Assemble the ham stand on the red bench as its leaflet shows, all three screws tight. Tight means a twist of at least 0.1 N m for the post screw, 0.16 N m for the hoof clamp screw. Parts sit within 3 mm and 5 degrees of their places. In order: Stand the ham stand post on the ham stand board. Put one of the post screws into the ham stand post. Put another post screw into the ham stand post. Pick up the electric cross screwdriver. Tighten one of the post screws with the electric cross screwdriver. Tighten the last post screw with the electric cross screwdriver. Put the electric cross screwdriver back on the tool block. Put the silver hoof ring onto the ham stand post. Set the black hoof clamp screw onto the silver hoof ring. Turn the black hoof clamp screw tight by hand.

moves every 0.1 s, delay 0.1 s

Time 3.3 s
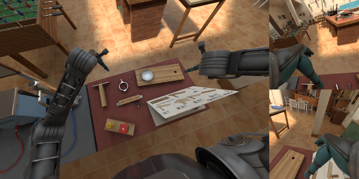C569 R586604321492594534599503515096t515488623i521606624m504606625r487607622e620505253 L454609338521596521559504420096t515512623i521394624m504394625r487393622e409608244 E481569

hold
E490491
E465470
E434443
E410423
E406420
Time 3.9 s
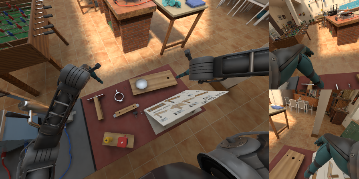C563 R575605328488594533597503525096t515488623i521606624m504606625r487607622e616506264 L442609330519596523567504426096t515512623i521394624m504394625r487393622e407608233 E472561

E426437
hold
hold
hold
hold
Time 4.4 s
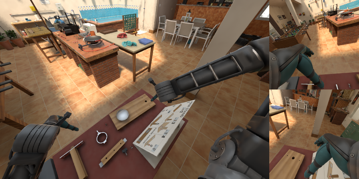C547 R542610342478594527583503556096t515488623i521606624m504606625r487607622e602512295 L416615298510596528588504454096t515512623i521394624m504394625r487393622e416614194 E455546

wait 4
Li501500500r500508501
Li502500500m501500500r500538496
Lm502500500r502563471
Li502500500r502555450
Lr503529453
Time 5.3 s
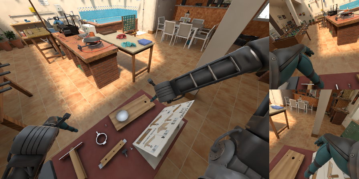C546 R541611342477594527582503557096t515488623i521606624m504606625r487607622e601512296 L415615298510596528589504454096t515512623i523395624m505394625r487432617e416614194 E455546

Lr501506472
Lr500500490
Lr500499495
L503503496500504500500t500489501i500515501m500512500
L508508489499512500500t500488501
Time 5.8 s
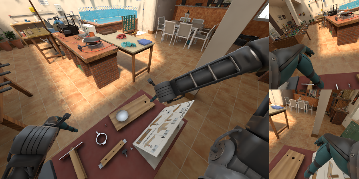C546 R541611342477594527582503557096t515488623i521606624m504606625r487607622e601512296 L415615298510596528589504454096t515512623i524395624m506394625r490460568e416614194 E455546

L512512482499518501500t500487501i500513500m500512500
L513512480499521501500t500488500i500510500m500512500
L512509479499521502500t500487500i500505500m500512500
L511505478500520503500t500495500i500505500m500510500
L510501476501520504500t500496500i500504500
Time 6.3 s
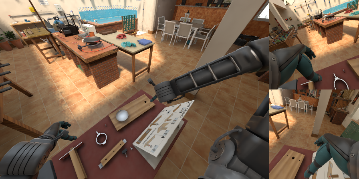C546 R541611342477594527582503557096t515488623i521606624m504606625r487607622e601512296 L421620290515596523572505431064t515493624i524415626m506413625r490459566e414617182 E455546

L508497475501520504500t500497500i500502500m500501500
L506494475501520505500t500488499i499506500m500504499r500500498
L505492475502519506500t500498500i500502500m500502500r500501500
L505495475503519507500t500491499i500506499m500506499r500500498
L504500475503518508500t500504500i500498500m500498500r500500501
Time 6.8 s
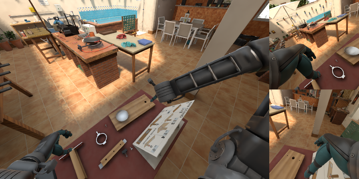C546 R541611342477594527582503557096t515488623i521606624m504606625r487607622e601512296 L425618277514597520543512410048t515483624i523420626m506420625r490460565e411616165 E455546

L503507477503518509500i500498500
L501513480503517510500
L500519483504517510500
L500521486504517511500
L500523488504516512500
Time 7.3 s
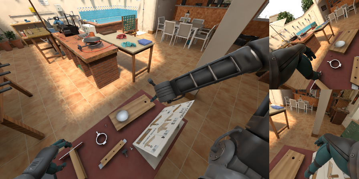C546 R541611342477594527582503557096t515488623i521606624m504606625r487607622e601512296 L426622266504597523510523403053t515487624i524419625m506419625r490460566e411613147 E455546

L500523491504515513500
L500524492504514514500
L500524493504514514500
L499524493503514515500
L499523493503513516500
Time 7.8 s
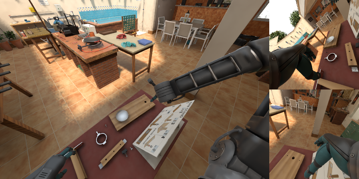C546 R541611342477594527582503557096t515488623i521606624m504606625r487607622e601512296 L425634261489594531478528406053t515487624i524419625m506418625r490460566e414610136 E455546

L499523494504512516500
L500523494504512516500
L499523495503511516500
L499523495503511517500
L499523496503510517500
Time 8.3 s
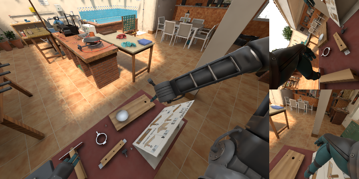C546 R541611342477594527582503557096t515488623i521606624m504606625r487607622e601512296 L424646259471586541451524416053t515487624i524419625m506418625r490460566e415608130 E455546

L499523496503510518500
L498522497502510518500
L497521498502510518500
L495522501502508516500
L493524505502507513500
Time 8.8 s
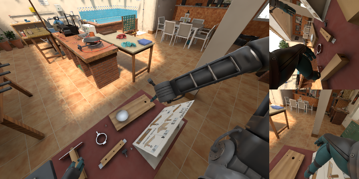C546 R541611342477594527582503557096t515488623i521606624m504606625r487607622e601512296 L422656257454572552432509427053t515487624i524419625m506418625r490460566e417608128 E455546

L494520507501505509500
L496510505501502505500
hold
hold
hold
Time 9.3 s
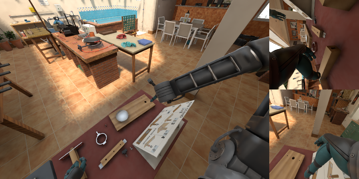C546 R541611342477594527582503557096t515488623i521606624m504606625r487607622e601512296 L420664260448564557426500432053t515487624i524419625m506418625r490460566e418612130 E455546

L497507503
L494514505499500499500
L492517507
L492516507
L493517507
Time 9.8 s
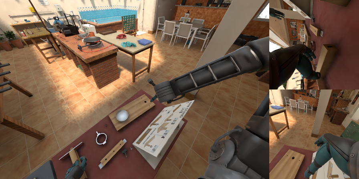C546 R541611342477594527582503557096t515488623i521606624m504606625r487607622e601512296 L418667261449564557426501432053t515487624i524419625m506418625r490460566e417613132 E455546

L493516507
L493514506
L495511504500499499500
L498507502
L499503501
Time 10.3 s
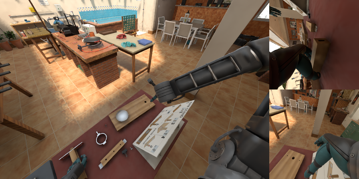C546 R541611342477594527582503557096t515488623i521606624m504606625r487607622e601512296 L414675264448564556426501432053t515487624i524419625m506418625r490460566e417616137 E455546

hold
Lt500495500i500505500m500504500
hold
Lt500495500i500505500m500504500
Lt500496500i500505500m500504500
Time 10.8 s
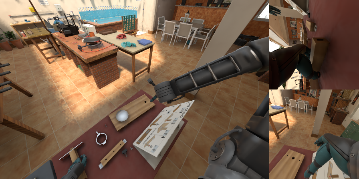C546 R541611342477594527582503557096t515488623i521606624m504606625r487607622e601512296 L414676265449565556427501432047t515484624i524423625m506421625r490460566e417616137 E455546

Lt500497500i500505500m501504500
Lt500497500i500505500m501504500
Lt500497500i500505500m500504500
Lt500497500i500505500m500504500
Lt500496500i500505500m500504500
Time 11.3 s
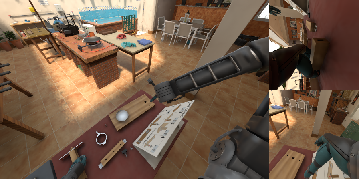C546 R541611342477594527582503557096t515488623i521606624m504606625r487607622e601512296 L414676265449565556427501432037t515480624i523429625m507426625r490460566e417616137 E455546

Li500505500m500504500
Lt500496500i500505500m500504500
Lt500501500i500500499m500504500
Li500499499m500504500
Lm500504500
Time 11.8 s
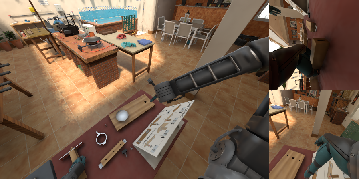C546 R541611342477594527582503557096t515488623i521606624m504606625r487607622e601512296 L414676265449565556427501432028t515476624i524434626m506433625r490460566e417616137 E455546

Lt500494499i500504499m500501499
Lt501489498i499507499m500503498r500500497
Lt501484497i499509499m499505498
Lt501486497r500500497
Li499508498m500506498r500500497
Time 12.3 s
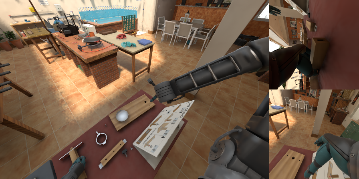C546 R541611342477594527582503557096t515488623i521606624m504606625r487607622e601512296 L414676265449565556427501432025t515475624i524435626m506434625r490460563e417616137 E455546

Lm500506498
Lr500500497
R500500503 Lr500499497
R497503521e508519517
R493507541e513536533 Lr500499497
R488511552e501535537
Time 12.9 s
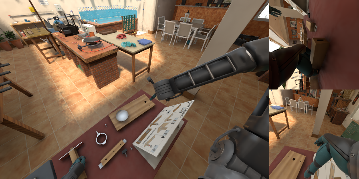C546 R540611347477594527582503557096t515488623i521606624m504606625r487607622e602514298 L414676265449565556427501432025t515475624i524435625m506435625r490459558e417616137 E455546

R482511553
R476506552 Lm500505498r500499499
R473499551
R471491549
R472486544
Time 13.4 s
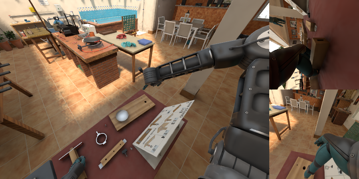C546 R532615371478594527583503556096t515488623i521606624m504606625r487607622e595525314 L414676265448565556427501432025t515475624i524435625m506435625r490458556e417616137 E455546

R481489528
R492495510
hold
hold
R500500500 L500488500
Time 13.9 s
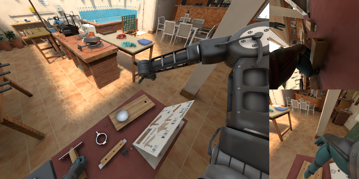C546 R524611383478594527582503556096t515488623i521606624m504606625r487607622e586525317 L414676265449565556427501432025t515475624i524435625m506435625r490457556e417616137 E455546

L500476501500498498500
L499464509502494494500
L499461518502489490500
L500459526503487488500
L499461530503486487500
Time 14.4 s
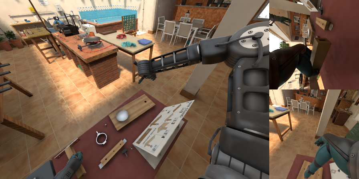C546 R524611383478594527582503557096t515488623i521606624m504606625r487607622e586525317 L414662269450569552435509425025t516475624i524435625m506435625r490457556e417616137 E455546

L498463531504487487500
L497463531504487487500
L496461530504487487500
L496460530504487487500
L494458529504487487500
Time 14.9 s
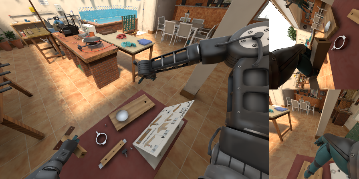C546 R524611383478594527582503557096t515488623i521606624m504606625r487607622e586525317 L413643284456577545458527413025t516475624i524435625m506435625r490457556e419625152 E455546

L494457529503487486500t500486497i499508498m500504499
L493455528503488486500
L493454528504488486500
L491453527504488486500
L491452526504489486500
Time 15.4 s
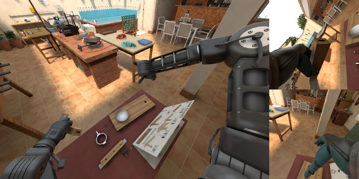C546 R524611383478594527582503556096t515488623i521606624m504606625r487607622e586525317 L410624297465584541483538409025t515475624i524435625m507434625r490457556e420627173 E455546

L490450523504489486500
L489449519503489486500
L487448513503490486500
L486451509503491488500
L491469504502494492500
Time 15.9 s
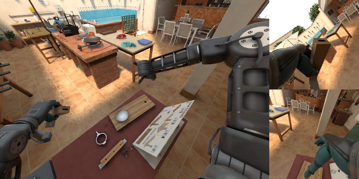C546 R524611383478594527582503557096t515488623i521606624m504606625r487607622e586525317 L405596308481589541514544411025t515475624i524435625m507434625r490457556e419619193 E455546

hold
hold
R500500500
L499499500 B500500499
B500500493
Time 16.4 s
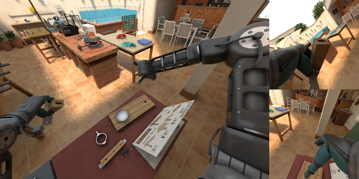C546 R524611383478594527582503557096t515488623i521606624m504606625r487607622e586525317 L404591309484590541519544412025t514475624i524435625m507434625r490457556e419615197 E455546

L500499500 B500500481
B500500467
B500500453
B500500442
Lt503486497 B500500433
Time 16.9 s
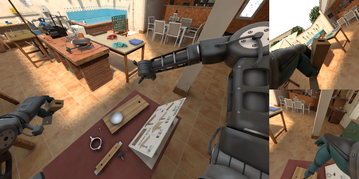C546 R523609385478594528584503555096t515488623i521606624m504606625r487607622e581523319 L401589313485590542517544412025t514475624i524436625m507434625r490457556e414613199 E455546

B500500426
B500500422
B500500420
B500500422
B500500425
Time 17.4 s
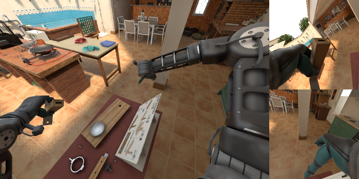C546 R526611387478594528584504554096t515488623i521606624m504606625r487607622e582526320 L403591316485590542517544412025t515475624i524435625m507435625r490457556e415615201 E455546

B500500432
B500500441
B500500453
B500500466
B500500480
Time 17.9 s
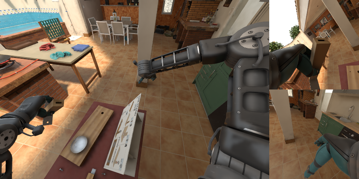C546 R526611385478594528583503556096t515488623i521606624m504606625r487607622e585526318 L404591312484590542518544412025t516475624i524435625m507435625r490457556e418615199 E455546

hold
Li498509497m499504499
hold
hold
hold
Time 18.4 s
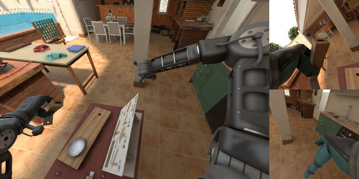C546 R519610385477594527582503557096t515488623i521606624m504606625r487607622e581525319 L399591310484590541519544412025t516476625i523436625m506435625r490457556e414615198 E455546

E505500
E526502
E558504
E591506
E611507
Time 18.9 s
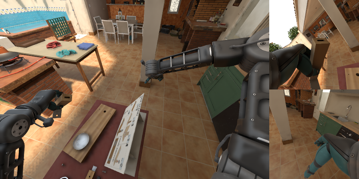C547 R534612382480594529587503550096t515488623i521606624m504606625r487607622e590527311 L408592317487590543512544411025t515476625i523436625m506435625r490457556e414616204 E462547

E611507
Lt501485496m500503499 E590506
hold
hold
hold
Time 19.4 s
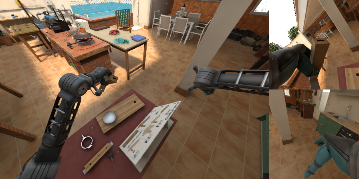C549 R606611347496594535600503503096t515488623i521606624m504606625r487607622e622526257 L464591350509590544468544416025t515476624i523436625m506435625r490457556e416615248 E489548

hold
hold
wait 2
L504490502493497499500
L509482504485494497500
L513475506482492497500e519462529
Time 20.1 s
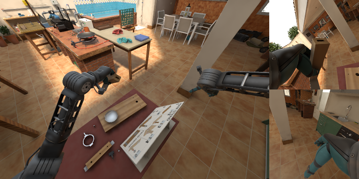C549 R608607345497594535600503499096t515488623i521606624m504606625r487607622e620522256 L467587355510591540466541415025t515476624i523436625m506435625r490457556e415610256 E490548

L514477506482491498500e512454526
L517479506482491499500e510447524
L519483508482490499500e512446520
L524488511483488499500e522449518
L526494512485487500500e532458515
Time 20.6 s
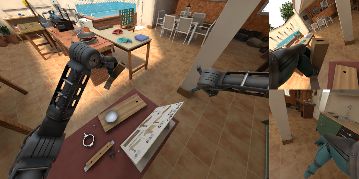C549 R608607346497594535600503499096t515488623i521606624m504606625r487607622e620522256 L474578356510599514480516403025t515475624i523436625m506434625r490457556e423587269 E490548

L529502512486487501500e542467512
L530510512486486501500e543468508
Re500501500 L529519512487485501500e539470504
L525527512490483500500e535475501
L521537510493482499500e528487500
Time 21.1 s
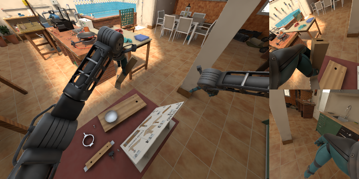C548 R608608344497594535600503500096t515488623i521606624m504606625r487607622e621523254 L488579358509599489505488401025t515475624i523435625m506434625r490457556e443568271 E490548

Re500500501 L519543508497481498500e519497499
Re500499500 L516547507501481496500e502509500
L513547506506482493500e486516501
L509546505509485491500e475519501
L508543503511487490500e471523498
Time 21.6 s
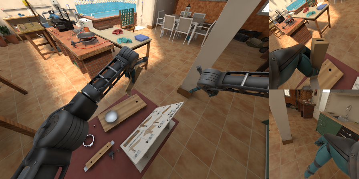C549 R608607346497594535600503499096t515488623i521606624m504606625r487607622e620522256 L498601366520597488537481409025t515475624i523435625m506434626r490457556e448568274 E490548

L507539501513489488500e469528497
L507537501514490487500e472531495
L505535501514492487500
L505532501514493487500
L505532500515494487500
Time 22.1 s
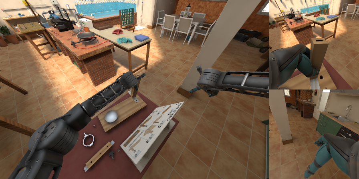C549 R608607346497594535600503499096t515488623i521606624m504606625r487607622e620522256 L503622368539591515551492415025t514475624i523435625m506434626r490457556e435582272 E490548

L504532500514494487500
L503530499511496490500
L501526499507497493500e495518493
L501515500504499496500
L499505501
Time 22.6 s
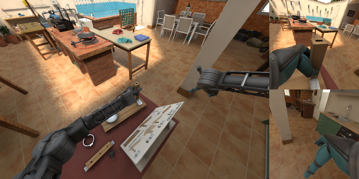C549 R608607346497594535600503499096t515488623i521606624m504606625r487607622e620522256 L505636369552578535557499418025t514475624i523435625m506434626r490457556e429596268 E490548

hold
hold
hold
L500499500
L501501500499498501500
L502506501497495502500t503487497
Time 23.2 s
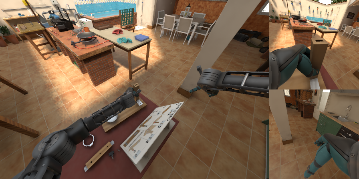C549 R608607346497594535600503499096t515488623i521606624m504606625r487607622e620522256 L505639369553576537558499418025t514475624i523435625m506434626r490457556e428597267 E490548

L503507501496495502500
hold
L500500500499499501500
L499499500
hold
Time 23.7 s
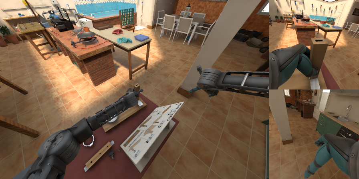C549 R608607346497594535600503499096t515488623i521606624m504606625r487607622e620522256 L505641369549579537562497422025t514475624i523435625m506434626r490457556e432597268 E490548

hold
L499499500
L499500500
L500502500
L500503500
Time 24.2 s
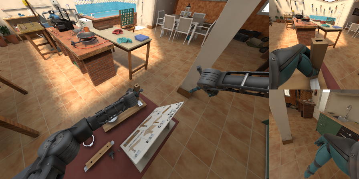C549 R608607346497594535600503499096t515488623i521606624m504606625r487607622e620522256 L505641369549579537562497422025t514475624i523435625m506434626r490457556e432597268 E490548

L500504500
L499503500500500501500
L500502500
hold
hold
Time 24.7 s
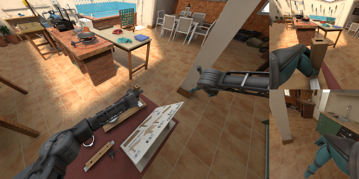C549 R608607346497594535600503499096t515488623i521606624m504606625r487607622e620522256 L505643369549579537562498422025t514475624i523435625m506434626r490457556e433598268 E490548

hold
hold
L500503500
L500507500501501500500
L500510500
L499511499
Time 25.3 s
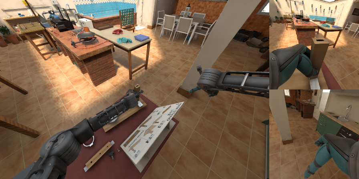C549 R608607346497594535600503499096t515488623i521606624m504606625r487607622e620522256 L506644369549579537562498421025t515475624i523435625m506434625r490457556e433598268 E490548

L499510498
hold
hold
Lt497487497
hold
L498506499499503501500
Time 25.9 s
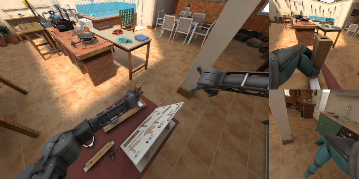C549 R608607346497594535600503499096t515488623i521606624m504606625r487607622e620522256 L506645369550578537561499421025t518475624i523435625m506434625r490457556e433599267 E490548

L498506499499506501500
L497506499499505501500
Lt496487497
L498505498499501500500
hold
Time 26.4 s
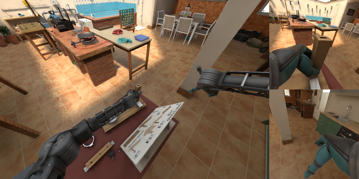C549 R608607346497594535600503499096t515488623i521606624m504606625r487607622e620522256 L506645369551579534557499418025t517475624i523435625m506435625r490457556e432599267 E490548

hold
L499505498499498501500
L499505498499497501500
hold
hold
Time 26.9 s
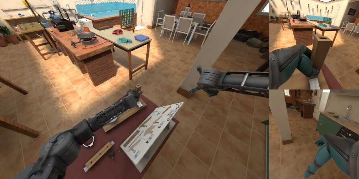C549 R608607346497594535600503499096t515488623i521606624m504606625r487607622e620522256 L506645369551579534558498418025t516475624i523436625m506434625r490457556e432599267 E490548

L498504498501499499500
L498502497502498498500
L498501497503497497500t497487497i500509498
L498500498503497497500e496502498
hold
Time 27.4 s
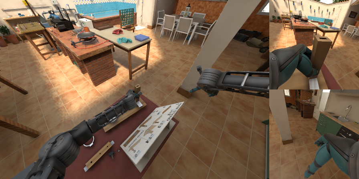C549 R608607346497594535600503499096t515488623i521606624m504606625r487607622e620522256 L506645369552576539560499420025t515475624i524436625m506434626r490457556e431600266 E490548

hold
hold
hold
L499498500
L499496500501499500500
L500496501501496499500
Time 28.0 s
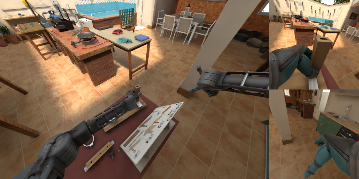C549 R608607346497594535600503499096t515488623i521606624m504606625r487607622e620522256 L505645369553575540561499421025t513475624i524436625m506433626r490457556e430600266 E490548

L502498501501494497500t503487497i498507497m500506498
L502500501500495498500
L500503500t506487497
L500504500
L500505500
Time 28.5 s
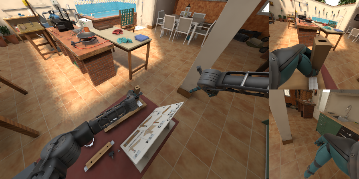C549 R608607346497594535600503499096t515488623i521606624m504606625r487607622e620522256 L505645369552574544566498425025t513475624i524436625m506433626r490457556e432601266 E490548

hold
L500504499
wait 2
L500499498
L500495497
L500494497
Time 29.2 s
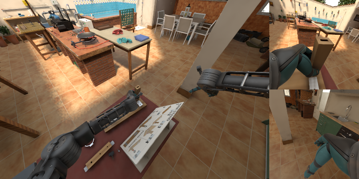C549 R608607346497594535600503499096t515488623i521606624m504606625r487607622e620522256 L506645369552574544566499425026t515476624i524436625m506434625r490457556e432602266 E490548

hold
L500498501
hold
hold
L500499503496501499500
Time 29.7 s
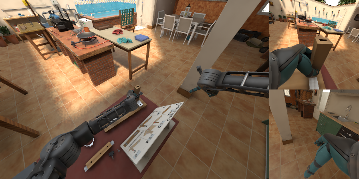C549 R608607346497594535600503499096t515488623i521606624m504606625r487607622e620522256 L506644368552574544566498425026t514476624i523436625m506434626r490457556e432601266 E490548

L500499505493502499500
hold
L500499501498501499500
hold
L499499500500500500500
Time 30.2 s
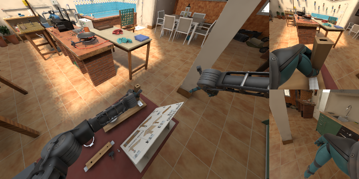C549 R608607346497594535600503499096t515488623i521606624m504606625r487607622e620522256 L506644369553576538564492424026t514476624i523436625m506434626r490457556e433600267 E490548

L500499501t504486497i499508498
hold
L500501499
L499503499e499499501
L499504500e499498501
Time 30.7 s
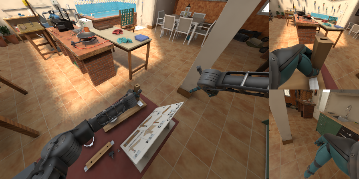C549 R608607346497594535600503499096t515488623i521606624m504606625r487607622e620522256 L506644369553576538564492424026t515475624i524436625m506434626r490457556e433600267 E490548

L499503501
L500503500
L500504499
L500503499
Lt500487497m500504499
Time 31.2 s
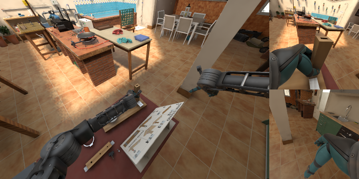C549 R608607346497594535600503499096t515488623i521606624m504606625r487607622e620522256 L505645370553576538564493424025t517475624i524436625m506434625r490457556e433600267 E490548

hold
hold
L501499499
L501496499
L501496500
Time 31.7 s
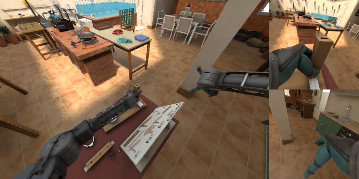C549 R608607346497594535600503499096t515488623i521606624m504606625r487607622e620522256 L505645369553576538565493424026t516475624i524436625m507434626r490457556e433600267 E490548

hold
hold
hold
L500499499501501501500
L500500499503501502500
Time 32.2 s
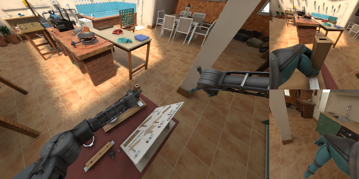C549 R608607346497594535600503499096t515488623i521606624m504606625r487607622e620522256 L506644370553576538565492424026t515475624i524436625m507434626r490457556e433599267 E490548

hold
hold
hold
hold
L500499500
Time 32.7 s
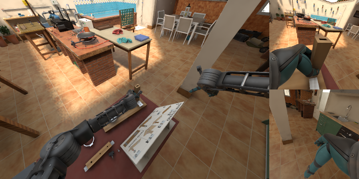C549 R608607346497594535600503499096t515488623i521606624m504606625r487607622e620522256 L506645369552576539564496423026t515475624i524436625m507434626r490457556e432600267 E490548

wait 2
L500500500
L500501500
L500502500
L500502501
L500502501
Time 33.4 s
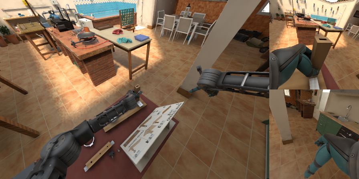C549 R608607346497594535600503499096t515488623i521606624m504606625r487607622e620522256 L506645369552576539564496423026t515475624i524436625m507434626r490457556e432600267 E490548

hold
hold
hold
L500503500
L500508500
L500510499
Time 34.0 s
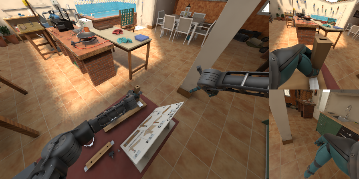C549 R608607346497594535600503499096t515488623i521606624m504606625r487607622e620522256 L506646369552576539564496423026t515475624i524436625m507434626r490457556e433600267 E490548

L500508500
Lm499505498
L500502500
hold
hold
L500502500t501490498i499506498m500504498
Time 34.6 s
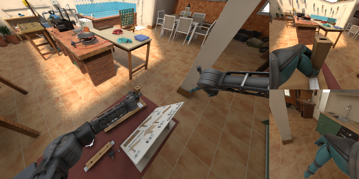C549 R608607346497594535600503499096t515488623i521606624m504606625r487607622e620522256 L506650369552576539564496423025t515475624i524436625m506434626r490457556e434602266 E490548

Lt500497500i500502500m500501500
Lt500501500i500499500m500499500
Lt500503500i500497500m500497500
Lt500505500i500495500m500495500
Lt500515500i500482500m500484500r500501504
Lt500511500i500485500m500486500r500501505
Lt500507500r500501506
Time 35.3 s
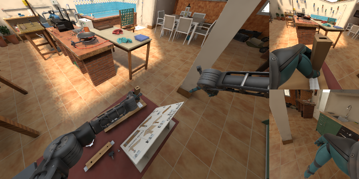C549 R608607346497594535600503499096t515488623i521606624m504606625r487607622e620522256 L506650369552576539564496423039t515482625i524429625m506427626r490458557e434602266 E490548

Li500497500r500501505
Lr500501505
L499498500
L496490497
L491480494e483491501
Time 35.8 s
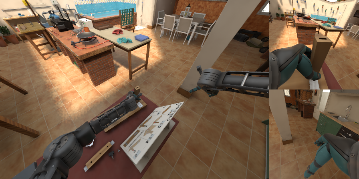C549 R608607346497594535600503499096t515488623i521606624m504606625r487607622e620522256 L506650369552576539564496423057t515489625i524418625m506417626r490460566e434602266 E490548

L489474493
L489474493
L490475492
L491476493
L493484496
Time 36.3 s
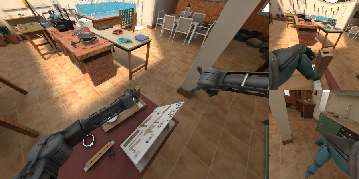C549 R608607346497594535600503499096t515488623i521606624m504606625r487607622e620522256 L500637365552576539564496423057t515489625i524418625m506417626r490460566e425598266 E490548

hold
hold
hold
hold
Lt500502500i499496501m500505498
Lt500509501i496489501m499519489
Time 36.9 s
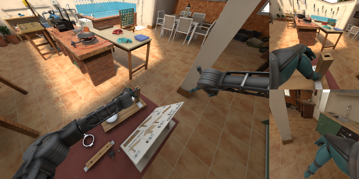C549 R608607346497594535600503499096t515488623i521606624m504606625r487607622e620522256 L499634365552576539564496423057t515489625i524418625m506417626r490460566e422597265 E490548

Lt500517500i494485500m499532472
Lt500520498i494482497m500533460
Li495487497m501520462
Li498492498m501507480
Li498497499m501502493
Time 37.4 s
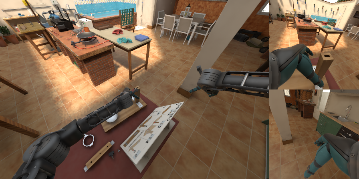C549 R608607346497594535600503499096t515488623i521606624m504606625r487607622e620522256 L499634365552576539564495423069t515510623i516396624m506456581r490460566e422597265 E490548

Li499500500m500500496
hold
hold
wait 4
L489502495495504505500t501486501i500515501
L479504490490508509500t501484499i500518497e484485500
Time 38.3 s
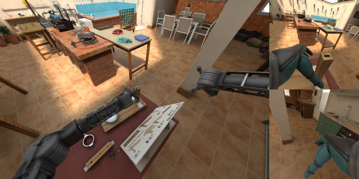C549 R608607346497594535600503499096t515488623i521606624m504606625r487607622e620522256 L499634365552576539564495423071t515512623i515395624m506456575r490460566e422597265 E490548

L472505488487510512500t500485497i500516495
L472505488487511512500t500489491i501514483
L473506487487513510500t500488484i501512486
L473507487488514508500t501489486i501510490
L471507488488514507500t501489491i501510498
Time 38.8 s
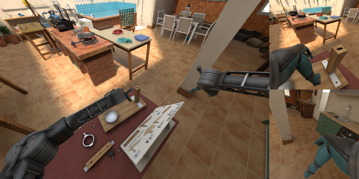C549 R608607346497594535600503499096t515488623i521606624m504606625r487607622e620522256 L487638358542590514551490415035t516489616i516422610m506456575r490460566e414590265 E490548

L472507488488515507500t501490497i501511500
L472507487489516506500t501489499i501505500
L472508487490517504500t500494500
L471508487491517503500t500501499i501502498m500500499r500500499
L472508486491518502500t500503500i500503500m500500499r500500501e486497492
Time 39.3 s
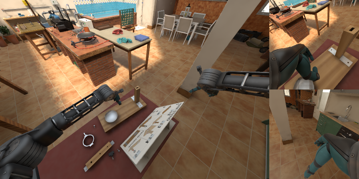C549 R608607346497594535600503499096t515488623i521606624m504606625r487607622e620522256 L472641350532594486528477407014t517474607i517432608m506456575r490460566e406588261 E490548

L472508486492519501500t500499500e487497493
L471508487493519499500r500500501
L471508486494519498500t501496500m500500501
L471508486496519497500t500498499i500503499m500500501r500500499
L472508485497520496500t500498500i500500499
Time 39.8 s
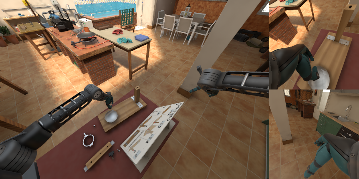C549 R608607346497594535600503499096t515488623i521606624m504606625r487607622e620522256 L457645342524591465497465406012t517473607i517435608m506457574r490460566e400588257 E490548

L472508485498520496500t500499500
L472508485499519495500i500499500
L472507485501519494500
L471508485502519493500
L471507485504518493500
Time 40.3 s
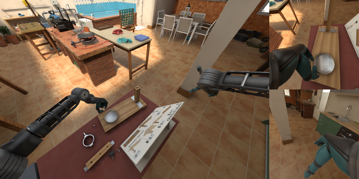C549 R608607346497594535600503499096t515488623i521606624m504606625r487607622e620522256 L444648335518588457467464413010t517471606i518435607m506457574r490460566e393592251 E490548

L472508485505518493500
L473507485506517493500
L473508485507517492500e489504485
L474509484508516492500
L476512484510515492500
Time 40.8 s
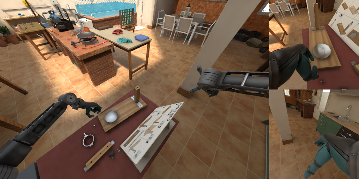C549 R608607346497594535600503499096t515488623i521606624m504606625r487607622e620522256 L430652328516590459437477426010t517471606i518435607m506457574r490460566e387595243 E490548

L479516485510514492500
L488523487509512493500
L496527490507509495500
L501520494504505497500
hold
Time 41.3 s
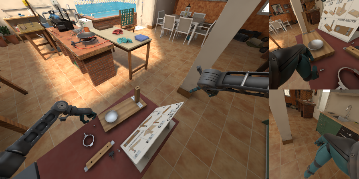C549 R608607346497594535600503499096t515488623i521606624m504606625r487607622e620522256 L420662321520594471418499442010t517471606i518435607m506457574r490460566e385601236 E490548

hold
hold
L501511498
L503520496499501500500
L503524495
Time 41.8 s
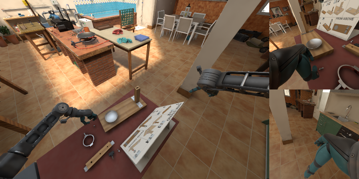C549 R608607346497594535600503499096t515488623i521606624m504606625r487607622e620522256 L420665320520594472417501444010t517471606i518435607m506457574r490460566e385602236 E490548

L503519496
L501512498
L500505499
hold
hold
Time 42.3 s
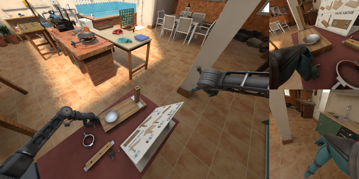C549 R608607346497594535600503499096t515488623i521606624m504606625r487607622e620522256 L421674318520594471417501444010t517471606i518435607m506457574r490460566e387606236 E490548

hold
hold
L501503499500499501500
L502506498500498500500
L502508496500497500500
L501508496500497500500
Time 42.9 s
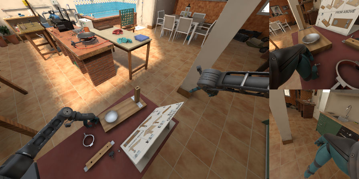C549 R608607346497594535600503499096t515488623i521606624m504606625r487607622e620522256 L422675318520594471418500443010t517471606i518435607m506457574r490460566e387606235 E490548

L500508498500498500500
L501507499500499500500
L502506500
hold
hold
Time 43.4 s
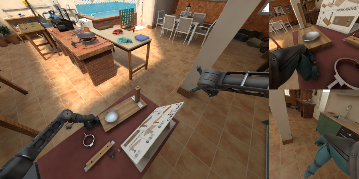C549 R608608346497594535600503499096t515488623i521606624m504606625r487607622e620522256 L422678317521594473420501440010t517471606i518436607m506457574r490460566e387608233 E490548

Lt500495500i500504500
hold
Li500504500
Li501505500
Lt500498500
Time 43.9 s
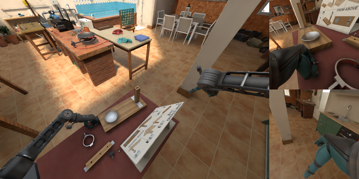C549 R608607346497594535600503499096t515488623i521606624m504606625r487607622e620522256 L422678317521594472420501440003t518467606i518440607m506457574r490460566e387608234 E490548

Li501505500
Lt500497500i500505500
Lt500501500i500501500m500500499
Li500500499m500500498r500500498
Lm500500497
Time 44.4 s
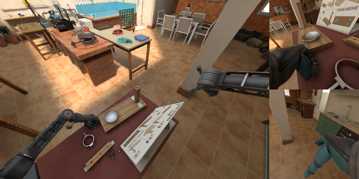C549 R608607346497594535600503499096t515488623i521606624m504606625r487607622e620522256 L422678317521594472420500441001t518466606i519444608m506457574r490460566e387608234 E490548

Lt500498499i500501499r500500498
hold
Lm500500499r500500499
L500500500t500499500
L500496500m500500499
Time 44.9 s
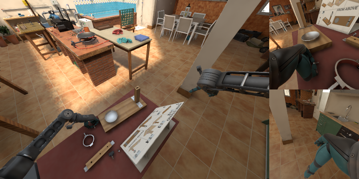C549 R608607346497594535600503499096t515488623i521606624m504606625r487607622e620522256 L422678317521594472420500441000t518465606i519444607m506457571r490459563e387608234 E490548

L501490500e495493499
L505482503502501503500
L512476506503502506500
L524471511505503510500
L535468516507505513500
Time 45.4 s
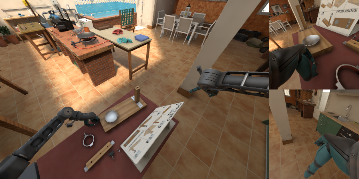C549 R608607346497594535600503499096t515488623i521606624m504606625r487607622e620522256 L425671318515595474419497442001t518466606i519444607m506457570r490460563e385604234 E490548

L542468519509505514500
L546472520510505513500
L548479520512506512500e514489525
L551485521513506512500
L551492521514506511500
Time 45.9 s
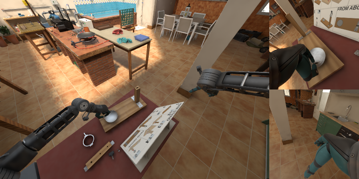C549 R608607346497594535600503499096t515488623i521606624m504606625r487607622e620522256 L444658327493599489416488448001t518466606i519444607m506457570r490460563e388598242 E490548

L551497521515506510500
L550501521516506508500
L549503520517507507500
L548505519517507507500e528504518
L547505519517507506500e529504517
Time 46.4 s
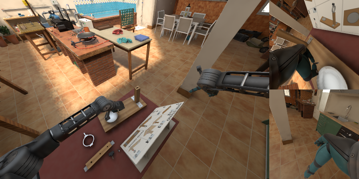C549 R608607346498594535600503499096t515488623i521606624m504606625r487607622e620522256 L471657340475595519412486454001t518466606i519444607m506457570r490460563e401598254 E490548

L546504519517507505500e530506515
L545504518517507504500e529509511
L543503518518508503500e528509509
L542503518518508502500
L541501518518508502500
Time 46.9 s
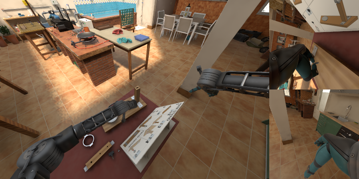C549 R608607346498594535600503499096t515488623i521606624m504606625r487607622e620522256 L494658351473582550408492463000t518466606i519444607m506457570r490460563e416601261 E490548

L541501517517508501500
L538502516516508501500
L532506514515507500500
L520512509511505500500
L508516503506503500500
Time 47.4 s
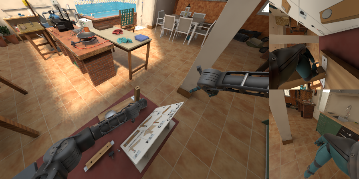C549 R608607346498594535600503499096t515488623i521606624m504606625r487607622e620522256 L514659360480564574403500474000t518466606i519444607m506457570r490460563e432607263 E490548

L500512501
hold
hold
hold
hold
hold
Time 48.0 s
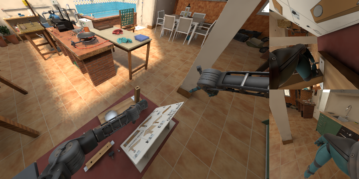C549 R608607346497594535600503499096t515488623i521606624m504606625r487607622e620522256 L515662361481562576403500476000t518466606i519444607m506457570r490460563e434610262 E490548

L499500500
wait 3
L500502501
L500504501
L500506500
L500505500
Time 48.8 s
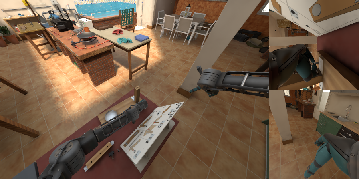C549 R608607346497594535600503499096t515488623i521606624m504606625r487607622e620522256 L514663361481562576403500475000t518466606i519444607m506457570r490460563e435611262 E490548

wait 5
L501500500
hold
hold
hold
L500501500
L500502500
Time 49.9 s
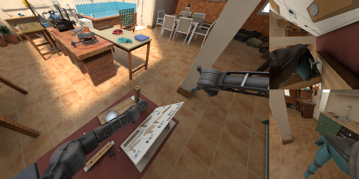C549 R608607346497594535600503499096t515488623i521606624m504606625r487607622e620522256 L515664361481562576403500475000t518466606i519444607m506457570r490460563e435611261 E490548

L501503500
L501503500
L500504499
L500504499
L500504500
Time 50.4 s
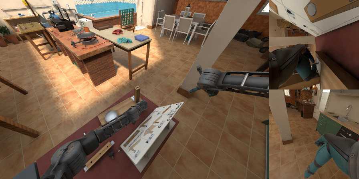C549 R608607346497594535600503499096t515488623i521606624m504606625r487607622e620522256 L515666361481562576403500475000t518465606i519444607m506457570r490460563e436612261 E490548

L500502500i500501500
L500502500i500501500
L499501500t500495501i500504501m500500504r500500503
hold
hold
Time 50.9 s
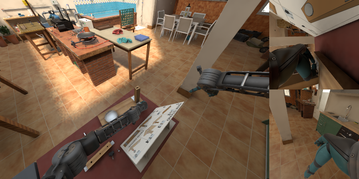C549 R608607346497594535600503499096t515488623i521606624m504606625r487607622e620522256 L515667361481562576403501475000t518463606i519446608m506457572r490460564e437613261 E490548

L500494500t500496500
L500488500t500500499i500501499
L500489500t500499499i501503499m500500499r500500499
Lm500500498r500500498
hold
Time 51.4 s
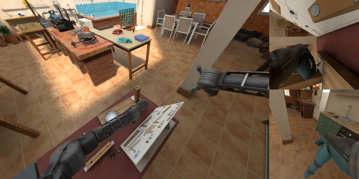C549 R608607346497594535600503499096t515488623i521606624m504606625r487607622e620522256 L515664361481562576403500476000t518461606i519448608m506457573r490460565e435611261 E490548

L500500500i500502499m500500498r500500498
L500496500
L500492500
L501487497t500500499i500499499
L501484494t500505501i499493500m500500501r500500501
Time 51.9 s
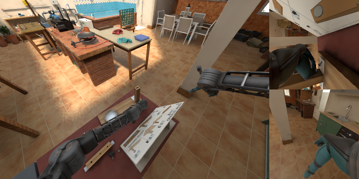C549 R608607346497594535600503499096t515488623i521606624m504606625r487607622e620522256 L515662361481562576403500476000t517461606i519449608m506457571r490459563e435611262 E490548

L502482492t500509502i498488500m500500502r500500503
L502482492t500510500i498488500
L502487494m500500502
Lt500503499
hold
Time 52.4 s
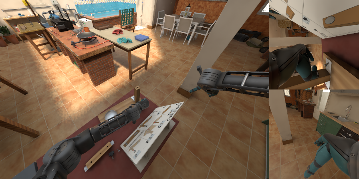C549 R608607346497594535600503499096t515488623i521606624m504606625r487607622e620522256 L516654357481562576403500476010t517471606i518436608m506457573r490460566e431609262 E490548

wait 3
L498500500 B500500499
L495500500500499500500 B500500497
L492500500500498500500 B500500493
L489500500500498500500 B500500489
L485500501500497500500 B500500486
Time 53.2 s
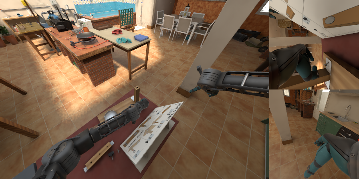C549 R608607345497594535600503498096t515488623i521606624m504606625r487607622e620522256 L515654357480562576403500475010t517471607i517435608m506457574r490459566e430609262 E490548

L481500501500497500500 B500500484
L479500500500496500500 B500500482
L476500500500496500500 B500500479
L475500499500496500500 B500500478
L474500499500495500500 B500500477
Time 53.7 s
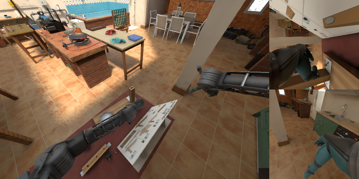C549 R611611342497594535600503499096t515488623i521606624m504606625r487607622e623525253 L507657354476562575405501469010t517471607i517435608m506457574r490459566e426614256 E490548

L474500499500495500500 B500500476
L474500498500495500500 B500500476
L474500498500495500500e483498493 B500500476
L475501497500495500500 B500500478
L477500498500496500500 B500500479
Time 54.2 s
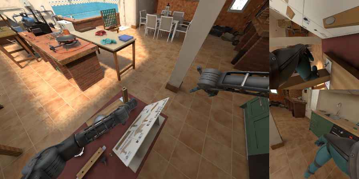C548 R610614342498594535600503497096t515488623i521606624m504606625r487607622e621528252 L493660355471562572407501462010t517471607i517435608m506457574r490459566e416617255 E490548

L480500497500497500500 B500500481
L482500497500497500500 B500500483
L485500498500497500500 B500500486
L488500498 B500500489
L492500499500499500500 B500500492
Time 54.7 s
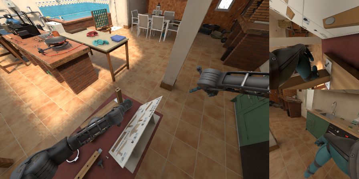C548 R611611344497594535600503498096t515488623i521606624m504606625r487607622e622525254 L483657354466562570410501456010t517471607i517435608m506457574r490459566e411614252 E490548

L495500499500499500500
hold
hold
hold
hold
L499504504494499497500t500499500
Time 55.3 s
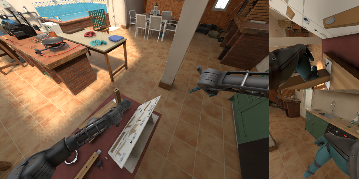C548 R610611345497594535600503499096t515488623i521606624m504606625r487607622e622525255 L480657354465562570411501454010t517471607i517435608m506457574r490459566e409614250 E490548

L499509508488498494500t500498499i500502499m500500499r500500499
L498510511485497492500t500499500i500501500m500499500r500501500
L498511510485497492500t500499499i500501499m500500499r500500499
L498511509485497491500t500499500i500501500m500500498r500500498
L498511509485497492500t500500501m500500501r500500501
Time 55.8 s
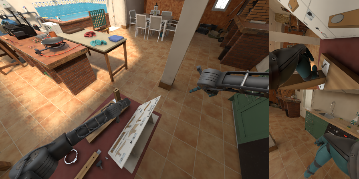C548 R610611345498594535600503498096t515488623i521606624m504606625r487607622e622525255 L480662357469577556413500451009t517470606i518436607m506457573r490460566e412610255 E490548

L496510509486497493500t500500501i500500501
L494509509489498494500
L495506506493499496500
hold
hold
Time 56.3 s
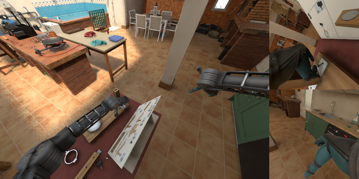C548 R610611345498594535600503498096t515488623i521606624m504606625r487607622e622525255 L478667360477590537415499447008t517469607i518436608m506457574r490460566e417607259 E490548

hold
L499503500
L498506501
L497508502
L498507502
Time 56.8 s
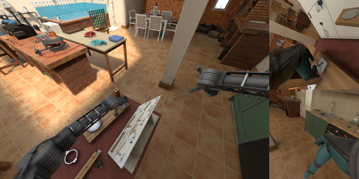C548 R610611345497594535600503499096t515488623i521606624m504606625r487607622e622525255 L478668361477590536415499447008t517469607i518436608m506457574r490460566e418607259 E490548

L498507501
L499507501500500499500
L500508500
L500507500
hold
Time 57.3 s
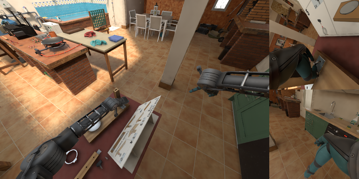C548 R610611345497594535600503498096t515488623i521606624m504606625r487607622e622525255 L477672361478590536415500447008t517469607i518436608m506457574r490460566e419609259 E490548

hold
Lt500496500i500505500
hold
Li501505500
Lt501502501i501506500
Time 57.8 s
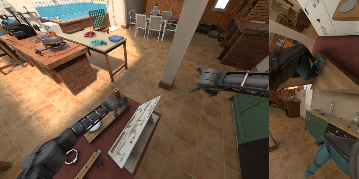C548 R610611345497594535600503499096t515488623i521606624m504606625r487607622e622525255 L477672361478590537415500447003t517466606i518440608m507457574r490460566e419609259 E490548

hold
Lt501502500i500501499
Lt501500500m500500499r500500498
Lt500499500i500501499m500500497
Lt500498500r500500497
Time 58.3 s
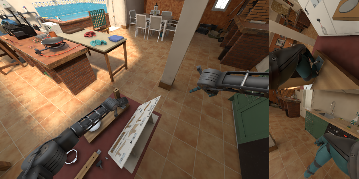C548 R610611345497594535600503499096t515488623i521606624m504606625r487607622e622525255 L477672361478590537415500447002t517467605i519443608m507457574r490460566e419609259 E490548

Lr500499498
Lm500500499
L500500500t501500501m500500499
L501496499r500500499
L502491497500499500500
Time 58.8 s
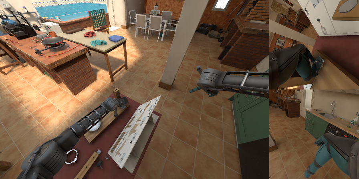C548 R610611345497594535600503499096t515488623i521606624m504606625r487607622e622525255 L477672361478590536415500447001t517466606i518443608m507456571r490459563e419609259 E490548

L504487490501494500500
L503486482501488499500t500498499i501503499
L496491475502483499500e481506487
L485496474502481499500
L477500478501480499500
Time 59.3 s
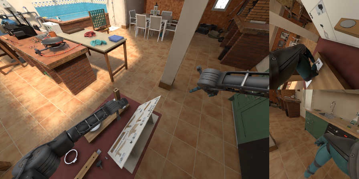C548 R610611345497594535600503499096t515488623i521606624m504606625r487607622e622525255 L477667355473590534424502436001t518466606i519444608m507457571r490459562e414610256 E490548

L473500484500480499500
L472501490499480500500
L472503493499480500500
L472504497499480501500
L474506499498481501500
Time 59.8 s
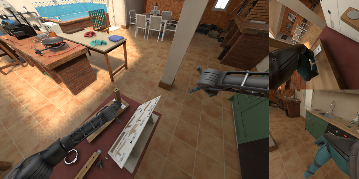C548 R610611345497594535600503499096t515488623i521606624m504606625r487607622e622525255 L462668346463590522454502411001t518466606i519444608m507457571r490459562e407614249 E490548

L479507501498482501500
L484510501498485502500
L492511500499490501500
L497510500
hold
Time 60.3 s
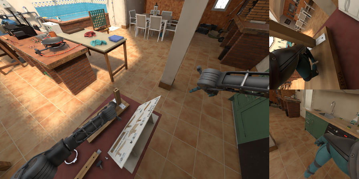C548 R610611345497594535600503498096t515488623i521606624m504606625r487607622e622525255 L454672346458590509477499403001t518466606i519444608m507457571r490459562e410617249 E490548

L499502500500500501500
Le499497502
hold
hold
L500501500
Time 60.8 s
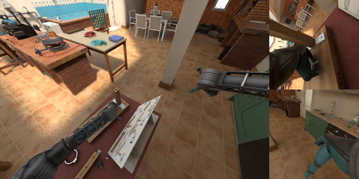C548 R610611345497594535600503499096t515488623i521606624m504606625r487607622e622525255 L454673346457590509478499403001t518466606i519445608m507457571r490459562e410617249 E490548

Li500501499
Lt500499500i500501500
Lt500501500i500499500
L500501500t500504501i500497500
Lt500506501i500494500
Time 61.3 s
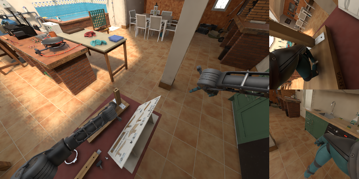C548 R610611345497594535600503499096t515488623i521606624m504606625r487607622e622525255 L454673346457590509478499403001t518466607i519444608m507457571r490459562e410617249 E490548

Lt500507500i499489500m500500502r500500502
Lt500507501i498489501m500500503r500500503
Lt500505500i498491500
Li498495501
L500498500t500499499i500501500
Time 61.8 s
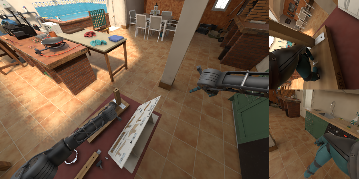C548 R610611345497594535600503499096t515488623i521606624m504606625r487607622e622525255 L454673346457590509478499403016t517475607i517432607m507457573r490459565e410617249 E490548

L500496500t500497499i500503500m500500499r500500499
L500493500i501504499m500500498
L500492500500500499500r500500498
L499494501497502493500t500498500i500501500m500500502r500501502
L498497501495504486500t499500500m500500501r500500501
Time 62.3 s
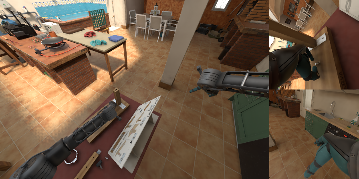C548 R610611345497594535600503499096t515488623i521606624m504606625r487607622e622525255 L454671346459591509477499403012t517472606i518435607m507457572r490459564e409616249 E490548

L497498501494506483500t500499501m500500502r500500502
L498499500494506482500t500499500i500501500m499500500r500499500
L499500500493506482500t500501500i500500501m500500501r500500501
L498500501493506482500t501500500m500500501
L498499501494506482500
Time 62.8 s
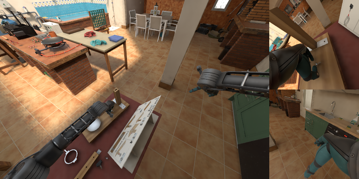C548 R610611345497594535600503499096t515488623i521606624m504606625r487607622e622525255 L454670346488599501467496406011t517472606i518435608m506457574r490459566e404615246 E490548

L498499501494505482500
L498500500493505481500
L499500500493506481500t499500500
L499500500494506482500
L499500500494505483500
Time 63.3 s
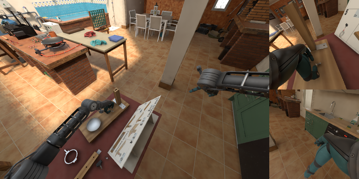C548 R610611345497594535600503499096t515488623i521606624m504606625r487607622e622525255 L455670346519598489457498410011t518471606i517434608m506457574r490460566e403615245 E490548

L500500500496503489500
hold
hold
hold
L501503499500498500500
L503506499500496500500
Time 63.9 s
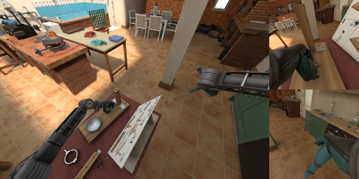C548 R610611345497594535600503499096t515488623i521606624m504606625r487607622e622525255 L455669346531594484453500412011t517471606i517434608m506457574r490460566e406616246 E490548

L504509498500495500500
L504508499500495500500
L502508499
L500507500
hold
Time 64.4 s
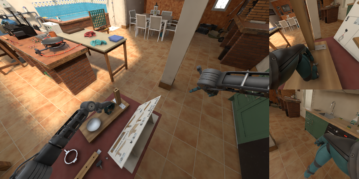C548 R610611345497594535600503499096t515488623i521606624m504606625r487607622e622525255 L456673345532594486460500409011t517471606i517434608m506457574r490460566e406618245 E490548

hold
L500503499t500495500i500505500
hold
hold
Li501505500
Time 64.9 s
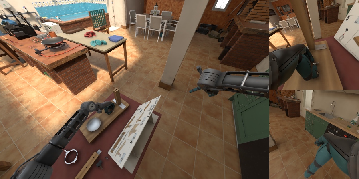C548 R610611345497594535600503499096t515488623i521606624m504606625r487607622e622525255 L456674345532594486460500409006t518469606i518438608m506457574r490460566e406618245 E490548

Li501505500
Lt499498500
Lt499497500i500505500
L500502499500500500500t500501500i500501500
Lt500501500m500500498r500500498
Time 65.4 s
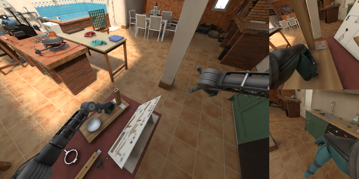C548 R610611345497594535600503499096t515488623i521606624m504606625r487607622e622525255 L456674345532594486460500409001t518466606i519443608m506457574r490460566e406618244 E490548

Li500500499m500500497
Lt500499500i500501500r500500497
Lm500500498
hold
hold
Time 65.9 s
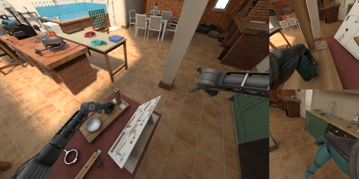C548 R610611345497594535600503499096t515488623i521606624m504606625r487607622e622525255 L456674345532594486460501409001t518466606i519444608m507457571r490459563e406618244 E490548

L500497499
L500492499500500501500
L503487499504503504500
L505485499508505509500t499498500i500502499m500500499r500500499
L508485499511507512500e490491499
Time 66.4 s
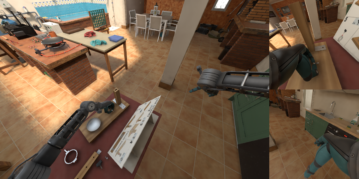C548 R610611345497594535600503499096t515488623i521606624m504606625r487607622e622525255 L457670345528595489457502410001t518466606i519444608m507457571r490460563e404618244 E490548

L511486498511507513500
L512487498511507513500
L515489498511507513500
L515490498512508513500
L516490498512508513500
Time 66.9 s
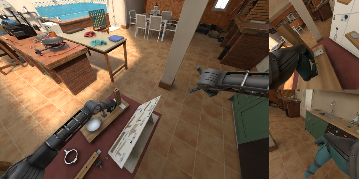C548 R610611345497594535600503499096t515488623i521606624m504606625r487607622e622525255 L462664345505600506445508417000t517466607i519444608m507457570r490460562e401614244 E490548

L515490499512507513500
L517492500511507513500
L518493501511507513500t501498499
L518494503512507513500
L518496504512507513500
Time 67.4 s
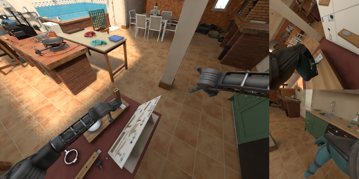C548 R610611345497594535600503498096t515488623i521606624m504606625r487607622e622525255 L469660345485595527433510427000t517466607i519444608m507457570r490460562e402614245 E490548

L518498505512507513500
L519499507512507513500
L518501510512506513500
L514503513511506514500
L509506515511506514500
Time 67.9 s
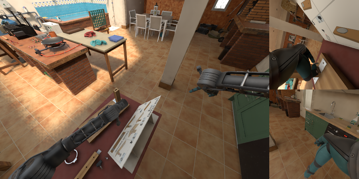C548 R610611345498594535600503498096t515488623i521606624m504606625r487607622e622525255 L478659350468581549423508437000t518465606i519444608m507457570r490460562e408616249 E490548

L503509516512507514500
L499514514512506513500
L498518508509505510500
L500518502505503506500
L500512500
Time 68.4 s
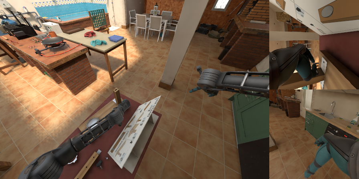C548 R610611345498594535600503498096t515488623i521606624m504606625r487607622e622525255 L479664357459563566416501446000t518465606i519444608m507457570r490460562e414618250 E490548

L500505500501501501500
hold
hold
L500502499502500501500
L500504498504500502500
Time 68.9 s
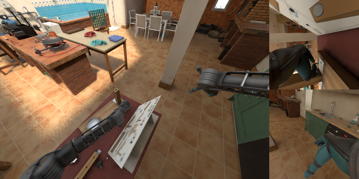C548 R610611345497594535600503499096t515488623i521606624m504606625r487607622e622525255 L479666357459561567415501447000t518465606i519444608m507457570r490460562e415620250 E490548

L500505497504500503500e501504497
L500503498503500502500e500502499
L500502500502500501500
hold
L500500500
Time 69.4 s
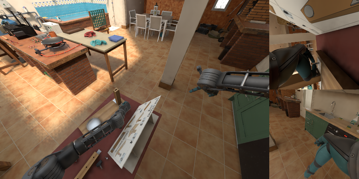C548 R610611345497594535600503499096t515488623i521606624m504606625r487607622e622525255 L479668356457556571415501447000t518465606i519444608m507457570r490460562e416622248 E490548

hold
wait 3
L499500500
L499501500
hold
L500502500
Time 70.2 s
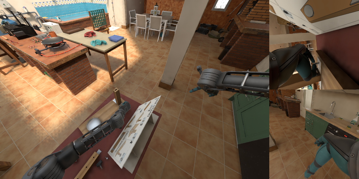C548 R610611345497594535600503499096t515488623i521606624m504606625r487607622e622525255 L478668356457556571415501447000t518465606i519444608m507457570r490460562e415622248 E490548

L500502500
hold
hold
hold
L501501500
hold
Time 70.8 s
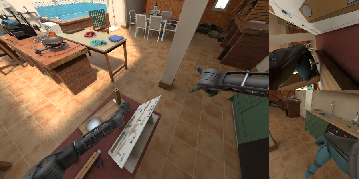C548 R610611345497594535600503499096t515488623i521606624m504606625r487607622e622525255 L478669356457556571415501447000t518465606i519444608m507457570r490460562e416622248 E490548

hold
hold
L500501500
L500502500
L500503500
hold
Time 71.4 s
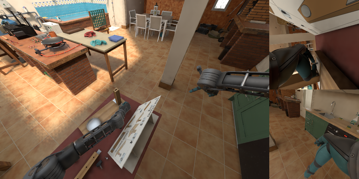C548 R610611345497594535600503499096t515488623i521606624m504606625r487607622e622525255 L478669356457556571415501447000t518465606i519444608m507457570r490460562e416622248 E490548

L500502500
hold
L500501500
hold
hold
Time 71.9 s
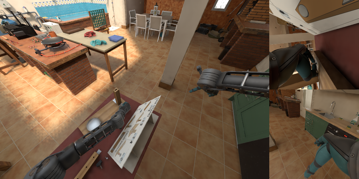C548 R610611345497594535600503499096t515488623i521606624m504606625r487607622e622525255 L478670356457556571415501447000t518465606i519444608m507457570r490460562e416623248 E490548

Lt500499500i500501500
Lt500501500i500501500
Lt500502500i500498500
Lt500505501i499496499
Lt500507501i499491499m500500501r500500501
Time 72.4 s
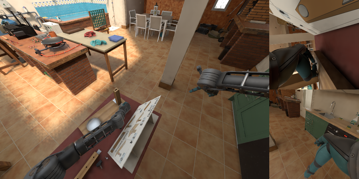C548 R610611345497594535600503499096t515488623i521606624m504606625r487607622e622525255 L478670356457556571415501447002t517467607i518444608m507457570r490460562e416623248 E490548

Lt500504500m500500502r500500502
Lt500501499r500500503
Li500499500m500500503r500500503
L502494498t500499499
L505483493t500499500
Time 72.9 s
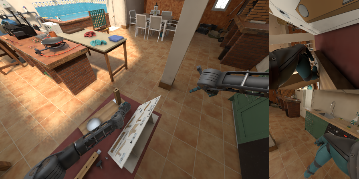C548 R610611345497594535600503499096t515488623i521606624m504606625r487607622e622525255 L478670356457556571415501447011t517472607i518435607m507457572r490460565e416623248 E490548

L507474489
L507472487
L506478490
L504488495
hold
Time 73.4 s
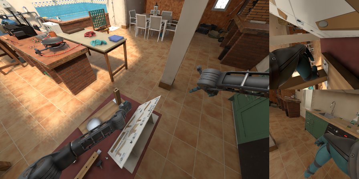C548 R610611345497594535600503499096t515488623i521606624m504606625r487607622e622525255 L481660352457556571415501447010t518471607i518435607m507457574r490460566e413620248 E490548

hold
hold
R500498500 L500499500
R500494500e500494500 L500494500e499492501
R500487500e500486500 L500487500e499484501
R500480500e500480500 L499479500e500478501
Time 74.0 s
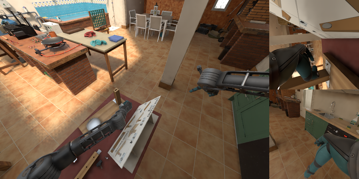C548 R610609345497594535600503498096t515488623i521606624m504606625r487607622e622525255 L482657351457556571415501447010t518471607i518435607m507457574r490460566e413620248 E490548

R500475500e500477499 L500475500e500477500
R500472500e500476498 L500472500e499476501
R500475500e500477499 L500476500e500477501
R500477500e500478500 L500477500e500478500
R500478500e500478500 L500478500e501478500
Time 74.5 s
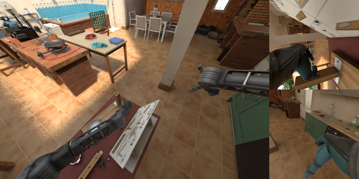C548 R601610345498594535600503498096t515488623i521606624m504606625r487607622e613526255 L473658352457556571415501448010t518471607i518435607m507457574r490460566e403620250 E490548

R500478500e500478500 L501478500e501478500
R500478501e500478500 L500479500e500478500
R500479500e500478500 L500479500e500478500
R500479500e500478500 L500479500e500478500
R500479500e500478500 L500479500e501478500
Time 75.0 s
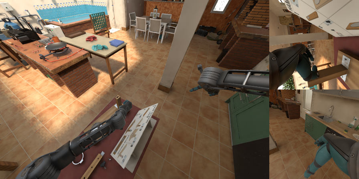C549 R603615340497594535600503499096t515488623i521606624m504606625r487607622e616531249 L475663346457556571415501447010t518471607i518435607m507457574r490460566e406625243 E490548

R500478500e500478500 L500478500e500478500
R500479500e500478500 L500479500e500479500
R500483500e500480502 L500483500e501480499
R500489500e500485503 L500490500e502485499
hold
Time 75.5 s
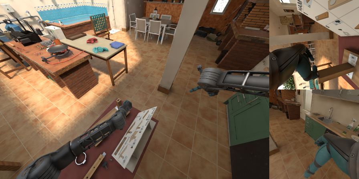C549 R607610343497594535600503499096t515488623i521606624m504606625r487607622e619525253 L479657349457556571415501447010t518471607i518435607m507457574r490460566e409619246 E490548

hold
hold
hold
hold
L481498501493498498500t500499499i500501500
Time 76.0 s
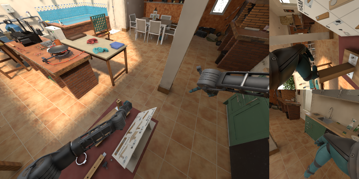C548 R606610342498594535600503498096t515488623i521606624m504606625r487607622e617525253 L478658349457556571415501448010t518471607i518435607m507457574r490460566e408619247 E490548

R500500500 L463497501486496495500m500500499r500500499
L452494501482494494500m499500500r500501500
L455495497481493494500t500499500i500501500m500500499r500500499
L460494487481492495500m500500501r500500501
L463493478482491495500i500501500m500500499r500499499
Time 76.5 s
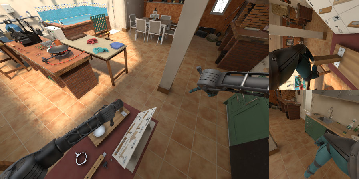C548 R606610342498594535600503498096t515488623i521606624m504606625r487607622e617525253 L459657348457575550420493441008t517469606i518436607m506457573r490460565e399612246 E490548

L469491468483489496500t500501500m500500501r500500501
L475490462484487497500t500500501e479487488
L480491457485486497500
L482493454486485497500
L486500449488483497500
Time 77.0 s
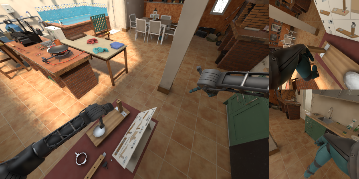C548 R606610342497594535600503498096t515488623i521606624m504606625r487607622e617525253 L445654329455588518432480429007t517469607i518437607m506457574r490460566e388605240 E490548

L490506447490482497500
L494516448492482496500
L498524450494481495500
L501532452496481494500e490510475
L504536456498481493500e491510474
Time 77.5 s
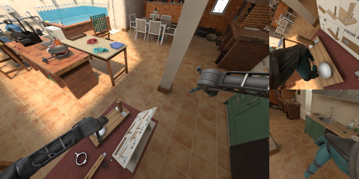C548 R606610342497594535600503498096t515488623i521606624m504606625r487607622e617525253 L441659304460591494452473416007t517469607i518437607m506457574r490460566e380607229 E490548

L505538460500482492500
L507540462502482490500
L507542464504483489500
L507542465506484489500
L508541466507485489500
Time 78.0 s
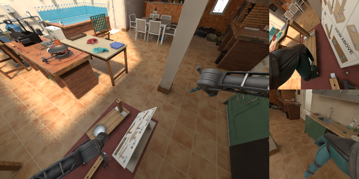C548 R606610342497594535600503498096t515488623i521606624m504606625r487607622e617525253 L445681281481597484480481404007t517469607i518437607m506457574r490460566e376613214 E490548

L508541467507486488500
L507543468508487487500
L507543471509489487500
L508540479508492490500e506512478
L507534489505495493500e509512489
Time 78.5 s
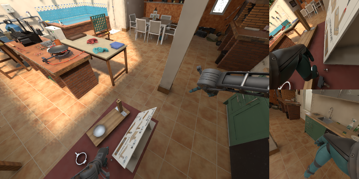C548 R606610342497594535600503498096t515488623i521606624m504606625r487607622e617525253 L449703266504600496500496400007t517469607i518437607m506457574r490460566e377619197 E490548

L504520498503497496500e507509496
L502507500
hold
hold
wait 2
L501505500
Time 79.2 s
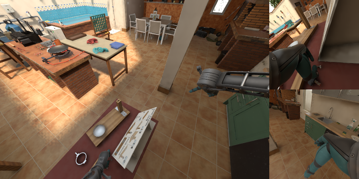C548 R606610342498594535600503498096t515488623i521606624m504606625r487607622e617525253 L451710265509600500504499400007t517469607i518437607m506457574r490460566e379622194 E490548

L502509500
L504512499
L504511500
L502511500
L501509500
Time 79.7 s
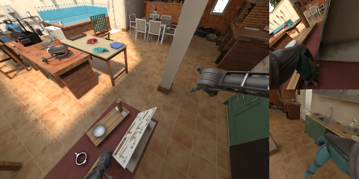C548 R606610342498594535600503498096t515488623i521606624m504606625r487607622e617525253 L452714265509600500504499400007t517469607i518437607m506457574r490460566e381625194 E490548

L500508499
L500507500
L499505500
hold
hold
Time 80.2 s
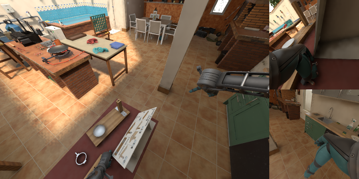C548 R606610342498594535600503498096t515488623i521606624m504606625r487607622e617525253 L453718265509600500504499400007t517469607i518437607m506457574r490460566e383627194 E490548

L500501500
Lt500495500i501504501
hold
L501500500t500496500i500505500
Lt500498500i500505500
Li500505500
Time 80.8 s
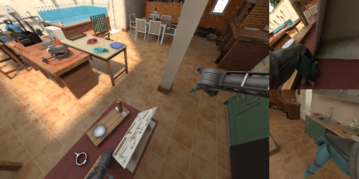C548 R606610342498594535600503498096t515488623i521606624m504606625r487607622e617525253 L452718265509600500504500400001t518465607i519441608m506457574r490460566e383627194 E490548

Lt500504500i501505500
Li501505500
L500499500t500500499i500501499
L500498500t500496498i500502498m500500498r500500498
L500495500t500496499m500500497r500500497
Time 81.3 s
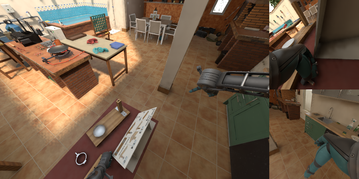C548 R606610342498594535600503498096t515488623i521606624m504606625r487607622e617525253 L453717264509600500504499400000t518467606i519447608m506457574r490460566e383627194 E490548

L500493500i500501500m500500497
L499490500t500497501i500502501m500500502r500500502
L499488500t500496501
L499490500i500501501r500500502
L499495500t500496500
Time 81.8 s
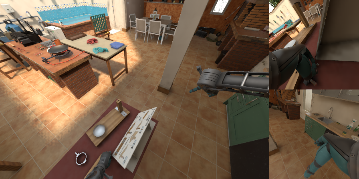C548 R606610342498594535600503498096t515488623i521606624m504606625r487607622e617525253 L453713264509600500504500400000t518462606i519448608m507457573r490460566e381625193 E490548

Lt500499499i500501499
Lt501497498i501504498m500500498r500500498
Lt501498498i501504498m500500497r500500497
L501501500500499500500t500499499i500502499
L501502500500498500500t500502500i500497500m499500500r501500500
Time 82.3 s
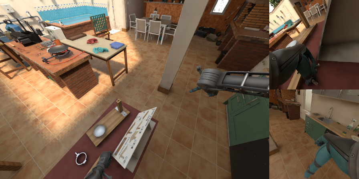C548 R606610342498594535600503498096t515488623i521606624m504606625r487607622e617525253 L452712264509600500504499400000t518460606i520449608m507457572r490460564e381624193 E490548

L502504499500497500500t500506501i499491500m500500502r500500502
L502504499t500507502i499490500r500500503
L502504499500498500500t500505500m500500502
L500505500
L500506500
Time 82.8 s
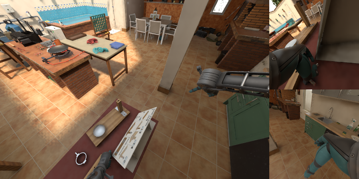C548 R606610342498594535600503498096t515488623i521606624m504606625r487607622e617525253 L453714264509600500508499400004t518467607i518439608m506457574r490460566e382626193 E490548

L500507500
L500507500
L500507500
L500505500
hold
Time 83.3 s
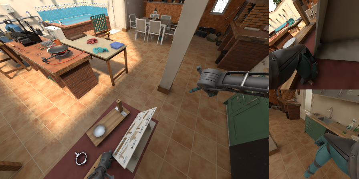C548 R606610342498594535600503498096t515488623i521606624m504606625r487607622e617525253 L453717264509600500508499400004t518467606i518439608m506457574r490460566e384627193 E490548

hold
Lt500495500i500505500
hold
hold
Li501505500
Li501505500
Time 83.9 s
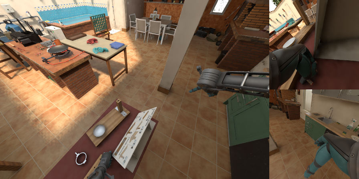C548 R606610342498594535600503498096t515488623i521606624m504606625r487607622e617525253 L453718264509600500508500400000t518462606i518443608m506457574r490460566e384628193 E490548

Lt500499500
Lt500503500i499500500
Lt500501499i500500499m500500499r500500499
Lm500500498r500500498
Lt500498499i500502499m500500497r500500497
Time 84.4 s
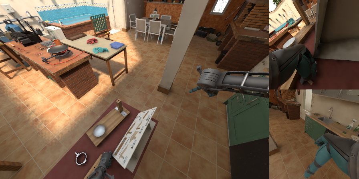C548 R606610342498594535600503498096t515488623i521606624m504606625r487607622e617525253 L453718264509600500508500400000t518464606i519446607m506457574r490460566e384628193 E490548

Li500502500
hold
Lt500499500m500500499r500499499
hold
L499500502500498500500e500500503
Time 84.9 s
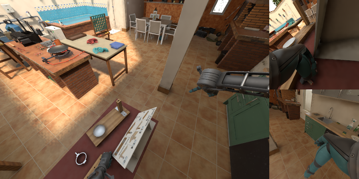C548 R606610342498594535600503498096t515488623i521606624m504606625r487607622e617525253 L453718264509600500508500400000t518463606i519447608m506457571r490460563e384628193 E490548

L497500504500496501500e501501504
L497500505500495501500
L496500506500496502500
L496501508500497502500
L495500510500498504500
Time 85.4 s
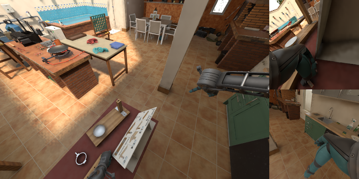C548 R606610342498594535600503498096t515488623i521606624m504606625r487607622e617525253 L452718266508600501513500401000t518463606i519447608m506457571r490459563e384628194 E490548

L496500511499500505500
L497500512499503505500
L497500512499506505500i500501499
L497501512499509506500
L498501512500512507500
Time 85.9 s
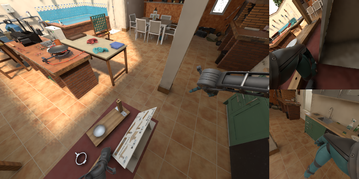C548 R606610342498594535600503498096t515488623i521606624m504606625r487607622e617525253 L449717272499600499509500400000t518463606i519447607m506457571r490459563e386629198 E490548

L499500512500513507500
L499500508500509504500
hold
L500501500
hold
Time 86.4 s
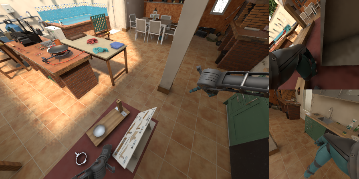C548 R606610342498594535600503498096t515488623i521606624m504606625r487607622e617525253 L449717276492600500495500400000t517463606i519447607m506457571r490459563e386629202 E490548

L500501500
L499500501500503502500
L499500503500507503500
L499500505500510504500
L499500506500511504500
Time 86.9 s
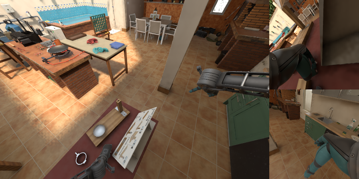C548 R606610342498594535600503498096t515488623i521606624m504606625r487607622e617525253 L448717277489599501490500400000t517463606i519447607m506457571r490459563e385628202 E490548

L500500507501511504500
L500500507501511503500e497494509
L500500506501512503500e496494509
L499500506501512504500e497494508
L500501505501512504500e497495507
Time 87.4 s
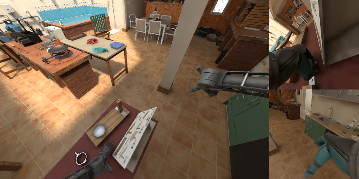C548 R606610342498594535600503498096t515488623i521606624m504606625r487607622e617525253 L448717280484599505471500404000t517463606i519447607m506457571r490459563e384626206 E490548

L500500506502513504500
L499500506502514503500
L499500506502514503500
L500501505502514503500
L500500506502514503500
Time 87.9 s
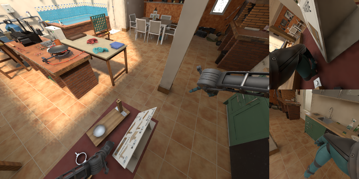C548 R606610342498594535600503498096t515488623i521606624m504606625r487607622e617525253 L448717283479597512450500414000t517463606i519447607m506457571r490459563e382623210 E490548

L499501505502515503500
L499500505502515503500
L499501504502515502500
L499501505502515502500
L498501505503516502500
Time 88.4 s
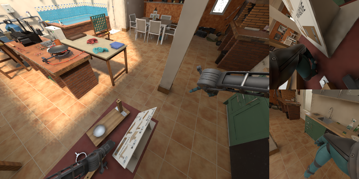C548 R606610342498594535600503498096t515488623i521606624m504606625r487607622e617525253 L447717286479595522429500430000t517463606i519447607m506457571r490459563e381619214 E490548

L498500505503516502500
L499501504502516502500
L499501505502517502500
L499501504503517501500
L498501504503517501500
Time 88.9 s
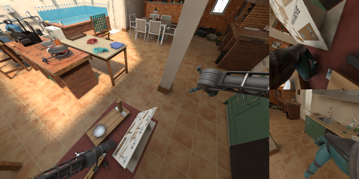C548 R606610342498594535600503498096t515488623i521606624m504606625r487607622e617525253 L447717289484593533410500456000t517463606i519448607m506457571r490459563e379614220 E490548

L498501503502517501500
L497501504502517501500
L497501503502517501500
L498501502502516501500
L498501501501511500500
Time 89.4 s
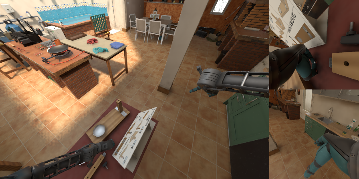C548 R606610342498594535600503498096t515488623i521606624m504606625r487607622e617525253 L446717291494591541401500484000t518463606i519447607m506457571r490459563e380606229 E490548

hold
hold
hold
hold
L500499500t501500500i500501500
L500493500t500502500i500498500
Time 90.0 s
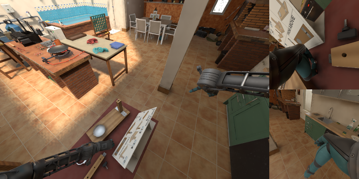C548 R606610342498594535600503498096t515488623i521606624m504606625r487607622e617525253 L446717291497591542400501491000t518463606i519447607m506457571r490459563e381604233 E490548

L500486500t500505501i499495500
L500482500t500507500i499490500m500500501r500500501
L500482500t500505500m500500502r500501502
L501482500i499494501r500501503
L500483501m500500502
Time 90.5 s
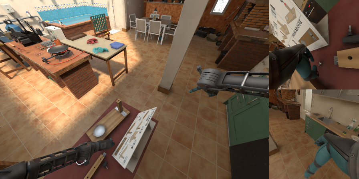C548 R606610342498594535600503498096t515488623i521606624m504606625r487607622e617525253 L446709291497591542400501491007t518469606i518438607m506457572r490459564e378598233 E490548

L500489500m500500502
hold
L501500499500500500500
hold
L502498499501499500500
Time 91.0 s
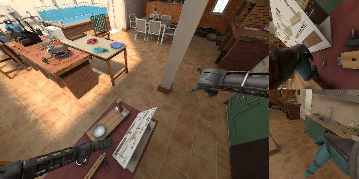C548 R606610342498594535600503498096t515488623i521606624m504606625r487607622e617525253 L446706291497591542400501491008t518470606i518437608m506457574r490460566e377594233 E490548

L513486492503496499500
L524471486505493498500
L530459487506492497500
L530454494505492498500
L530452500502494498500e498489503
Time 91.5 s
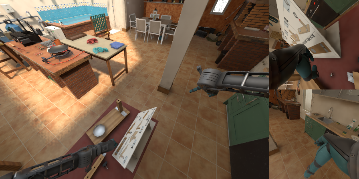C548 R606610342497594535600503498096t515488623i521606624m504606625r487607622e617525253 L455693287495588547402504482008t518470606i518437608m506457574r490460566e373597225 E490548

L529450503500496499500
L526449505499499500500
L523449505497501501500
L520448506496504501500
L519448507496506501500
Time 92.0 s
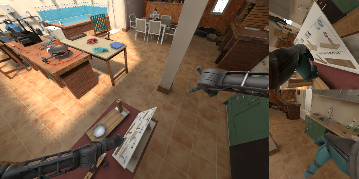C548 R606610342498594535600503498096t515488623i521606624m504606625r487607622e617525253 L469668288493589545403504478008t518470606i518437608m506457574r490460566e373587231 E490548

Re500500500 L517448508497509502500e513442524
L516452507497510502500
L509468505498507502500
L504488502
L501499500499500500500
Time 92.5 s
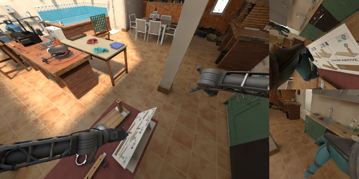C548 R606610343498594535600503498096t515488623i521606624m504606625r487607622e617525253 L476646291496590542400501490008t518470606i518437608m506457574r490460566e379561241 E490548

L500500500
hold
B500500504
B500500510
B500500519
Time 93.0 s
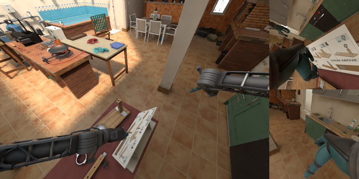C548 R605610343497594535600503498096t515488623i521606624m504606625r487607622e617525253 L475646291496591542401501490008t518470606i518437608m506457574r490460566e379560241 E490548

B500500527
B500500534
B500500541
B500500548
B500500555
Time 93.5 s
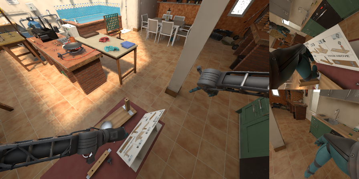C549 R607612343497594535600503500096t515488623i521606624m504606625r487607622e620527253 L478648289496591542401501488008t518470606i518437608m506457574r490460566e383562237 E490548

B500500561
B500500567
B500500572
B500500577
B500500580
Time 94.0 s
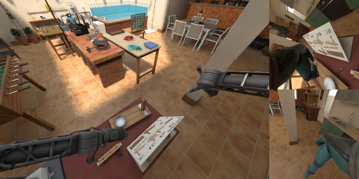C548 R606615342497594535600503499096t515488623i521606624m504606625r487607622e618530252 L476651289496591542401501489008t518470606i518437608m506457574r490460566e381565237 E490548

B500500584
B500500586
B500500588
B500500589
B500500589
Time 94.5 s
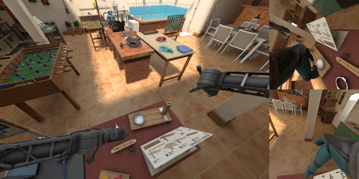C548 R598613348497594535600503501096t515488623i521606624m504606625r487607622e614528255 L469649292495591542401501488008t518470606i518437608m506457574r490460566e376563244 E490548

B500500589
B500500587
B500500586
B500500583
B500500580
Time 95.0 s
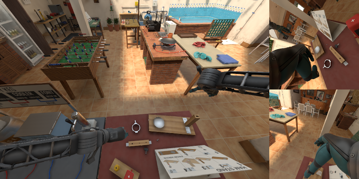C549 R602611346497594535600503501096t515488623i521606624m504606625r487607622e619525253 L474647290495591542401501487008t518470606i518437608m506457574r490460566e381561240 E490548

B500500576
B500500572
B500500567
B500500561
B500500555
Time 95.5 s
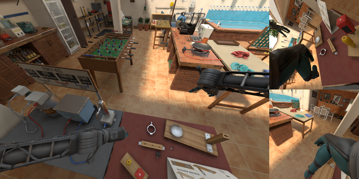C549 R603611345497594535600503501096t515488623i521606624m504606625r487607622e619525254 L475647290495591542401501487008t518470606i518437608m506457574r490460566e381561239 E490548

B500500548
B500500541
B500500534
B500500526
B500500518
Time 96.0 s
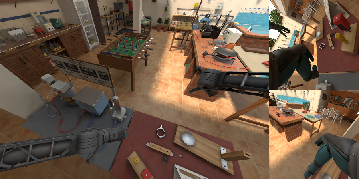C549 R606614348497594535600503501096t515488623i521606624m504606625r487607622e621528258 L478650292495591542401501487008t518470606i518437608m506457574r490460566e384564240 E490548

B500500510
hold
hold
hold
hold
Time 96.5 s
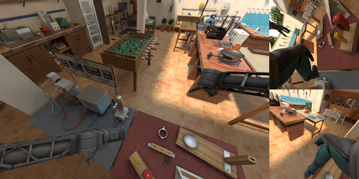C549 R605612342497594535600503499096t515488623i521606624m504606625r487607622e617527253 L476648290496591542401501490008t518470606i518437608m506457574r490460566e379562240 E490548

hold
E495500
E475500
E444500
E409500
E378499
E357499
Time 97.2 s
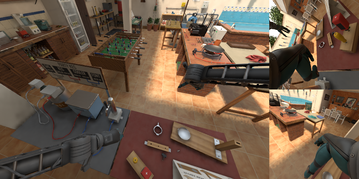C549 R592614359492594534599503513096t515488623i521606624m504606625r487607622e617528272 L472650289490591541403501476008t518470606i518437608m506457574r490460566e384564226 E480548

E348499
E353499
E371499
E401500
E438500
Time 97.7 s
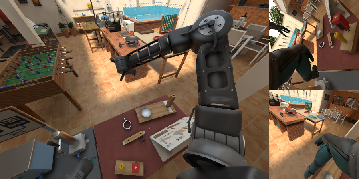C548 R488613383472594521567503574096t515488623i521606624m504606625r487607622e563527333 L441649252466591525442501419008t518470606i518437608m506457574r490460566e415563146 E438548

hold
hold
hold
hold
hold
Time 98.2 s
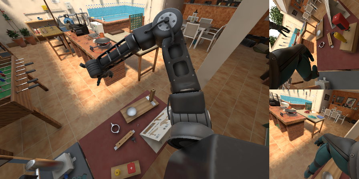C548 R443615375467594513544503590096t515488623i521606624m504606625r487607622e530530347 L435651235461591514467501406008t518470606i518437608m506457574r490460566e440565127 E425548

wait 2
Ri499500500m500495500r500499500
Ri497500500m500471496r500482501
Ri495500500m501446477r501452490
Ri495500500m502446460r502437461
Rm502467455r502455449
Rm501489470r502481460
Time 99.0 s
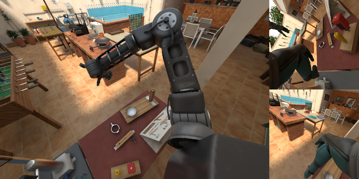C548 R443615375467594513544503590077t515488623i517605624m505555605r488559611e530530348 L435651235461591514467501406008t518470606i518437608m506457574r490460566e440565127 E425548

Rr501497479
Rr500500492
Rr500500495
hold
hold
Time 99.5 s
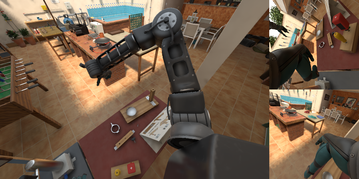C548 R443615375467594513544503590072t515488623i515605624m506544575r490540567e530530348 L435651235461591514467501406008t518470606i518437608m506457574r490460566e440565127 E425548

R502500502500501500500
R506500506500503501500
R511500511500505502500
R515500515499508502500
R520500519499510502500e514501503
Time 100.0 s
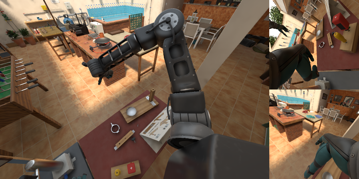C548 R446615378466593514548504588072t515488623i515605624m506544575r490540566e531530348 L435651235461591514467501406008t518470606i518437608m506457574r490460566e440565127 E425548

R526501522499512503500e517501503
R531503524499514504500e521502504
R535506525498517504500
R539509525497519504500
R542513524497520505500
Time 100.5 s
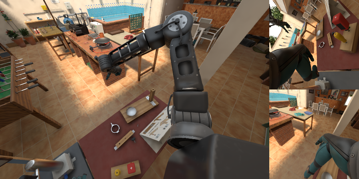C548 R461617389465591520568510573072t515488623i515605624m506544575r490540566e541532351 L435651235461591514467501406008t518470606i518437608m506457574r490460566e440565127 E425548

R545517521496520505500
R546522517495521505500e529517508
R546528512494522504500e528522509
R545534506494523504500e526525508
R542538500493523503500e523527508
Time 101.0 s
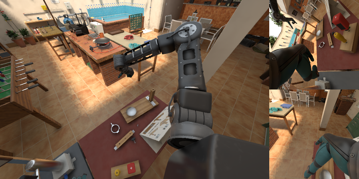C548 R484628398465590525588522542072t515488623i515605624m506544575r490540566e556540354 L435652235461591514467501406008t518470606i518437608m506457574r490460566e440565127 E425548

R538542493492522502500e521530508
R532545485491520502500e518533508
R527548478491519501500e514535507
R521547472491518500500e509536507
R515547466491516498500e504537507
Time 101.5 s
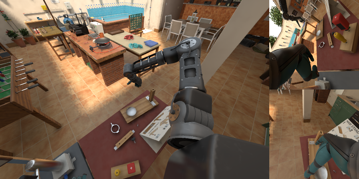C548 R501651391471593524596528504072t515488623i515605624m506544575r490540566e566555358 L435651235461591514467501406008t518470606i518437608m506457574r490460566e440565127 E425548

R508544462491514497500e498536507
R504542459491512497500e494536506
R500537458492511496500e490533506
R497533457494509495500e485529505
R495527457496507494500e482526504
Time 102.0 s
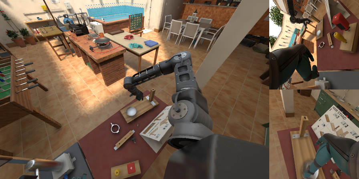C548 R505670373480597516595523481072t515488623i515605624m506544575r490540566e565573361 L435651235461591514467501406008t518470606i518437608m506457574r490460566e440565127 E425548

R494523459497505494500e482525503
R494518462498503494500e480523503
R493514466499502494500e477516503
R493510471501501494500e473511502
R494507475503500493500e472507502
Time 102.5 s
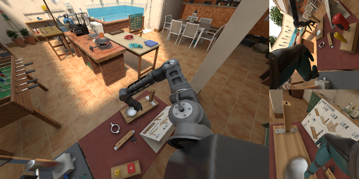C548 R502681352492599513595512472072t515488623i515605624m506544575r490540566e555585363 L435651235461591514467500406008t518470606i518437608m506457574r490460566e440565127 E425548

R496505478504500493500e473505501
R497502484505499494500e476503500
R498500488505499495500e479499500
R498499491505499495500e480497500
R499498494506499496500e482498499
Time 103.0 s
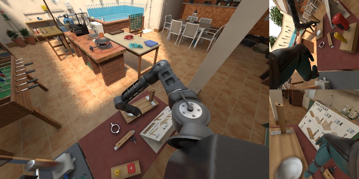C548 R500683342503598522596503474072t515488623i515605624m506544575r490540566e542587363 L435651235461591514467500406008t518470606i518437608m506457574r490460566e440565127 E425548

R499498496506499497500e485498499
R499497498505500497500e487497499
R499497499504500497500
R500498500503500498500e491497499
R500499500502499499500
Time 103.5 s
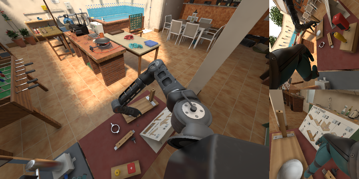C548 R500681341508595531597500475072t515488623i515605624m506544575r490540566e535585363 L435651235461591514467500406008t518470606i518437608m506457574r490460566e440565127 E425548

R500499500
R500499500501500500500
hold
R500500500
hold
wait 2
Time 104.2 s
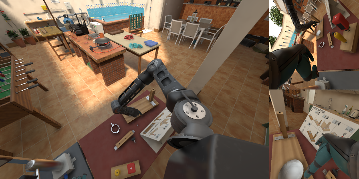C548 R500681342508594533597500475072t515488623i515605624m506544575r490540566e534585363 L435651235461591514467501406008t518470606i518437608m506457574r490460566e440565127 E425548

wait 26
R500503497t500508502i500486502
R501506494t500512501i500483498
R502509492t500512501i500484496
R502510491t500510498i500488486
R502511489t500509493i501488485
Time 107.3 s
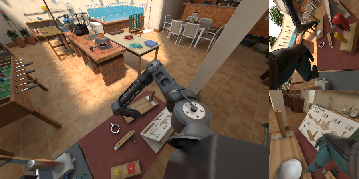C548 R500684339508594533597500475050t515500624i515587621m506544575r490540566e532586362 L435651235461591514467500406008t518470606i518437608m506457574r490460566e440565127 E425548

R502511488t500512486i501490488
R503511488t500511484i501490495
R504511488t501512488i501491499
R504511487t501512494i501495500
R504510487500500499500t501511498i500495500
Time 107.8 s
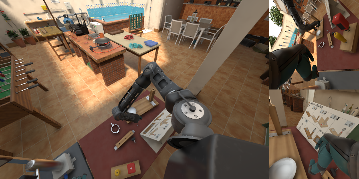C548 R502689333508594533597500475024t516517607i517570608m506544575r490540566e528589361 L435651235461591514467500406008t518470606i518437608m506457574r490460566e440565127 E425548

R504510487t500505500i500498500
R503510488t500502499i501493498m500500498r500500498
R504510487500499500500t501504500i501497500m501500500r500501500
R505510487t500503499i501494498m500500499r500500499
R505511488t501502500i500501501m500500501r500500501
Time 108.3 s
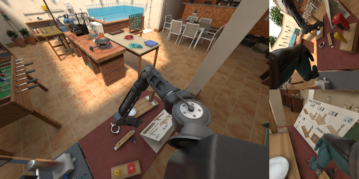C548 R504695326509594533597499476012t517527606i518564607m506543574r490541565e523592359 L435651235461591514467500406008t518470606i518437608m506457574r490460566e440565127 E425548

R504513491t500502499i500497499m500500499
R503515496t500501500i499502501m500500501e491505496
R503516499
R502515501
R502514502
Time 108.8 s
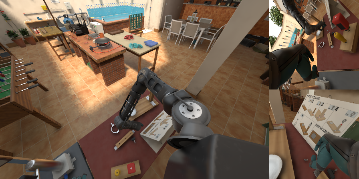C548 R506702324509594533597500476009t517529606i518564608m506543574r490540566e519595357 L435651235461591514467500406008t518470606i518437608m506457574r490460566e440565127 E425548

R501513503
R500511503
R500507502
hold
hold
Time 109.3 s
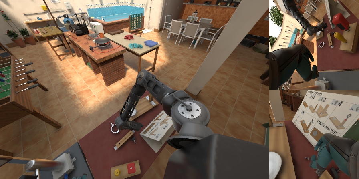C548 R506707325509594533597499476010t517529606i518565608m506543574r490540566e518598356 L435651235461591514467500406008t518470606i518437608m506457574r490460566e440565127 E425548

hold
R501511503500497500500
R502522505500494500500
R503526506500493500500
R502522505500494500500
R501514504500496500500
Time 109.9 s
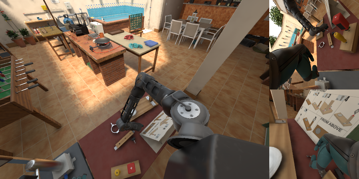C548 R507714326507594533598499482010t517529606i518565608m506543574r490540566e516602354 L435651235461591514467500406008t518470606i518437608m506457574r490460566e440565127 E425548

hold
hold
hold
R499506502500498500500
R499511503500497500500
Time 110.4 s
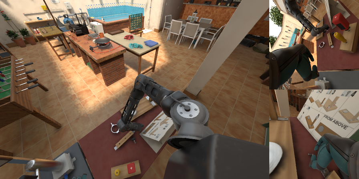C548 R507718327505594534599499486010t517529606i518565608m506543574r490540566e515604353 L435651235461591514467501406008t518470606i518437608m506457574r490460566e440565127 E425548

R500512502
R500508501
R500505500
R500502500
hold
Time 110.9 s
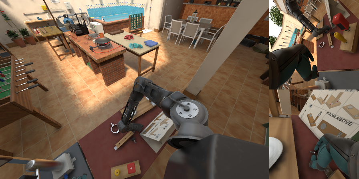C548 R507722328505594534599499488010t517529606i518565608m506543574r490540566e513606351 L435651235461591514467500406008t518470606i518437608m506457574r490460566e440565127 E425548

Rt500504500i500495500
hold
Ri501495500
Rt501503500i501495500
Rt500502500i500495500
Rt500502500i500495500
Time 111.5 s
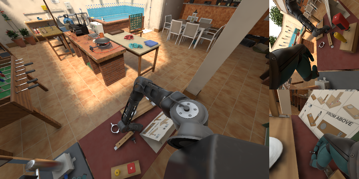C548 R507722328505594534599499488003t517533606i518559608m506543574r490540566e513607351 L435651235461591514467501406008t518470606i518437608m506457574r490460566e440565127 E425548

Rt500502500i501495500
Rt500499500i500499499
Rt500500499i500499498m500500499r500500499
Rm500500497r500500498
Rt500502499i500498499
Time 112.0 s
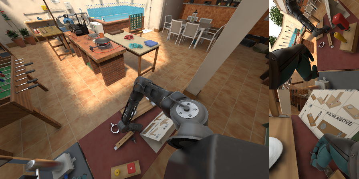C548 R507722328505594534599499488001t517534606i519555608m506543574r490540566e513606351 L435651235461591514467501406008t518470606i518437608m506457574r490460566e440565127 E425548

Ri500498500m500500497r500500498
hold
hold
R500501500
hold
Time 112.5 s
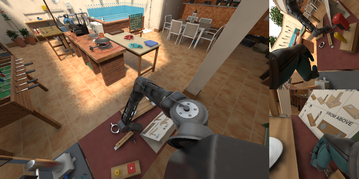C548 R507722328505594534599499488000t517534606i519556608m506544571r490540563e513606351 L435651235461591514467501406008t518470606i518437608m506457574r490460566e440565127 E425548

R500502500
R500502500
hold
hold
Rt500501500i500499500
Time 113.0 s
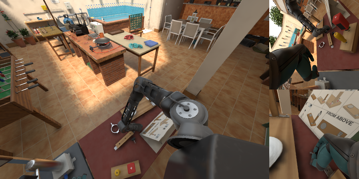C548 R507723328505594534599499488000t517535606i519555608m506544571r490540563e513607351 L435651235461591514467501406008t518470606i518437608m506457574r490460566e440565127 E425548

Rt499500500i500499500
Rt500498500i500502500
R500502500t500495502i499505500
R500503500t500493501i499510500m500500501r500500501
Rt500494501m500500502r500500502
Rt500497500i499505500
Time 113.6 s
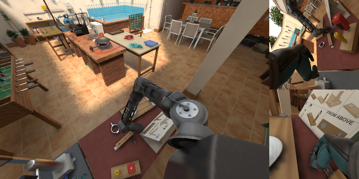C548 R507723328505594534599499488006t517531607i518560608m506543571r490540563e513607351 L435651235461591514467501406008t518470606i518437608m506457574r490460566e440565127 E425548

Ri500501500m500500502r500500502
Rm500500502
R500501501
Rt500504500i500495500
hold
R500501501t500504500i500495500
Rt500503500i501495500
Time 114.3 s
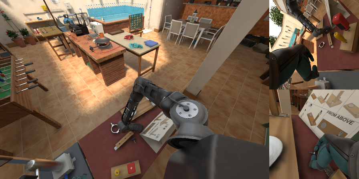C548 R507723328505594534599499488006t518531606i518562608m506543574r490540566e513607351 L435651235461591514467501406008t518470606i518437608m506457574r490460566e440565127 E425548

Ri501495500
Rt500502500i501495500
Rt500503500i500495500
Rt500500499i500499499
Rm500500498r500500498
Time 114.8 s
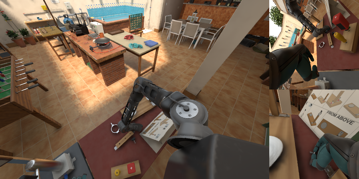C548 R507723328505594534599499488001t518534606i519556608m506543574r490540566e513607351 L435651235461591514467501406008t518470606i518437608m506457574r490460566e440565127 E425548

Rm500500497
Rt500501500i500499500r500500497
hold
hold
R500496500
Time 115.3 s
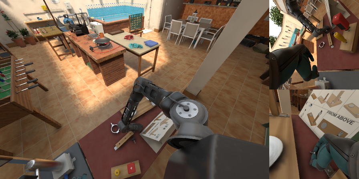C548 R507723328505594534599499488001t518534606i519556607m506543571r490540563e513607351 L435651235461591514467501406008t518470606i518437608m506457574r490460566e440565127 E425548

R501490500500499499500
R502483505497496497500
R503479510494493495500
R505478518491490493500e517486512
R507481523490488492500e524490512
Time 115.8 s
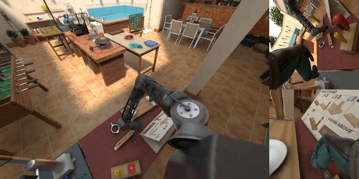C548 R508717330506595530600495494001t518534606i519556608m506543571r490540563e516603354 L435651235461591514467501406008t518470606i518437608m506457574r490460566e440565127 E425548

R509484527489487491500e523491511
R510487528489487491500
R509489529489487491500
R509490529489487491500
R510492530489487491500
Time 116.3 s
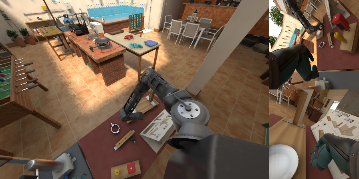C548 R513708344518598512596480520001t518534606i519556608m506543571r490540563e526597359 L435651235461591514467501406008t518470606i518437608m506457574r490460566e440565127 E425548

R510494530490487491500
R511496530490486490500e513497503
R511497530489486491500
R512498530489487491500
R511499531489487491500
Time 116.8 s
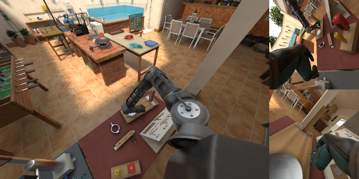C548 R519706359532595499584472547001t518534606i519556608m506543571r490540563e532595361 L435651235461591514467501406008t518470606i518437608m506457574r490460566e440565127 E425548

R511500530489487491500
R511500529490487491500
R511500529490487491500
R511500529489486491500e506503500
R512500530489486491500
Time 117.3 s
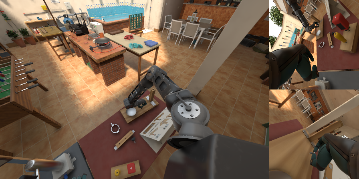C548 R525705374549587490566471569001t518534606i519556608m506543571r490540563e534594361 L435651235461591514467501406008t518470606i518437608m506457574r490460566e440565127 E425548

R513500529489487491500
R512500529489487491500
R511499529489487491500
R512498529490487491500e505503500
R512498528489487491500e506503500
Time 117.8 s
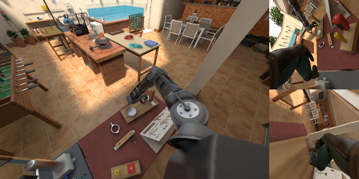C548 R532705389565575486544478587001t518534606i519556608m506543571r490540563e536595361 L435651235461591514467501406008t518470606i518437608m506457574r490460566e440565127 E425548

R513498527489487491500
R513497527489486491500
R513499527489486491500
R513502526490487492500
R508509517493491494500e499510497
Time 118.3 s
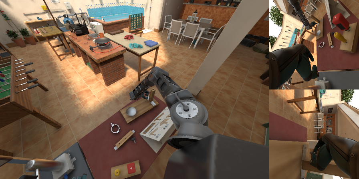C548 R539703403579561489519492598001t518534606i519556608m506543571r490540563e538596361 L435651235461591514467501406008t518470606i518437608m506457574r490460566e440565127 E425548

R504514508496494496500
R501511501
R499504500
hold
hold
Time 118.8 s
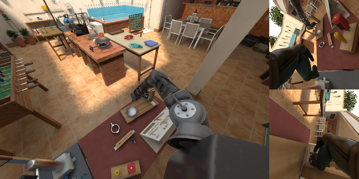C548 R541707406582556492512496599001t518534606i519556608m506543571r490540563e536600360 L435651235461591514467501406008t518470606i518437608m506457574r490460566e440565127 E425548

R499502500500500500500
R498502502500500499500
R497503502501500498500
R497503501
R498503501
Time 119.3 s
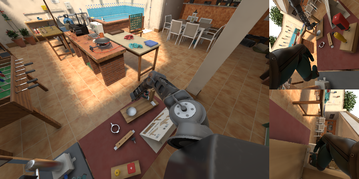C548 R540708407583555493512495599001t518534606i519556608m506543571r490540563e534602359 L435651235461591514467501406008t518470606i518437608m506457574r490460566e440565127 E425548

R499502501
hold
hold
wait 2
R500501500
R499501499
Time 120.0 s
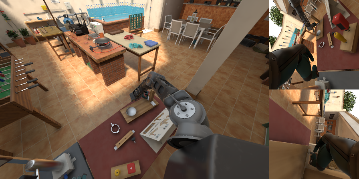C548 R539709407583555493512495599001t518534606i519556608m506543571r490540563e533603359 L435651235461591514467501406008t518470606i518437608m506457574r490460566e440565127 E425548

R499501499
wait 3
R501500500
hold
R501501500
R500502500
R500502500
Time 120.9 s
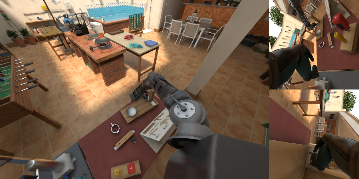C548 R539709407583555493512495599001t518534606i519556608m506543571r490540563e533603358 L435651235461591514467501406008t518470606i518437608m506457574r490460566e440565127 E425548

hold
hold
R500501500
hold
hold
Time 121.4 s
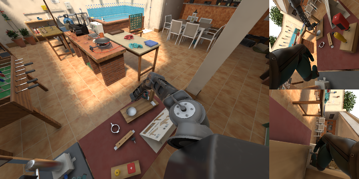C548 R539710407583555493512495599001t518534606i519556608m506543571r490540563e533604358 L435651235461591514467501406008t518470606i518437608m506457574r490460566e440565127 E425548

hold
R500501500
R500503500
R500503500
R500503500
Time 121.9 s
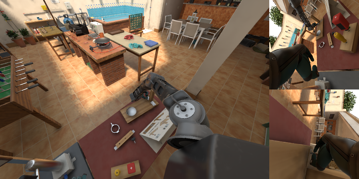C548 R539711407583555493512495599001t518534606i519556608m506543571r490540563e532605358 L435651235461591514467501406008t518470606i518437608m506457574r490460566e440565127 E425548

hold
hold
hold
Rt500501500m500500499
Rm500500499
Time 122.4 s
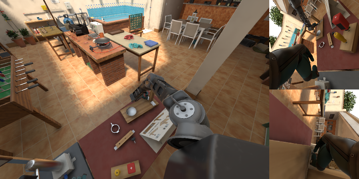C548 R539711407583555493512495599001t518534606i519556608m506543571r490540563e532605357 L435651235461591514467501406008t518470606i518437608m506457574r490460566e440565127 E425548

Rt500499500i500501500m500500501
Rt500496500i500504500m500500501
Rt500494500i499506500
Ri499508500m500500501r500500502
Rt500499500i499505500m500500502
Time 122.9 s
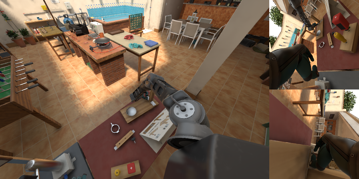C548 R539711407583555493512495599007t518529606i518561608m507543571r490540563e532605357 L435651235461591514467501406008t518470606i518437608m506457574r490460566e440565127 E425548

Rr500500503
R499498500m500500502
R494489500
R488478501
R485472502
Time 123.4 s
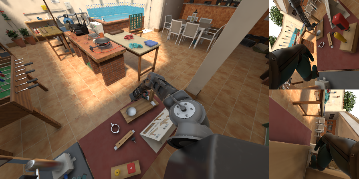C548 R538708407583555493512495599009t518529606i518564608m507543574r490540566e532604358 L435651235461591514467500406008t518470606i518437608m506457574r490460566e440565127 E425548

R486473502
R492483501
R497494500
hold
hold
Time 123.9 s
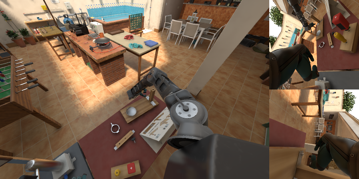C548 R533700407583555493512495599009t518529606i518564608m507543574r490540566e535597360 L435651235461591514467501406008t518470606i518437608m506457574r490460566e440565127 E425548

R492494481501505502500 L493497488500498500500
R484489463503511504500 L486495476500496500500e514499475
R479487451503514506500 L482493469500494500500e519503467
R480487450503515506500 L483493469500494500500e521509467
R481486450503515506500 L483493470500494500500e523512467
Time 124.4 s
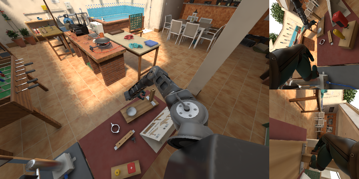C548 R527696392578560483526493596009t518529606i518565608m507543574r490540566e536595361 L430649226460591512473501404008t518470606i518437608m506457574r490460566e445565119 E425548

R481487449503515506500 L483494470500494500500e525517467
R482488448503515506500 L482494469499494500500e525514470
R483487449504515506500 L483493469499494500500
R483487449504515506500 L482492470500495500500
R483488448503515507500 L482493470500495500500
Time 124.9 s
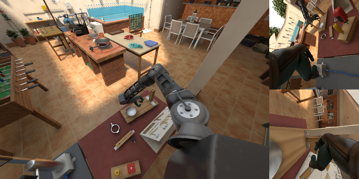C548 R517690366564570470550491586009t518529606i518565608m507543574r490540566e537592362 L421646210459591508483501402008t518470606i518437608m506457574r490460566e457571103 E425548

R484488447503516506500 L482494470500494500500
R484487448503516506500 L483494470500494500500
R484487447503515506500 L483493470500494501500
R485487447503515507500 L483493470499494501500
R486485447503515507500 L483493470499494500500
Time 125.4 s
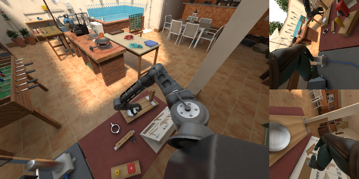C548 R508684339546579461571493570009t518529606i518565608m507543574r490540566e537592362 L412642195458591504492501400008t518470606i518437608m506457574r490460566e469573094 E425548

R486484448503515506500e493497500 L483493471500494500500
R487483448503515506500 L484494474500495500500
R489484452503514506500 L487495478500496500500
R493489469501509504500 L492497487
R497496488500504501500
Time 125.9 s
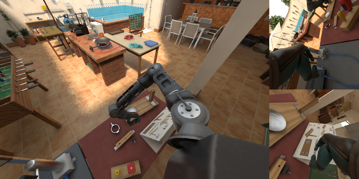C548 R502676315528586457586498551009t518529606i518565608m507543574r490540566e534591362 L405639183458591501500501400008t518470606i518437608m506457574r490460566e477576089 E425548

hold
hold
hold
R500497500e501496500 L500496500e500495500
R500490500e500489500 L500490500e500489500
R500483500e500482500 L500483500e500482500
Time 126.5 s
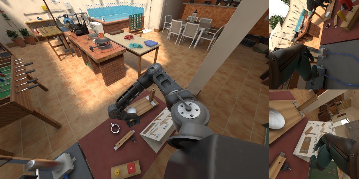C548 R501675312526586456588498548009t518529606i518565608m507543574r490540566e533591362 L405639181458591501501501400008t518470606i518437608m506457574r490460566e478575089 E425548

R500478500e500477500 L500478500e500477500
R500472501e502474501 L500472500e500474500
R500470501e502473501 L500469500e501475500
R500473500e502476501 L500473500e501477500
R500479499e500479500 L500479500e500479500
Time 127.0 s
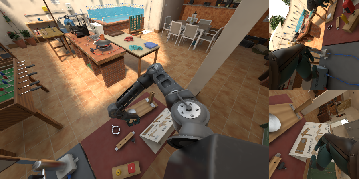C548 R500668311525586456588498548009t518529606i518565608m507543574r490540566e533585360 L403632181458591501500501400008t518470606i518437608m506457574r490460566e476570088 E425548

R500479499e500479500 L500479500e500479500
R500478500e500477500 L500478500e500478500
R500477500e500476500 L500477500e500476500
R500477500e500476500 L500477500e500476500
R500476500e500476500 L500476500e500476500
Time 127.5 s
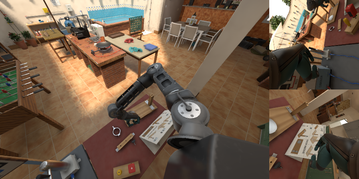C547 R503666315526586456587498549009t518529606i518565608m507543574r490540566e536583365 L408630183458591500502501400008t518470606i518437608m506457574r490460566e482568091 E425548

R500477500e500476500 L500477500e500476500
R500481500e499477500 L500481500e499476501
R500487500e498483500 L500487500e498480501
Re499491500
hold
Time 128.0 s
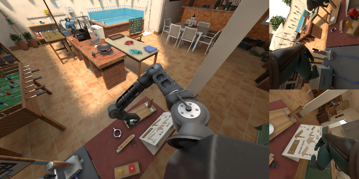C548 R502670313526586456587498549009t518529606i518565608m507543574r490540566e535586362 L407634182458591500501501400008t518470606i518437608m506457574r490460566e480570090 E425548

hold
hold
hold
L500499500 B500500499
B500500490
B500500474
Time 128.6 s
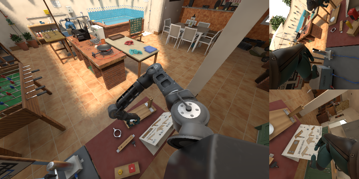C548 R503671313526586456587498549009t518529606i518565608m507543574r490540566e535586362 L407634182458591500501501400008t518470606i518437608m506457574r490460566e480570090 E425548

B500500455
B500500442
B500500434
B500500434
B500500441
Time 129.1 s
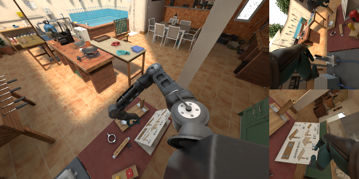C549 R503671312524586456589498546009t518529606i518565608m507543574r490540566e537587360 L403634183458591502498501400008t518470606i518437608m506457574r490460566e473570089 E425548

B500500454
B500500471
hold
hold
hold
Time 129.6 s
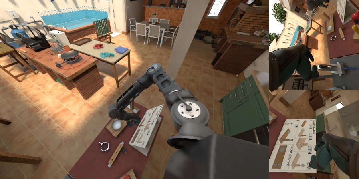C548 R503672312526586456587498549009t518529606i518565608m507543574r490540566e535588362 L407636181458591500501501400008t518470606i518437608m506457574r490460566e480571089 E425548

hold
hold
Ri500501501
Rt500495507i499507509m499501505r500499503
Rt501485515i498521516m498509529r500499519
Rt500471517i502534515m498536547r498521547
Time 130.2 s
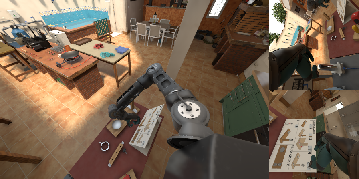C548 R502672312526586456587498549011t518529608i517566611m506543575r490540566e534588362 L407635181458591500501501400008t518470606i518437608m506457574r490460566e480571089 E425548

Rt499468511i503529507m498560543r497555552
Rt498475503i505517501m499554523r497561536
Rt498486499i503507499m500526504r500548510
Rt498493498i502504499m500511499r500519499
Rr500509498
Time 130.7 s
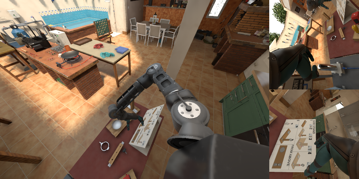C548 R502672312526586456587498549096t516490624i521604625m504601625r487601623e534588362 L407635181458591500501501400008t518470606i518437608m506457574r490460566e480571089 E425548

Rr500504499
hold
hold
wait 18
R495503482t500508502i500497500m500495500r500496500
R490506464t500518502i500489500m500487500r500488500
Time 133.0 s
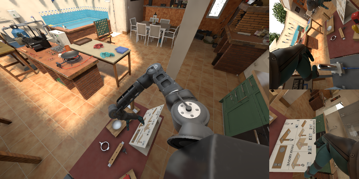C548 R502672312526586456587498549096t515488623i521603625m504606625r487606622e534588362 L407635181458591500501501400008t518470606i518437608m506457574r490460566e480571089 E425548

R487508450m500487500
R486509448m500487500r500489500
R486509447m500495500r500496500
R485509447i500496500m500495500r500495500
R486509446t500504500i500497500m501500500r500496500e460518474
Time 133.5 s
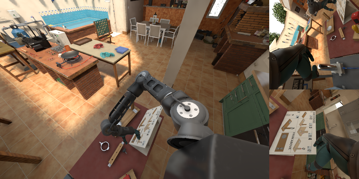C548 R496676289526586457587498549070t515506625i521592625m504590625r488592622e518597355 L407635181458591500501501400008t518470606i518437608m506457574r490460566e480571089 E425548

R485509447t500501500i500496500m500497500r500496500
R485509447t500502500i500499500m500499500
R486510447t500499500i500499500m500498500
R487511447
R488514449500500501500
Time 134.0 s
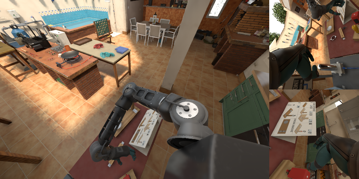C548 R489681259526586457587498549065t515508625i521588625m504588625r488588622e498606339 L407635181458591500501501400008t518470606i518437608m506457574r490460566e480571089 E425548

R493524459t500499500
R500532471
R503524486
hold
hold
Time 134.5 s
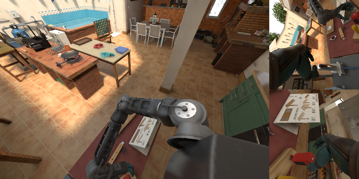C548 R487692243526586457587498549066t515507625i521588625m504587625r488588622e490616323 L407635181458591500501501400008t518470606i518437608m506457574r490460566e480571089 E425548

hold
R501507498
R502514495
R504519493
R504518493
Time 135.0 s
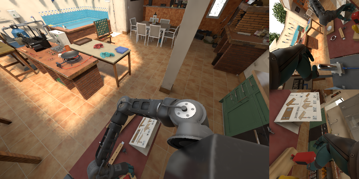C548 R488696242526586457587499549066t515507625i521588625m504587625r488588622e491617321 L407635181458591500501501400008t518470606i518437608m506457574r490460566e480571089 E425548

R504518494
R504517494
R503515494499499500500
R502512495
R501508498
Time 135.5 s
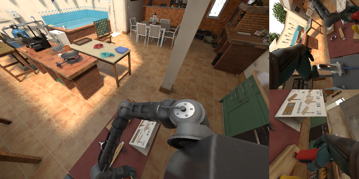C548 R490704239526586456587499550066t515507625i521588625m504587625r488588622e491622317 L407635181458591500501501400008t518470606i518437608m506457574r490460566e480571089 E425548

hold
hold
Rt500504500i500495500m500495500r500495500
hold
Ri500495500m500495500r500495500
Rt500504500i500495500m500495500r500495500
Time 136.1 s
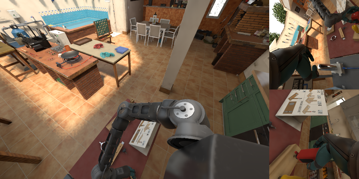C548 R490705238526586456587499550062t515508625i521585625m504585625r488586622e491622316 L407635181458591500501501400008t518470606i518437608m506457574r490460566e480571089 E425548

Ri500495500m500495500r500495500
Rt500503500i500495500m500495500r500495500
Rt500504500i500495500m500495500r500495500
Rt500504500i500495500m500495500r500495500
Rt500504500i500495500m500495500r500495500
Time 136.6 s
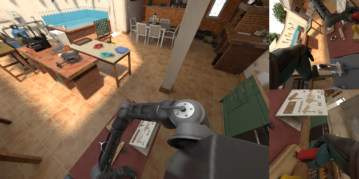C548 R490705238526586456587499550048t515514625i521577625m504577625r488577622e491622316 L407635181458591500501501400008t518470606i518437608m506457574r490460566e480571089 E425548

Rt500504500i500495500m500495500r500495500
Rt500505500i500495500m500495500r500495500
Rt500500499i500495500m500501500r500495500
Rt500512498i500495499m500498499r500496500
Rt501524494i500490497m500495498r500497499
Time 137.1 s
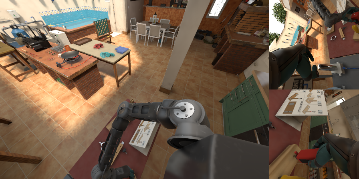C548 R490705238526586456587499550039t515517625i521571626m504571625r488570622e491622316 L407635181458591500501501400008t518470606i518437608m506457574r490460566e480571089 E425548

Rt502534490i500485495m500491497r500495499
Rt502532491
Ri499482495m500490497r500494498
hold
hold
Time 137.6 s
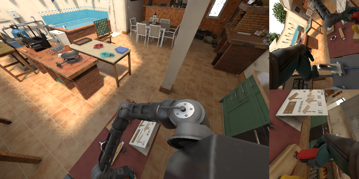C548 R490705238526586456587499550036t516519624i521571625m504570625r487570622e491622316 L407635181458591500501501400008t518470606i518437608m506457574r490460566e480571089 E425548

R500487500t501532491m500491498r501495499
R500475500
R500468500
R500468500
R501468500
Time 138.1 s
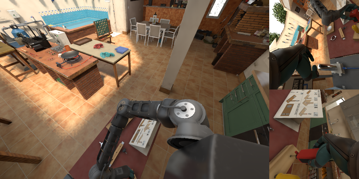C548 R490696238525586456587500550036t516519624i520571625m504570625r488570622e490619319 L407635181458591500501501400008t518470606i518437608m506457574r490460566e480571089 E425548

R500470500
R500481500
R500492500
hold
hold
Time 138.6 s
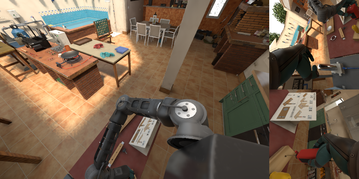C548 R490687238526586456587499550036t516519624i520571625m504570625r488569622e489615322 L407635181458591500501501400008t518470606i518437608m506457574r490460566e480571089 E425548

R497492511500499500500t499531490m501491497
R494485523499497500500
R489486540499495500500
R488494549499493500500
R487499555499492500500
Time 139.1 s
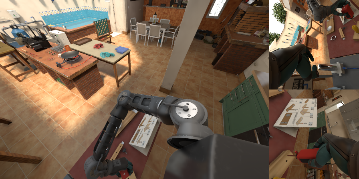C548 R487682250528586457584500554036t516520624i520571625m504570625r488570622e491611328 L407635181458591500501501400008t518470606i518437608m506457574r490460566e480571089 E425548

R487500556499492499500
R486500556499493499500
R486501555500493500500
R487502556500492500500
R488502556500492500500
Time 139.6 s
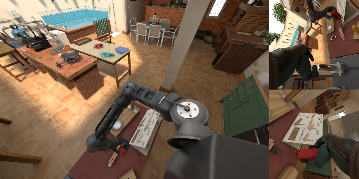C548 R480683278534585459576500564036t516520624i520571625m504570625r488570622e498604340 L407635181458591501501501400008t518470606i518437608m506457574r490460566e480571089 E425548

R489502556499492500500e511485515
R490501556500492501500e511485514
R491502556500492501500e512487513
R492503556500493501500e511490511
R493503556500493500500t498531491
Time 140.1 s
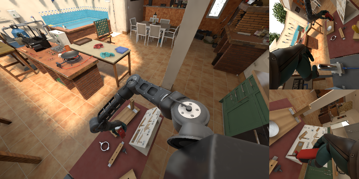C548 R476684304539584463568502574036t516520624i520571625m504570625r488570622e504598347 L407635181458591500501501400008t518470606i518437608m506457574r490460566e480572089 E425548

R493502556500492500500
R494502557500492501500
R495503557500492501500
R497504557501493501500
R497503556501493501500
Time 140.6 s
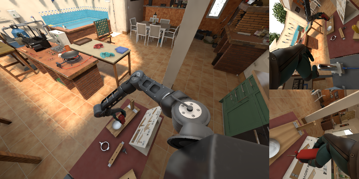C548 R472686333543584467557503582036t515519624i520570625m504570625r488570622e509594352 L407636181458591500501501400008t518470606i518437608m506457574r490460566e480571089 E425548

R497503556500492501500
R498503557500492501500
R499503557501493501500
R500502557501493501500
R502501556501492501500
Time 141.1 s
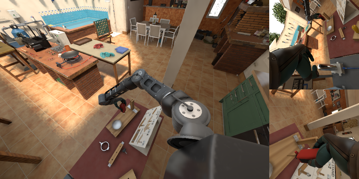C548 R471689362546585473546503588036t515519624i520570625m504570625r488570622e512593353 L407636181458591500501501400008t518470606i518437608m506457574r490460566e480571089 E425548

R506501556501492501500
R513499554501492501500
R519497550501493501500
R524499540501494501500
R524504528501494501500
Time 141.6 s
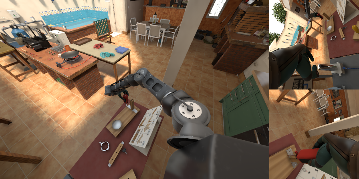C548 R477689393548585480533503594036t515519624i520570625m504570625r488570622e516592355 L407636181458591500501501400008t518470606i518437608m506457574r490460566e480571089 E425548

R516511514
R506515505
R499511500
hold
hold
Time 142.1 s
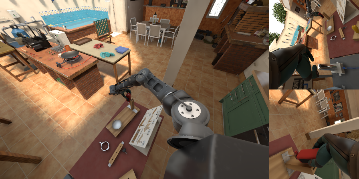C548 R483694398548586482529503596036t515519624i520570625m504570625r488570622e519593356 L407635181458591500501501400008t518470606i518437608m506457574r490460566e480571089 E425548

hold
R500502501501500501500
R500505502502500501500
hold
hold
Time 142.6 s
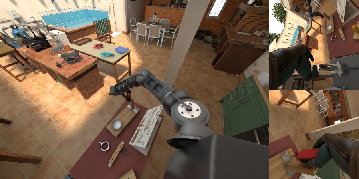C548 R483695398547587484529502596036t515519624i520570625m504570625r488570622e519594356 L407636181458591500501501400008t518470606i518437608m506457574r490460566e480571089 E425548

hold
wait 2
R499500501
R499502502
R499503501499500499500
R499502500
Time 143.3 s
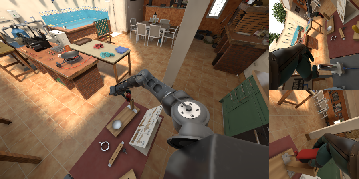C548 R483696399547587484529501596036t515519624i520570625m504570625r488570622e518595356 L407636181458591500501501400008t518470606i518437608m506457574r490460566e480571089 E425548

R499502500500500500500
R500502501
hold
R500501500
Ri500484496m500490496r500494498
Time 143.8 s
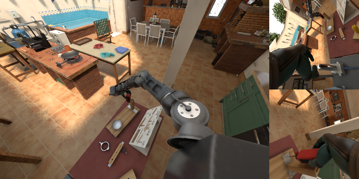C548 R482697399548586484529502596036t514519624i520570625m504570625r488570622e518596355 L407636181458591500501501400008t518470606i518437608m506457574r490460566e480571089 E425548

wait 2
R500502500
R501503500
R501504499
R501505499
Rt503532491r501495499
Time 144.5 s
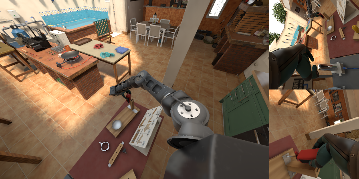C548 R482698399548586484529502596036t513519624i520570625m504570625r487570622e517596355 L407636181458591500501501400008t518470606i518437608m506457574r490460566e480572089 E425548

hold
hold
hold
hold
hold
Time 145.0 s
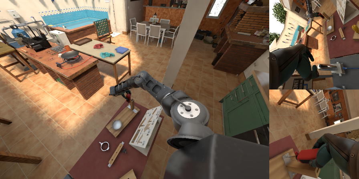C548 R482698399548586484529502596036t512519624i520570625m504570625r487571622e517596354 L407636181458591500501501400008t518470606i518437608m506457574r490460566e480572089 E425548

R501504498t505532491
hold
hold
hold
hold
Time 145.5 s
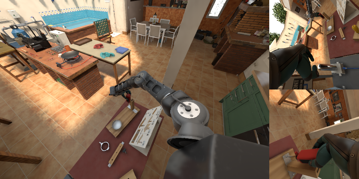C548 R482698399548586484529502596036t514519624i520570625m504570625r487570622e517596354 L407636181458591500501501400008t518470606i518437608m506457574r490460566e480572089 E425548

R501504499
hold
hold
hold
hold
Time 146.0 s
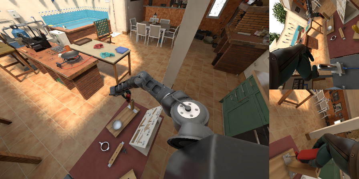C548 R482698399548586484529502596036t514519624i520570625m504570625r487570622e517597354 L407636181458591500501501400008t518470606i518437608m506457574r490460566e480572089 E425548

hold
hold
Rt505532491
hold
hold
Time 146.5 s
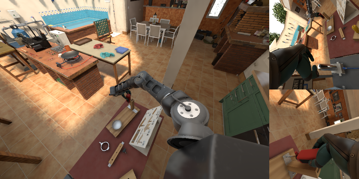C548 R482698399548586484529502596036t514519624i520570625m504570625r487570622e517597354 L407636181458591500501501400008t518470606i518437608m506457574r490460566e480572089 E425548

hold
R501504498
hold
hold
hold
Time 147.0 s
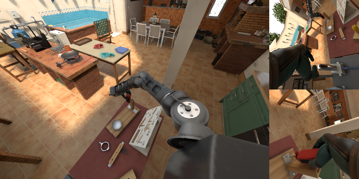C548 R482698399548586484529502596036t514519624i520570625m504570625r487570622e517597354 L407636181458591500501501400008t518470606i518437608m506457574r490460566e480572089 E425548

R501504499
hold
hold
hold
hold
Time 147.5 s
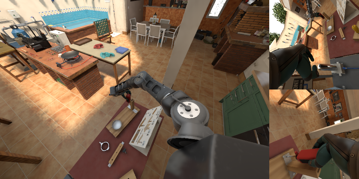C548 R482699399548586483529502596036t514519624i520570625m504570625r487570622e517597354 L407636181458591500501501400008t518470606i518437608m506457574r490460566e480572089 E425548

hold
hold
hold
hold
Rt506532490m501491497
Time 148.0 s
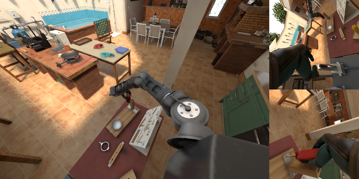C548 R482699399548586483529502596036t514519624i520570625m504570625r487570622e517597354 L407636181458591500501501400008t518470606i518437608m506457574r490460566e480572089 E425548

hold
hold
R501504499
hold
hold
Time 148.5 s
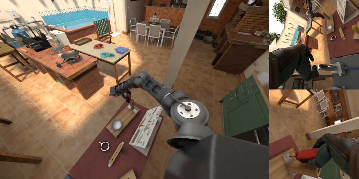C548 R482699399548586483529502596036t516519624i521570625m504570625r488570622e517597354 L407636181458591500501501400008t518470606i518437608m506457574r490460566e480572089 E425548

hold
Rt503531491i500483495
hold
hold
hold
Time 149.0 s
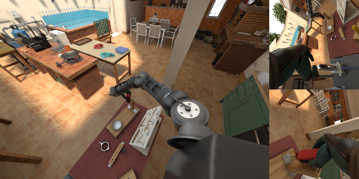C548 R482699399548586484529502596036t514519624i521569625m505570624r488571622e517597354 L407636181458591500501501400008t518470606i518437608m506457574r490460566e480572089 E425548

Rt507532491i499485496r500494498
R500503498
Rt510534490i499487497r500494498
Rt512534490i499489497m499492498r500495499
hold
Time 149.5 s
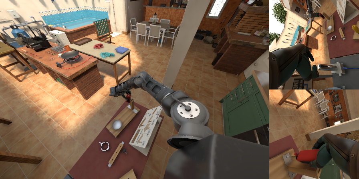C548 R482699399548586485528501596036t509517624i521567624m505570624r488572621e517597354 L407636181458591500501501400008t518470606i518437608m506457574r490460566e480572089 E425548

Rt515535490r500495499
hold
Rt516535490
hold
Rt517536490
R501503499
Rt518536489
hold
hold
Rt519536489m500493499r499496499
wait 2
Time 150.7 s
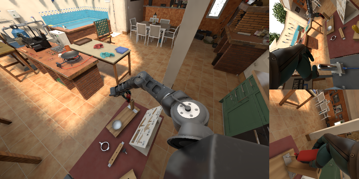C548 R482699399548586485527502596036t510517624i521567624m504570624r487572621e517597354 L407636181458591500501501400008t518470606i518437608m506457574r490460566e480572089 E425548

R501500498t520536488
R501496498500502500500
R500496497500496500500e502492504
R499497497500491500500i499487497m499491498
R498497498500489500500
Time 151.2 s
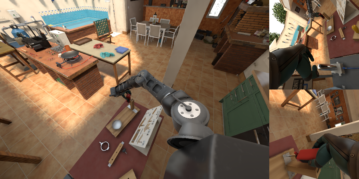C548 R483699399549586486523502597036t515519624i522569625m505571625r486572621e518595355 L407635181458591500501501400008t518470606i518437608m506457574r490460566e480571089 E425548

R498497499500489500500t514533489i498484496m499490497r501496499
R498498499501490500500t511532490i498483495
R499498499501492500500
R499498499501493500500t507531491i499481495r501497500
R499498500501493500500
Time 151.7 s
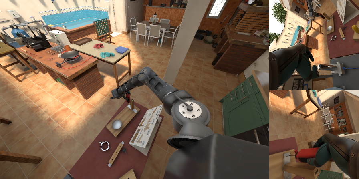C548 R482698398550586497501503600035t522521624i521572626m504571625r487570621e522592358 L407635181458591500501501400008t518470606i518437608m506457574r490460566e480571089 E425548

R499498500501494500500t504530491r500497500
R500499501501494500500t502529491i500480494r500497499
R500499501t500529491i500479494r500497499
hold
Rt498529491
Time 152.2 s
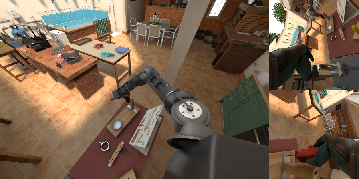C548 R482698398550587502491503600035t524521624i521572626m504570625r487568621e525590359 L407635181458591500501501400008t518470606i518437608m506457574r490460566e480571089 E425548

hold
Rt497529491m500490496
R500497501
R500495501t497529491r501497500
hold
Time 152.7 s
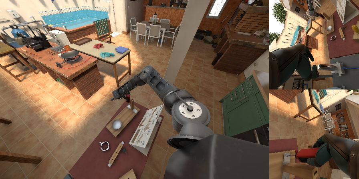C548 R482698398550587502491503600035t521521624i521572626m504570625r487569621e525590359 L407635181458591500501501400008t518470606i518437608m506457574r490460566e480571089 E425548

R499498500t496529491
hold
Rt495529491r501496499
R499498500
R496491498
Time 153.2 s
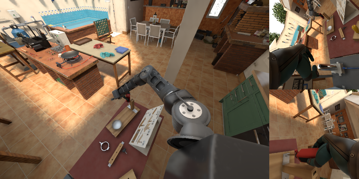C548 R482697398550587503491502600035t520520624i521572626m503570625r487569621e525590359 L407635181458591500501501400008t518470606i518437608m506457574r490460566e480571089 E425548

R491484495500501500500t495530491m501490497
R483483487500507500500
R477488477499513500500
R481494467499517500500
R494497464499518500500i499482495
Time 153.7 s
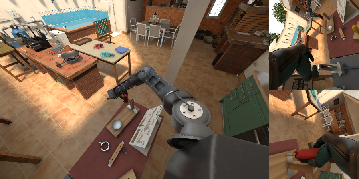C548 R475691391550587496503502600036t517519624i521570625m504570625r488570622e522589358 L407635181458591500501501400008t518470606i518437608m506457574r490460566e480571089 E425548

R511499464499518500500
R523499467499519500500
R531499472499519500500
R535499476499518500500
R539499482499518500500
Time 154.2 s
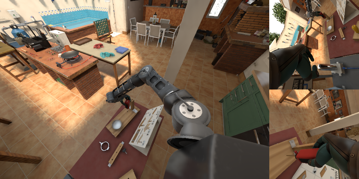C548 R484691373545587480535503594036t517519624i521570625m504570625r488570622e523589359 L407635181458591500501501400008t518470606i518437608m506457574r490460566e480571089 E425548

R541499490499518500500t496531490r501495499
R538500506499516500500
R532501519499514500500
R524502525499509499500
R517503523
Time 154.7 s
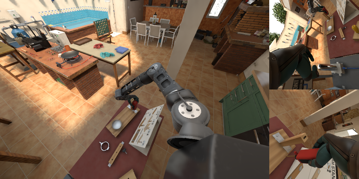C548 R502691374537587467560504580036t514519624i521570625m504570625r488571622e536587362 L407635181458591501501501400008t518470606i518437608m506457574r490460566e480571089 E425548

R509506518
R504508512
R500506506t500532491i499483495
hold
hold
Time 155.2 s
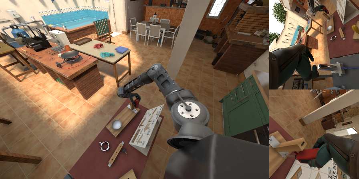C548 R505694380538586466561504579036t514519624i521570625m504570625r488571622e537588362 L407635181458591500501501400008t518470606i518437608m506457574r490460566e480571089 E425548

hold
R498501502501500497500e491501498
R496503504503500495500e481505497
R496503503502500496500
R499501502501500498500
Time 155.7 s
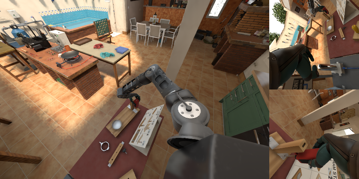C548 R504696381542585469561500580036t514519624i520570625m504570625r488570622e534589361 L407636181458591500501501400008t518470606i518437608m506457574r490460566e480571089 E425548

hold
hold
hold
R500501500
R500502500
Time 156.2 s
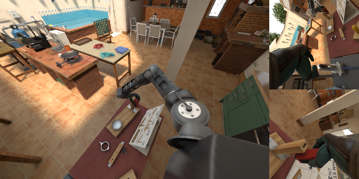C548 R505695382542585469561499579036t514519624i520570625m504570625r488570622e532589361 L407635181458591500501501400008t518470606i518437608m506457574r490460566e480571089 E425548

R500503500
R500503501
R500502501
hold
R500501500
hold
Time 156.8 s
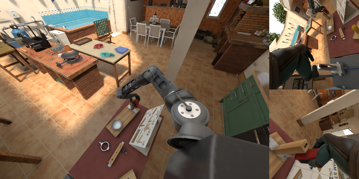C548 R505697382542585469561499579036t514519624i520570625m504570625r488571622e531590361 L407635181458591500501501400008t518470606i518437608m506457574r490460566e480571089 E425548

Rt502532491i500484495m500490496
R500501499
R500503499
R500504499
R500505499
R501506499
hold
R501505498
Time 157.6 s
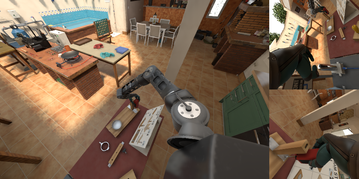C548 R504697382542585469561499579036t513518624i521569625m504570625r488571622e531591360 L407635181458591501501501400008t518470606i518437608m506457574r490460566e480572089 E425548

Rt505532491r500495499
hold
hold
hold
Rt506533491
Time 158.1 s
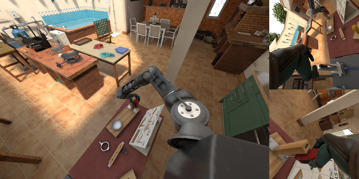C548 R504697382542585469561499579036t513518624i521569625m504570625r487571622e531591360 L407635181458591500501501400008t518470606i518437608m506457574r490460566e480572089 E425548

hold
hold
hold
hold
hold
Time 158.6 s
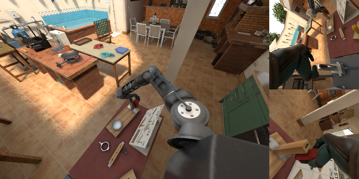C548 R504698382542585469561499579036t514518625i521569625m504570625r487571622e531591360 L407635181458591500501501400008t518470606i518437608m506457574r490460566e480572089 E425548

R501504499
hold
hold
R502504498
hold
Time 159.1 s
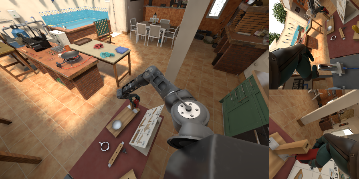C548 R504698382542585468561499579036t514518625i521569625m504570625r487571622e531591360 L407635181458591500501501400008t518470606i518437608m506457574r490460566e480572089 E425548

Rt506533491
R501504499
hold
hold
hold
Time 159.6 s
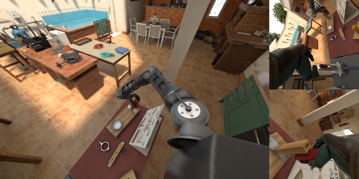C548 R504698382542585468561499579036t514518625i521569625m504570625r487570622e531591360 L407635181458591500501501400008t518470606i518437608m506457574r490460566e480572089 E425548

hold
hold
hold
hold
hold
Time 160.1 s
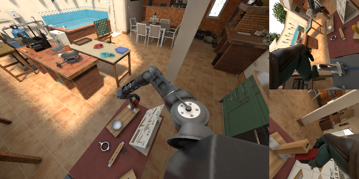C548 R504698382542585468561499579036t514518625i521569625m504570625r487570622e531591360 L407635181458591500501501400008t518470606i518437608m506457574r490460566e480571089 E425548

hold
hold
R501504499
hold
hold
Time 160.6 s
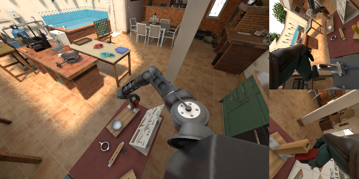C548 R504698382542585468561499579036t514518625i521569625m504570625r487570622e531591360 L407635181458591500501501400008t518470606i518437608m506457574r490460566e480571089 E425548

Rt506533490
hold
hold
hold
hold
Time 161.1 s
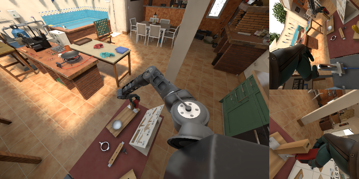C548 R504699382542585468561499580036t515518625i521569625m504570625r487570622e530591360 L407635181458591500501501400008t518470606i518437608m506457574r490460566e480571089 E425548

hold
hold
Rt509534490i499486496
hold
Rt513535490i499489498m500491498
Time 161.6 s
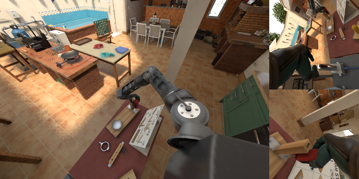C548 R504699382543585469559499580036t510517624i521567624m504570624r487572622e530591360 L407635181458591500501501400008t518470606i518437608m506457574r490460566e480572089 E425548

R501502499
Rt515535489m500492498
R501502499500503500500
Rt516535489i499489497
hold
Rt517536489
hold
Rt518536489
R501503499
hold
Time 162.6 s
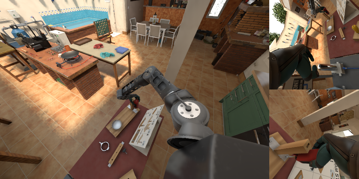C548 R504699382543585470559499581036t511517624i521567624m505570624r487572622e530591360 L407635181458591500501501400008t518470606i518437608m506457574r490460566e480572089 E425548

Rt519536488r500494498
hold
hold
hold
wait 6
R502502498
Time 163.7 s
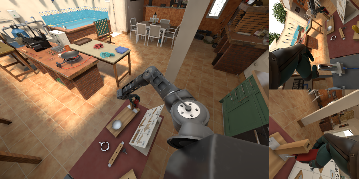C548 R504699382543585470559499581036t512517624i521567624m505570624r487571621e530591360 L407635181458591500501501400008t518470606i518437608m506457574r490460566e480572089 E425548

R502500499
R502498499
R502496499500501499500
R501496498501496499500t516535488i498486496m499491498r501495499
R500497498501491499500
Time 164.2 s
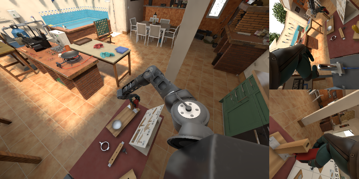C548 R505698381543585470558500582036t516518624i522569625m505571624r487571621e531591360 L407635181458591500501501400008t518470606i518437608m506457574r490460566e480571089 E425548

R499497499501488499500
R499497500501489499500
R499497500501490500500t510533489i499483495
R499497500501492500500t508532490r500495499
R499498500501493499500t506531491
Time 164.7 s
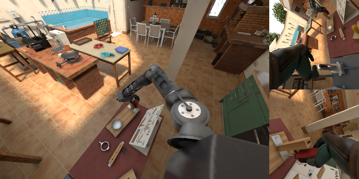C548 R505698381548585480539500592035t522520624i520571625m504570625r487569621e534589361 L407635181458591500501501400008t518470606i518437608m506457574r490460566e480571089 E425548

R499498500501493499500t504531491i499481495
R499498501502493499500t502530491
R500498501502494499500
Rt499529492i500480494r501496499
R501498502501499499500t498529492i500479494
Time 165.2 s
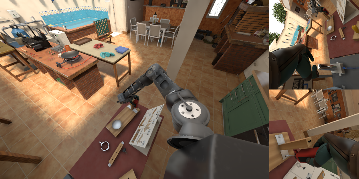C548 R504698380550585486527500596035t524521624i520572626m504570625r487568621e535588362 L407635181458591500501501400008t518470606i518437608m506457574r490460566e480571089 E425548

hold
R500499501t498530491
hold
R500498500t497530491i500480494
R500496500
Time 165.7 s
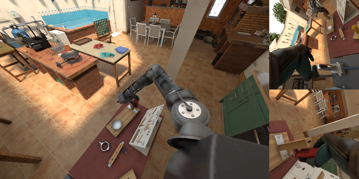C548 R504697381551585486527499596035t522520624i520571626m503570625r487567621e535588362 L407635181458591500501501400008t518470606i518437608m506457574r490460566e480571089 E425548

Rt495530491m501491497
R499498500
Rt494530491
hold
R500497499
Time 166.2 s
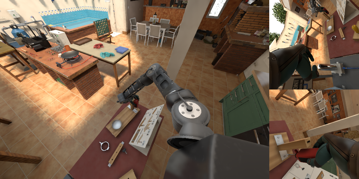C548 R504696381551585487527499596035t520520624i520571626m504570625r487568621e536588362 L407635181458591500501501400008t518470606i518437608m506457574r490460566e480571089 E425548

R498489493t495531491i500482495r501496499
R496481484500502500500
R492479469500505500500
R491482456500507500500
R489486448500508500500t496532490r501496499
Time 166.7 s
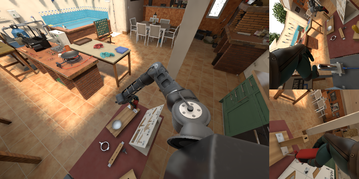C548 R503691374551585485530498595036t518519625i521570626m504570625r488569621e537586362 L407635181458591500501501400008t518470606i518437608m506457574r490460566e480571089 E425548

R489488447500509500500
R488489447499509500500e480503496
R489489446499509500500e480501496
R489489446499509500500
R489490446500509499500
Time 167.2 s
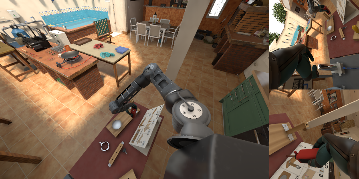C548 R497685347547585478544499590036t516519624i521570625m504570625r488571622e530587361 L407635181458591500501501400008t518470606i518437608m506457574r490460566e480571089 E425548

R490490446500509499500
R490490446499509500500
R493491446499509500500
R493491445499509500500
R494491444499508500500
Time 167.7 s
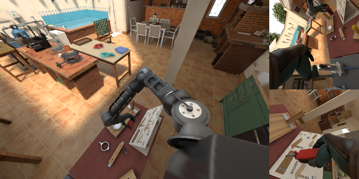C548 R492680316543585471559498581036t515519624i521570625m504571625r488571622e519591357 L407636181458591500501501400008t518470606i518437608m506457574r490460566e480571089 E425548

R495492444499509500500
R497494444499509499500e474510484
R497495444500509500500
R498496444500509500500
R499497443499509500500
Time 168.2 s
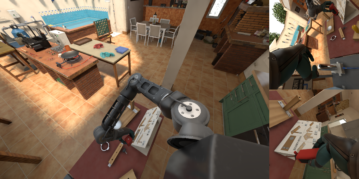C548 R490676286538586465570498571036t515519624i521570625m504571625r488571622e506597349 L407635181458591500501501400008t518470606i518437608m506457574r490460566e480571089 E425548

R500499442499509500500
R500502442499509500500
R500505443499509500500
R500508444499509500500
R500512447500509500500
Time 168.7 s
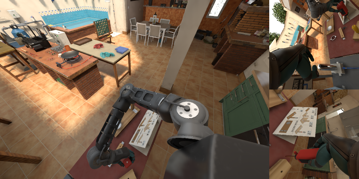C548 R490677257532585459581499559036t515519624i521570625m504571625r488571622e495606336 L407635181458591500501501400008t518470606i518437608m506457574r490460566e480571089 E425548

R500516453500508500500
R500520469499506500500
R500521487
R500515498
hold
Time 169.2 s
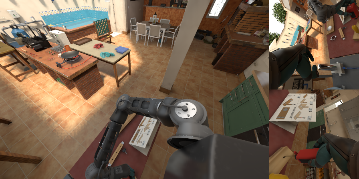C548 R491687240528585456586498551036t515519624i521570625m504571625r488571622e490615323 L407635181458591500501501400008t518470606i518437608m506457574r490460566e480571089 E425548

hold
hold
R500501499
R500502497
R500502497
R500500498
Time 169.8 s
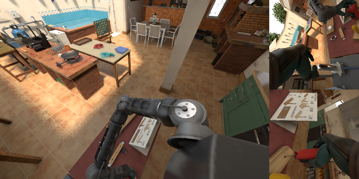C548 R491688239528585455586499551036t515519624i521570625m504571625r488571622e490616322 L407635181458591500501501400008t518470606i518437608m506457574r490460566e480571089 E425548

hold
R500499500
hold
R500500500
R499501499
R499503499
R500504500
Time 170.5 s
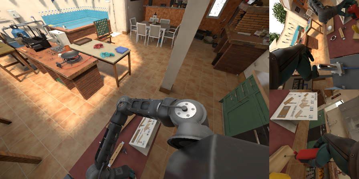C548 R491689238528585455586499551036t515519624i521570625m504571625r488571622e490616321 L407635181458591500501501400008t518470606i518437608m506457574r490460566e480571089 E425548

R500504501
R500503500t498531491m501489496r500495499
R499502500
hold
hold
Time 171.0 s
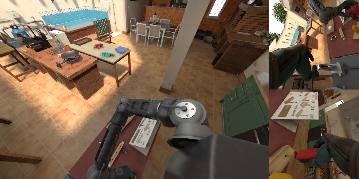C548 R491691238528585455586499551036t515519625i521570625m505571625r488571622e490617320 L407635181458591500501501400008t518470606i518437608m506457574r490460566e480571089 E425548

hold
R500508500
R500517500500501500500
R500522500
R500521499500502500500
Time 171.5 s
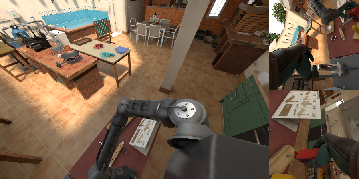C548 R491695238528585455586498550036t515519625i521570625m505570625r488571622e490618319 L407635181458591500501501400008t518470606i518437608m506457574r490460566e480571089 E425548

R500520500
R500518500501501501500
R500514500
R499509500
R499504500500501500500
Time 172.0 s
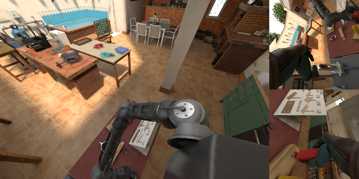C548 R491705238527586456587498549036t515519625i521570625m505570625r488571622e491622316 L407635181458591500501501400008t518470606i518437608m506457574r490460566e480571089 E425548

hold
Rt500532491
hold
R500500500t499524494i499487496m500492497r501496499
Rt499508499i500496499m500497499r500499500
Rt500499500i500501500m500501500r500501500
Rt500497500i500503500m500503500r500504500
Rt500496499i500505500m500505500r500505500
Rt500488499i500516500m500516500r500513500
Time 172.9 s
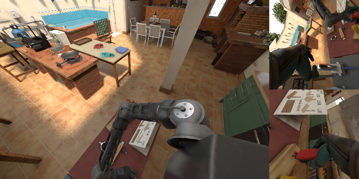C548 R491705238526586455588498548040t515516625i521572625m505572625r488572622e492623316 L407635181458591500501501400008t518470606i518437608m506457574r490460566e480571089 E425548

Rt500491500i500513500m500513500r500512500
Rt500494500m500508500
Rt500500501
Rt500501500
R500498501t500501500
R498488504
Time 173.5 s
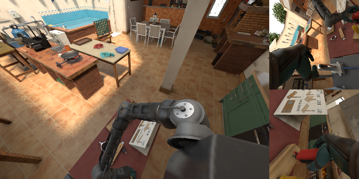C548 R491705238526586455588498548063t515507625i521586625m504585625r488586622e492623316 L407635181458591500501501400008t518470606i518437608m506457574r490460566e480571089 E425548

R496476507
R494469509
R495468509
R495468509
R495470508
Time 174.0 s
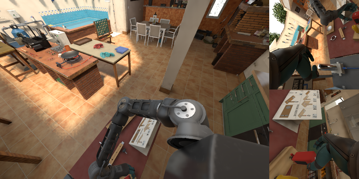C548 R489696241526586455588498548062t515508624i521586625m504585625r488586622e491618322 L407635181458591501501501400008t518470606i518437608m506457574r490460566e480571089 E425548

R497481505
hold
hold
R499500500
hold
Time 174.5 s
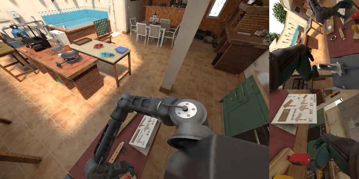C548 R487686243526586455588498548062t515508624i521586625m504585625r488586622e491614325 L407635181458591500501501400008t518470606i518437608m506457574r490460566e480571089 E425548

hold
hold
Rt500496501i501506501m500503501r500493499
Rt500488501i502512501m500510501r500473489
Rt500483499i503517499m501517500r502456466
Rt500485498i502511499m502517499r503463450
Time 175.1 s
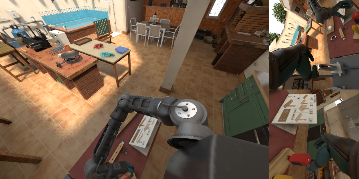C548 R487686243526586455588498548072t515503625i522592626m504589626r487576619e491614325 L407635181458591500501501400008t518470606i518437608m506457574r490460566e480571089 E425548

Ri501508498m502512499r502482457
hold
hold
Rr500500498
R498501502500504500500t500506502i500499500m500499500
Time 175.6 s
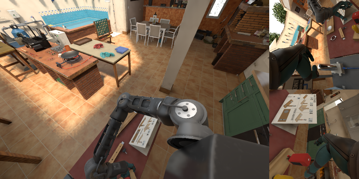C548 R487686243526586455588498548096t515488623i524604625m507606625r490540567e491614325 L407635181458591500501501400008t518470606i518437608m506457574r490460566e480571089 E425548

R495501506501512501500t500510503i500497501m500496501r500500498e507496511
R492501509502518501500t500505501i500501500m500499500r500500499e511495517
R491501510503520501500t500506501i500501500m500498500r500500499
R491502509503520501500t500509502i500498501m500496501r500500497
R492502509503520501500t500513502i500495501m500494500
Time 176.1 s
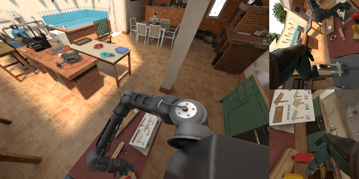C548 R484687246516587453596498529093t515495625i523602626m506604626r490540565e494613331 L407636181458591500501501400008t518470606i518437608m506457574r490460566e480572089 E425548

R491502509503521501500r500500497
R491502509503521500500t500504500m500498500r500500497
R491502509503520500500t500485497i501508498m500503499r500500504
R490502508503520500500
R490503508504520500500
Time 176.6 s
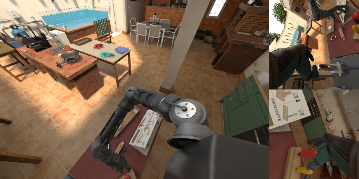C548 R478688251497590457599499489082t515501626i523596627m506600626r490540563e502612338 L407635181458591501501501400008t518470606i518437608m506457574r490460566e480572089 E425548

R491504508504520499500i500503499m500501500
R491505508504520499500
R491505508504520499500
R491506508505519499500
R491506508505519499500
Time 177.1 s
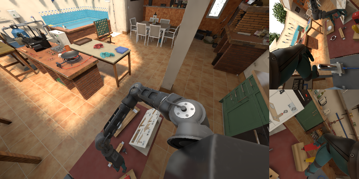C548 R473690255486593466591499458093t515492624i524599626m506602625r490540566e508611343 L407635181458591500501501400008t518470606i518437608m506457574r490460566e480572089 E425548

R491507508505520499500
R491508508504520500500
R491509508504520500500
R491509507505520499500
R490509508505520499500
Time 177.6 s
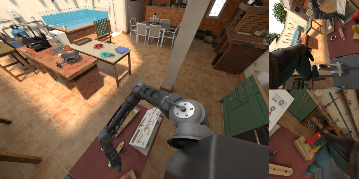C548 R468694260478596481571503430093t515492624i524599626m506602625r490540566e512610346 L407635181458591500501501400008t518470606i518437608m506457574r490460566e480572089 E425548

R489510508505519500500
R490511509505519500500
R490511508504520500500e502499502
R489512509504520501500
R488513509504520501500
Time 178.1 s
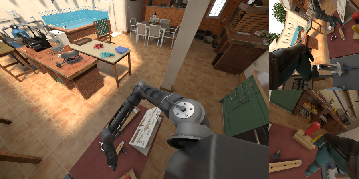C548 R462700265475597500539510408093t515492624i524599626m506602625r490540566e514610347 L407635181458591500501501400008t518470606i518437608m506457574r490460566e480571089 E425548

R489514509504520501500
R488515509504520502500
R487516511503520503500
R486517512502520503500
R486518514502519504500
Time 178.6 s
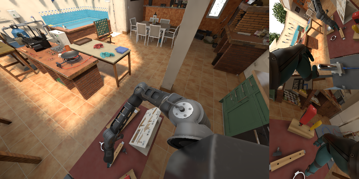C548 R457707270475596514508517402093t515492624i524599626m506602625r490540566e516613346 L407635181458591500501501400008t518470606i518437608m506457574r490460566e480571089 E425548

R484519514501519505500
R482521517500519506500
R480523519499519508500
R479524522497518510500
R478525525495516511500e523525487
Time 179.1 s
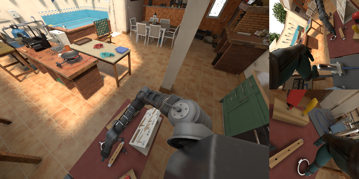C548 R447719280473593525469516406093t515492624i524599626m506602625r490540566e521620343 L407635181458591500501501400008t518470606i518437608m506457574r490460566e480571089 E425548

R478529524494513511500e523529481
R482536520494510510500e513527477
R488532512495506508500e503519480
R493517506e500510489
Re501504496
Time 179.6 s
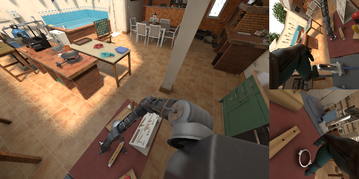C548 R438734289463590521451501413093t515492624i524599626m506602625r490540566e528632335 L407635181458591500501501400008t518470606i518437608m506457574r490460566e480571089 E425548

hold
hold
R498508501
R496517501
R494521501
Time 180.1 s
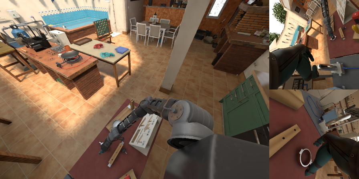C548 R437736289463590521451501413093t515492624i524599626m506602625r490540566e527633333 L407636181458591500501501400008t518470606i518437608m506457574r490460566e480571089 E425548

R494521501500501500500
R494521502
R495521502
R494517502
R496514502
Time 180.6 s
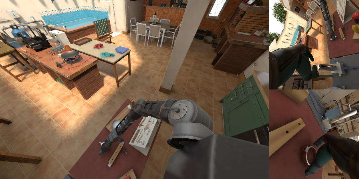C548 R434747290462590522451500413093t515492624i524599626m506602625r490540566e515633328 L407635181458591500501501400008t518470606i518437608m506457574r490460566e480571089 E425548

R498508501
hold
hold
Rt500506500i500500499m500495500
Ri500500499
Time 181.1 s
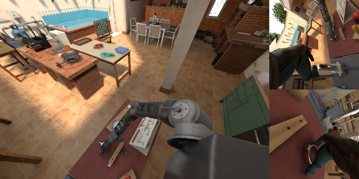C548 R433749290462590522451501413093t515492624i524599626m506602625r490540566e509632324 L407635181458591500501501400008t518470606i518437608m506457574r490460566e480571089 E425548

Ri500501499m500495500
Rt500505500i500503498m500495500
Rt500506500i500504498m500495500
Rt500506500i501504498m500495500
Rt500505500i501509498m500495500
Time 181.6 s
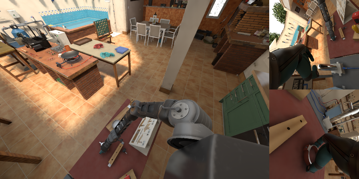C548 R433749290462590522451501413078t515501624i523595627m506594625r490540566e509632324 L407635181458591500501501400008t518470606i518437608m506457574r490460566e480571089 E425548

Rt500505500m500495500
Rt500505500m500495500
Rt500505500m500501500
Ri500501500m500498500r500500499
Rt500509500i500498501m500495500r500500497
Rt501512500i499495501m500491499
Rr500500497
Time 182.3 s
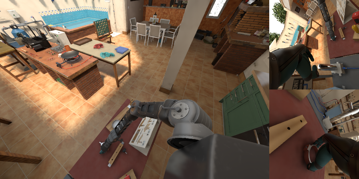C548 R433749290462590522451501413074t515507624i524602626m506591625r490540566e509632324 L407635181458591500501501400008t518470606i518437608m506457574r490460566e480571089 E425548

Rt500512499i500497500m500491499r500500497
hold
Rm500491499r500500497
R500498500i500503499r500501497
R501488500499500500500
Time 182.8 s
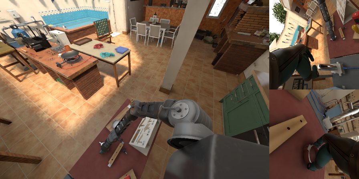C548 R433749290463590522451501413069t515508624i523594628m506590625r490540561e509632324 L407635181458591500501501400008t518470606i518437608m506457574r490460566e480572089 E425548

R502474504499501500500r500501497
R505461516497503498500
R511454528495505496500e530478541
R513452535493507495500r500501499e521465544
R516456536492509494500e514458541
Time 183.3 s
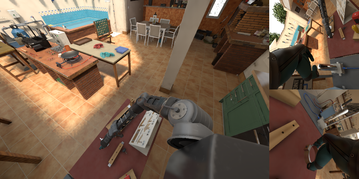C548 R437733297467593519446498416069t516508624i523594628m507590625r490542557e521628337 L407635181458591501501501400008t518470606i518437608m506457574r490460566e480571089 E425548

R514465530492508495500e506460532
R511473525493507496500e501464524
R510478521494506497500
R511477523494507497500
R514471531491510496500
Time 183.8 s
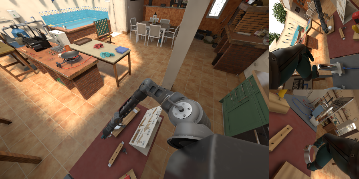C548 R443718311476596512435493424069t516508624i523594628m507590625r490542556e526610352 L407635181458591501501501400008t518470606i518437608m506457574r490460566e480572089 E425548

R517465538488512496500
R520463542486513496500
R520466540486514497500
R520470539486514497500
R521474538486515497500
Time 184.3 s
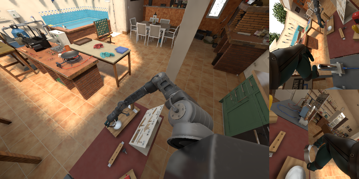C548 R453701330483598495420483443069t516508624i523594628m506590625r490542556e546602359 L407635181458591501501501400008t518470606i518437608m506457574r490460566e480571089 E425548

R521477537485515497500
R521480535485514498500
R521483534485514499500
R522486533485514499500t498512499i501503499r500501499
R522488532485514499500
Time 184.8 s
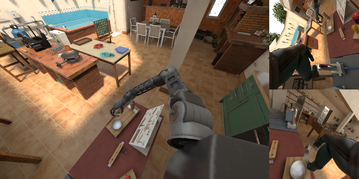C548 R463690347483595474408475471069t515508624i523594628m506590625r490542556e558592361 L407635181458591501501501400008t518470606i518437608m506457574r490460566e480571089 E425548

R521489532485514499500
R521490531485514499500
R521491529485514500500t501512500
R521492528485514500500
R521492528484514499500
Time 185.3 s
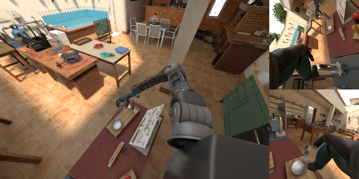C548 R474685363475586455404472501069t514508624i524594628m506590625r490543555e562585361 L407635181458591501501501400008t518470606i518437608m506457574r490460566e480571089 E425548

R520492527484513499500
R520491526484513500500
R520491524484513500500
R520490523484513499500
R519490522484513499500
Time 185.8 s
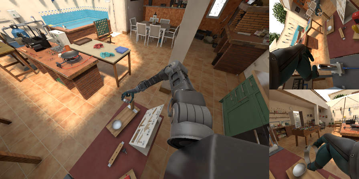C548 R484680375463571440407478531069t514508624i524594628m506590625r490543555e564583362 L407635181458591500501501400008t518470606i518437608m506457574r490460566e480571089 E425548

R519489521484513500500
R519488519484513500500t502512499i499503499
R519488518484513500500
R519490518484512499500
R518497516485511499500
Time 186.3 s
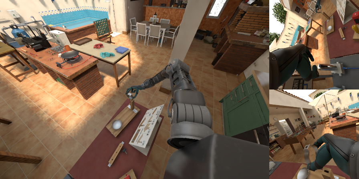C548 R493673385449553433418491556068t515509624i523594628m506590625r490543555e564580362 L407635181458591501501501400008t518470606i518437608m506457574r490460566e480571089 E425548

R512508510489508500500
R505516504494505500500
R501513500
hold
R500500501
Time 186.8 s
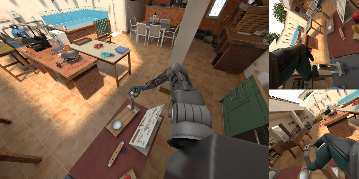C548 R497677389442544432424500565068t515509624i523594628m506590625r490543555e565585361 L407635181458591500501501400008t518470606i518437608m506457574r490460566e480571089 E425548

hold
R500501500
R500502502499500501500
R500504503498499501500
R501505503498499501500
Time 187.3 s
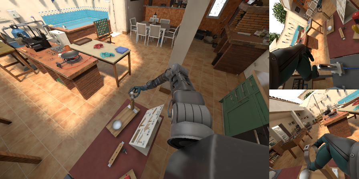C548 R497678389442543431424500564068t515509624i523594628m506590625r490543555e565586361 L407635181458591500501501400008t518470606i518437608m506457574r490460566e480571089 E425548

R501505503
R501503502499500500500
hold
hold
hold
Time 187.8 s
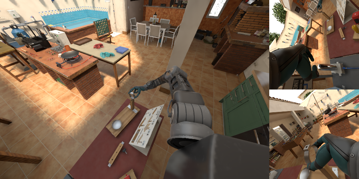C548 R498679390442542430423501564068t515509624i523594628m506590625r490543555e565591360 L407635181458591500501501400008t518470606i518437608m506457574r490460566e480571089 E425548

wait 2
R499500501
R499502501
R499503500t500512499i501503499
R500504500
R500504500
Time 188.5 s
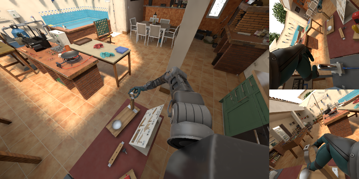C548 R497680390442542430423501564068t515509624i523594628m506590625r490543555e565592359 L407635181458591500501501400008t518470606i518437608m506457574r490460566e480571089 E425548

hold
Rt497512500
hold
hold
hold
R501501498
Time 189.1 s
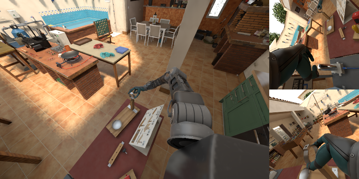C548 R497681390442542430423501564068t517509625i524594628m506590625r490543555e565593359 L407635181458591500501501400008t518470606i518437608m506457574r490460566e480571089 E425548

hold
hold
hold
R502501499
R502500498
hold
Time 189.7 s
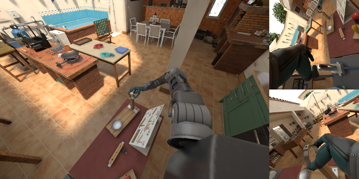C548 R497680390442542430423501564068t516509625i524594628m506590625r490543555e565592359 L407635181458591500501501400008t518470606i518437608m506457574r490460566e480571089 E425548

hold
hold
R501501499
R502501499
hold
R501501499
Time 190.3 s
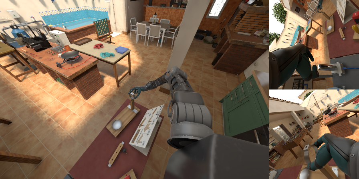C548 R498680390442542430423501564068t514509625i524594628m507591625r490543555e565591359 L407635181458591500501501400008t518470606i518437608m506457574r490460566e480571089 E425548

hold
hold
R500499499
R500498500
R500498500t501511499i499503499m500490500
hold
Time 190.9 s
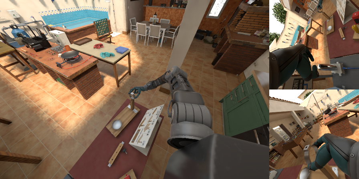C548 R498680389442542430423501564069t513509625i524594628m506591625r490543555e565591360 L407635181458591500501501400008t518470606i518437608m506457574r490460566e480571089 E425548

hold
hold
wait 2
R499499501t502512500
hold
hold
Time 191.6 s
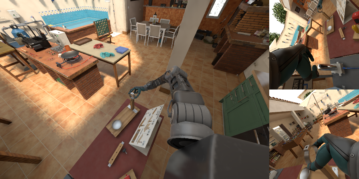C548 R498680389442542430423501564069t514509624i523594627m506591626r490543555e565591360 L407635181458591500501501400008t518470606i518437608m506457574r490460566e480571089 E425548

R500499500
hold
hold
R500501500
R500502500
R500502500
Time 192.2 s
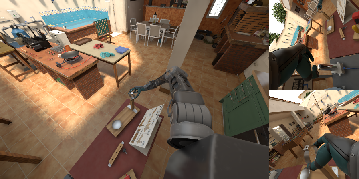C548 R498680390442542430423501564069t515509625i523594627m506591626r490543555e565591360 L407635181458591500501501400008t518470606i518437608m506457574r490460566e480571089 E425548

R500502501
hold
hold
hold
R501499499
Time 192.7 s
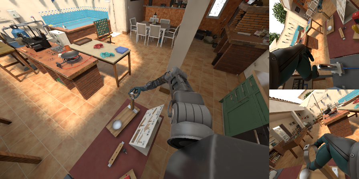C548 R498680390442542430423501564068t516509625i523595627m506590626r490543555e565592359 L407635181458591500501501400008t518470606i518437608m506457574r490460566e480571089 E425548

R501497499
R501497500
hold
R500500501
R500501501
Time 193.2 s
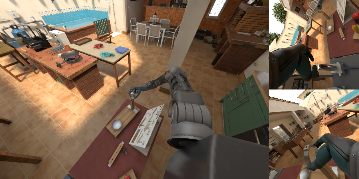C548 R498680390442542430423501564068t515509625i523595627m506591626r490543555e565590360 L407635181458591500501501400008t518470606i518437608m506457574r490460566e480571089 E425548

R500502501
R500502501
hold
Rt498512499
R500501499
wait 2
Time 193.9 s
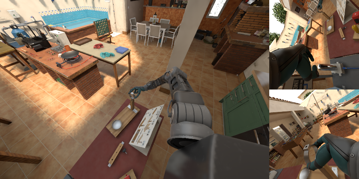C548 R498680390442542430423501564068t516509625i523595627m507590626r490543555e565592359 L407635181458591500501501400008t518470606i518437608m506457574r490460566e480571089 E425548

R500499500
R500498500
R499498500500499501500
R498498501500498501500
hold
hold
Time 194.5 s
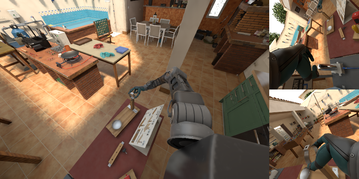C548 R498680390443541429422500563069t514509624i523595627m506591626r490543555e565592359 L407635181458591500501501400008t518470606i518437608m506457574r490460566e480571089 E425548

hold
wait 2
R499499499502500499500t502511499
R498499498504500497500
R498498498504501496500
R498498498504501496500
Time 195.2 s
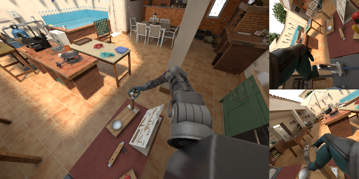C548 R497680389444544430422500562069t514509624i523595627m506591626r490543555e565590360 L407635181458591500501501400008t518470606i518437608m506457574r490460566e480571089 E425548

R498498497504500496500
R498498497504500496500
hold
hold
hold
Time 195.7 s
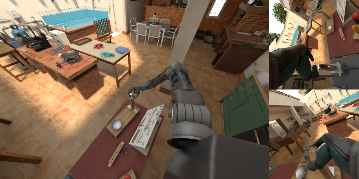C548 R497679388446552433423501563069t515509624i523595627m506591626r490543555e565583361 L407635181458591500501501400008t518470606i518437608m506457574r490460566e480571089 E425548

hold
R499499501
hold
R499499501
hold
R500500500
R500501500
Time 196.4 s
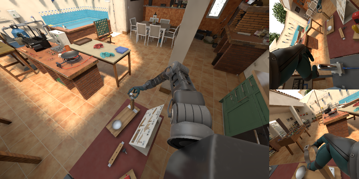C548 R496679389446552433423501563069t515509624i523595627m506591626r490543555e565583361 L407635181458591500501501400008t518470606i518437608m506457574r490460566e480571089 E425548

hold
R500501501
R500501501
R500501500
hold
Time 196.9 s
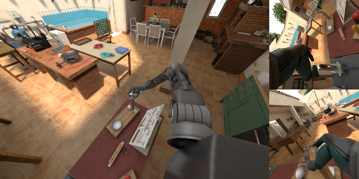C548 R496680389446552433423501563069t515509624i523595627m506591626r490543555e565584361 L407635181458591500501501400008t518470606i518437608m506457574r490460566e480571089 E425548

R500500500
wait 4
R500501500
hold
hold
hold
R500500499
R499500498
R499500498
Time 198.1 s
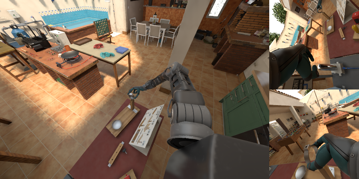C548 R496680389446552433423501563069t515509624i523595627m507591626r490543555e565585361 L407635181458591500501501400008t518470606i518437608m506457574r490460566e480571089 E425548

R499500498
R499501499
hold
R500502500
R501502500
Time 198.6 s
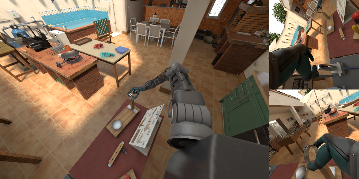C548 R496681388446552433423501563069t516509624i523595627m507591626r490543555e565585361 L407635181458591500501501400008t518470606i518437608m506457574r490460566e480571089 E425548

R501502500
hold
hold
R500500499t498511500m499490499
R501499499
R501498500
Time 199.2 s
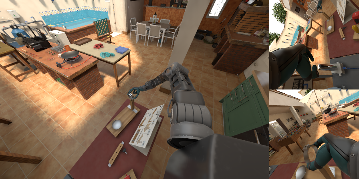C548 R496681388446552433423501563069t517509624i523595627m507591626r490543555e565585361 L407635181458591500501501400008t518470606i518437608m506457574r490460566e480571089 E425548

hold
hold
R500500500
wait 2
R499500500499500501500
hold
R499500499498500501500i500501500m500491499
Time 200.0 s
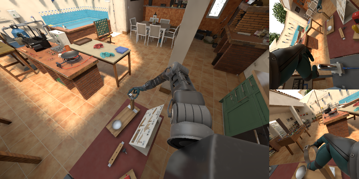C548 R496680388446551433423501563069t515509625i523595627m506591626r490543555e565585361 L407635181458591500501501400008t518470606i518437608m506457574r490460566e480571089 E425548

hold
hold
hold
R501500501499500501500
R501501501498500502500
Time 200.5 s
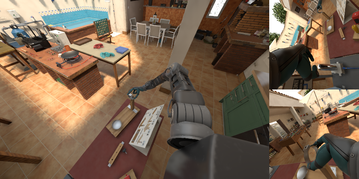C548 R495680388446550432423502563069t515509625i523596627m506591626r490543555e565585361 L407635181458591500501501400008t518470606i518437608m506457574r490460566e480571089 E425548

R501501501498500502500
R501502501498500502500
R502502502498500502500
R502502501498500502500
R501502501
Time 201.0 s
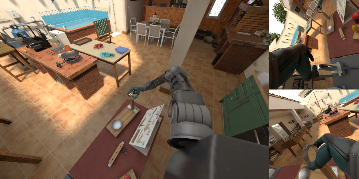C548 R496681388444546431422501563069t516510625i523596627m506591626r490543555e565589360 L407635181458591500501501400008t518470606i518437608m506457574r490460566e480571089 E425548

Rt497510499m500490499
hold
hold
R501500500
R501498500
hold
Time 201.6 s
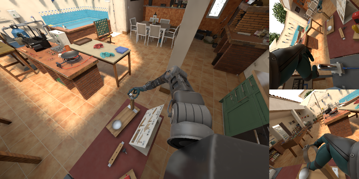C548 R496681388444544430422501563069t516509625i523596627m507591625r490543555e565590360 L407635181458591500501501400008t518470606i518437608m506457574r490460566e480571089 E425548

R499499500
R498500500
R498500500499500500500
hold
R500500499499500501500
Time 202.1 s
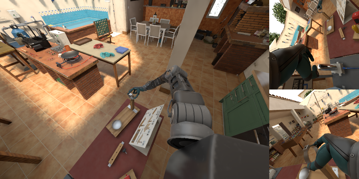C548 R496680388444544430422501563069t514509624i523596627m506591626r490543555e565590360 L407635181458591500501501400008t518470606i518437608m506457574r490460566e480571089 E425548

R500500499
R499500500
R499500500
R500500499500500501500
hold
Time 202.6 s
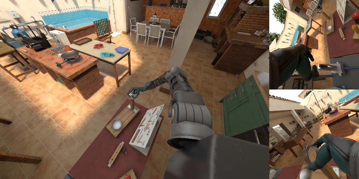C548 R495680388444543430422501563069t514509624i523596627m506591626r490543555e565590360 L407635181458591500501501400008t518470606i518437608m506457574r490460566e480571089 E425548

Rt501511500
hold
hold
R500500500499500500500
R500501501
R501502501499500501500
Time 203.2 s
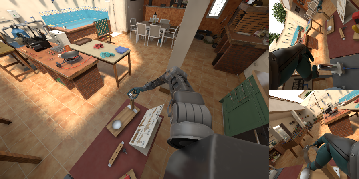C548 R496680388443542429422501563069t514509625i523596627m506591625r490543555e565591360 L407635181458591500501501400008t518470606i518437608m506457574r490460566e480571089 E425548

R501502501499500501500
R501503500498500501500
R501503500498500501500
hold
hold
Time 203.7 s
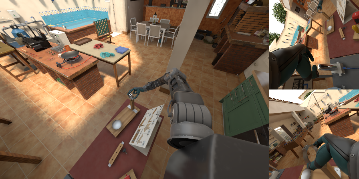C548 R496681388442539428422501563069t516510625i523596627m507591625r490543555e565594359 L407635181458591500501501400008t518470606i518437608m506457574r490460566e480572089 E425548

Rt497510499
hold
R501502500500500500500
R502502500499500501500
R502502501497500502500
R502502502497500502500
R502502502497500502500
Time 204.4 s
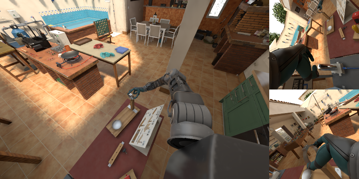C548 R496681389442537428422501563069t516510625i523596627m507591625r490543555e565596358 L407635181458591500501501400008t518470606i518437608m506457574r490460566e480571089 E425548

R503502502497500502500
R503502501496500503500
R503502501496500503500
R502502501497500502500
R502502501498500501500
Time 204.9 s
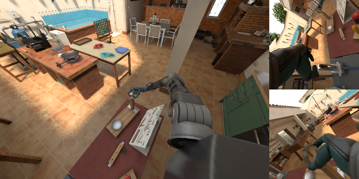C548 R497681389440530426422501563069t516510625i523596627m507591625r490543555e564601357 L407635181458591500501501400008t518470606i518437608m506457574r490460566e480572089 E425548

R501502500
hold
hold
R500501498501500499500
R500500498502500498500
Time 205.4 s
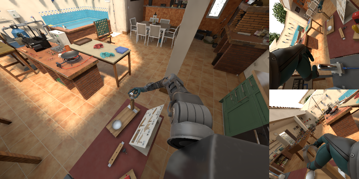C548 R497681390440528425422501563069t516509625i523596627m507591625r490543555e563603356 L407635181458591500501501400008t518470606i518437608m506457574r490460566e480571089 E425548

R500499498503500498500
R499499498503500498500
R499499498502500497500
R499499498502500497500
hold
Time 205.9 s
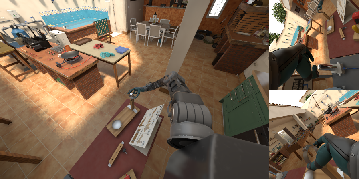C548 R497681389441533426422501563069t515509625i523596627m507591625r490543555e565598358 L407635181458591500501501400008t518470606i518437608m506457574r490460566e480571089 E425548

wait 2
R500499500
hold
R500499500
hold
R499499500
R499499499
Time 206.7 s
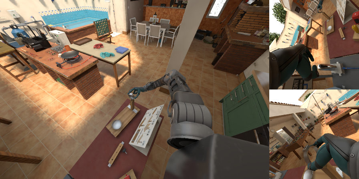C548 R497680389441535427422501563069t513509624i523596627m506591625r490543555e565596358 L407635181458591500501501400008t518470606i518437608m506457574r490460566e480571089 E425548

R499499499t502510500
R499499499
hold
hold
hold
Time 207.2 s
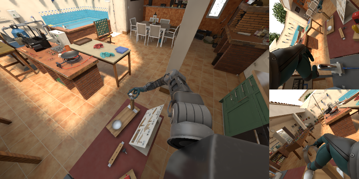C548 R496680388441534427422501563069t514509625i523596627m506591625r490543555e565596358 L407635181458591500501501400008t518470606i518437608m506457574r490460566e480571089 E425548

hold
R500501501
hold
R501502500499500501500
R501501501
R501502501499500501500
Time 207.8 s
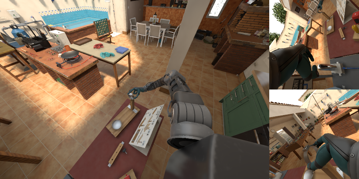C548 R496681388441534427422501563069t514509625i523596627m506591625r490543555e565597358 L407635181458591500501501400008t518470606i518437608m506457574r490460566e480571089 E425548

hold
R501501500499500501500
R500501501
hold
R500500500
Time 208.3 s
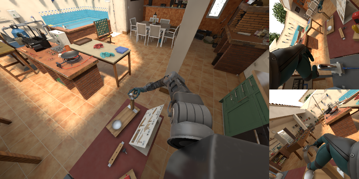C548 R496681389441532426422501563069t514509625i523596627m506591625r490543555e564599357 L407635181458591500501501400008t518470606i518437608m506457574r490460566e480571089 E425548

hold
hold
hold
R501501501
R502501502
R502502502
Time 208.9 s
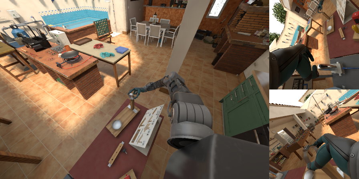C548 R497681389441532426422501563069t514509625i523596627m506591625r490543555e564600357 L407635181458591500501501400008t518470606i518437608m506457574r490460566e480571089 E425548

R502501502
R501502502
R501503502
R501504501
R501504501
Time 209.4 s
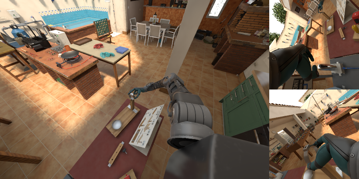C548 R497683390441532426422501563069t514509625i523596627m506591625r490543555e564602357 L407635181458591500501501400008t518470606i518437608m506457574r490460566e480571089 E425548

R501504501
R500505500
R500505500
R500505500
R500505501
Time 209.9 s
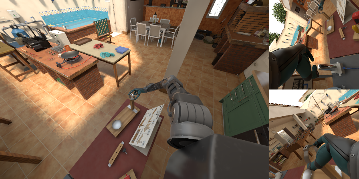C548 R498685390441532426422501563069t514509625i523596627m506591625r490543555e563605355 L407635181458591500501501400008t518470606i518437608m506457574r490460566e480571089 E425548

R500505501
R500503500
hold
hold
R500501500t500505500m500495500
Rt500499500m500499500
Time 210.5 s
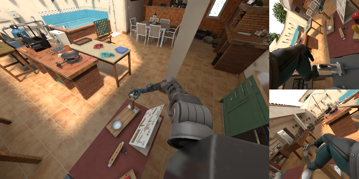C548 R498687390441532426422501563069t515509625i523596627m507591625r490543555e562608354 L407635181458591500501501400008t518470606i518437608m506457574r490460566e480571089 E425548

Rt500498500i500502500m500502500
Rt500496500m500504500
Rt500487500i500504499m500508500r500499503
Rt500487500i501507498r500499505
Ri501507498r500499505
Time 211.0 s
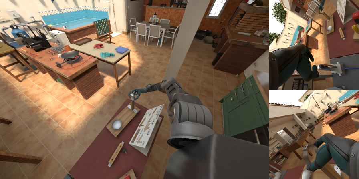C548 R498687390441532426422501563077t516503625i523596627m507595626r490543556e562608354 L407635181458591500501501400008t518470606i518437608m506457574r490460566e480571089 E425548

Rt500497499i501503499r500499505
R504494505i500499500r500499505
R511485513i500499500r500499504
R517477521i500501499r500499503
R518475523r500499502
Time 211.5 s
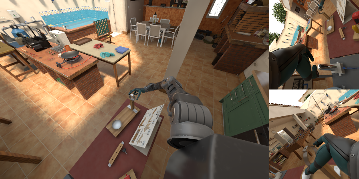C548 R499685392441532426422501563089t516494624i523597627m507600625r490541564e562606355 L407635181458591500501501400008t518470606i518437608m506457574r490460566e480571089 E425548

R514480517
R508490509
R502498502
hold
hold
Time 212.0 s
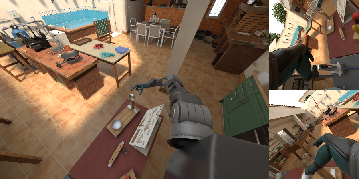C548 R505677399441532426422501563089t516494624i523596627m507600625r490540566e563604356 L407635181458591500501501400008t518470606i518437608m506457574r490460566e480571089 E425548

B500500495
B500500481
B500500462
B500500449
B500500448
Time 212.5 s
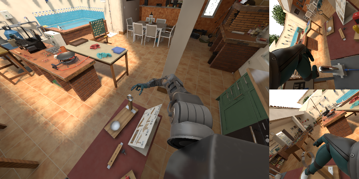C547 R506673400440532427423501564089t516494624i523596627m507600625r490540566e563600356 L404632183458591501500501400008t518470606i518437608m506457574r490460566e476568090 E425548

B500500458
B500500477
hold
hold
hold
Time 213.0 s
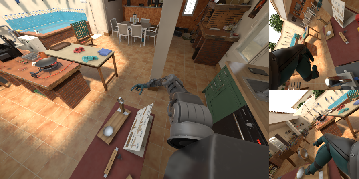C548 R502678399441532426422501563089t516494624i523596627m507600625r490540566e560604356 L404636181458591500501501400008t518470606i518437608m506457574r490460566e477572089 E425548

hold
hold
E506502
E526508
E555516
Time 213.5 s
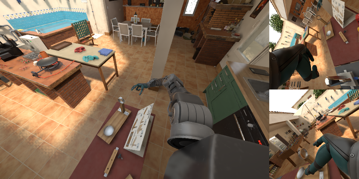C548 R503678399440532426422501563089t516494624i523596627m507600625r490540566e560604356 L404636181458591501501501400008t518470606i518437608m506457574r490460566e477572089 E425548

E580524
E588526
E571521
hold
hold
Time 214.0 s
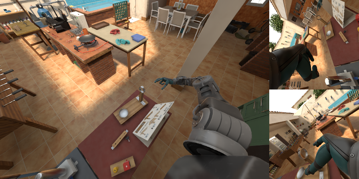C554 R560674389418532452449501586089t516494624i523596627m507600625r490540566e599601328 L392633219461591515466501406008t518470606i518437608m506457574r490460566e428569107 E445554

hold
hold
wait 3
Rm499499500
Rt499499500i498506498m499486499
Rt499496500i495508498m498458483
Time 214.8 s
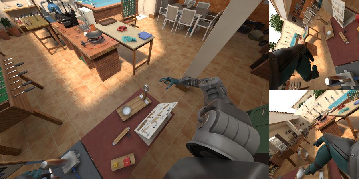C556 R571677383416532456454501589088t516494624i523596627m506599625r490540566e606604320 L393636223462591517461501408008t518470606i518437608m506457574r490460566e423572109 E449555

Rt500495499i494509497m499448460
Rt500495499i494507497m501462454
Rm501484467
hold
Rm500499495
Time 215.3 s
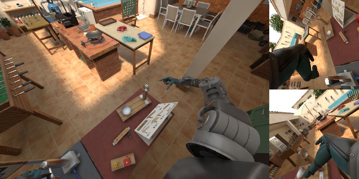C556 R571677383416532456454501589072t515488623i515605624m506544578r490540566e606604320 L393636223462591517461501408008t518470606i518437608m506457574r490460566e423572109 E449555

hold
hold
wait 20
R490508486503494499500t500507502i500488502
R479517473507488498500t500512502i500482502
R471523463509484497500t500511501i500484501
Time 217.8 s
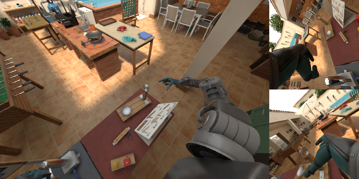C556 R569678381417533455452500588070t515489623i515603624m506544575r490540566e606604320 L393636223462591517461501408008t518470606i518437608m506457574r490460566e423572109 E449555

R469523462510483497500t500511500i500488500
R467522462511482497500t500509499i500489500
R465521462511482497500t500511500i500495500
R465521462510482497500t500512500i500495500
R465521462510483497500t500503500i500497500m500500499
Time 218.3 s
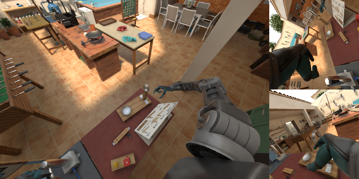C556 R552691359437547438426488566039t515508624i515580625m506544575r490540566e606604321 L393636223462591517461501408008t518470606i518437608m506457574r490460566e423572109 E449555

R464521462510483497500t500505500i500491499m500500497r500500498
R463521462510483497500i500499500m500500499r501500500
R463521463511482497500m500500501r500500501
R464521463511482497500i500500501m500500501r500500501
R464520462510483497500t500501500i500501500m500500501
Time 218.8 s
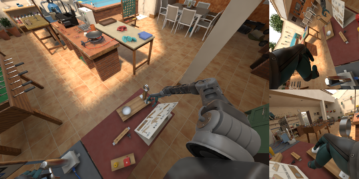C556 R535703339461562432409483537031t515515625i515577625m506544574r490540566e603606321 L393636223462591517461501408008t518470606i518437608m506457574r490460566e423572109 E449555

R463520462510483497500t500501500
R463520462510483497500
R462519463511483498500
R462519462511483498500
R462519462511483497500
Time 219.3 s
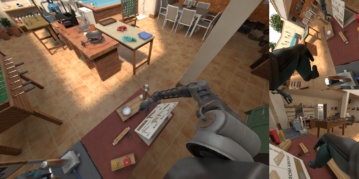C556 R517714320484575436402483505030t515515625i515578625m506544574r490540566e595613322 L393636223462591517461501408008t518470606i518437608m506457574r490460566e423572109 E449555

R462519462511483497500
R461519463510483498500
R461519463510483498500
R461519462511483497500
R462519462511483497500
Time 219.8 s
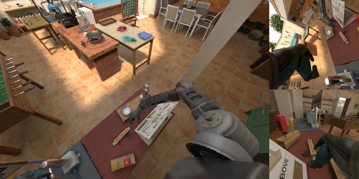C556 R498724301505586449405489472030t515515625i515578625m506544574r490540566e580621323 L393636223462591517461501408008t518470606i518437608m506457574r490460566e423572109 E449555

R464522463511483498500
R473528468509485498500
R483531475508488498500
R493522486505493499500
R497508495
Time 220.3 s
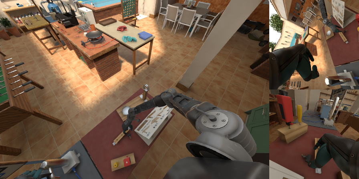C556 R485737285519592467415499447030t515515625i515578625m506544574r490540566e558629319 L393636223462591517461501408008t518470606i518437608m506457574r490460566e423572109 E449555

hold
hold
R500507498
R501514497
R501518495
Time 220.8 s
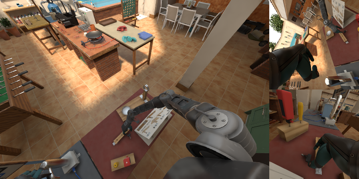C556 R484740284519593468416499447030t515515625i515578625m506544574r490540566e555630317 L393636223462591517461501408008t518470606i518437608m506457574r490460566e423572109 E449555

R501517496
R501517496500499499500
R501516496
R501514496
R501511497501500500500
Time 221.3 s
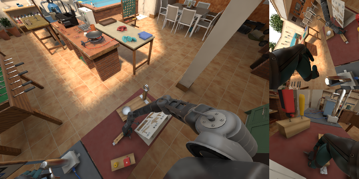C556 R485748282520592468416500446030t515515625i515578625m506544574r490540566e551636310 L393636223462591517461501408008t518470606i518437608m506457574r490460566e423572109 E449555

R501506499
hold
Rt499505500i500495500
hold
Rt499505500
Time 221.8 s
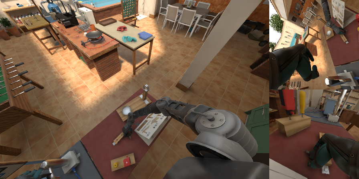C556 R485750282521593468416500446030t516515625i515577625m506544574r490540566e550637308 L393636223462591517461501408008t518470606i518437608m506457574r490460566e423572109 E449555

Rt499505500i500495500
Rt499505500i500495500
Rt499506500
Ri499495500
Rt498507500i499495500
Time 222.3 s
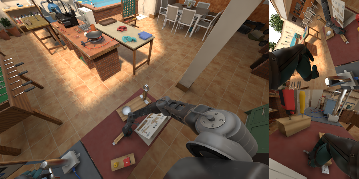C556 R485750282521593468416500446023t517519625i516570626m506544574r490540566e550637308 L393636223462591517461501408008t518470606i518437608m506457574r490460566e423572109 E449555

Rt498507499i499494500
Rt498503499i500497499
Rt499510498i501492498m500500499r500500499
R501502500t500516497i502486496m500500497r500500497
Rt501520495i503482495
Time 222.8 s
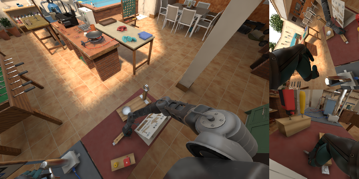C556 R485750282521593468416500446020t516521625i515568625m506544574r490540565e550637308 L393636223462591517461501408008t518470606i518437608m506457574r490460566e423572109 E449555

Rm500500497r500500497
Rm500500497r500500497
Ri502482495m500500497
Rm500500497r500500497
hold
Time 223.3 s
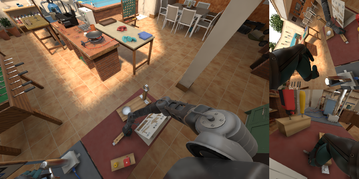C556 R485750282520593468416500446018t516522624i516567625m506544569r490540561e550637308 L393636223462591517461501408008t518470606i518437608m506457574r490460566e423572109 E449555

Rm500500497r500501497
R500496500
R500486500500500501500m500500497r500501498
R506474505499501505500t501516497i502485496m500500497r500501498
R515464514498502512500t500511498i501490497
R525461523497503517500t500510499i501490498m500501498r500501499
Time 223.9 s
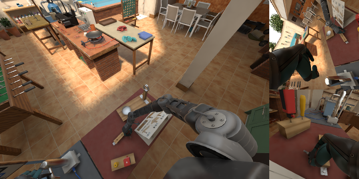C556 R485745282518593468416498446018t516522624i515568626m506544564r490542557e554634313 L393636223462591517461501408008t518470606i518437608m506457574r490460566e423572109 E449555

R530460528498503519500t501512498i502489497
R530462531500503520500t501514497i502487497r500501500
R530463533502504520500t501516496i502485496
R528466534503505519500t501517496i502483495
R526467535506506518500t501519496i503481495
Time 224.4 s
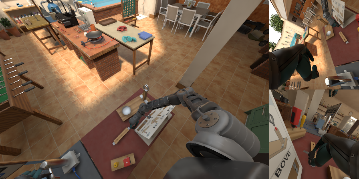C556 R498726296486593467418470451019t516522625i515568625m506545562r490543556e584624319 L393636223462591518461501408008t518470606i518437608m506457574r490460566e423572109 E449555

R524468535508507518500
R523469535510507517500
R521470534511507516500
R519471534513507515500
R519472534514507513500
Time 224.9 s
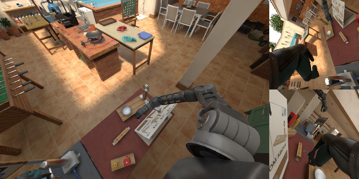C556 R509709315456588484424454455019t516522625i515568626m506545562r490543556e604613317 L393636223462591517461501408008t518470606i518437608m506457574r490460566e423572109 E449555

R518473533515508512500
R516474533516508511500
R515475531516507510500
R513474531517507509500
R513474530518507507500
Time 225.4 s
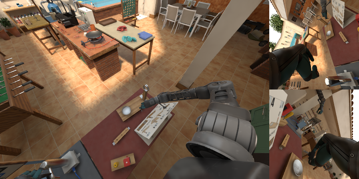C556 R517695333438578514428451451019t516522625i515568626m506545562r490543556e615602314 L393636223462591517461501408008t518470606i518437608m506457574r490460566e423572109 E449555

R512475529519506506500
R510476529519506505500t501516496i502484495
R509476529519506504500t502518496i503483495
R509476529519506503500t502519495i503482494
R508475529520505502500
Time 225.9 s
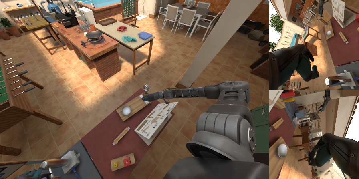C556 R523681350435562544426461445019t516522625i515567626m506545562r490543556e623596308 L393636223462591517461501408008t518470606i518437608m506457574r490460566e423572109 E449555

R506475528520505501500t501519495
R505476528520505501500t500516496i502485496
R504476528520504500500t501518496i503483495
R503477528520504499500t500516496i502485496
R503478529520503498500t500511498i502490498
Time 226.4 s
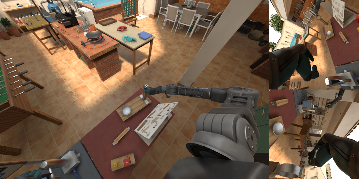C556 R527668365438541567422480441019t516522625i515567625m506545562r490543556e627599300 L393636223462591517461501408008t518470606i518437608m506457574r490460566e423572109 E449555

R503487525518503498500t500509498i501491498
R503501518514502499500m500500501
R502509510508502499500
R501507504
R500502501501500500500
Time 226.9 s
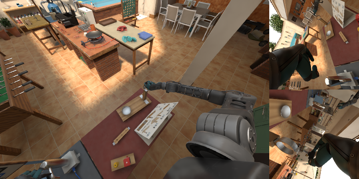C556 R528663376442523578419498441019t516522625i515568625m506545563r490543556e626604298 L393636223462591517461501408008t518470606i518437608m506457574r490460566e423572109 E449555

hold
R500500499500500500500
R501501500
R503504501501501500500
R504506501
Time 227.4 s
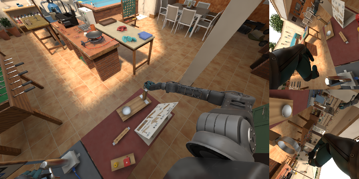C556 R528664377443522579419500441019t516522624i515568625m506545563r490543556e626605298 L393636223462591517461501408008t518470606i518437608m506457574r490460566e423572109 E449555

R504506501501501500500
R504504502
hold
R501501500
hold
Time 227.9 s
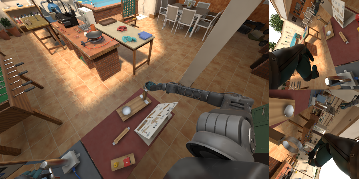C556 R530667377444521580418500442019t516522624i515568625m506545563r490543556e626607296 L393636223462591517461501408008t518470606i518437608m506457574r490460566e423572109 E449555

hold
R500500501
R500501502
hold
R500502500
R500502500
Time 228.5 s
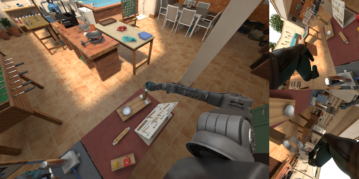C556 R530667378444521580418500442019t516522624i515568625m506545563r490543556e626607297 L393636223462591517461501408008t518470606i518437608m506457574r490460566e423572109 E449555

R500503500
R500503500
R500503500
Rt502511498i502489497
Rt502513498i502487497
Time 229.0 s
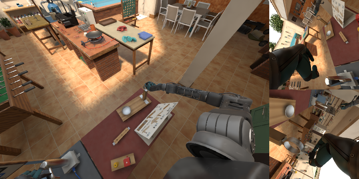C556 R530668378443521580418500442019t515522624i515568625m506545563r490543556e625608297 L393636223462591517461501408008t518470606i518437608m506457574r490460566e423572109 E449555

Rt503514497i503485496
Rt503516497i503484496
Rt503519496i503481495
R501501500m500500499
R501499500t503518496
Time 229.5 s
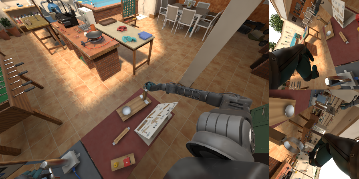C556 R530668378443521580418500442019t515522624i515568625m506545563r490543556e625608297 L393636223462591517461501408008t518470606i518437608m506457574r490460566e423572109 E449555

R500498500
R500497500
Rt501513497i502487496
Rt500508499i501491498
Rm500500501
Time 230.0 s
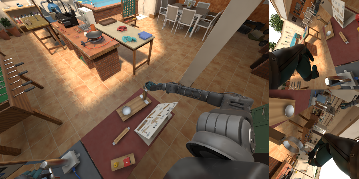C556 R530667378444521580418500442019t517522625i515568625m506545562r490543556e626607297 L393636223462591517461501408008t518470606i518437608m506457574r490460566e423572109 E449555

hold
Rt500510498
hold
R500499500
R501499499
hold
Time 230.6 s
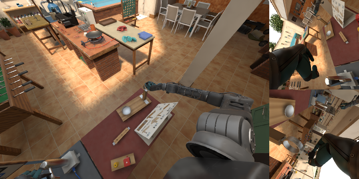C556 R530667378444521580418500442019t516522625i515568626m506545563r490543556e626607297 L393636223462591517461501408008t518470606i518437608m506457574r490460566e423572109 E449555

R501501500
R500502500
R500502500
R500502500
hold
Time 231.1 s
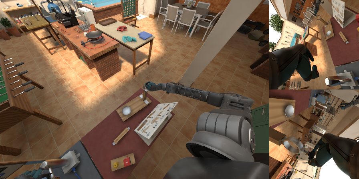C556 R530667377444521580418500442019t516522625i515568626m506545563r490543556e626607296 L393636223462591517461501408008t518470606i518437608m506457574r490460566e423572109 E449555

R500502500
hold
hold
hold
R500498500
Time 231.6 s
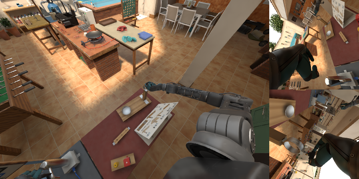C556 R530668377443521580418500442019t516522625i515568626m506545563r490543556e626608296 L393636223462591517461501408008t518470606i518437608m506457574r490460566e423572109 E449555

R500496500t502509499
hold
hold
R498500501
hold
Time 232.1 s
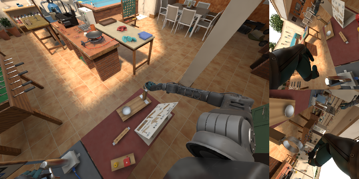C556 R531667377444521580418500442020t517522625i515568626m506545563r490543556e626607296 L393636223462591517461501408008t518470606i518437608m506457574r490460566e423572109 E449555

R498500501
R499501500t499509498
R500502500
R500502500
R500502500
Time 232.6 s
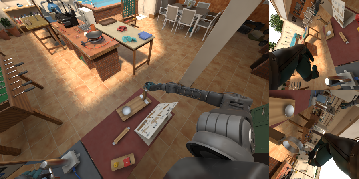C556 R530667378444521580418500442020t517522625i515568626m506545563r490543556e625607297 L393636223462591517461501408008t518470606i518437608m506457574r490460566e423572109 E449555

R500502501
hold
hold
Rt502511498i502489497
Rt503513498i502487497
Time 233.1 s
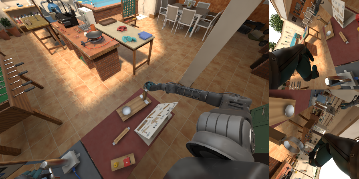C556 R530668378443521580418500442019t515522625i515568626m506545563r490543556e625608297 L393636223462591517461501408008t518470606i518437608m506457574r490460566e423572109 E449555

Rt503515497i503484496 L502501503
R501499499t503517496i503483495 L512504518500498499500
R500497500t503519495i503481494 L523507535501497497500
R500497500 L529508546502496496500
Rt501513497i502487496m500500499 L530509547502496496500
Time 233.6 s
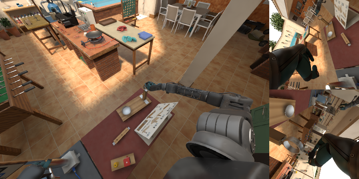C556 R530667378444521580418500442019t517522625i515567625m506545563r490543556e625607297 L399638232464592517464502407008t518470606i518437608m506457574r490460566e418570115 E449555

R501499499t499508499i501491498 L531509547501496496500
L531509546501496496500
Rm500500501 L530509547502495496500
Rt500510498 L529509546502495496500
L530509546502496496500
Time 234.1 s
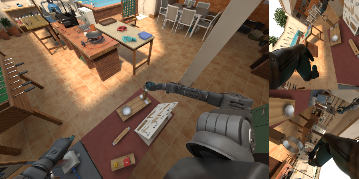C556 R530667378444521580418500442020t516521625i515568625m506545563r490543556e626607297 L414643256468594516471506404008t518470606i518437608m506457574r490460566e406568139 E449555

L530509546502496496500
L530509546502496496500
L530509546502496496500e500514552
L529509546502496496500
L530509546502496496500
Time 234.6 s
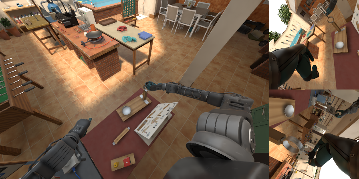C556 R530667378444521580418500442020t516522625i515568625m506545563r490543556e626607297 L428647277473595515478510403008t518470606i518437608m506457574r490460566e403576166 E449555

L530509545501495496500
L530509545501495496500
L529509546502496496500e518515548
L529510546502496497500
L529509545501496497500
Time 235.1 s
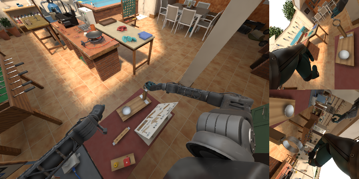C556 R530667378444521580418500442020t516522625i515568625m506545563r490543556e626607297 L444652303480597515487513402008t518470606i518437608m506457574r490460566e409585191 E449555

L530509545501496496500
L530509545502496496500e531514542
L529509545502496496500e534512540
L527509543502496497500e536513537
L525508539501496497500e537523528
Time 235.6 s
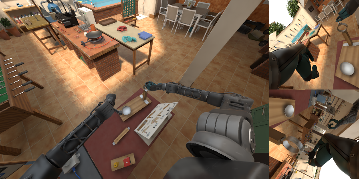C556 R530667378444521580418500442020t516522625i515568625m506545563r490543556e626607297 L459657326485598516496515401008t518470606i518437608m506457574r490460566e424592214 E449555

L520507530501497498500e532526519
L514505521501498499500e526523512
L505503512
L501501504501500500500
hold
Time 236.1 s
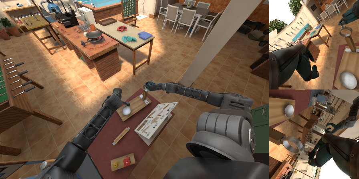C556 R530667378444521580418500442020t516522625i515568625m506545563r490543556e626607297 L467660338487598516500516401008t518470606i518437608m506457574r490460566e438601224 E449555

hold
R500500500500500498500
R500500500499500497500
R500499500498500497500
R500500500498501497500
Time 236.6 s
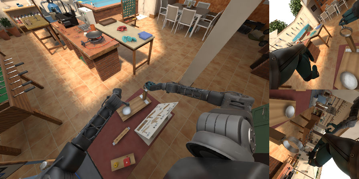C556 R530667378444523580418502442020t516522625i515568625m506545563r490543556e626606297 L467660338487598517500517401008t518470606i518437608m506457574r490460566e438602223 E449555

R500499500498501496500
R500500500498500496500
R500499500
R500500500
L500500500
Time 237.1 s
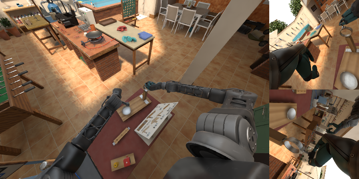C556 R530667378446528579418504442020t516522625i515568625m506545563r490543556e627602299 L467660338487598517500517401008t518470606i518437608m506457574r490460566e438602223 E449555

hold
hold
R500501500
R500502500
R500502500
R501502500
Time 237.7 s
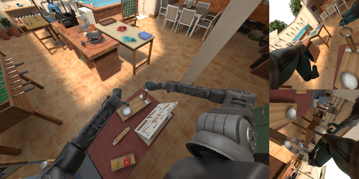C556 R530667378446528579418504443020t516522625i515568625m506545563r490543556e627602299 L467660338487598517500517401008t518470606i518437608m506457574r490460566e438602223 E449555

R501503500
R500503500
hold
hold
hold
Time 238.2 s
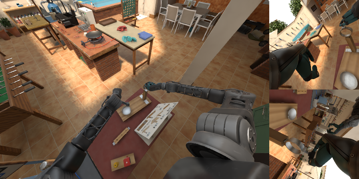C556 R530668378446528579418504443019t516522625i515568625m506545563r490543556e626603299 L467660338487598517500517401008t518470606i518437608m506457574r490460566e438602223 E449555

hold
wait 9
R500503500
R500506500
R500508500
R500507500
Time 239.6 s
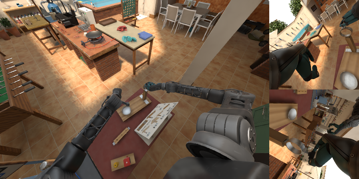C556 R530669378446528579418504442019t516522625i515568625m506545563r490543556e626603300 L467660338487598517500517401008t518470606i518437608m506457574r490460566e438602223 E449555

R500504500
hold
hold
hold
Rt500505499i501495499
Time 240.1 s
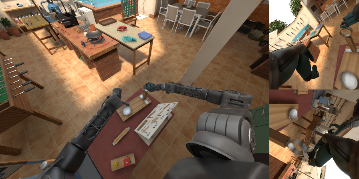C556 R530671378446528579418504442019t516522625i515568625m506545563r490543556e625605300 L467660338487598517500517401008t518470606i518437608m506457574r490460566e438602223 E449555

Rt501500500i500499500
Rt500498500i500502500
Rt500496500i500504500
Rt499492500i500510500m500500502r500499502
R500500500t499494500i500510500m500499506r500498506
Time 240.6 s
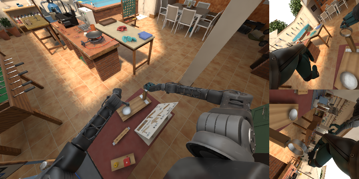C556 R530671378446528579418504442023t516519625i515570626m506545563r490543556e625605300 L467660338487598517500517401008t518470606i518437608m506457574r490460566e438602223 E449555

Rt499498500i500506500m500498507r500497507
Rm500499507r500498506
R503494495m500500505r500499504
R508483487r500500503
R510481485m500500502
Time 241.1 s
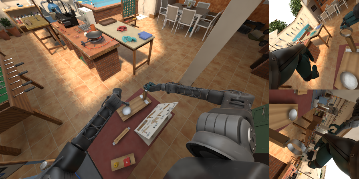C556 R530671377446528579418504442031t515515625i515579626m506543572r490540564e626604299 L467660338487598517500517401008t518470606i518437608m506457574r490460566e438602223 E449555

R506488491m500500501
hold
hold
hold
Rt500499500i501501500m500500501
Rt500494501i502508501m499501512
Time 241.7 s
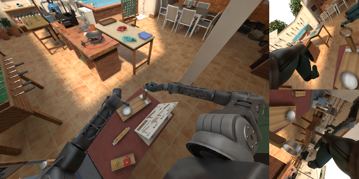C556 R533665373446528579418505443031t515515625i515579626m506543574r490540566e630600295 L467660338487598517500517401008t518470606i518437608m506457574r490460566e438602223 E449555

Rt500484501i504514501m499510532
Rt500478499i505522499m499538547
Rt500479497i506519498m500559538
Ri503512498m501553519
Ri504505499m501527503
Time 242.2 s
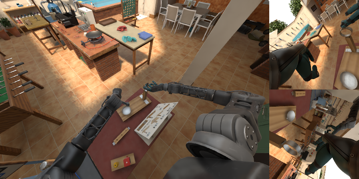C556 R533665373446528579418505443088t515492624i521603625m505587625r490540566e630600295 L467660338487598517500517401008t518470606i518437608m506457574r490460566e438602223 E449555

Rm501511499
hold
Rm500503500
hold
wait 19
R500496500496506501500t500514502i500492501m500492500
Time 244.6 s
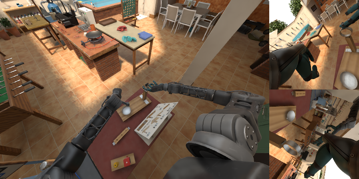C556 R533665373446528579418505443096t515488623i524606624m506607625r490540566e630600295 L467660338487598517500517401008t518470606i518437608m506457574r490460566e438602223 E449555

R499493500493511502500t500518502i500488501m500488500
R497493499490515503500t500516501i500487500m500489500
R497495500490516504500t500512500i500489500m500488500
R497496501489517504500t500513500i500488500m500488500
R497497501488516504500t500516500i500487500m500488500
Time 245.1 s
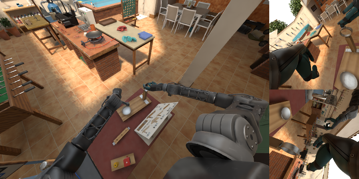C556 R533663373458535584410497456073t515505625i524592625m506595625r490540566e631602290 L467660338487598517500517401008t518470606i518437608m506457574r490460566e438602223 E449555

R496497502488516505500t500513500i500488500m500488500
R496497502488516505500t500510500i500488500m500488500
R496497502487515505500t500509500i500488500m500488500
R497497503487514505500t500502500i500492500m500488500
R497497504487514505500t500503500i500494500m500494500
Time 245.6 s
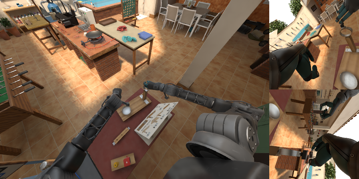C556 R532663374481553583402482489033t515524625i524572626m506574626r490540566e630610285 L467660338487598517500517401008t518470606i518437608m506457574r490460566e438601223 E449555

R497498504487515505500t500499500i500499500
R497497504487515505500t500505499i499497499m500499499e489520495
R498498504486514505500t500502500i500499500m500498500e489518497
R498498504486513505500t500505499i500497500m500497499
R498497505486513505500t501509497i500495499m500495498r500500497
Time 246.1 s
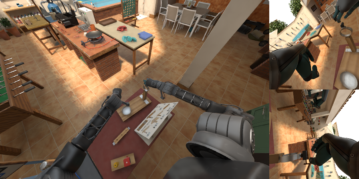C556 R531662376494568573405475516024t515528624i524566625m506567625r490540566e625618283 L467660338487598517500517401008t518470606i518437608m506457574r490460566e438602223 E449555

R498497505486513505500t500499500i499500500m500499500r500500501
R498497505485513505500i500502500m500501501r500500501
R499498505485513505500t499495502
R499498505485513505500
R499498505485512505500
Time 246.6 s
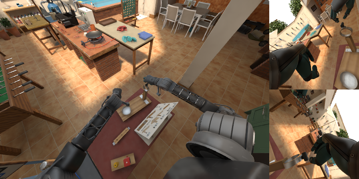C556 R530662377502586551415475547021t515529624i524565625m506565625r490540566e619624286 L467660338487598517500517401008t518470606i518437608m506457574r490460566e438602223 E449555

R499498506484512505500
R500499506484512505500
R501500506484512504500
R501501504484511504500
R500502504483511503500
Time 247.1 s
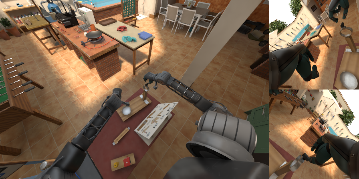C556 R530662379503597524430485570022t515529625i524566625m506565625r490540566e614626293 L467660338487598517500517401008t518470606i518437608m506457574r490460566e438602223 E449555

R500505503484510503500
R500506503487508502500
R501505501492505501500
hold
hold
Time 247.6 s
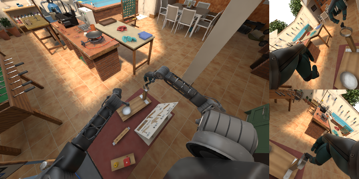C556 R530664379500600500442500581022t515529625i524566625m506565625r490540566e609626299 L467660338487598517500517401008t518470606i518437608m506457574r490460566e438602223 E449555

R499507500500500500500
R498513500499500500500t500506500i500496500m500495500
R497517500
R498515500t500506500i500496500m500495500
R499510500500501500500t500505500i500496500m500495500
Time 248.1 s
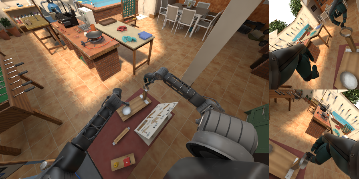C556 R529668379500600498442501582015t515532625i524563625m506562625r490540566e608627299 L467660338487598517500517401008t518470606i518437608m506457574r490460566e438602223 E449555

Rt500505500i500496500m500495500
Rt500505500i500496500m500495500
Rt500500499i500495500m500500499
Rt500500499i500495500m500500499
Rt501511497i499497499m500495498r500500499
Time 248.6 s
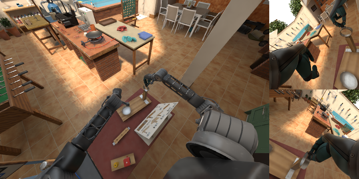C556 R529671379500600498443501582007t515536625i524558626m506558626r490540566e607628298 L467660338487598517500517401008t518470606i518437608m506457574r490460566e438602223 E449555

Rt502520493i498495497m500491496r500500497
Rt503526490i498492496m499488495
Rt502524491r500500497
Rt502522491i498490496r500500497
R500500500500513500500
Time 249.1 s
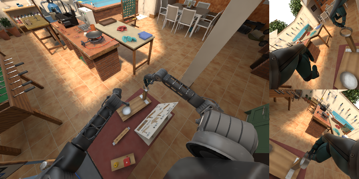C556 R529671379500600498443501582004t515538624i524558625m506557625r490540564e607628298 L467660338487598517500517401008t518470606i518437608m506457574r490460566e438602223 E449555

R500500500499533500500r500500497
R500500500500548500500
R500499500500553500500m500488494r500501497
R500499501500554499500
R500499501500554499500
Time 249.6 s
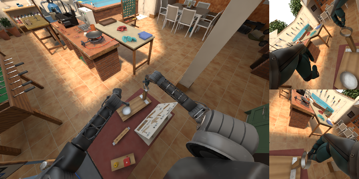C556 R529671379500600497495503600004t515538624i523557625m506557626r490540559e597638295 L467660338487598517500517401008t518470606i518437608m506457574r490460566e438602223 E449555

R500499501501554499500r500501498e446513510
R501499500501554499500
R501499501500549499500
R500499501500542499500r500501499
R501498502500537499500e437503496
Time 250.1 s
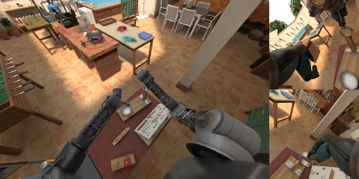C556 R529671379499600498576502565004t515538624i523557625m507557625r490542556e570644299 L467660338487598517500517401008t518470606i518437608m506457574r490460566e438601223 E449555

R501499501500528499500t501511496i499495498m499493497e437503487
R499500499t500501500i500501500m500500501r500499501
Rt500498500i500503500m500502500
R501500500500498499500t501497500i500505501m500504500
R500500500500494500500t501490499i500511500m500510499r500499502e500503495
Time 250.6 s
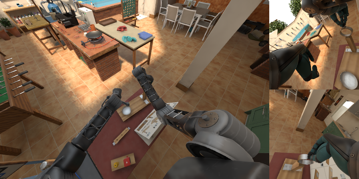C556 R529671379500600498595501532008t514535625i523558625m507558626r490542557e550645297 L467660338487598517500517401008t518470606i518437608m506457574r490460566e438602223 E449555

R500500500500491500500t501479499i500517500m500517499r500499505
R500500499500487500500t500483499r500499505e503506489
R500500500500482500500t500490500r500499506
R500501500500477500500t500499500i501503500m499503500r500500505
R500500500500473500500
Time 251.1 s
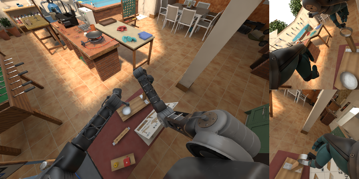C556 R528671379500600498587501549044t515516624i523575625m507576625r490540562e552647293 L467660338487598517500517401008t518470606i518437608m506457574r490460566e438602223 E449555

R500500500500466500500r500500502
R500500500500457501500
R500500500500451501500
R500500500501448501500
R499500500501447501500e553491497
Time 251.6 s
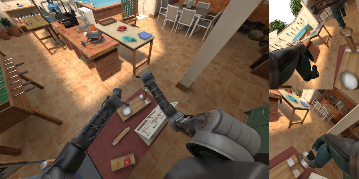C556 R529671379500600497539502592044t515517624i524576625m506576625r490540566e569649287 L467660338487598517500517401008t518470606i518437608m506457574r490460566e438602223 E449555

R499500499500447501500
R500499500500448501500
R500500500499448501500
R500500500499448501500t500505500i500496500m500496500
R500499501499447502500
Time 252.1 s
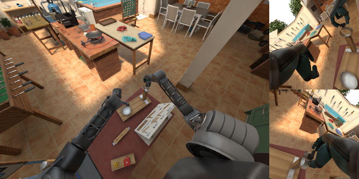C556 R528671379501600498459502591044t515517624i524576625m506576625r490540566e593642290 L467660338487598517500517401008t518470606i518437608m506457574r490460566e438602223 E449555

R500500501499447502500i500496500m500496500e513476529
R501500501499448501500t500504500i500496500m500496500
R500500500500451501500t500504500m500496500
R501499501500455501500i500496500m500496500
R501500501499462501500t500504500i500496500m500496500
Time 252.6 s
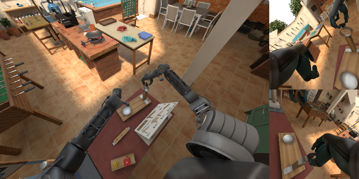C556 R528671379501600498403501522033t515523624i524571625m506571625r490540566e599629305 L467660338487598517500517401008t518470606i518437608m506457574r490460566e438602223 E449555

R501499501499469501500t500504500m500496500
R501500500499477500500t500504500i500496500m500496500
R501500500500483500500t500504500i500496500m500496500
R500500500500489500500t500504500m500496500
R500500500500493500500t500504500i500496500m500496500
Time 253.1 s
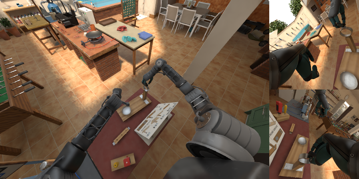C556 R529671379500600498407499464020t515529624i524565625m506564625r490540566e593623316 L467660338487598517500517401008t518470606i518437608m506457574r490460566e438602223 E449555

Rt500504500i500496500m500496500
Rt500504500m500496500
Rt500504500i500496500m500495500
Rt499504500i500496500m500495500
Rt499502500i500496500m501500500
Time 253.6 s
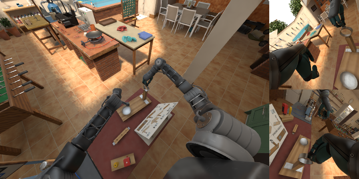C556 R529671379500600498409499458009t516535624i524559625m506558625r490540566e592622317 L467660338487598517500517401008t518470606i518437608m506457574r490460566e438602223 E449555

R500501500500512500500t500501499i499499500m500499499
R499501499500533499500t501509497i499497499m500496498r500500499
R499501498500550499500t502517494i498494497m499491496r500500497e523521463
R499500499500557500500t503522492i498491497m499488495
R499500500500558500500i498492497r500500497
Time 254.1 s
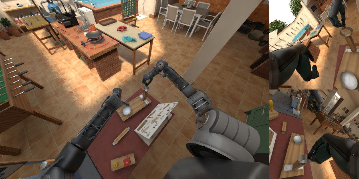C556 R528671379501600498400501496006t515536624i523556625m506558625r490540565e598627309 L467660338487598517500517401008t518470606i518437608m506457574r490460566e438601223 E449555

R500499500500558500500r500500497e504523463
R500499500501558500500
R500499500501559500500r500500497
R500499500501559499500e465529478
R500499501501559499500r500501497
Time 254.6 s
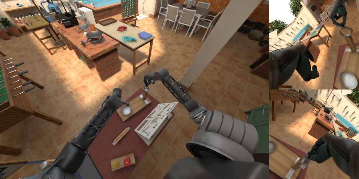C556 R529671379500600497444502583005t515537624i523556625m506557626r490540561e597639292 L467660338487598517500517401008t518470606i518437608m506457574r490460566e438602223 E449555

R499499501500559499500 L500500500
R500499501500559499500
R500499500500559499500r500501498
R500499500500558499500
R500499500499558498500e442494518
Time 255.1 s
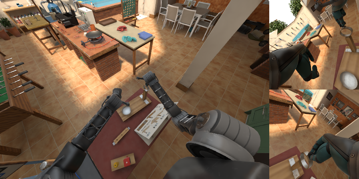C556 R529671379499600498542502591005t515537624i523556625m506557626r490541557e571649288 L467660338487598517500517401008t518470606i518437608m506457574r490460566e438601223 E449555

R500499500499559498500r500501499
R499498500499546498500t502510496i500496498m500494497r500501500
R498499500500523499500t500501500i500501500m500500501r500500501
Rt500498500i500502500m500502500r500499501
R500499500500498499500t500496500i500504500m500504500
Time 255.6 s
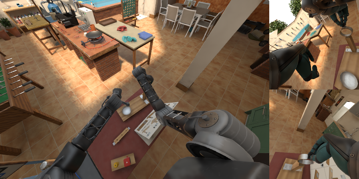C556 R528671379499600498594501533005t515536624i523556625m506558626r490543556e548645295 L467660338487598517500517401008t518470606i518437608m506457574r490460566e438602223 E449555

R500500500499494500500t500490500i500510500m500511499r500499502
R500500500499491500500t500481499i500517500m500518499r500499505
R500500500500487500500t500485500i500515501m500515500r500499505
R499500499500482500500t500491500m500508500r500499506
R500500499500477500500r500499505
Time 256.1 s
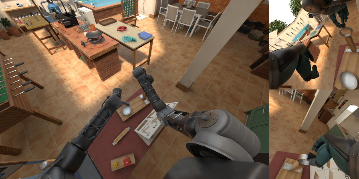C556 R528671379500600498590501543039t515519624i523572625m506575625r490541561e551646294 L467660338487598517500517401008t518470606i518437608m506457574r490460566e438602223 E449555

R500500500500473500500e528506492
R500500500500466501500r500500502
R500500500500457501500
R500500500500451501500e551499489
R499500500500448500500
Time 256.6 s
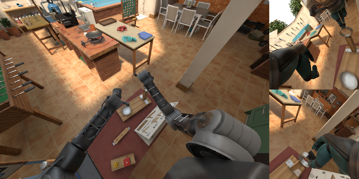C556 R528671379500600498555502583044t515517624i523576626m506576625r490540566e566649289 L467660338487598517500517401008t518470606i518437608m506457574r490460566e438602223 E449555

R500500500500448501500i501501500
R499500499500447501500
R500500500500447501500
R500499500500447501500
R500500501500448502500t500505500i500494500m500495500
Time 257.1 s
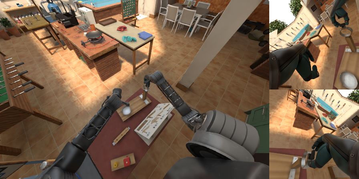C556 R528671379501600498476502597044t515517624i524576626m506576625r490540566e591643289 L467660338487598517500517401008t518470606i518437608m506457574r490460566e438602223 E449555

R500500501499448502500
R501500501499448501500t500505500i500493500m500495500e513474530
R501499501499448501500t500505500i500493500m500495500
R501499501499450502500t500504500i500493500m500495500
R501499501499455502500t500504500i500493500m500495500
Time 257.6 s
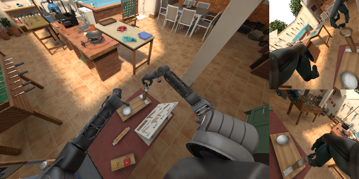C556 R528671379501600498405502531032t515522624i524569626m506571626r490540566e602630302 L467660338487598517500517401008t518470606i518437608m506457574r490460566e438602223 E449555

R501499501500462501500t500505500i500493500m500494500
R501500501500469500500t500505500i500493500m500494500
R501500501500477500500t500505500i500493500m500494500
R500500500499483500500t500505500i499493500m500494500
R500500500499489500500t500505500i499493499m500494500
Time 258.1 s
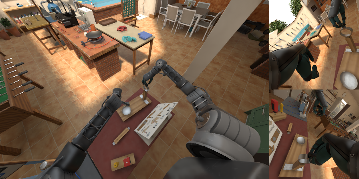C556 R528671379500600498405499469015t515529625i524558626m506562626r490540566e595622315 L467660338487598517500517401008t518470606i518437608m506457574r490460566e438602223 E449555

R500500501500494500500t500505500i500494499m500494500
R501500500500497500500t500501500i500498499m500494500
Rm500494499
Rt501510497i498494498m500497498r500500499
Rt502519494i497490497m499494496r500500497
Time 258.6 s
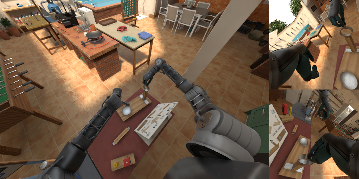C556 R528671379500600498409499458007t515532625i524554626m506554626r490540566e593621317 L467660338487598517500517401008t518470606i518437608m506457574r490460566e438602223 E449555

Rt502525491i497487495m499492494
R500500500500512500500t502523492m499491495r500500497
R499500500500534499500i497487495m499490495r500500497
R499501500500551499500t503523491e525519464
R500501500501557500500r500500497
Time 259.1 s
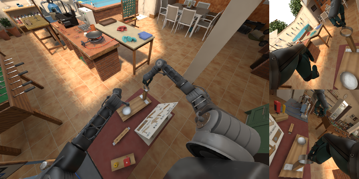C556 R528671379500600498403500477004t513534625i525552626m506555625r490540562e596623314 L467660338487598517500517401008t518470606i518437608m506457574r490460566e438602223 E449555

R500501500501557500500
R500500500500556500500t505523491r500501497e506522466
R500501500500557500500
R500501501501558500500e480529473
R501500501501558499500t506523492m500488494r500501498
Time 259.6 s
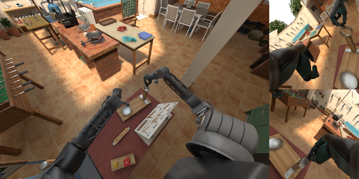C556 R528671379500600497421502561004t513534624i524552626m506555626r490541558e602634296 L467660338487598517500517401008t518470606i518437608m506457574r490460566e438602223 E449555

R501500500500559499500
R501500500500559499500
R500500500500559499500r500502499
R500500500500559498500
R500500500500559498500
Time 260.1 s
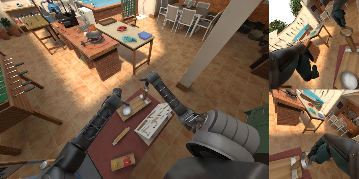C556 R529671379499600498520503598004t514534625i524552626m507555626r490542556e581646289 L467660338487598517500517401008t518470606i518437608m506457574r490460566e438602223 E449555

R500500500500559498500
R500500501500559499500e434491515
R499500500499548499500t503513496i498494497m499493497e443489512
R499500499499526499500t500501500i500499500m500499500
R500500499499507499500t500498500i500502500m500502500
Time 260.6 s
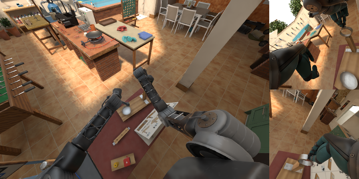C556 R529672380499600498592502538005t514534625i524552626m507555626r490544555e550646295 L467660338487598517500517401008t518470606i518437608m506457574r490460566e438602223 E449555

R500500499500499499500t500496500i500505501m500504500
R499501500500495499500t501492499i501512499m500510499r500499502
R499500500500491500500t501480499i500523499m499517499r500499505
R500500500500487500500t501485499i500518499m499517499r500499505
R500500500500482500500t501493500i499513500m499511500r500499505
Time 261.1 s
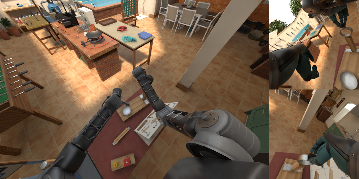C556 R528671379500600498593501538025t514524624i525563626m507565625r490543557e549646295 L467660338487598517500517401008t518470606i518437608m506457574r490460566e438602223 E449555

R500500500500478500500r500499505
R500500500500474500500r500499504
R500500500500467501500r500498504
R499500499500458501500r500499502
R500500499500451500500e551501489
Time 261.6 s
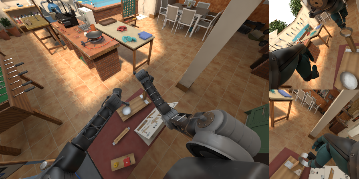C556 R528672379500600498569502572044t515517624i524576626m506576625r490541565e560649290 L467660338487598517500517401008t518470606i518437608m506457574r490460566e438602223 E449555

R500500500500448500500
R500499500500447501500
R499499500500447502500
R499500500500448501500
R500500500500448501500
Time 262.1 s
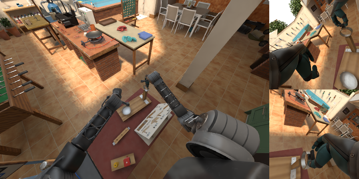C556 R528671379501600498496502600044t515517624i524576626m506576625r490540566e586646287 L467660338487598517500517401008t518470606i518437608m506457574r490460566e438602223 E449555

R500500501499448501500t500505500i500494500m500495500
R501500501499447502500
R500499501499447502500t500505500i500494500m500495500
R501500501500448502500t500504500i500494500m500495500e503477532
R501499501500450501500t500504500i500494500m500495500
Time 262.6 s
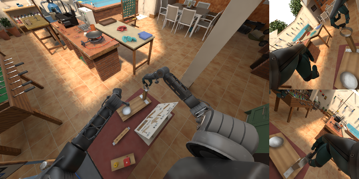C556 R528672379501600498413502549034t515521624i524570626m506571625r490540566e601633299 L467660338487598517500517401008t518470606i518437608m506457574r490460566e438602223 E449555

R501499501499455501500t500504500i500494500m500495500
R501499501499462501500t500504500i500493500m500499500
R501500501499469501500t500504500i500494500m500501500
R501500500500475500500t500505500i500493500m500502500
R501500500500482500500t500505500i500493500
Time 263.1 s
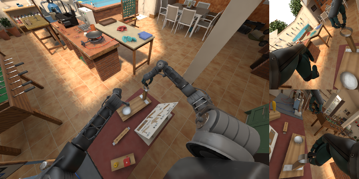C556 R528671379500600498403499477022t515527624i524561626m506567625r490540566e596624313 L467660338487598517500517401008t518470606i518437608m506457574r490460566e438602223 E449555

R500500500500488500500t500505500i500493500
R500500500500493500500t500505500i499493499
Rt500505500i499498499
Rt500501500i499497499
Rt500507498i499493498m500496499r500500499
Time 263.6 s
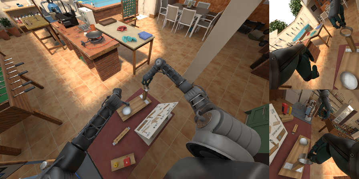C556 R528671379499600498409499458013t515533625i524554626m506568625r490540566e592622317 L467660338487598517500517401008t518470606i518437608m506457574r490460566e438601223 E449555

Rt501515494i498489496m500492497r500500497
Rt502521491i497486494m500490496
Rt502519492r500500497
Rt504518493i495485494m500495499r500500497
R500500500500505500500
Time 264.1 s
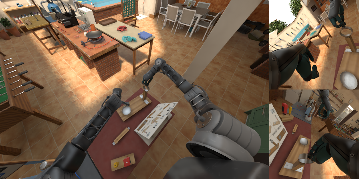C556 R529671379500600498409499458005t514537623i526553626m506561623r490540563e592622317 L467660338487598517500517401008t518470606i518437608m506457574r490460566e438601223 E449555

R499500500500524499500r500500497
R499500500500544499500t505519493r500500497
R499501499500556499500e525521460
R500501499500558500500t507519493i497487495r500501498
R499500500501558500500e509523461
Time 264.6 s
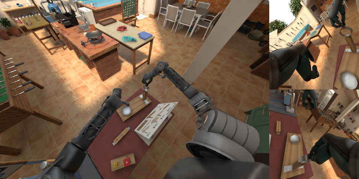C556 R528671379501600498400501498005t512536623i524552626m507561623r490540559e600627307 L467660338487598517500517401008t518470606i518437608m506457574r490460566e438601223 E449555

R500500500501558500500
R499500500500558500500t508519493m499495498r500501499
R500500500500558500500e470529476
R500500501500559499500
R500500500500559499500t508519493r499501499
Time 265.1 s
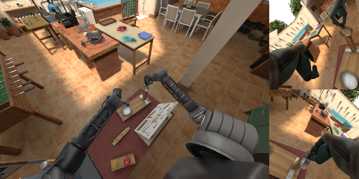C556 R529672379500600497454502589005t513536623i525552626m506561624r490542557e597639291 L467660338487598517500517401008t518470606i518437608m506457574r490460566e438601223 E449555

R500500500500559499500
R500500500500558499500
R499500500500558498500
R499500500499559498500e440498517
R500500500499559499500t509519493i495486494m499494497
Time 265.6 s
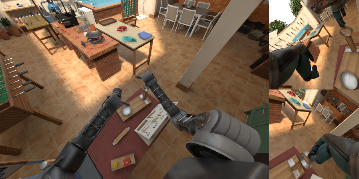C556 R529672379499600499552502585005t513536624i525552626m506561624r489543556e569649289 L467660338487598517500517401008t518470606i518437608m506457574r490460566e438602223 E449555

R500500500499553499500t506514496i497490496m500496498e442488518
R499500500499533499500t502504499i500497499m500499500
Rt500499500i501501500m500502501
R500500499499500499500t500497500i500505501m500504501
R499500499499495499500t501495499i500508500m500506500
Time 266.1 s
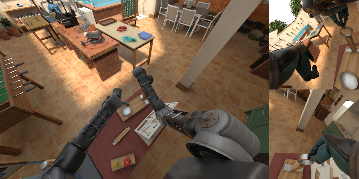C556 R529672379499600499595501531007t513534624i525553626m506561624r489543556e548645295 L467660338487598517500517401008t518470606i518437608m506457574r490460566e438602223 E449555

R499500500500492500500t502482500i500522499m500519501r500498505
R500500500500488500500i499519499m500515501r501497506
R500500500500483500500t501489501m500508501r501498508
R500500500500479500500i499506499m500499500
R500500500500475500500r500500504
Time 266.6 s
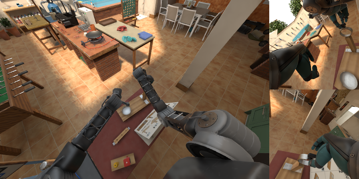C556 R528672379500600498590501544042t515518624i524573626m506578625r490541561e552646294 L467660338487598517500517401008t518470606i518437608m506457574r490460566e438602223 E449555

R499500500500470500500i500501500
R499501500500461501500
R500501499500453501500e550501489
R500500499500449501500
R500499500500447501500
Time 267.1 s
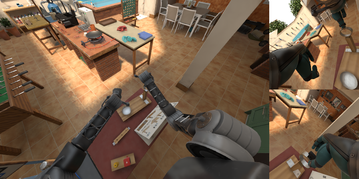C556 R528672379500600498554502584044t515517625i524576626m506576625r490540566e569649288 L467660338487598517500517401008t518470606i518437608m506457574r490460566e438602223 E449555

R499499500500447501500
R500500500500447501500
R500500500500448501500
R500500500500448501500t500506500i500494500m500495500
R500500501499448501500
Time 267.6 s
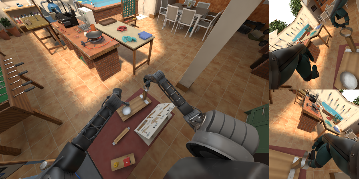C556 R528672379501600498465502594044t515517625i524576626m506576625r490540566e594642290 L467660338487598517500517401008t518470606i518437608m506457574r490460566e438602223 E449555

R501500501499448501500i500494500
R501499501499448502500t500505500i500494500m500495500e505476531
R501499501499449502500t500500499i500494500
R500499501499453502500t500499500i500494500m500495500
R501499502500459501500t500498500i500494500m500502500
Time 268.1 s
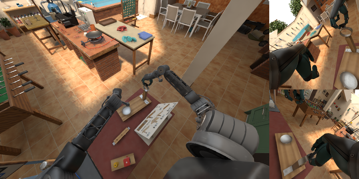C556 R528672379501600498402501521028t515524625i524567626m506569625r490540566e601629304 L467660338487598517500517401008t518470606i518437608m506457574r490460566e438602223 E449555

R501499501500466501500i500494500
R501500501500473500500i500494500
R501500500500481500500i500494500m500501500
R500500500500487500500i500494500
R500500500500492500500i500493500
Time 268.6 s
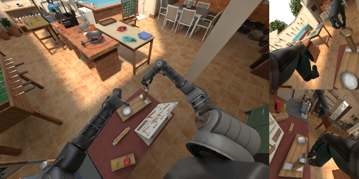C556 R528672379500600498406499465027t515522625i524558626m506571625r490540566e594622316 L467660338487598517500517401008t518470606i518437608m506457574r490460566e438602223 E449555

R500500500500495499500t500503500i500497499
R501500500t501512498i499495498m500495499r500500499
Rt502520495i498493496m500491497r500500497
Rt502522494i497491496m500489497
Rt501515495m500493498r500500497
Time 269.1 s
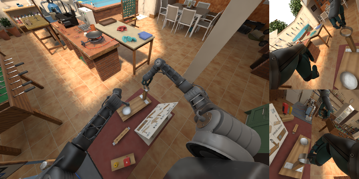C556 R528672379500600498410499457012t516532623i524552625m506566624r490540565e592621318 L467660338487598517500517401008t518470606i518437608m506457574r490460566e438602223 E449555

Rt501511497i497489496r500500497
R499500500500505500500t502511497i498487496m500497500
R499500500500525500500t503512496m500496499r500500497
R499501499500545500500t503515495i497486495m500495499r500501497e525517468
R500501498500556500500t503517494m499494498
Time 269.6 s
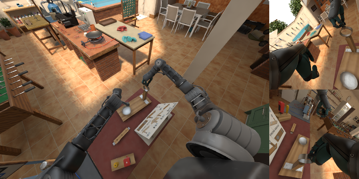C556 R528672379500600498407500463007t514534623i524552626m506561623r490540561e595623315 L467660338487598517500517401008t518470606i518437608m506457574r490460566e438602223 E449555

R500500499500558500500t504518494r500501498
R500500500500557500500t505518494r500501498e510521464
R500500500500556500500
R500500500501557500500e485528471
R500500500501558499500
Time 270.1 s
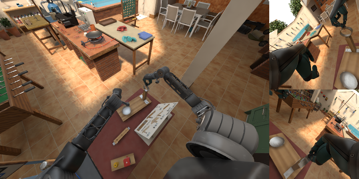C556 R528672379500600497422502563006t514534623i525550625m506560624r490542556e602633297 L467660338487598517500517401008t518470606i518437608m506457574r490460566e438602223 E449555

R500500500500559499500
R500500500500559499500
R500500500500559499500
R500500500500559499500t506518494i495487495r500501499
R500500500500559499500
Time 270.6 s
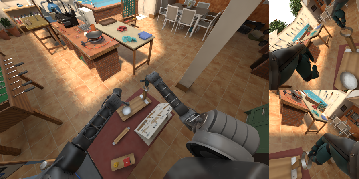C556 R529672379499600497512503599006t514534623i525550626m506560624r490542556e583646289 L467660338487598517500517401008t518470606i518437608m506457574r490460566e438602223 E449555

R500500500500559498500
R500500500500559498500
R500499500499555498500t505514495i497490496m500496498e437489515
R499500499499535499500t502505499i499497499m500499500
R498500499t500499500i500501500m500501500
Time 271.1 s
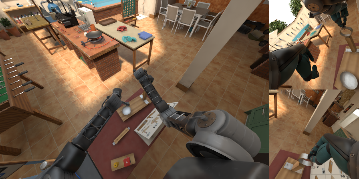C556 R529672380499600499586502550006t514533623i523550626m506560624r490543555e552646294 L467660338487598517500517401008t518470606i518437608m506457574r490460566e438602223 E449555

R500500499500501499500t500497500i501506502m500504500
R500500500500496499500t501496500i501507502m500506500
R499500500500493500500t502484500i500529500m500518501r500498505
R500500500500489500500t502484500i501525498m500514501r500497506
R500500500500484500500t501490500i499518498m500508501r500497507
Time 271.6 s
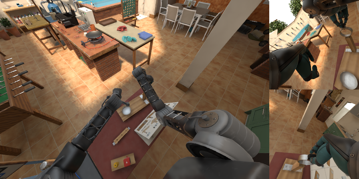C556 R528672379500600498593501536022t514526624i524559628m506567624r490543556e549646295 L467660338487598517500517401008t518470606i518437608m506457574r490460566e438602223 E449555

R500500500500479500500t500498500r500499506
R499500499500475500500m501500500
R499500500500471500500i500499500r500501503
R500500500500462500500
R500500500500453501500r500500501
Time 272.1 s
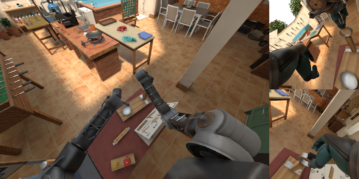C556 R528672379500600498573501569045t515517624i523577626m506576625r490540565e559648291 L467660338487598517500517401008t518470606i518437608m506457574r490460566e438602223 E449555

R500500499500449501500
R500500500500448501500e554492495
R499500500500447501500
R500500500500447501500
R499500500500447501500
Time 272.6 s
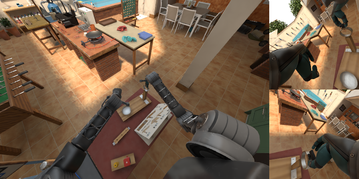C556 R528672379501600498504502600044t515517624i524576626m507576625r490540566e584646287 L467660338487598517500517401008t518470606i518437608m506457574r490460566e438602223 E449555

R500500500500448501500t500505501i500494500m500496501
R501499501499448501500
R501500501499448501500t500505500i500494500m500496500e517474528
R501499501499448502500t500505500i500494500m500494500
R500499500499448502500t500506500i500494500m500494500
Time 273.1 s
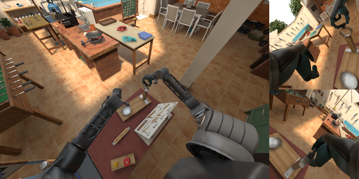C556 R529672379502600498417502556035t515521625i524570626m507573626r490540566e601634297 L467660338487598517500517401008t518470606i518437608m506457574r490460566e438602223 E449555

R501499501500453501500t500505500i500494500
R501499502500458501500t500505500i500494500m500501500
R501500501499466501500t500506500i500494500m500502500
R501500501499473500500i500494500
R501500500500480500500t500505500i500494500
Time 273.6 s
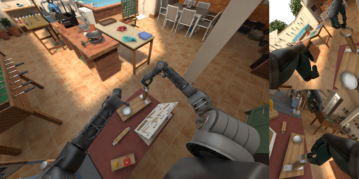C556 R528672379500600498402499481022t515528625i524561626m507569626r490540566e596624312 L467660338487598517500517401008t518470606i518437608m506457574r490460566e438602223 E449555

R500500500500486500500t500506500i500494500
R500500500500491500500t500506500i500493500
R500500500500495500500t500506499i500499499
Ri499496498m500497499
Rt501512496i498492497m499493498r500500498
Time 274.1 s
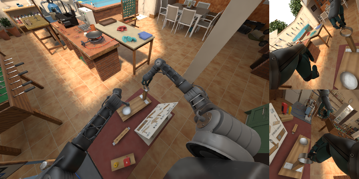C556 R528672379500600498409499458012t515535625i524555627m507570626r490540566e592622317 L467660338487598517500517401008t518470606i518437608m506457574r490460566e438602223 E449555

Rt502518492i497487495m499490496r500500497
Rt503520492i497486495m499491497
R500500500500504500500t503520492i497485494r500500497
R500500500500523499500r500500497
R499500500500543499500e523517470
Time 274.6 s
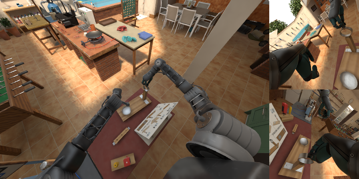C556 R528672379500600498409499459006t514538624i525555626m506564624r490540563e592622317 L467660338487598517500517401008t518470606i518437608m506457574r490460566e438602223 E449555

R500500499500555500500r500500497
R499500499500558500500
R500500500500558500500e510521463
R499499500500554500500t505521492r500501498
R499499500501536501500
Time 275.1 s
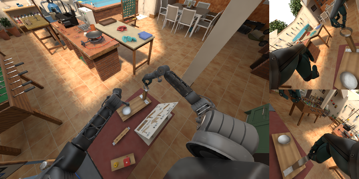C556 R529672379501600498411502545006t513537624i526553626m506564624r490540559e602631300 L467660338487598517500517401008t518470606i518437608m506457574r490460566e438601223 E449555

R499499501501515500500
Rt506521492r500501498
R500499501
hold
R500499500500504500500
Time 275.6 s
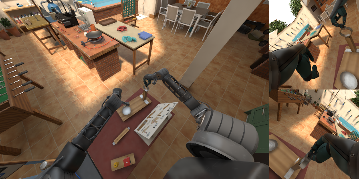C556 R528672379500600498430501571006t514537624i526553626m506564624r490542556e601635295 L467660338487598517500517401008t518470606i518437608m506457574r490460566e438602223 E449555

R500499500500523500500
R500499500500543500500
R499499500500555500500t506521492i495486494r500501500
R499498501500558500500
R500498501500559499500
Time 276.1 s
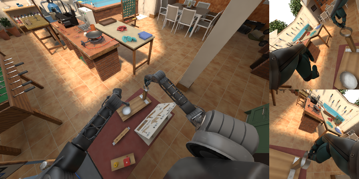C556 R529672379500600498471502596006t514537624i526553626m506564624r490542556e593642290 L467660338487598517500517401008t518470606i518437608m506457574r490460566e438602224 E449555

R500498501500559499500
R500498501500559499500
R500498501500559499500
R500498501500559498500
R500498501500555498500t505516494i496489495m500495498
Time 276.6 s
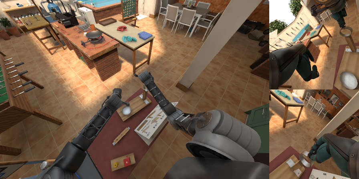C556 R529672379499600498567503574006t514537624i526553626m506564624r490543556e564648291 L467660338487598517500517401008t518470606i518437608m506457574r490460566e438602224 E449555

R499498501500535498500t502506499i498496499m500498500
R500498500500514499500t500499500i500501500m500501500
R501499500500501500500t500497500i500503500m500503500
R500500500500497500500t500496500i501508501m500505500
R499500500500493500500t501482499i500522499m500518500r500498504
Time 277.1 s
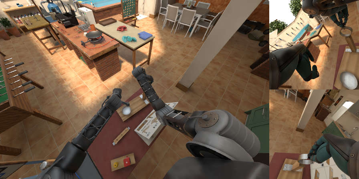C556 R528672379500600498595501532010t514534625i526554626m506565624r490543556e549645296 L467660338487598517500517401008t518470606i518437608m506457574r490460566e438602223 E449555

R500500500500489500500t501481500i499517500m500515501r500499505
R500500500500484500500t501487500i499514499m500508501r500499506
R500500500500479500500i498506500m500497501r500499506
R500500500500475500500m500495500r500499505
R500500499500470500500
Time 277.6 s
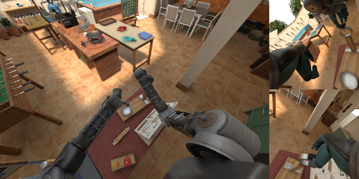C556 R528672380500600498585501553045t515517625i525575626m506579626r490541562e555647293 L467660338487598517500517401008t518470606i518437608m506457574r490460566e438602223 E449555

R499500500500459500500
R500500500500448500500r500500501
R500500500500442501500
R500500499500441501500e559489496
R499500500500441501500
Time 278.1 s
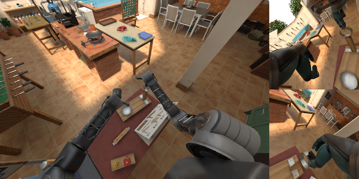C556 R528672379501600498525502597044t515517625i524577626m506576625r490541566e576648288 L467660338487598517500517401008t518470606i518437608m506457574r490460566e438602223 E449555

R499500500500441501500
R500500500499441502500
R500499500499440502500t500506500i500494500m500495500
R501499501499440502500e520470531
R501499501500441502500i500493500m500495500
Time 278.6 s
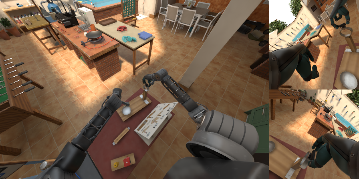C556 R528672379501600498429503570042t515518625i524576626m506575625r490541566e600636295 L467660338487598517500517401008t518470606i518437608m506457574r490460566e438602223 E449555

R500500501499441502500t500505500i500493500m500495500
R501499502499442501500t500505500i500493500m500495500e481478541
R501498502499449501500t500505500i500493500m500495500
R501499501499457501500t500505500i500493500m500494500
R502500500500466500500t500505500i500493500m500495500
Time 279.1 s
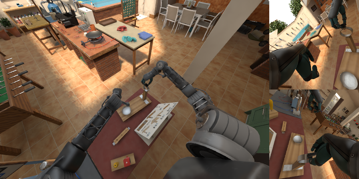C556 R528672379500600498402500478024t515526625i524564626m506567626r490541566e596624313 L467660338487598517500517401008t518470606i518437608m506457574r490460566e438602223 E449555

R501499501500473500500t500505500i500493500m500494500
R501500500500480500500t500506500i500493500m500494500
R500500500499486500500t500506500i500493500m500494500
R500500500499491500500t500506499i500494499m500494499
R500500500500495500500t500501500i499497499m500494500
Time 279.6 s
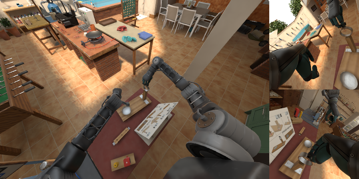C556 R528672379500600498422499437008t515533625i524555627m506559626r490541566e587619322 L467660338487598517500517401008t518470606i518437608m506457574r490460566e438602223 E449555

Rt500507498i498494498m500498499
Rt501515495i497490497m500495497r500500498
Rt502523491i497487495m499492495r500500497
Rt503524491i496486494m499491495
R500500501500504500500r500500497
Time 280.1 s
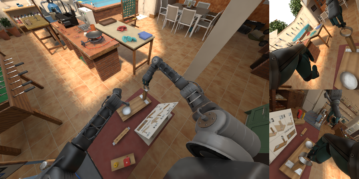C556 R528672379500600498425498434005t515535625i524553627m507556625r490541564e586619322 L467660338487598517500517401008t518470606i518437608m506457574r490460566e438602223 E449555

R500501500500522499500r500500497
R499501500500541499500
R500501499500553500500i498487495r500500497
R500501499500556500500
R500501499500557500500e526520460
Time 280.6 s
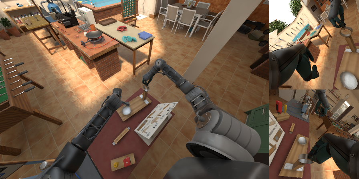C556 R528672380500600498403500476004t513535624i523553626m506557625r490541560e596623314 L467660338487598517500517401008t518470606i518437608m506457574r490460566e438601223 E449555

R499501499501556500500m499490495r500501497
R500501499501556500500e507522464
R500501499500557500500
R500501500500557500500t506523491r500501499e481528472
R500500500501557499500
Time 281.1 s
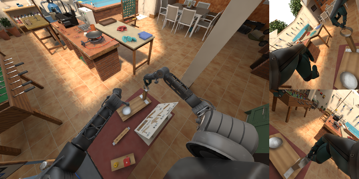C556 R528672379500600498420502560004t513535624i525552626m506557625r490542557e602633296 L467660338487598517500517401008t518470606i518437608m506457574r490460566e438601223 E449555

R500500500501557499500
R501500500501557499500
R501500500500557499500
R500500500500557499500
R500500500500557499500
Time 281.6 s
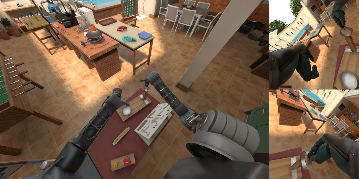C556 R529672379499600498516503599004t514535624i525552626m505557625r490542556e582646289 L467660338487598517500517401008t518470606i518437608m506457574r490460566e438602224 E449555

R500500500500557499500e442500514
R500500500500557499500
R500499500500553498500t505518494i497491496m500492496r500501500e438490514
R499500499499534498500t502506499i499497499m500497499r500501500
R498500499499514499500t500499500i500501500m500501500r500499500
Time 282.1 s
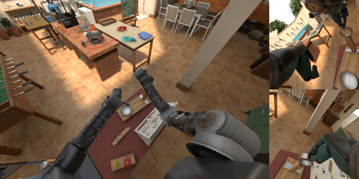C556 R529672380499600498590501543004t513535624i525552626m505557625r490543556e553646295 L467660338487598517500517401008t518470606i518437608m506457574r490460566e438602223 E449555

R501500500500501499500t500497500i500503500m500503500r500499500
R500501500500497500500t500496499i501506500m500505499
R499500500500493500500t502484499i500524499m500517499r500499504
R500500500500489500500t502481499i499522499m500517500r500499505
R500500500500484500500t502487500i499516499r500500507
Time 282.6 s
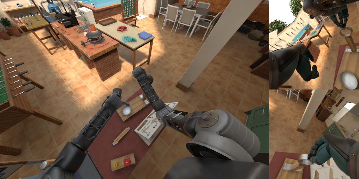C556 R528672379500600498593501536018t513529624i525560626m506564625r490542557e549645295 L467660338487598517500517401008t518470606i518437608m506457574r490460566e438602223 E449555

R500500500500480500500t501496500r500499506
R499500500500475500500i499501500m501501500r500499505
R500500500500470500500t500502500
R500500499500461501500
R500500500500453501500
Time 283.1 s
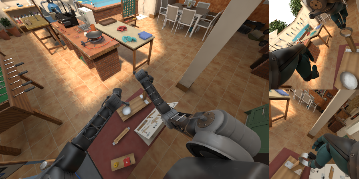C556 R528672379500600498573501569045t515517624i524576625m506577625r490540565e559648291 L467660338487598517500517401008t518470606i518437608m506457574r490460566e438602223 E449555

R500500500500448501500e554497490
R500500500500447501500
R499499500500447501500
R499500500500447501500
R499500500500446501500
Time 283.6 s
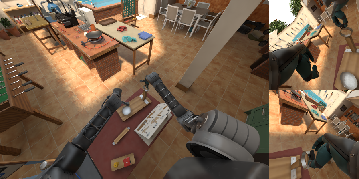C556 R528673379501600497502503600044t515517624i523576625m507577625r490540566e584646287 L467660338487598517500517401008t518470606i518437608m506457574r490460566e438602223 E449555

R501500500500446501500t500504500i500495500m500495500
R501499500500447502500
R500499501499447502500t500504500m500495500e517473529
R500500501499447502500t500503500i500496500m500495500
R500499502499448501500t500503500i500496500m500495500
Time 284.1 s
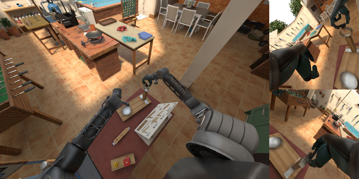C556 R528673379501600498415502553036t515521624i523572625m507572625r490540566e601633298 L467660338487598517500517401008t518470606i518437608m506457574r490460566e438602223 E449555

R502499501499452501500t500503500i500496500m500495500
R502499501499458501500t500503500i500496500m500495500
R501500501500466501500t500503500i500496500m500495500
R501500501500473500500t500504500i500496500m500495500
R500500500500480500500t500499500i500495500m500495500
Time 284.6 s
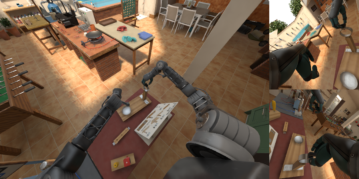C556 R528672379500600498402500482026t515524624i523567625m507565625r490540566e596624313 L467660338487598517500517401008t518470606i518437608m506457574r490460566e438602223 E449555

R500500500499486500500i500495500m500495500
R500500500499492500500i500495500m500495500
R501500500500495500500i500495500m500495500
R501500500t500499500i500495500m500494500
Ri500495500m500499499
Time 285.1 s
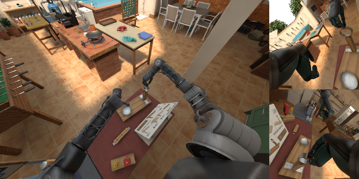C556 R528672379500600498411499455019t515524624i523559625m507558626r490540566e591621318 L467660338487598517500517401008t518470606i518437608m506457574r490460566e438602223 E449555

Ri500495500
Ri500495500m499500499
Rt500506500i500498499m499495499
Rt501514497i499495497m499492497r500500498
Rt502521494i498492495m499489495r500500497
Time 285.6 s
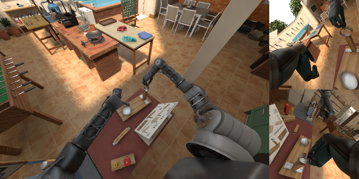C556 R528672379500600498411499455016t515524624i524554626m506557625r490540566e591621318 L467660338487598517500517401008t518470606i518437608m506457574r490460566e438602223 E449555

Rt502518494i498491496m499489495
R501499501500503500500t501515495i498491496m499488495r500500497
R500499500500521499500r500500497
R499500500500542499500e524516471
R500500499500555499500r500500497
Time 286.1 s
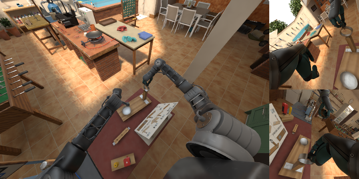C556 R528672379500600498409499458005t516533623i524552624m505553625r490540562e593622316 L467660338487598517500517401008t518470606i518437608m506457574r490460566e438602223 E449555

R500500499500559500500t501516495i498491497
R500500500501559500500e515521461
R500500500501558500500i498492497m501490495r500501498
R500500499501558500500e490527468
R501499499501558500500
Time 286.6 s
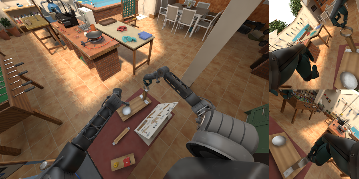C556 R528672379501600498418502558005t515532623i524551624m505553625r490541558e603632298 L467660338487598517500517401008t518470606i518437608m506457574r490460566e438602223 E449555

R500499500501559500500t502517494r500501499
R500499500501560500500
R500499500500560500500
R500499500500560500500r500501499
R500499501500560499500
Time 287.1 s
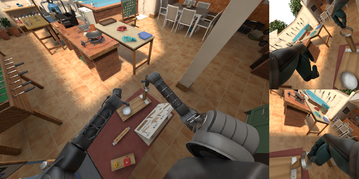C556 R529673379500600497506503600005t515532623i524551624m508553625r490542557e585646289 L467660338487598517500517401008t518470606i518437608m506457574r490460566e438602223 E449555

R500499500500560499500
R500499500500560499500
R500498500500558498500t502514496i498495498m498491495
R499498500500541498500t501506498i499498499m499496498
Rt500499500i500501500m500501500
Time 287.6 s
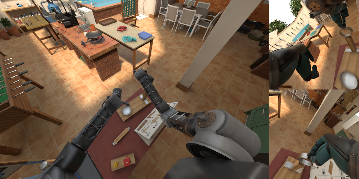C556 R529673379499600497589502546005t515532623i524551624m508553625r490543556e554646294 L467660338487598517500517401008t518470606i518437608m506457574r490460566e438602223 E449555

R501500500500503499500t500497500i501503500m500503500
R500500500500497500500t500496500i501505500m500504500
R500500501500494500500t500486500i501520500m501515499r500499504
R500500500500490500500t500485501i500517501m499518500r500497506
R500500500500485500500t500491501i500517501m499518500r500497507
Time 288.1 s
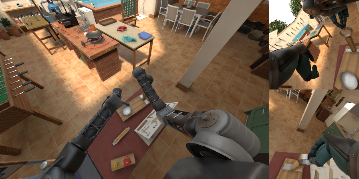C556 R528672379500600498593501536018t515526623i525558625m508559625r490543556e550645295 L467660338487598517500517401008t518470606i518437608m506457574r490460566e438602223 E449555

R500500499500480500500i499509500m498510500r500499506
R500500500500476500500t500501500m499504500r500500504
R499500500500472501500i499503500
R499500500500463501500
R500500500500453501500r500500501
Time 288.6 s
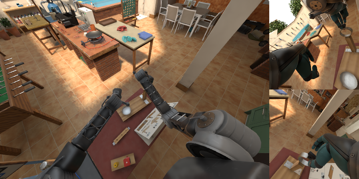C556 R528672379500600498574501567044t515517624i524576625m507577625r490540565e560648292 L467660338487598517500517401008t518470606i518437608m506457574r490460566e438602223 E449555

R501500499500447501500
R500500500501445501500e557492494
R499500500501445501500
R499500500500445501500
R499499500499445501500
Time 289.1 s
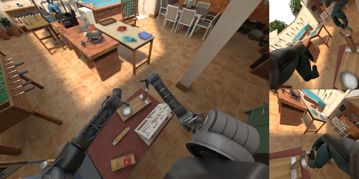C556 R528673379501600498504502600045t515517624i524577625m507577625r490540566e585646288 L467660338487598517500517401008t518470606i518437608m506457574r490460566e438602223 E449555

R500500500499445501500t500503500i500497500m500497500
R501500500500445502500t500505500i500495500m500495500
R501500500500445502500i500495500e516472528
R501499501499445502500t500504500i500495500m500495500
R500499502499446501500t500503500i500495500m500495500
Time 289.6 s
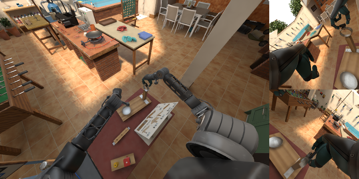C556 R528673379501600498420502560038t515520624i524573625m507573625r490540566e603632298 L467660338487598517500517401008t518470606i518437608m506457574r490460566e438601223 E449555

R501499502499450501500t500503500i500495500m500495500
R501499501499456501500t500503500i500495500m500495500
R501500501499464501500t500503500i500495500m500495500
R501500501500471501500t500504500i500495500m500495500
R501500500500479500500i500495500m500495500
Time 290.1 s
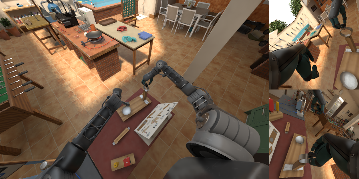C556 R528673379500600498404499472025t516525624i524565625m507565625r490540566e596622315 L467660338487598517500517401008t518470606i518437608m506457574r490460566e438602223 E449555

R501500500500485500500t499498500i500495500m500495500
R500500500500491500500i500495500m500495500
R500500500500495500500i500495500m500495500
R500500500500498499500t500499500i500494500m500495500
Ri500494500m500495500
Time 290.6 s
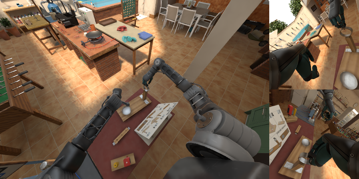C556 R528672379499600498414498449018t515524624i524558626m507558625r490540566e591620319 L467660338487598517500517401008t518470606i518437608m506457574r490460566e438602223 E449555

Ri500499499m500494499
Rt500506500i499497499m499498499
Rt501513497i498494497m499496497r500500498
Rt502520495i498491496m499493495r500500497
Rt502518494i498490496m499491495r500500497
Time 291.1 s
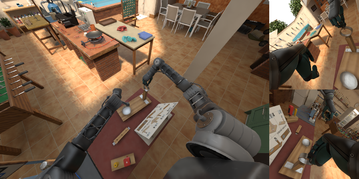C556 R528672379500600498414499449013t515527624i524555626m506554626r490540566e591620319 L467660338487598517500517401008t518470606i518437608m506457574r490460566e438602223 E449555

Rt502522492i497487495m499489494r500500497
R501499501500501500500t502523491i497486494m499488493r500500497
R501500500500511500500t503525490i496484493m499485493
R500500500500532500500t503525490i497483493r500500497e521513478
R500500500500549499500
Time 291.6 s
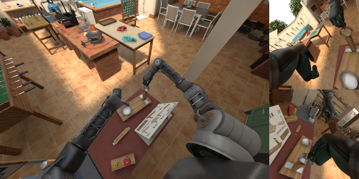C556 R528673379500600498412499453004t515533623i522553625m507553624r490540561e592621319 L467660338487598517500517401008t518470606i518437608m506457574r490460566e438602223 E449555

R500500500500556499500t504526489r500501497
R500500500501557500500
R500500500501557500500e514520462
R500500499501557500500t503527489r500501499
R500500500501557500500e489528469
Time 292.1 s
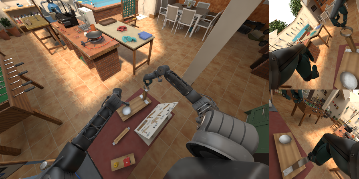C556 R528672379501600498406501533004t515532623i517551625m506551625r490541557e604629301 L467660338487598517500517401008t518470606i518437608m506457574r490460566e438602223 E449555

R500500500501551500500
R500499500501539500500m499485491r500501499
R500499499500528500500
R500500499500523500500
R500499499500522500500t511528489i502488494
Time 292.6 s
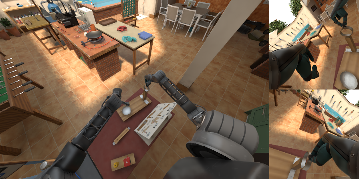C556 R528672379500600498463502593005t508532623i517549624m504554626r490543556e596640291 L467660338487598517500517401008t518470606i518437608m506457574r490460566e438602223 E449555

R500500499500521499500
R500500499500520499500
R500500499500518499500
R500500498499515500500t514528489i503490496m501481489
R500500498499512500500
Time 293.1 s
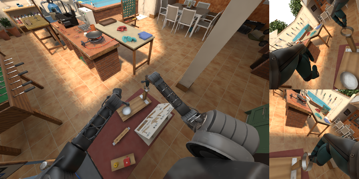C556 R528672379500600499496501600004t506532623i517548623m504555626r490543556e588644289 L467660338487598517500517401008t518470606i518437608m506457574r490460566e438602223 E449555

R499501498499509499500t515528488i502492496m500480488
Rt515529488i500497499m499479487
R500500499500503500500i499500500m498478487
hold
Rt517528488i499497498m498479488
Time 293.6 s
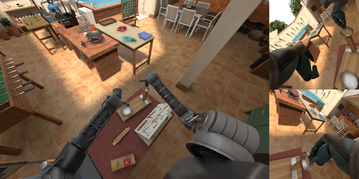C556 R528672379500600499507501600004t507533623i523547624m506556626r490543556e584646289 L467660338487598517500517401008t518470606i518437608m506457574r490460566e438602223 E449555

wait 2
Rt517528488m497478487
R500500498499498499500t517523491i500499500m497480489
R500500498499492500500t516517494i500502501m497483491
R500500498499487500500t514514496i500503501m497486493
R501500499499484500500t511511497i500502501m496487494
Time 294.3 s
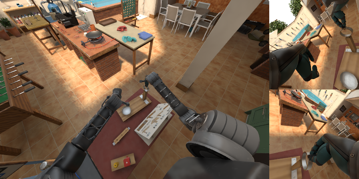C556 R528672379500600498500502600005t512532623i523549624m510556626r490543556e586645289 L467660338487598517500517401008t518470606i518437608m506457574r490460566e438602223 E449555

R501500499500484500500t509509498m496488495
R502500499500484500500t508508498m499489495
R501500499499484500500t507507498i499496498m499490495
R501500500499483500500t506506499m498491496
R501500500500483500500
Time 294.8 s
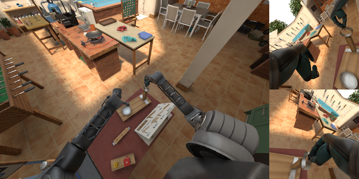C556 R528672379500600498474502596006t514531624i523551625m507555626r490543556e593642290 L467660338487598517500517401008t518470606i518437608m506457574r490460566e438602223 E449555

R501500500500483501500i500498500m499493497
R500499500500483501500m500494497e515489507
R501499500500484500500
R501500500500484500500t503507498i499497498m500496498r500500501
R500500500500483500500t501506498
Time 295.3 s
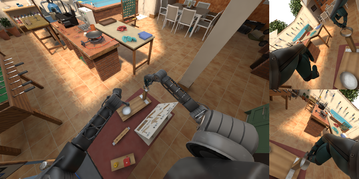C556 R528672379500600498444502583006t518530624i524552626m506552625r490543556e600637293 L467660338487598517500517401008t518470606i518437608m506457574r490460566e438601223 E449555

R500500500500486500500
hold
R500499500500498501500t499506498i498495498m500498499
hold
hold
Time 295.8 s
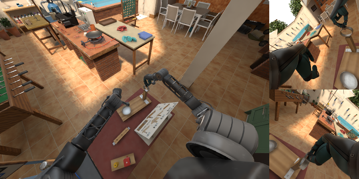C556 R528672379500600498432501573006t518530624i524553625m506551625r490543557e603634295 L467660338487598517500517401008t518470606i518437608m506457574r490460566e438601223 E449555

R500500501
R499500501
R499500502t498506499
hold
R500499501
hold
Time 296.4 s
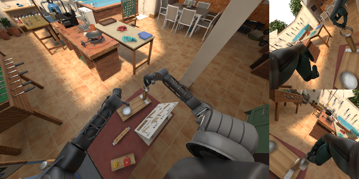C556 R528672380499600498432501573006t517530624i523552625m506551625r490543557e603634296 L467660338487598517500517401008t518470606i518437608m506457574r490460566e438601223 E449555

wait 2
R499500500500503500500
R499499501500505500500t498506498i500496499m500499500
R499499500500504500500
R500499500500502500500t498505499i500497500
Rt500501500i499499500m500499500
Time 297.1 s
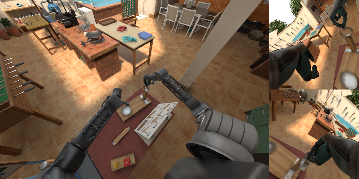C556 R528672380500600498436501576006t516530624i524552625m506552625r490543557e602634295 L467660338487598517500517401008t518470606i518437608m506457574r490460566e438601223 E449555

Rt500499500i499501499m500501499
Rt501497500i500504500m500503499
Rt500495500i500506500m500505500
Rt500493500i500514500m500513500r500498504
Rt499498500i500511499r500498506
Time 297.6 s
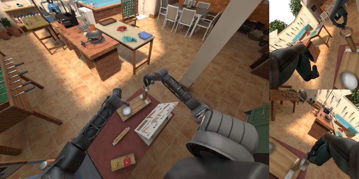C556 R528672380499600498436501577013t517527624i523556626m506555625r490543557e602635295 L467660338487598517500517401008t518470606i518437608m506457574r490460566e438601223 E449555

Rt499502500i500507500r500498507
Rr500499505
Rr500500503
R500498500m500501501r500500502
R500487500
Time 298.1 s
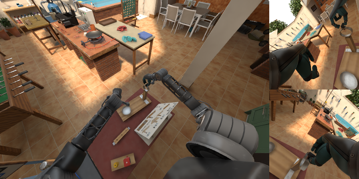C556 R528672380499600498436501577024t516527624i523566626m506566625r490540565e602634295 L467660338487598517500517401008t518470606i518437608m506457574r490460566e438601223 E449555

R500475500
R500468500
R500468500
R500468500
R500470499
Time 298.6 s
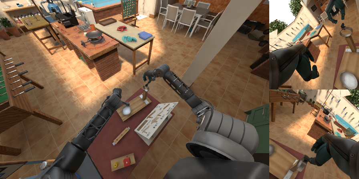C556 R528660380499600498436501577024t515527624i523566626m506567626r490540566e603632298 L467660338487598517500517401008t518470606i518437608m506457574r490460566e438601223 E449555

R500480499
hold
hold
hold
R500518501
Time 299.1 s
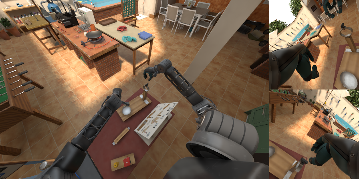C556 R528652380499600498436501577024t515527624i523566626m506567626r490540566e603630301 L467660338487598517500517401008t518470606i518437608m506457574r490460566e438601223 E449555

R500535501
R500542500
R500536501t500505500i500494500m500494500
R500529501
R500521500i500494500m500494500
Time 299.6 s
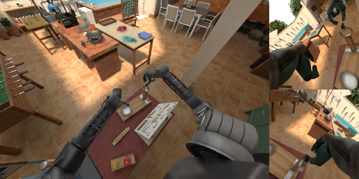C556 R528666380499600498436501577022t516528624i523565626m506566626r490540566e602633297 L467660338487598517500517401008t518470606i518437608m506457574r490460566e438601223 E449555

R500511500t499504500i500494499m500494499
Rt499499500i500494500m500494500
Ri500494500m500494500
R500500500500501499500i500495500m500495500
Rt500502500m500499500
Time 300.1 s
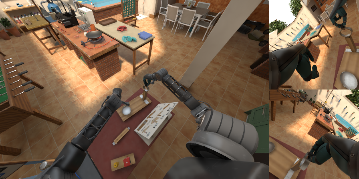C556 R528672380499600498436501577010t515531624i524555626m506556626r490540566e602634295 L467660338487598517500517401008t518470606i518437608m506457574r490460566e438601223 E449555

R499500500500501500500t501507499i500498499m500499499r500500499
R500500500500502500500t501510498i499498498m500498498r500500497
R500500500500504500500t501508498i499497498
R500500500500505500500t501508498i499495499m500496499r500500497
R500500500500504500500i499494499r500500497
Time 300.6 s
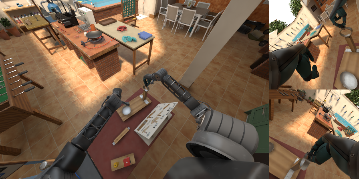C556 R528672380500600498438502579006t515532624i524554625m507554625r490540564e601635295 L467660338487598517500517401008t518470606i518437608m506457574r490460566e438601223 E449555

hold
R500500500500501500500i499495498m499496498r500500497
hold
hold
R500500500500503500500t501509498i499496499r500501498
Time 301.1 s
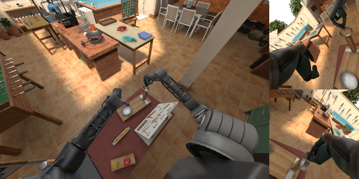C556 R528672380500600498442502581006t515532625i524553626m506553625r490540559e600636295 L467660338487598517500517401008t518470606i518437608m506457574r490460566e438601223 E449555

R501500500500506500500
R501500499500507500500
R501500499500505500500
R500500500
R500500500500501500500
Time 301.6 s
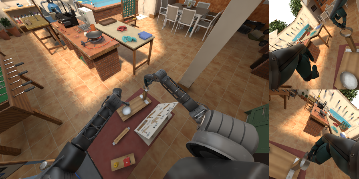C556 R528672380500600498449502586006t514532625i524553626m506554625r490541558e599637293 L467660338487598517500517401008t518470606i518437608m506457574r490460566e438601223 E449555

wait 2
Rt501506499i499497499m500497499r500501500
Rt500502500i500499500m500499500
Rt500499500i500501500m500501500r500499500
Rt500497500i500504500m500503500r500499500
Rt500495500i501508501m500505500
Rt501490499i499515500m500513499r500499504
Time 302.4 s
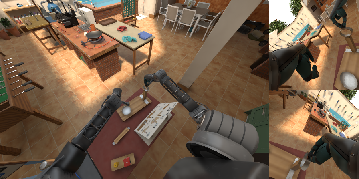C556 R528672380500600498449502586009t514531625i524554626m506555626r490541558e599637293 L467660338487598517500517401008t518470606i518437608m506457574r490460566e438601223 E449555

Rt501495500i500513500m500511500r500499506
Rt501499500i499507499
Ri500501499r500500505
hold
hold
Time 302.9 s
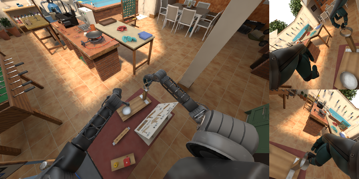C556 R528672380500600498449502586028t515525625i524568626m506567626r490540564e599637293 L467660338487598517500517401008t518470606i518437608m506457574r490460566e438601223 E449555

R500499500
R500497500
R500485500
R500472500
R500464500
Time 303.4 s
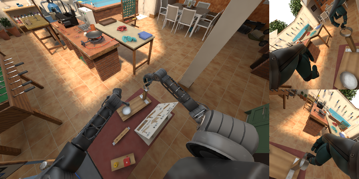C556 R528668380500600498449501586027t515526625i524567625m506567626r490540566e600637294 L467660338487598517500517401008t518470606i518437608m506457574r490460566e438601223 E449555

R500463499
R500464499
R500467500
R500478500
hold
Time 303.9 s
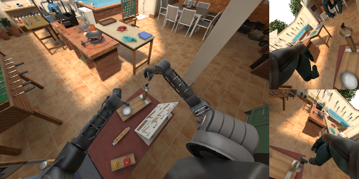C556 R528650380500600498449501586027t515526625i524567625m506567626r490540566e600633299 L467660338487598517500517401008t518470606i518437608m506457574r490460566e438601223 E449555

hold
hold
hold
hold
hold
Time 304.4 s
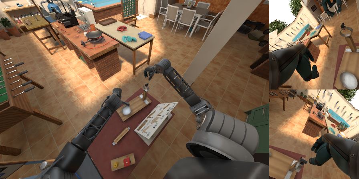C556 R528649380500600498449501586027t515526625i524567625m506567626r490540566e600632300 L467660338487598517500517401008t518470606i518437608m506457574r490460566e438601223 E449555

hold
hold
hold
hold
hold
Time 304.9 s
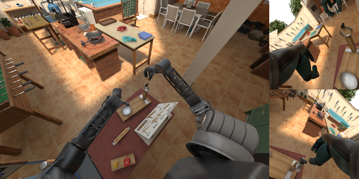C556 R528650380500600498449502586027t515526625i524567625m506567626r490540566e600632300 L467660338487598517500517401008t518470606i518437608m506457574r490460566e438601223 E449555

done
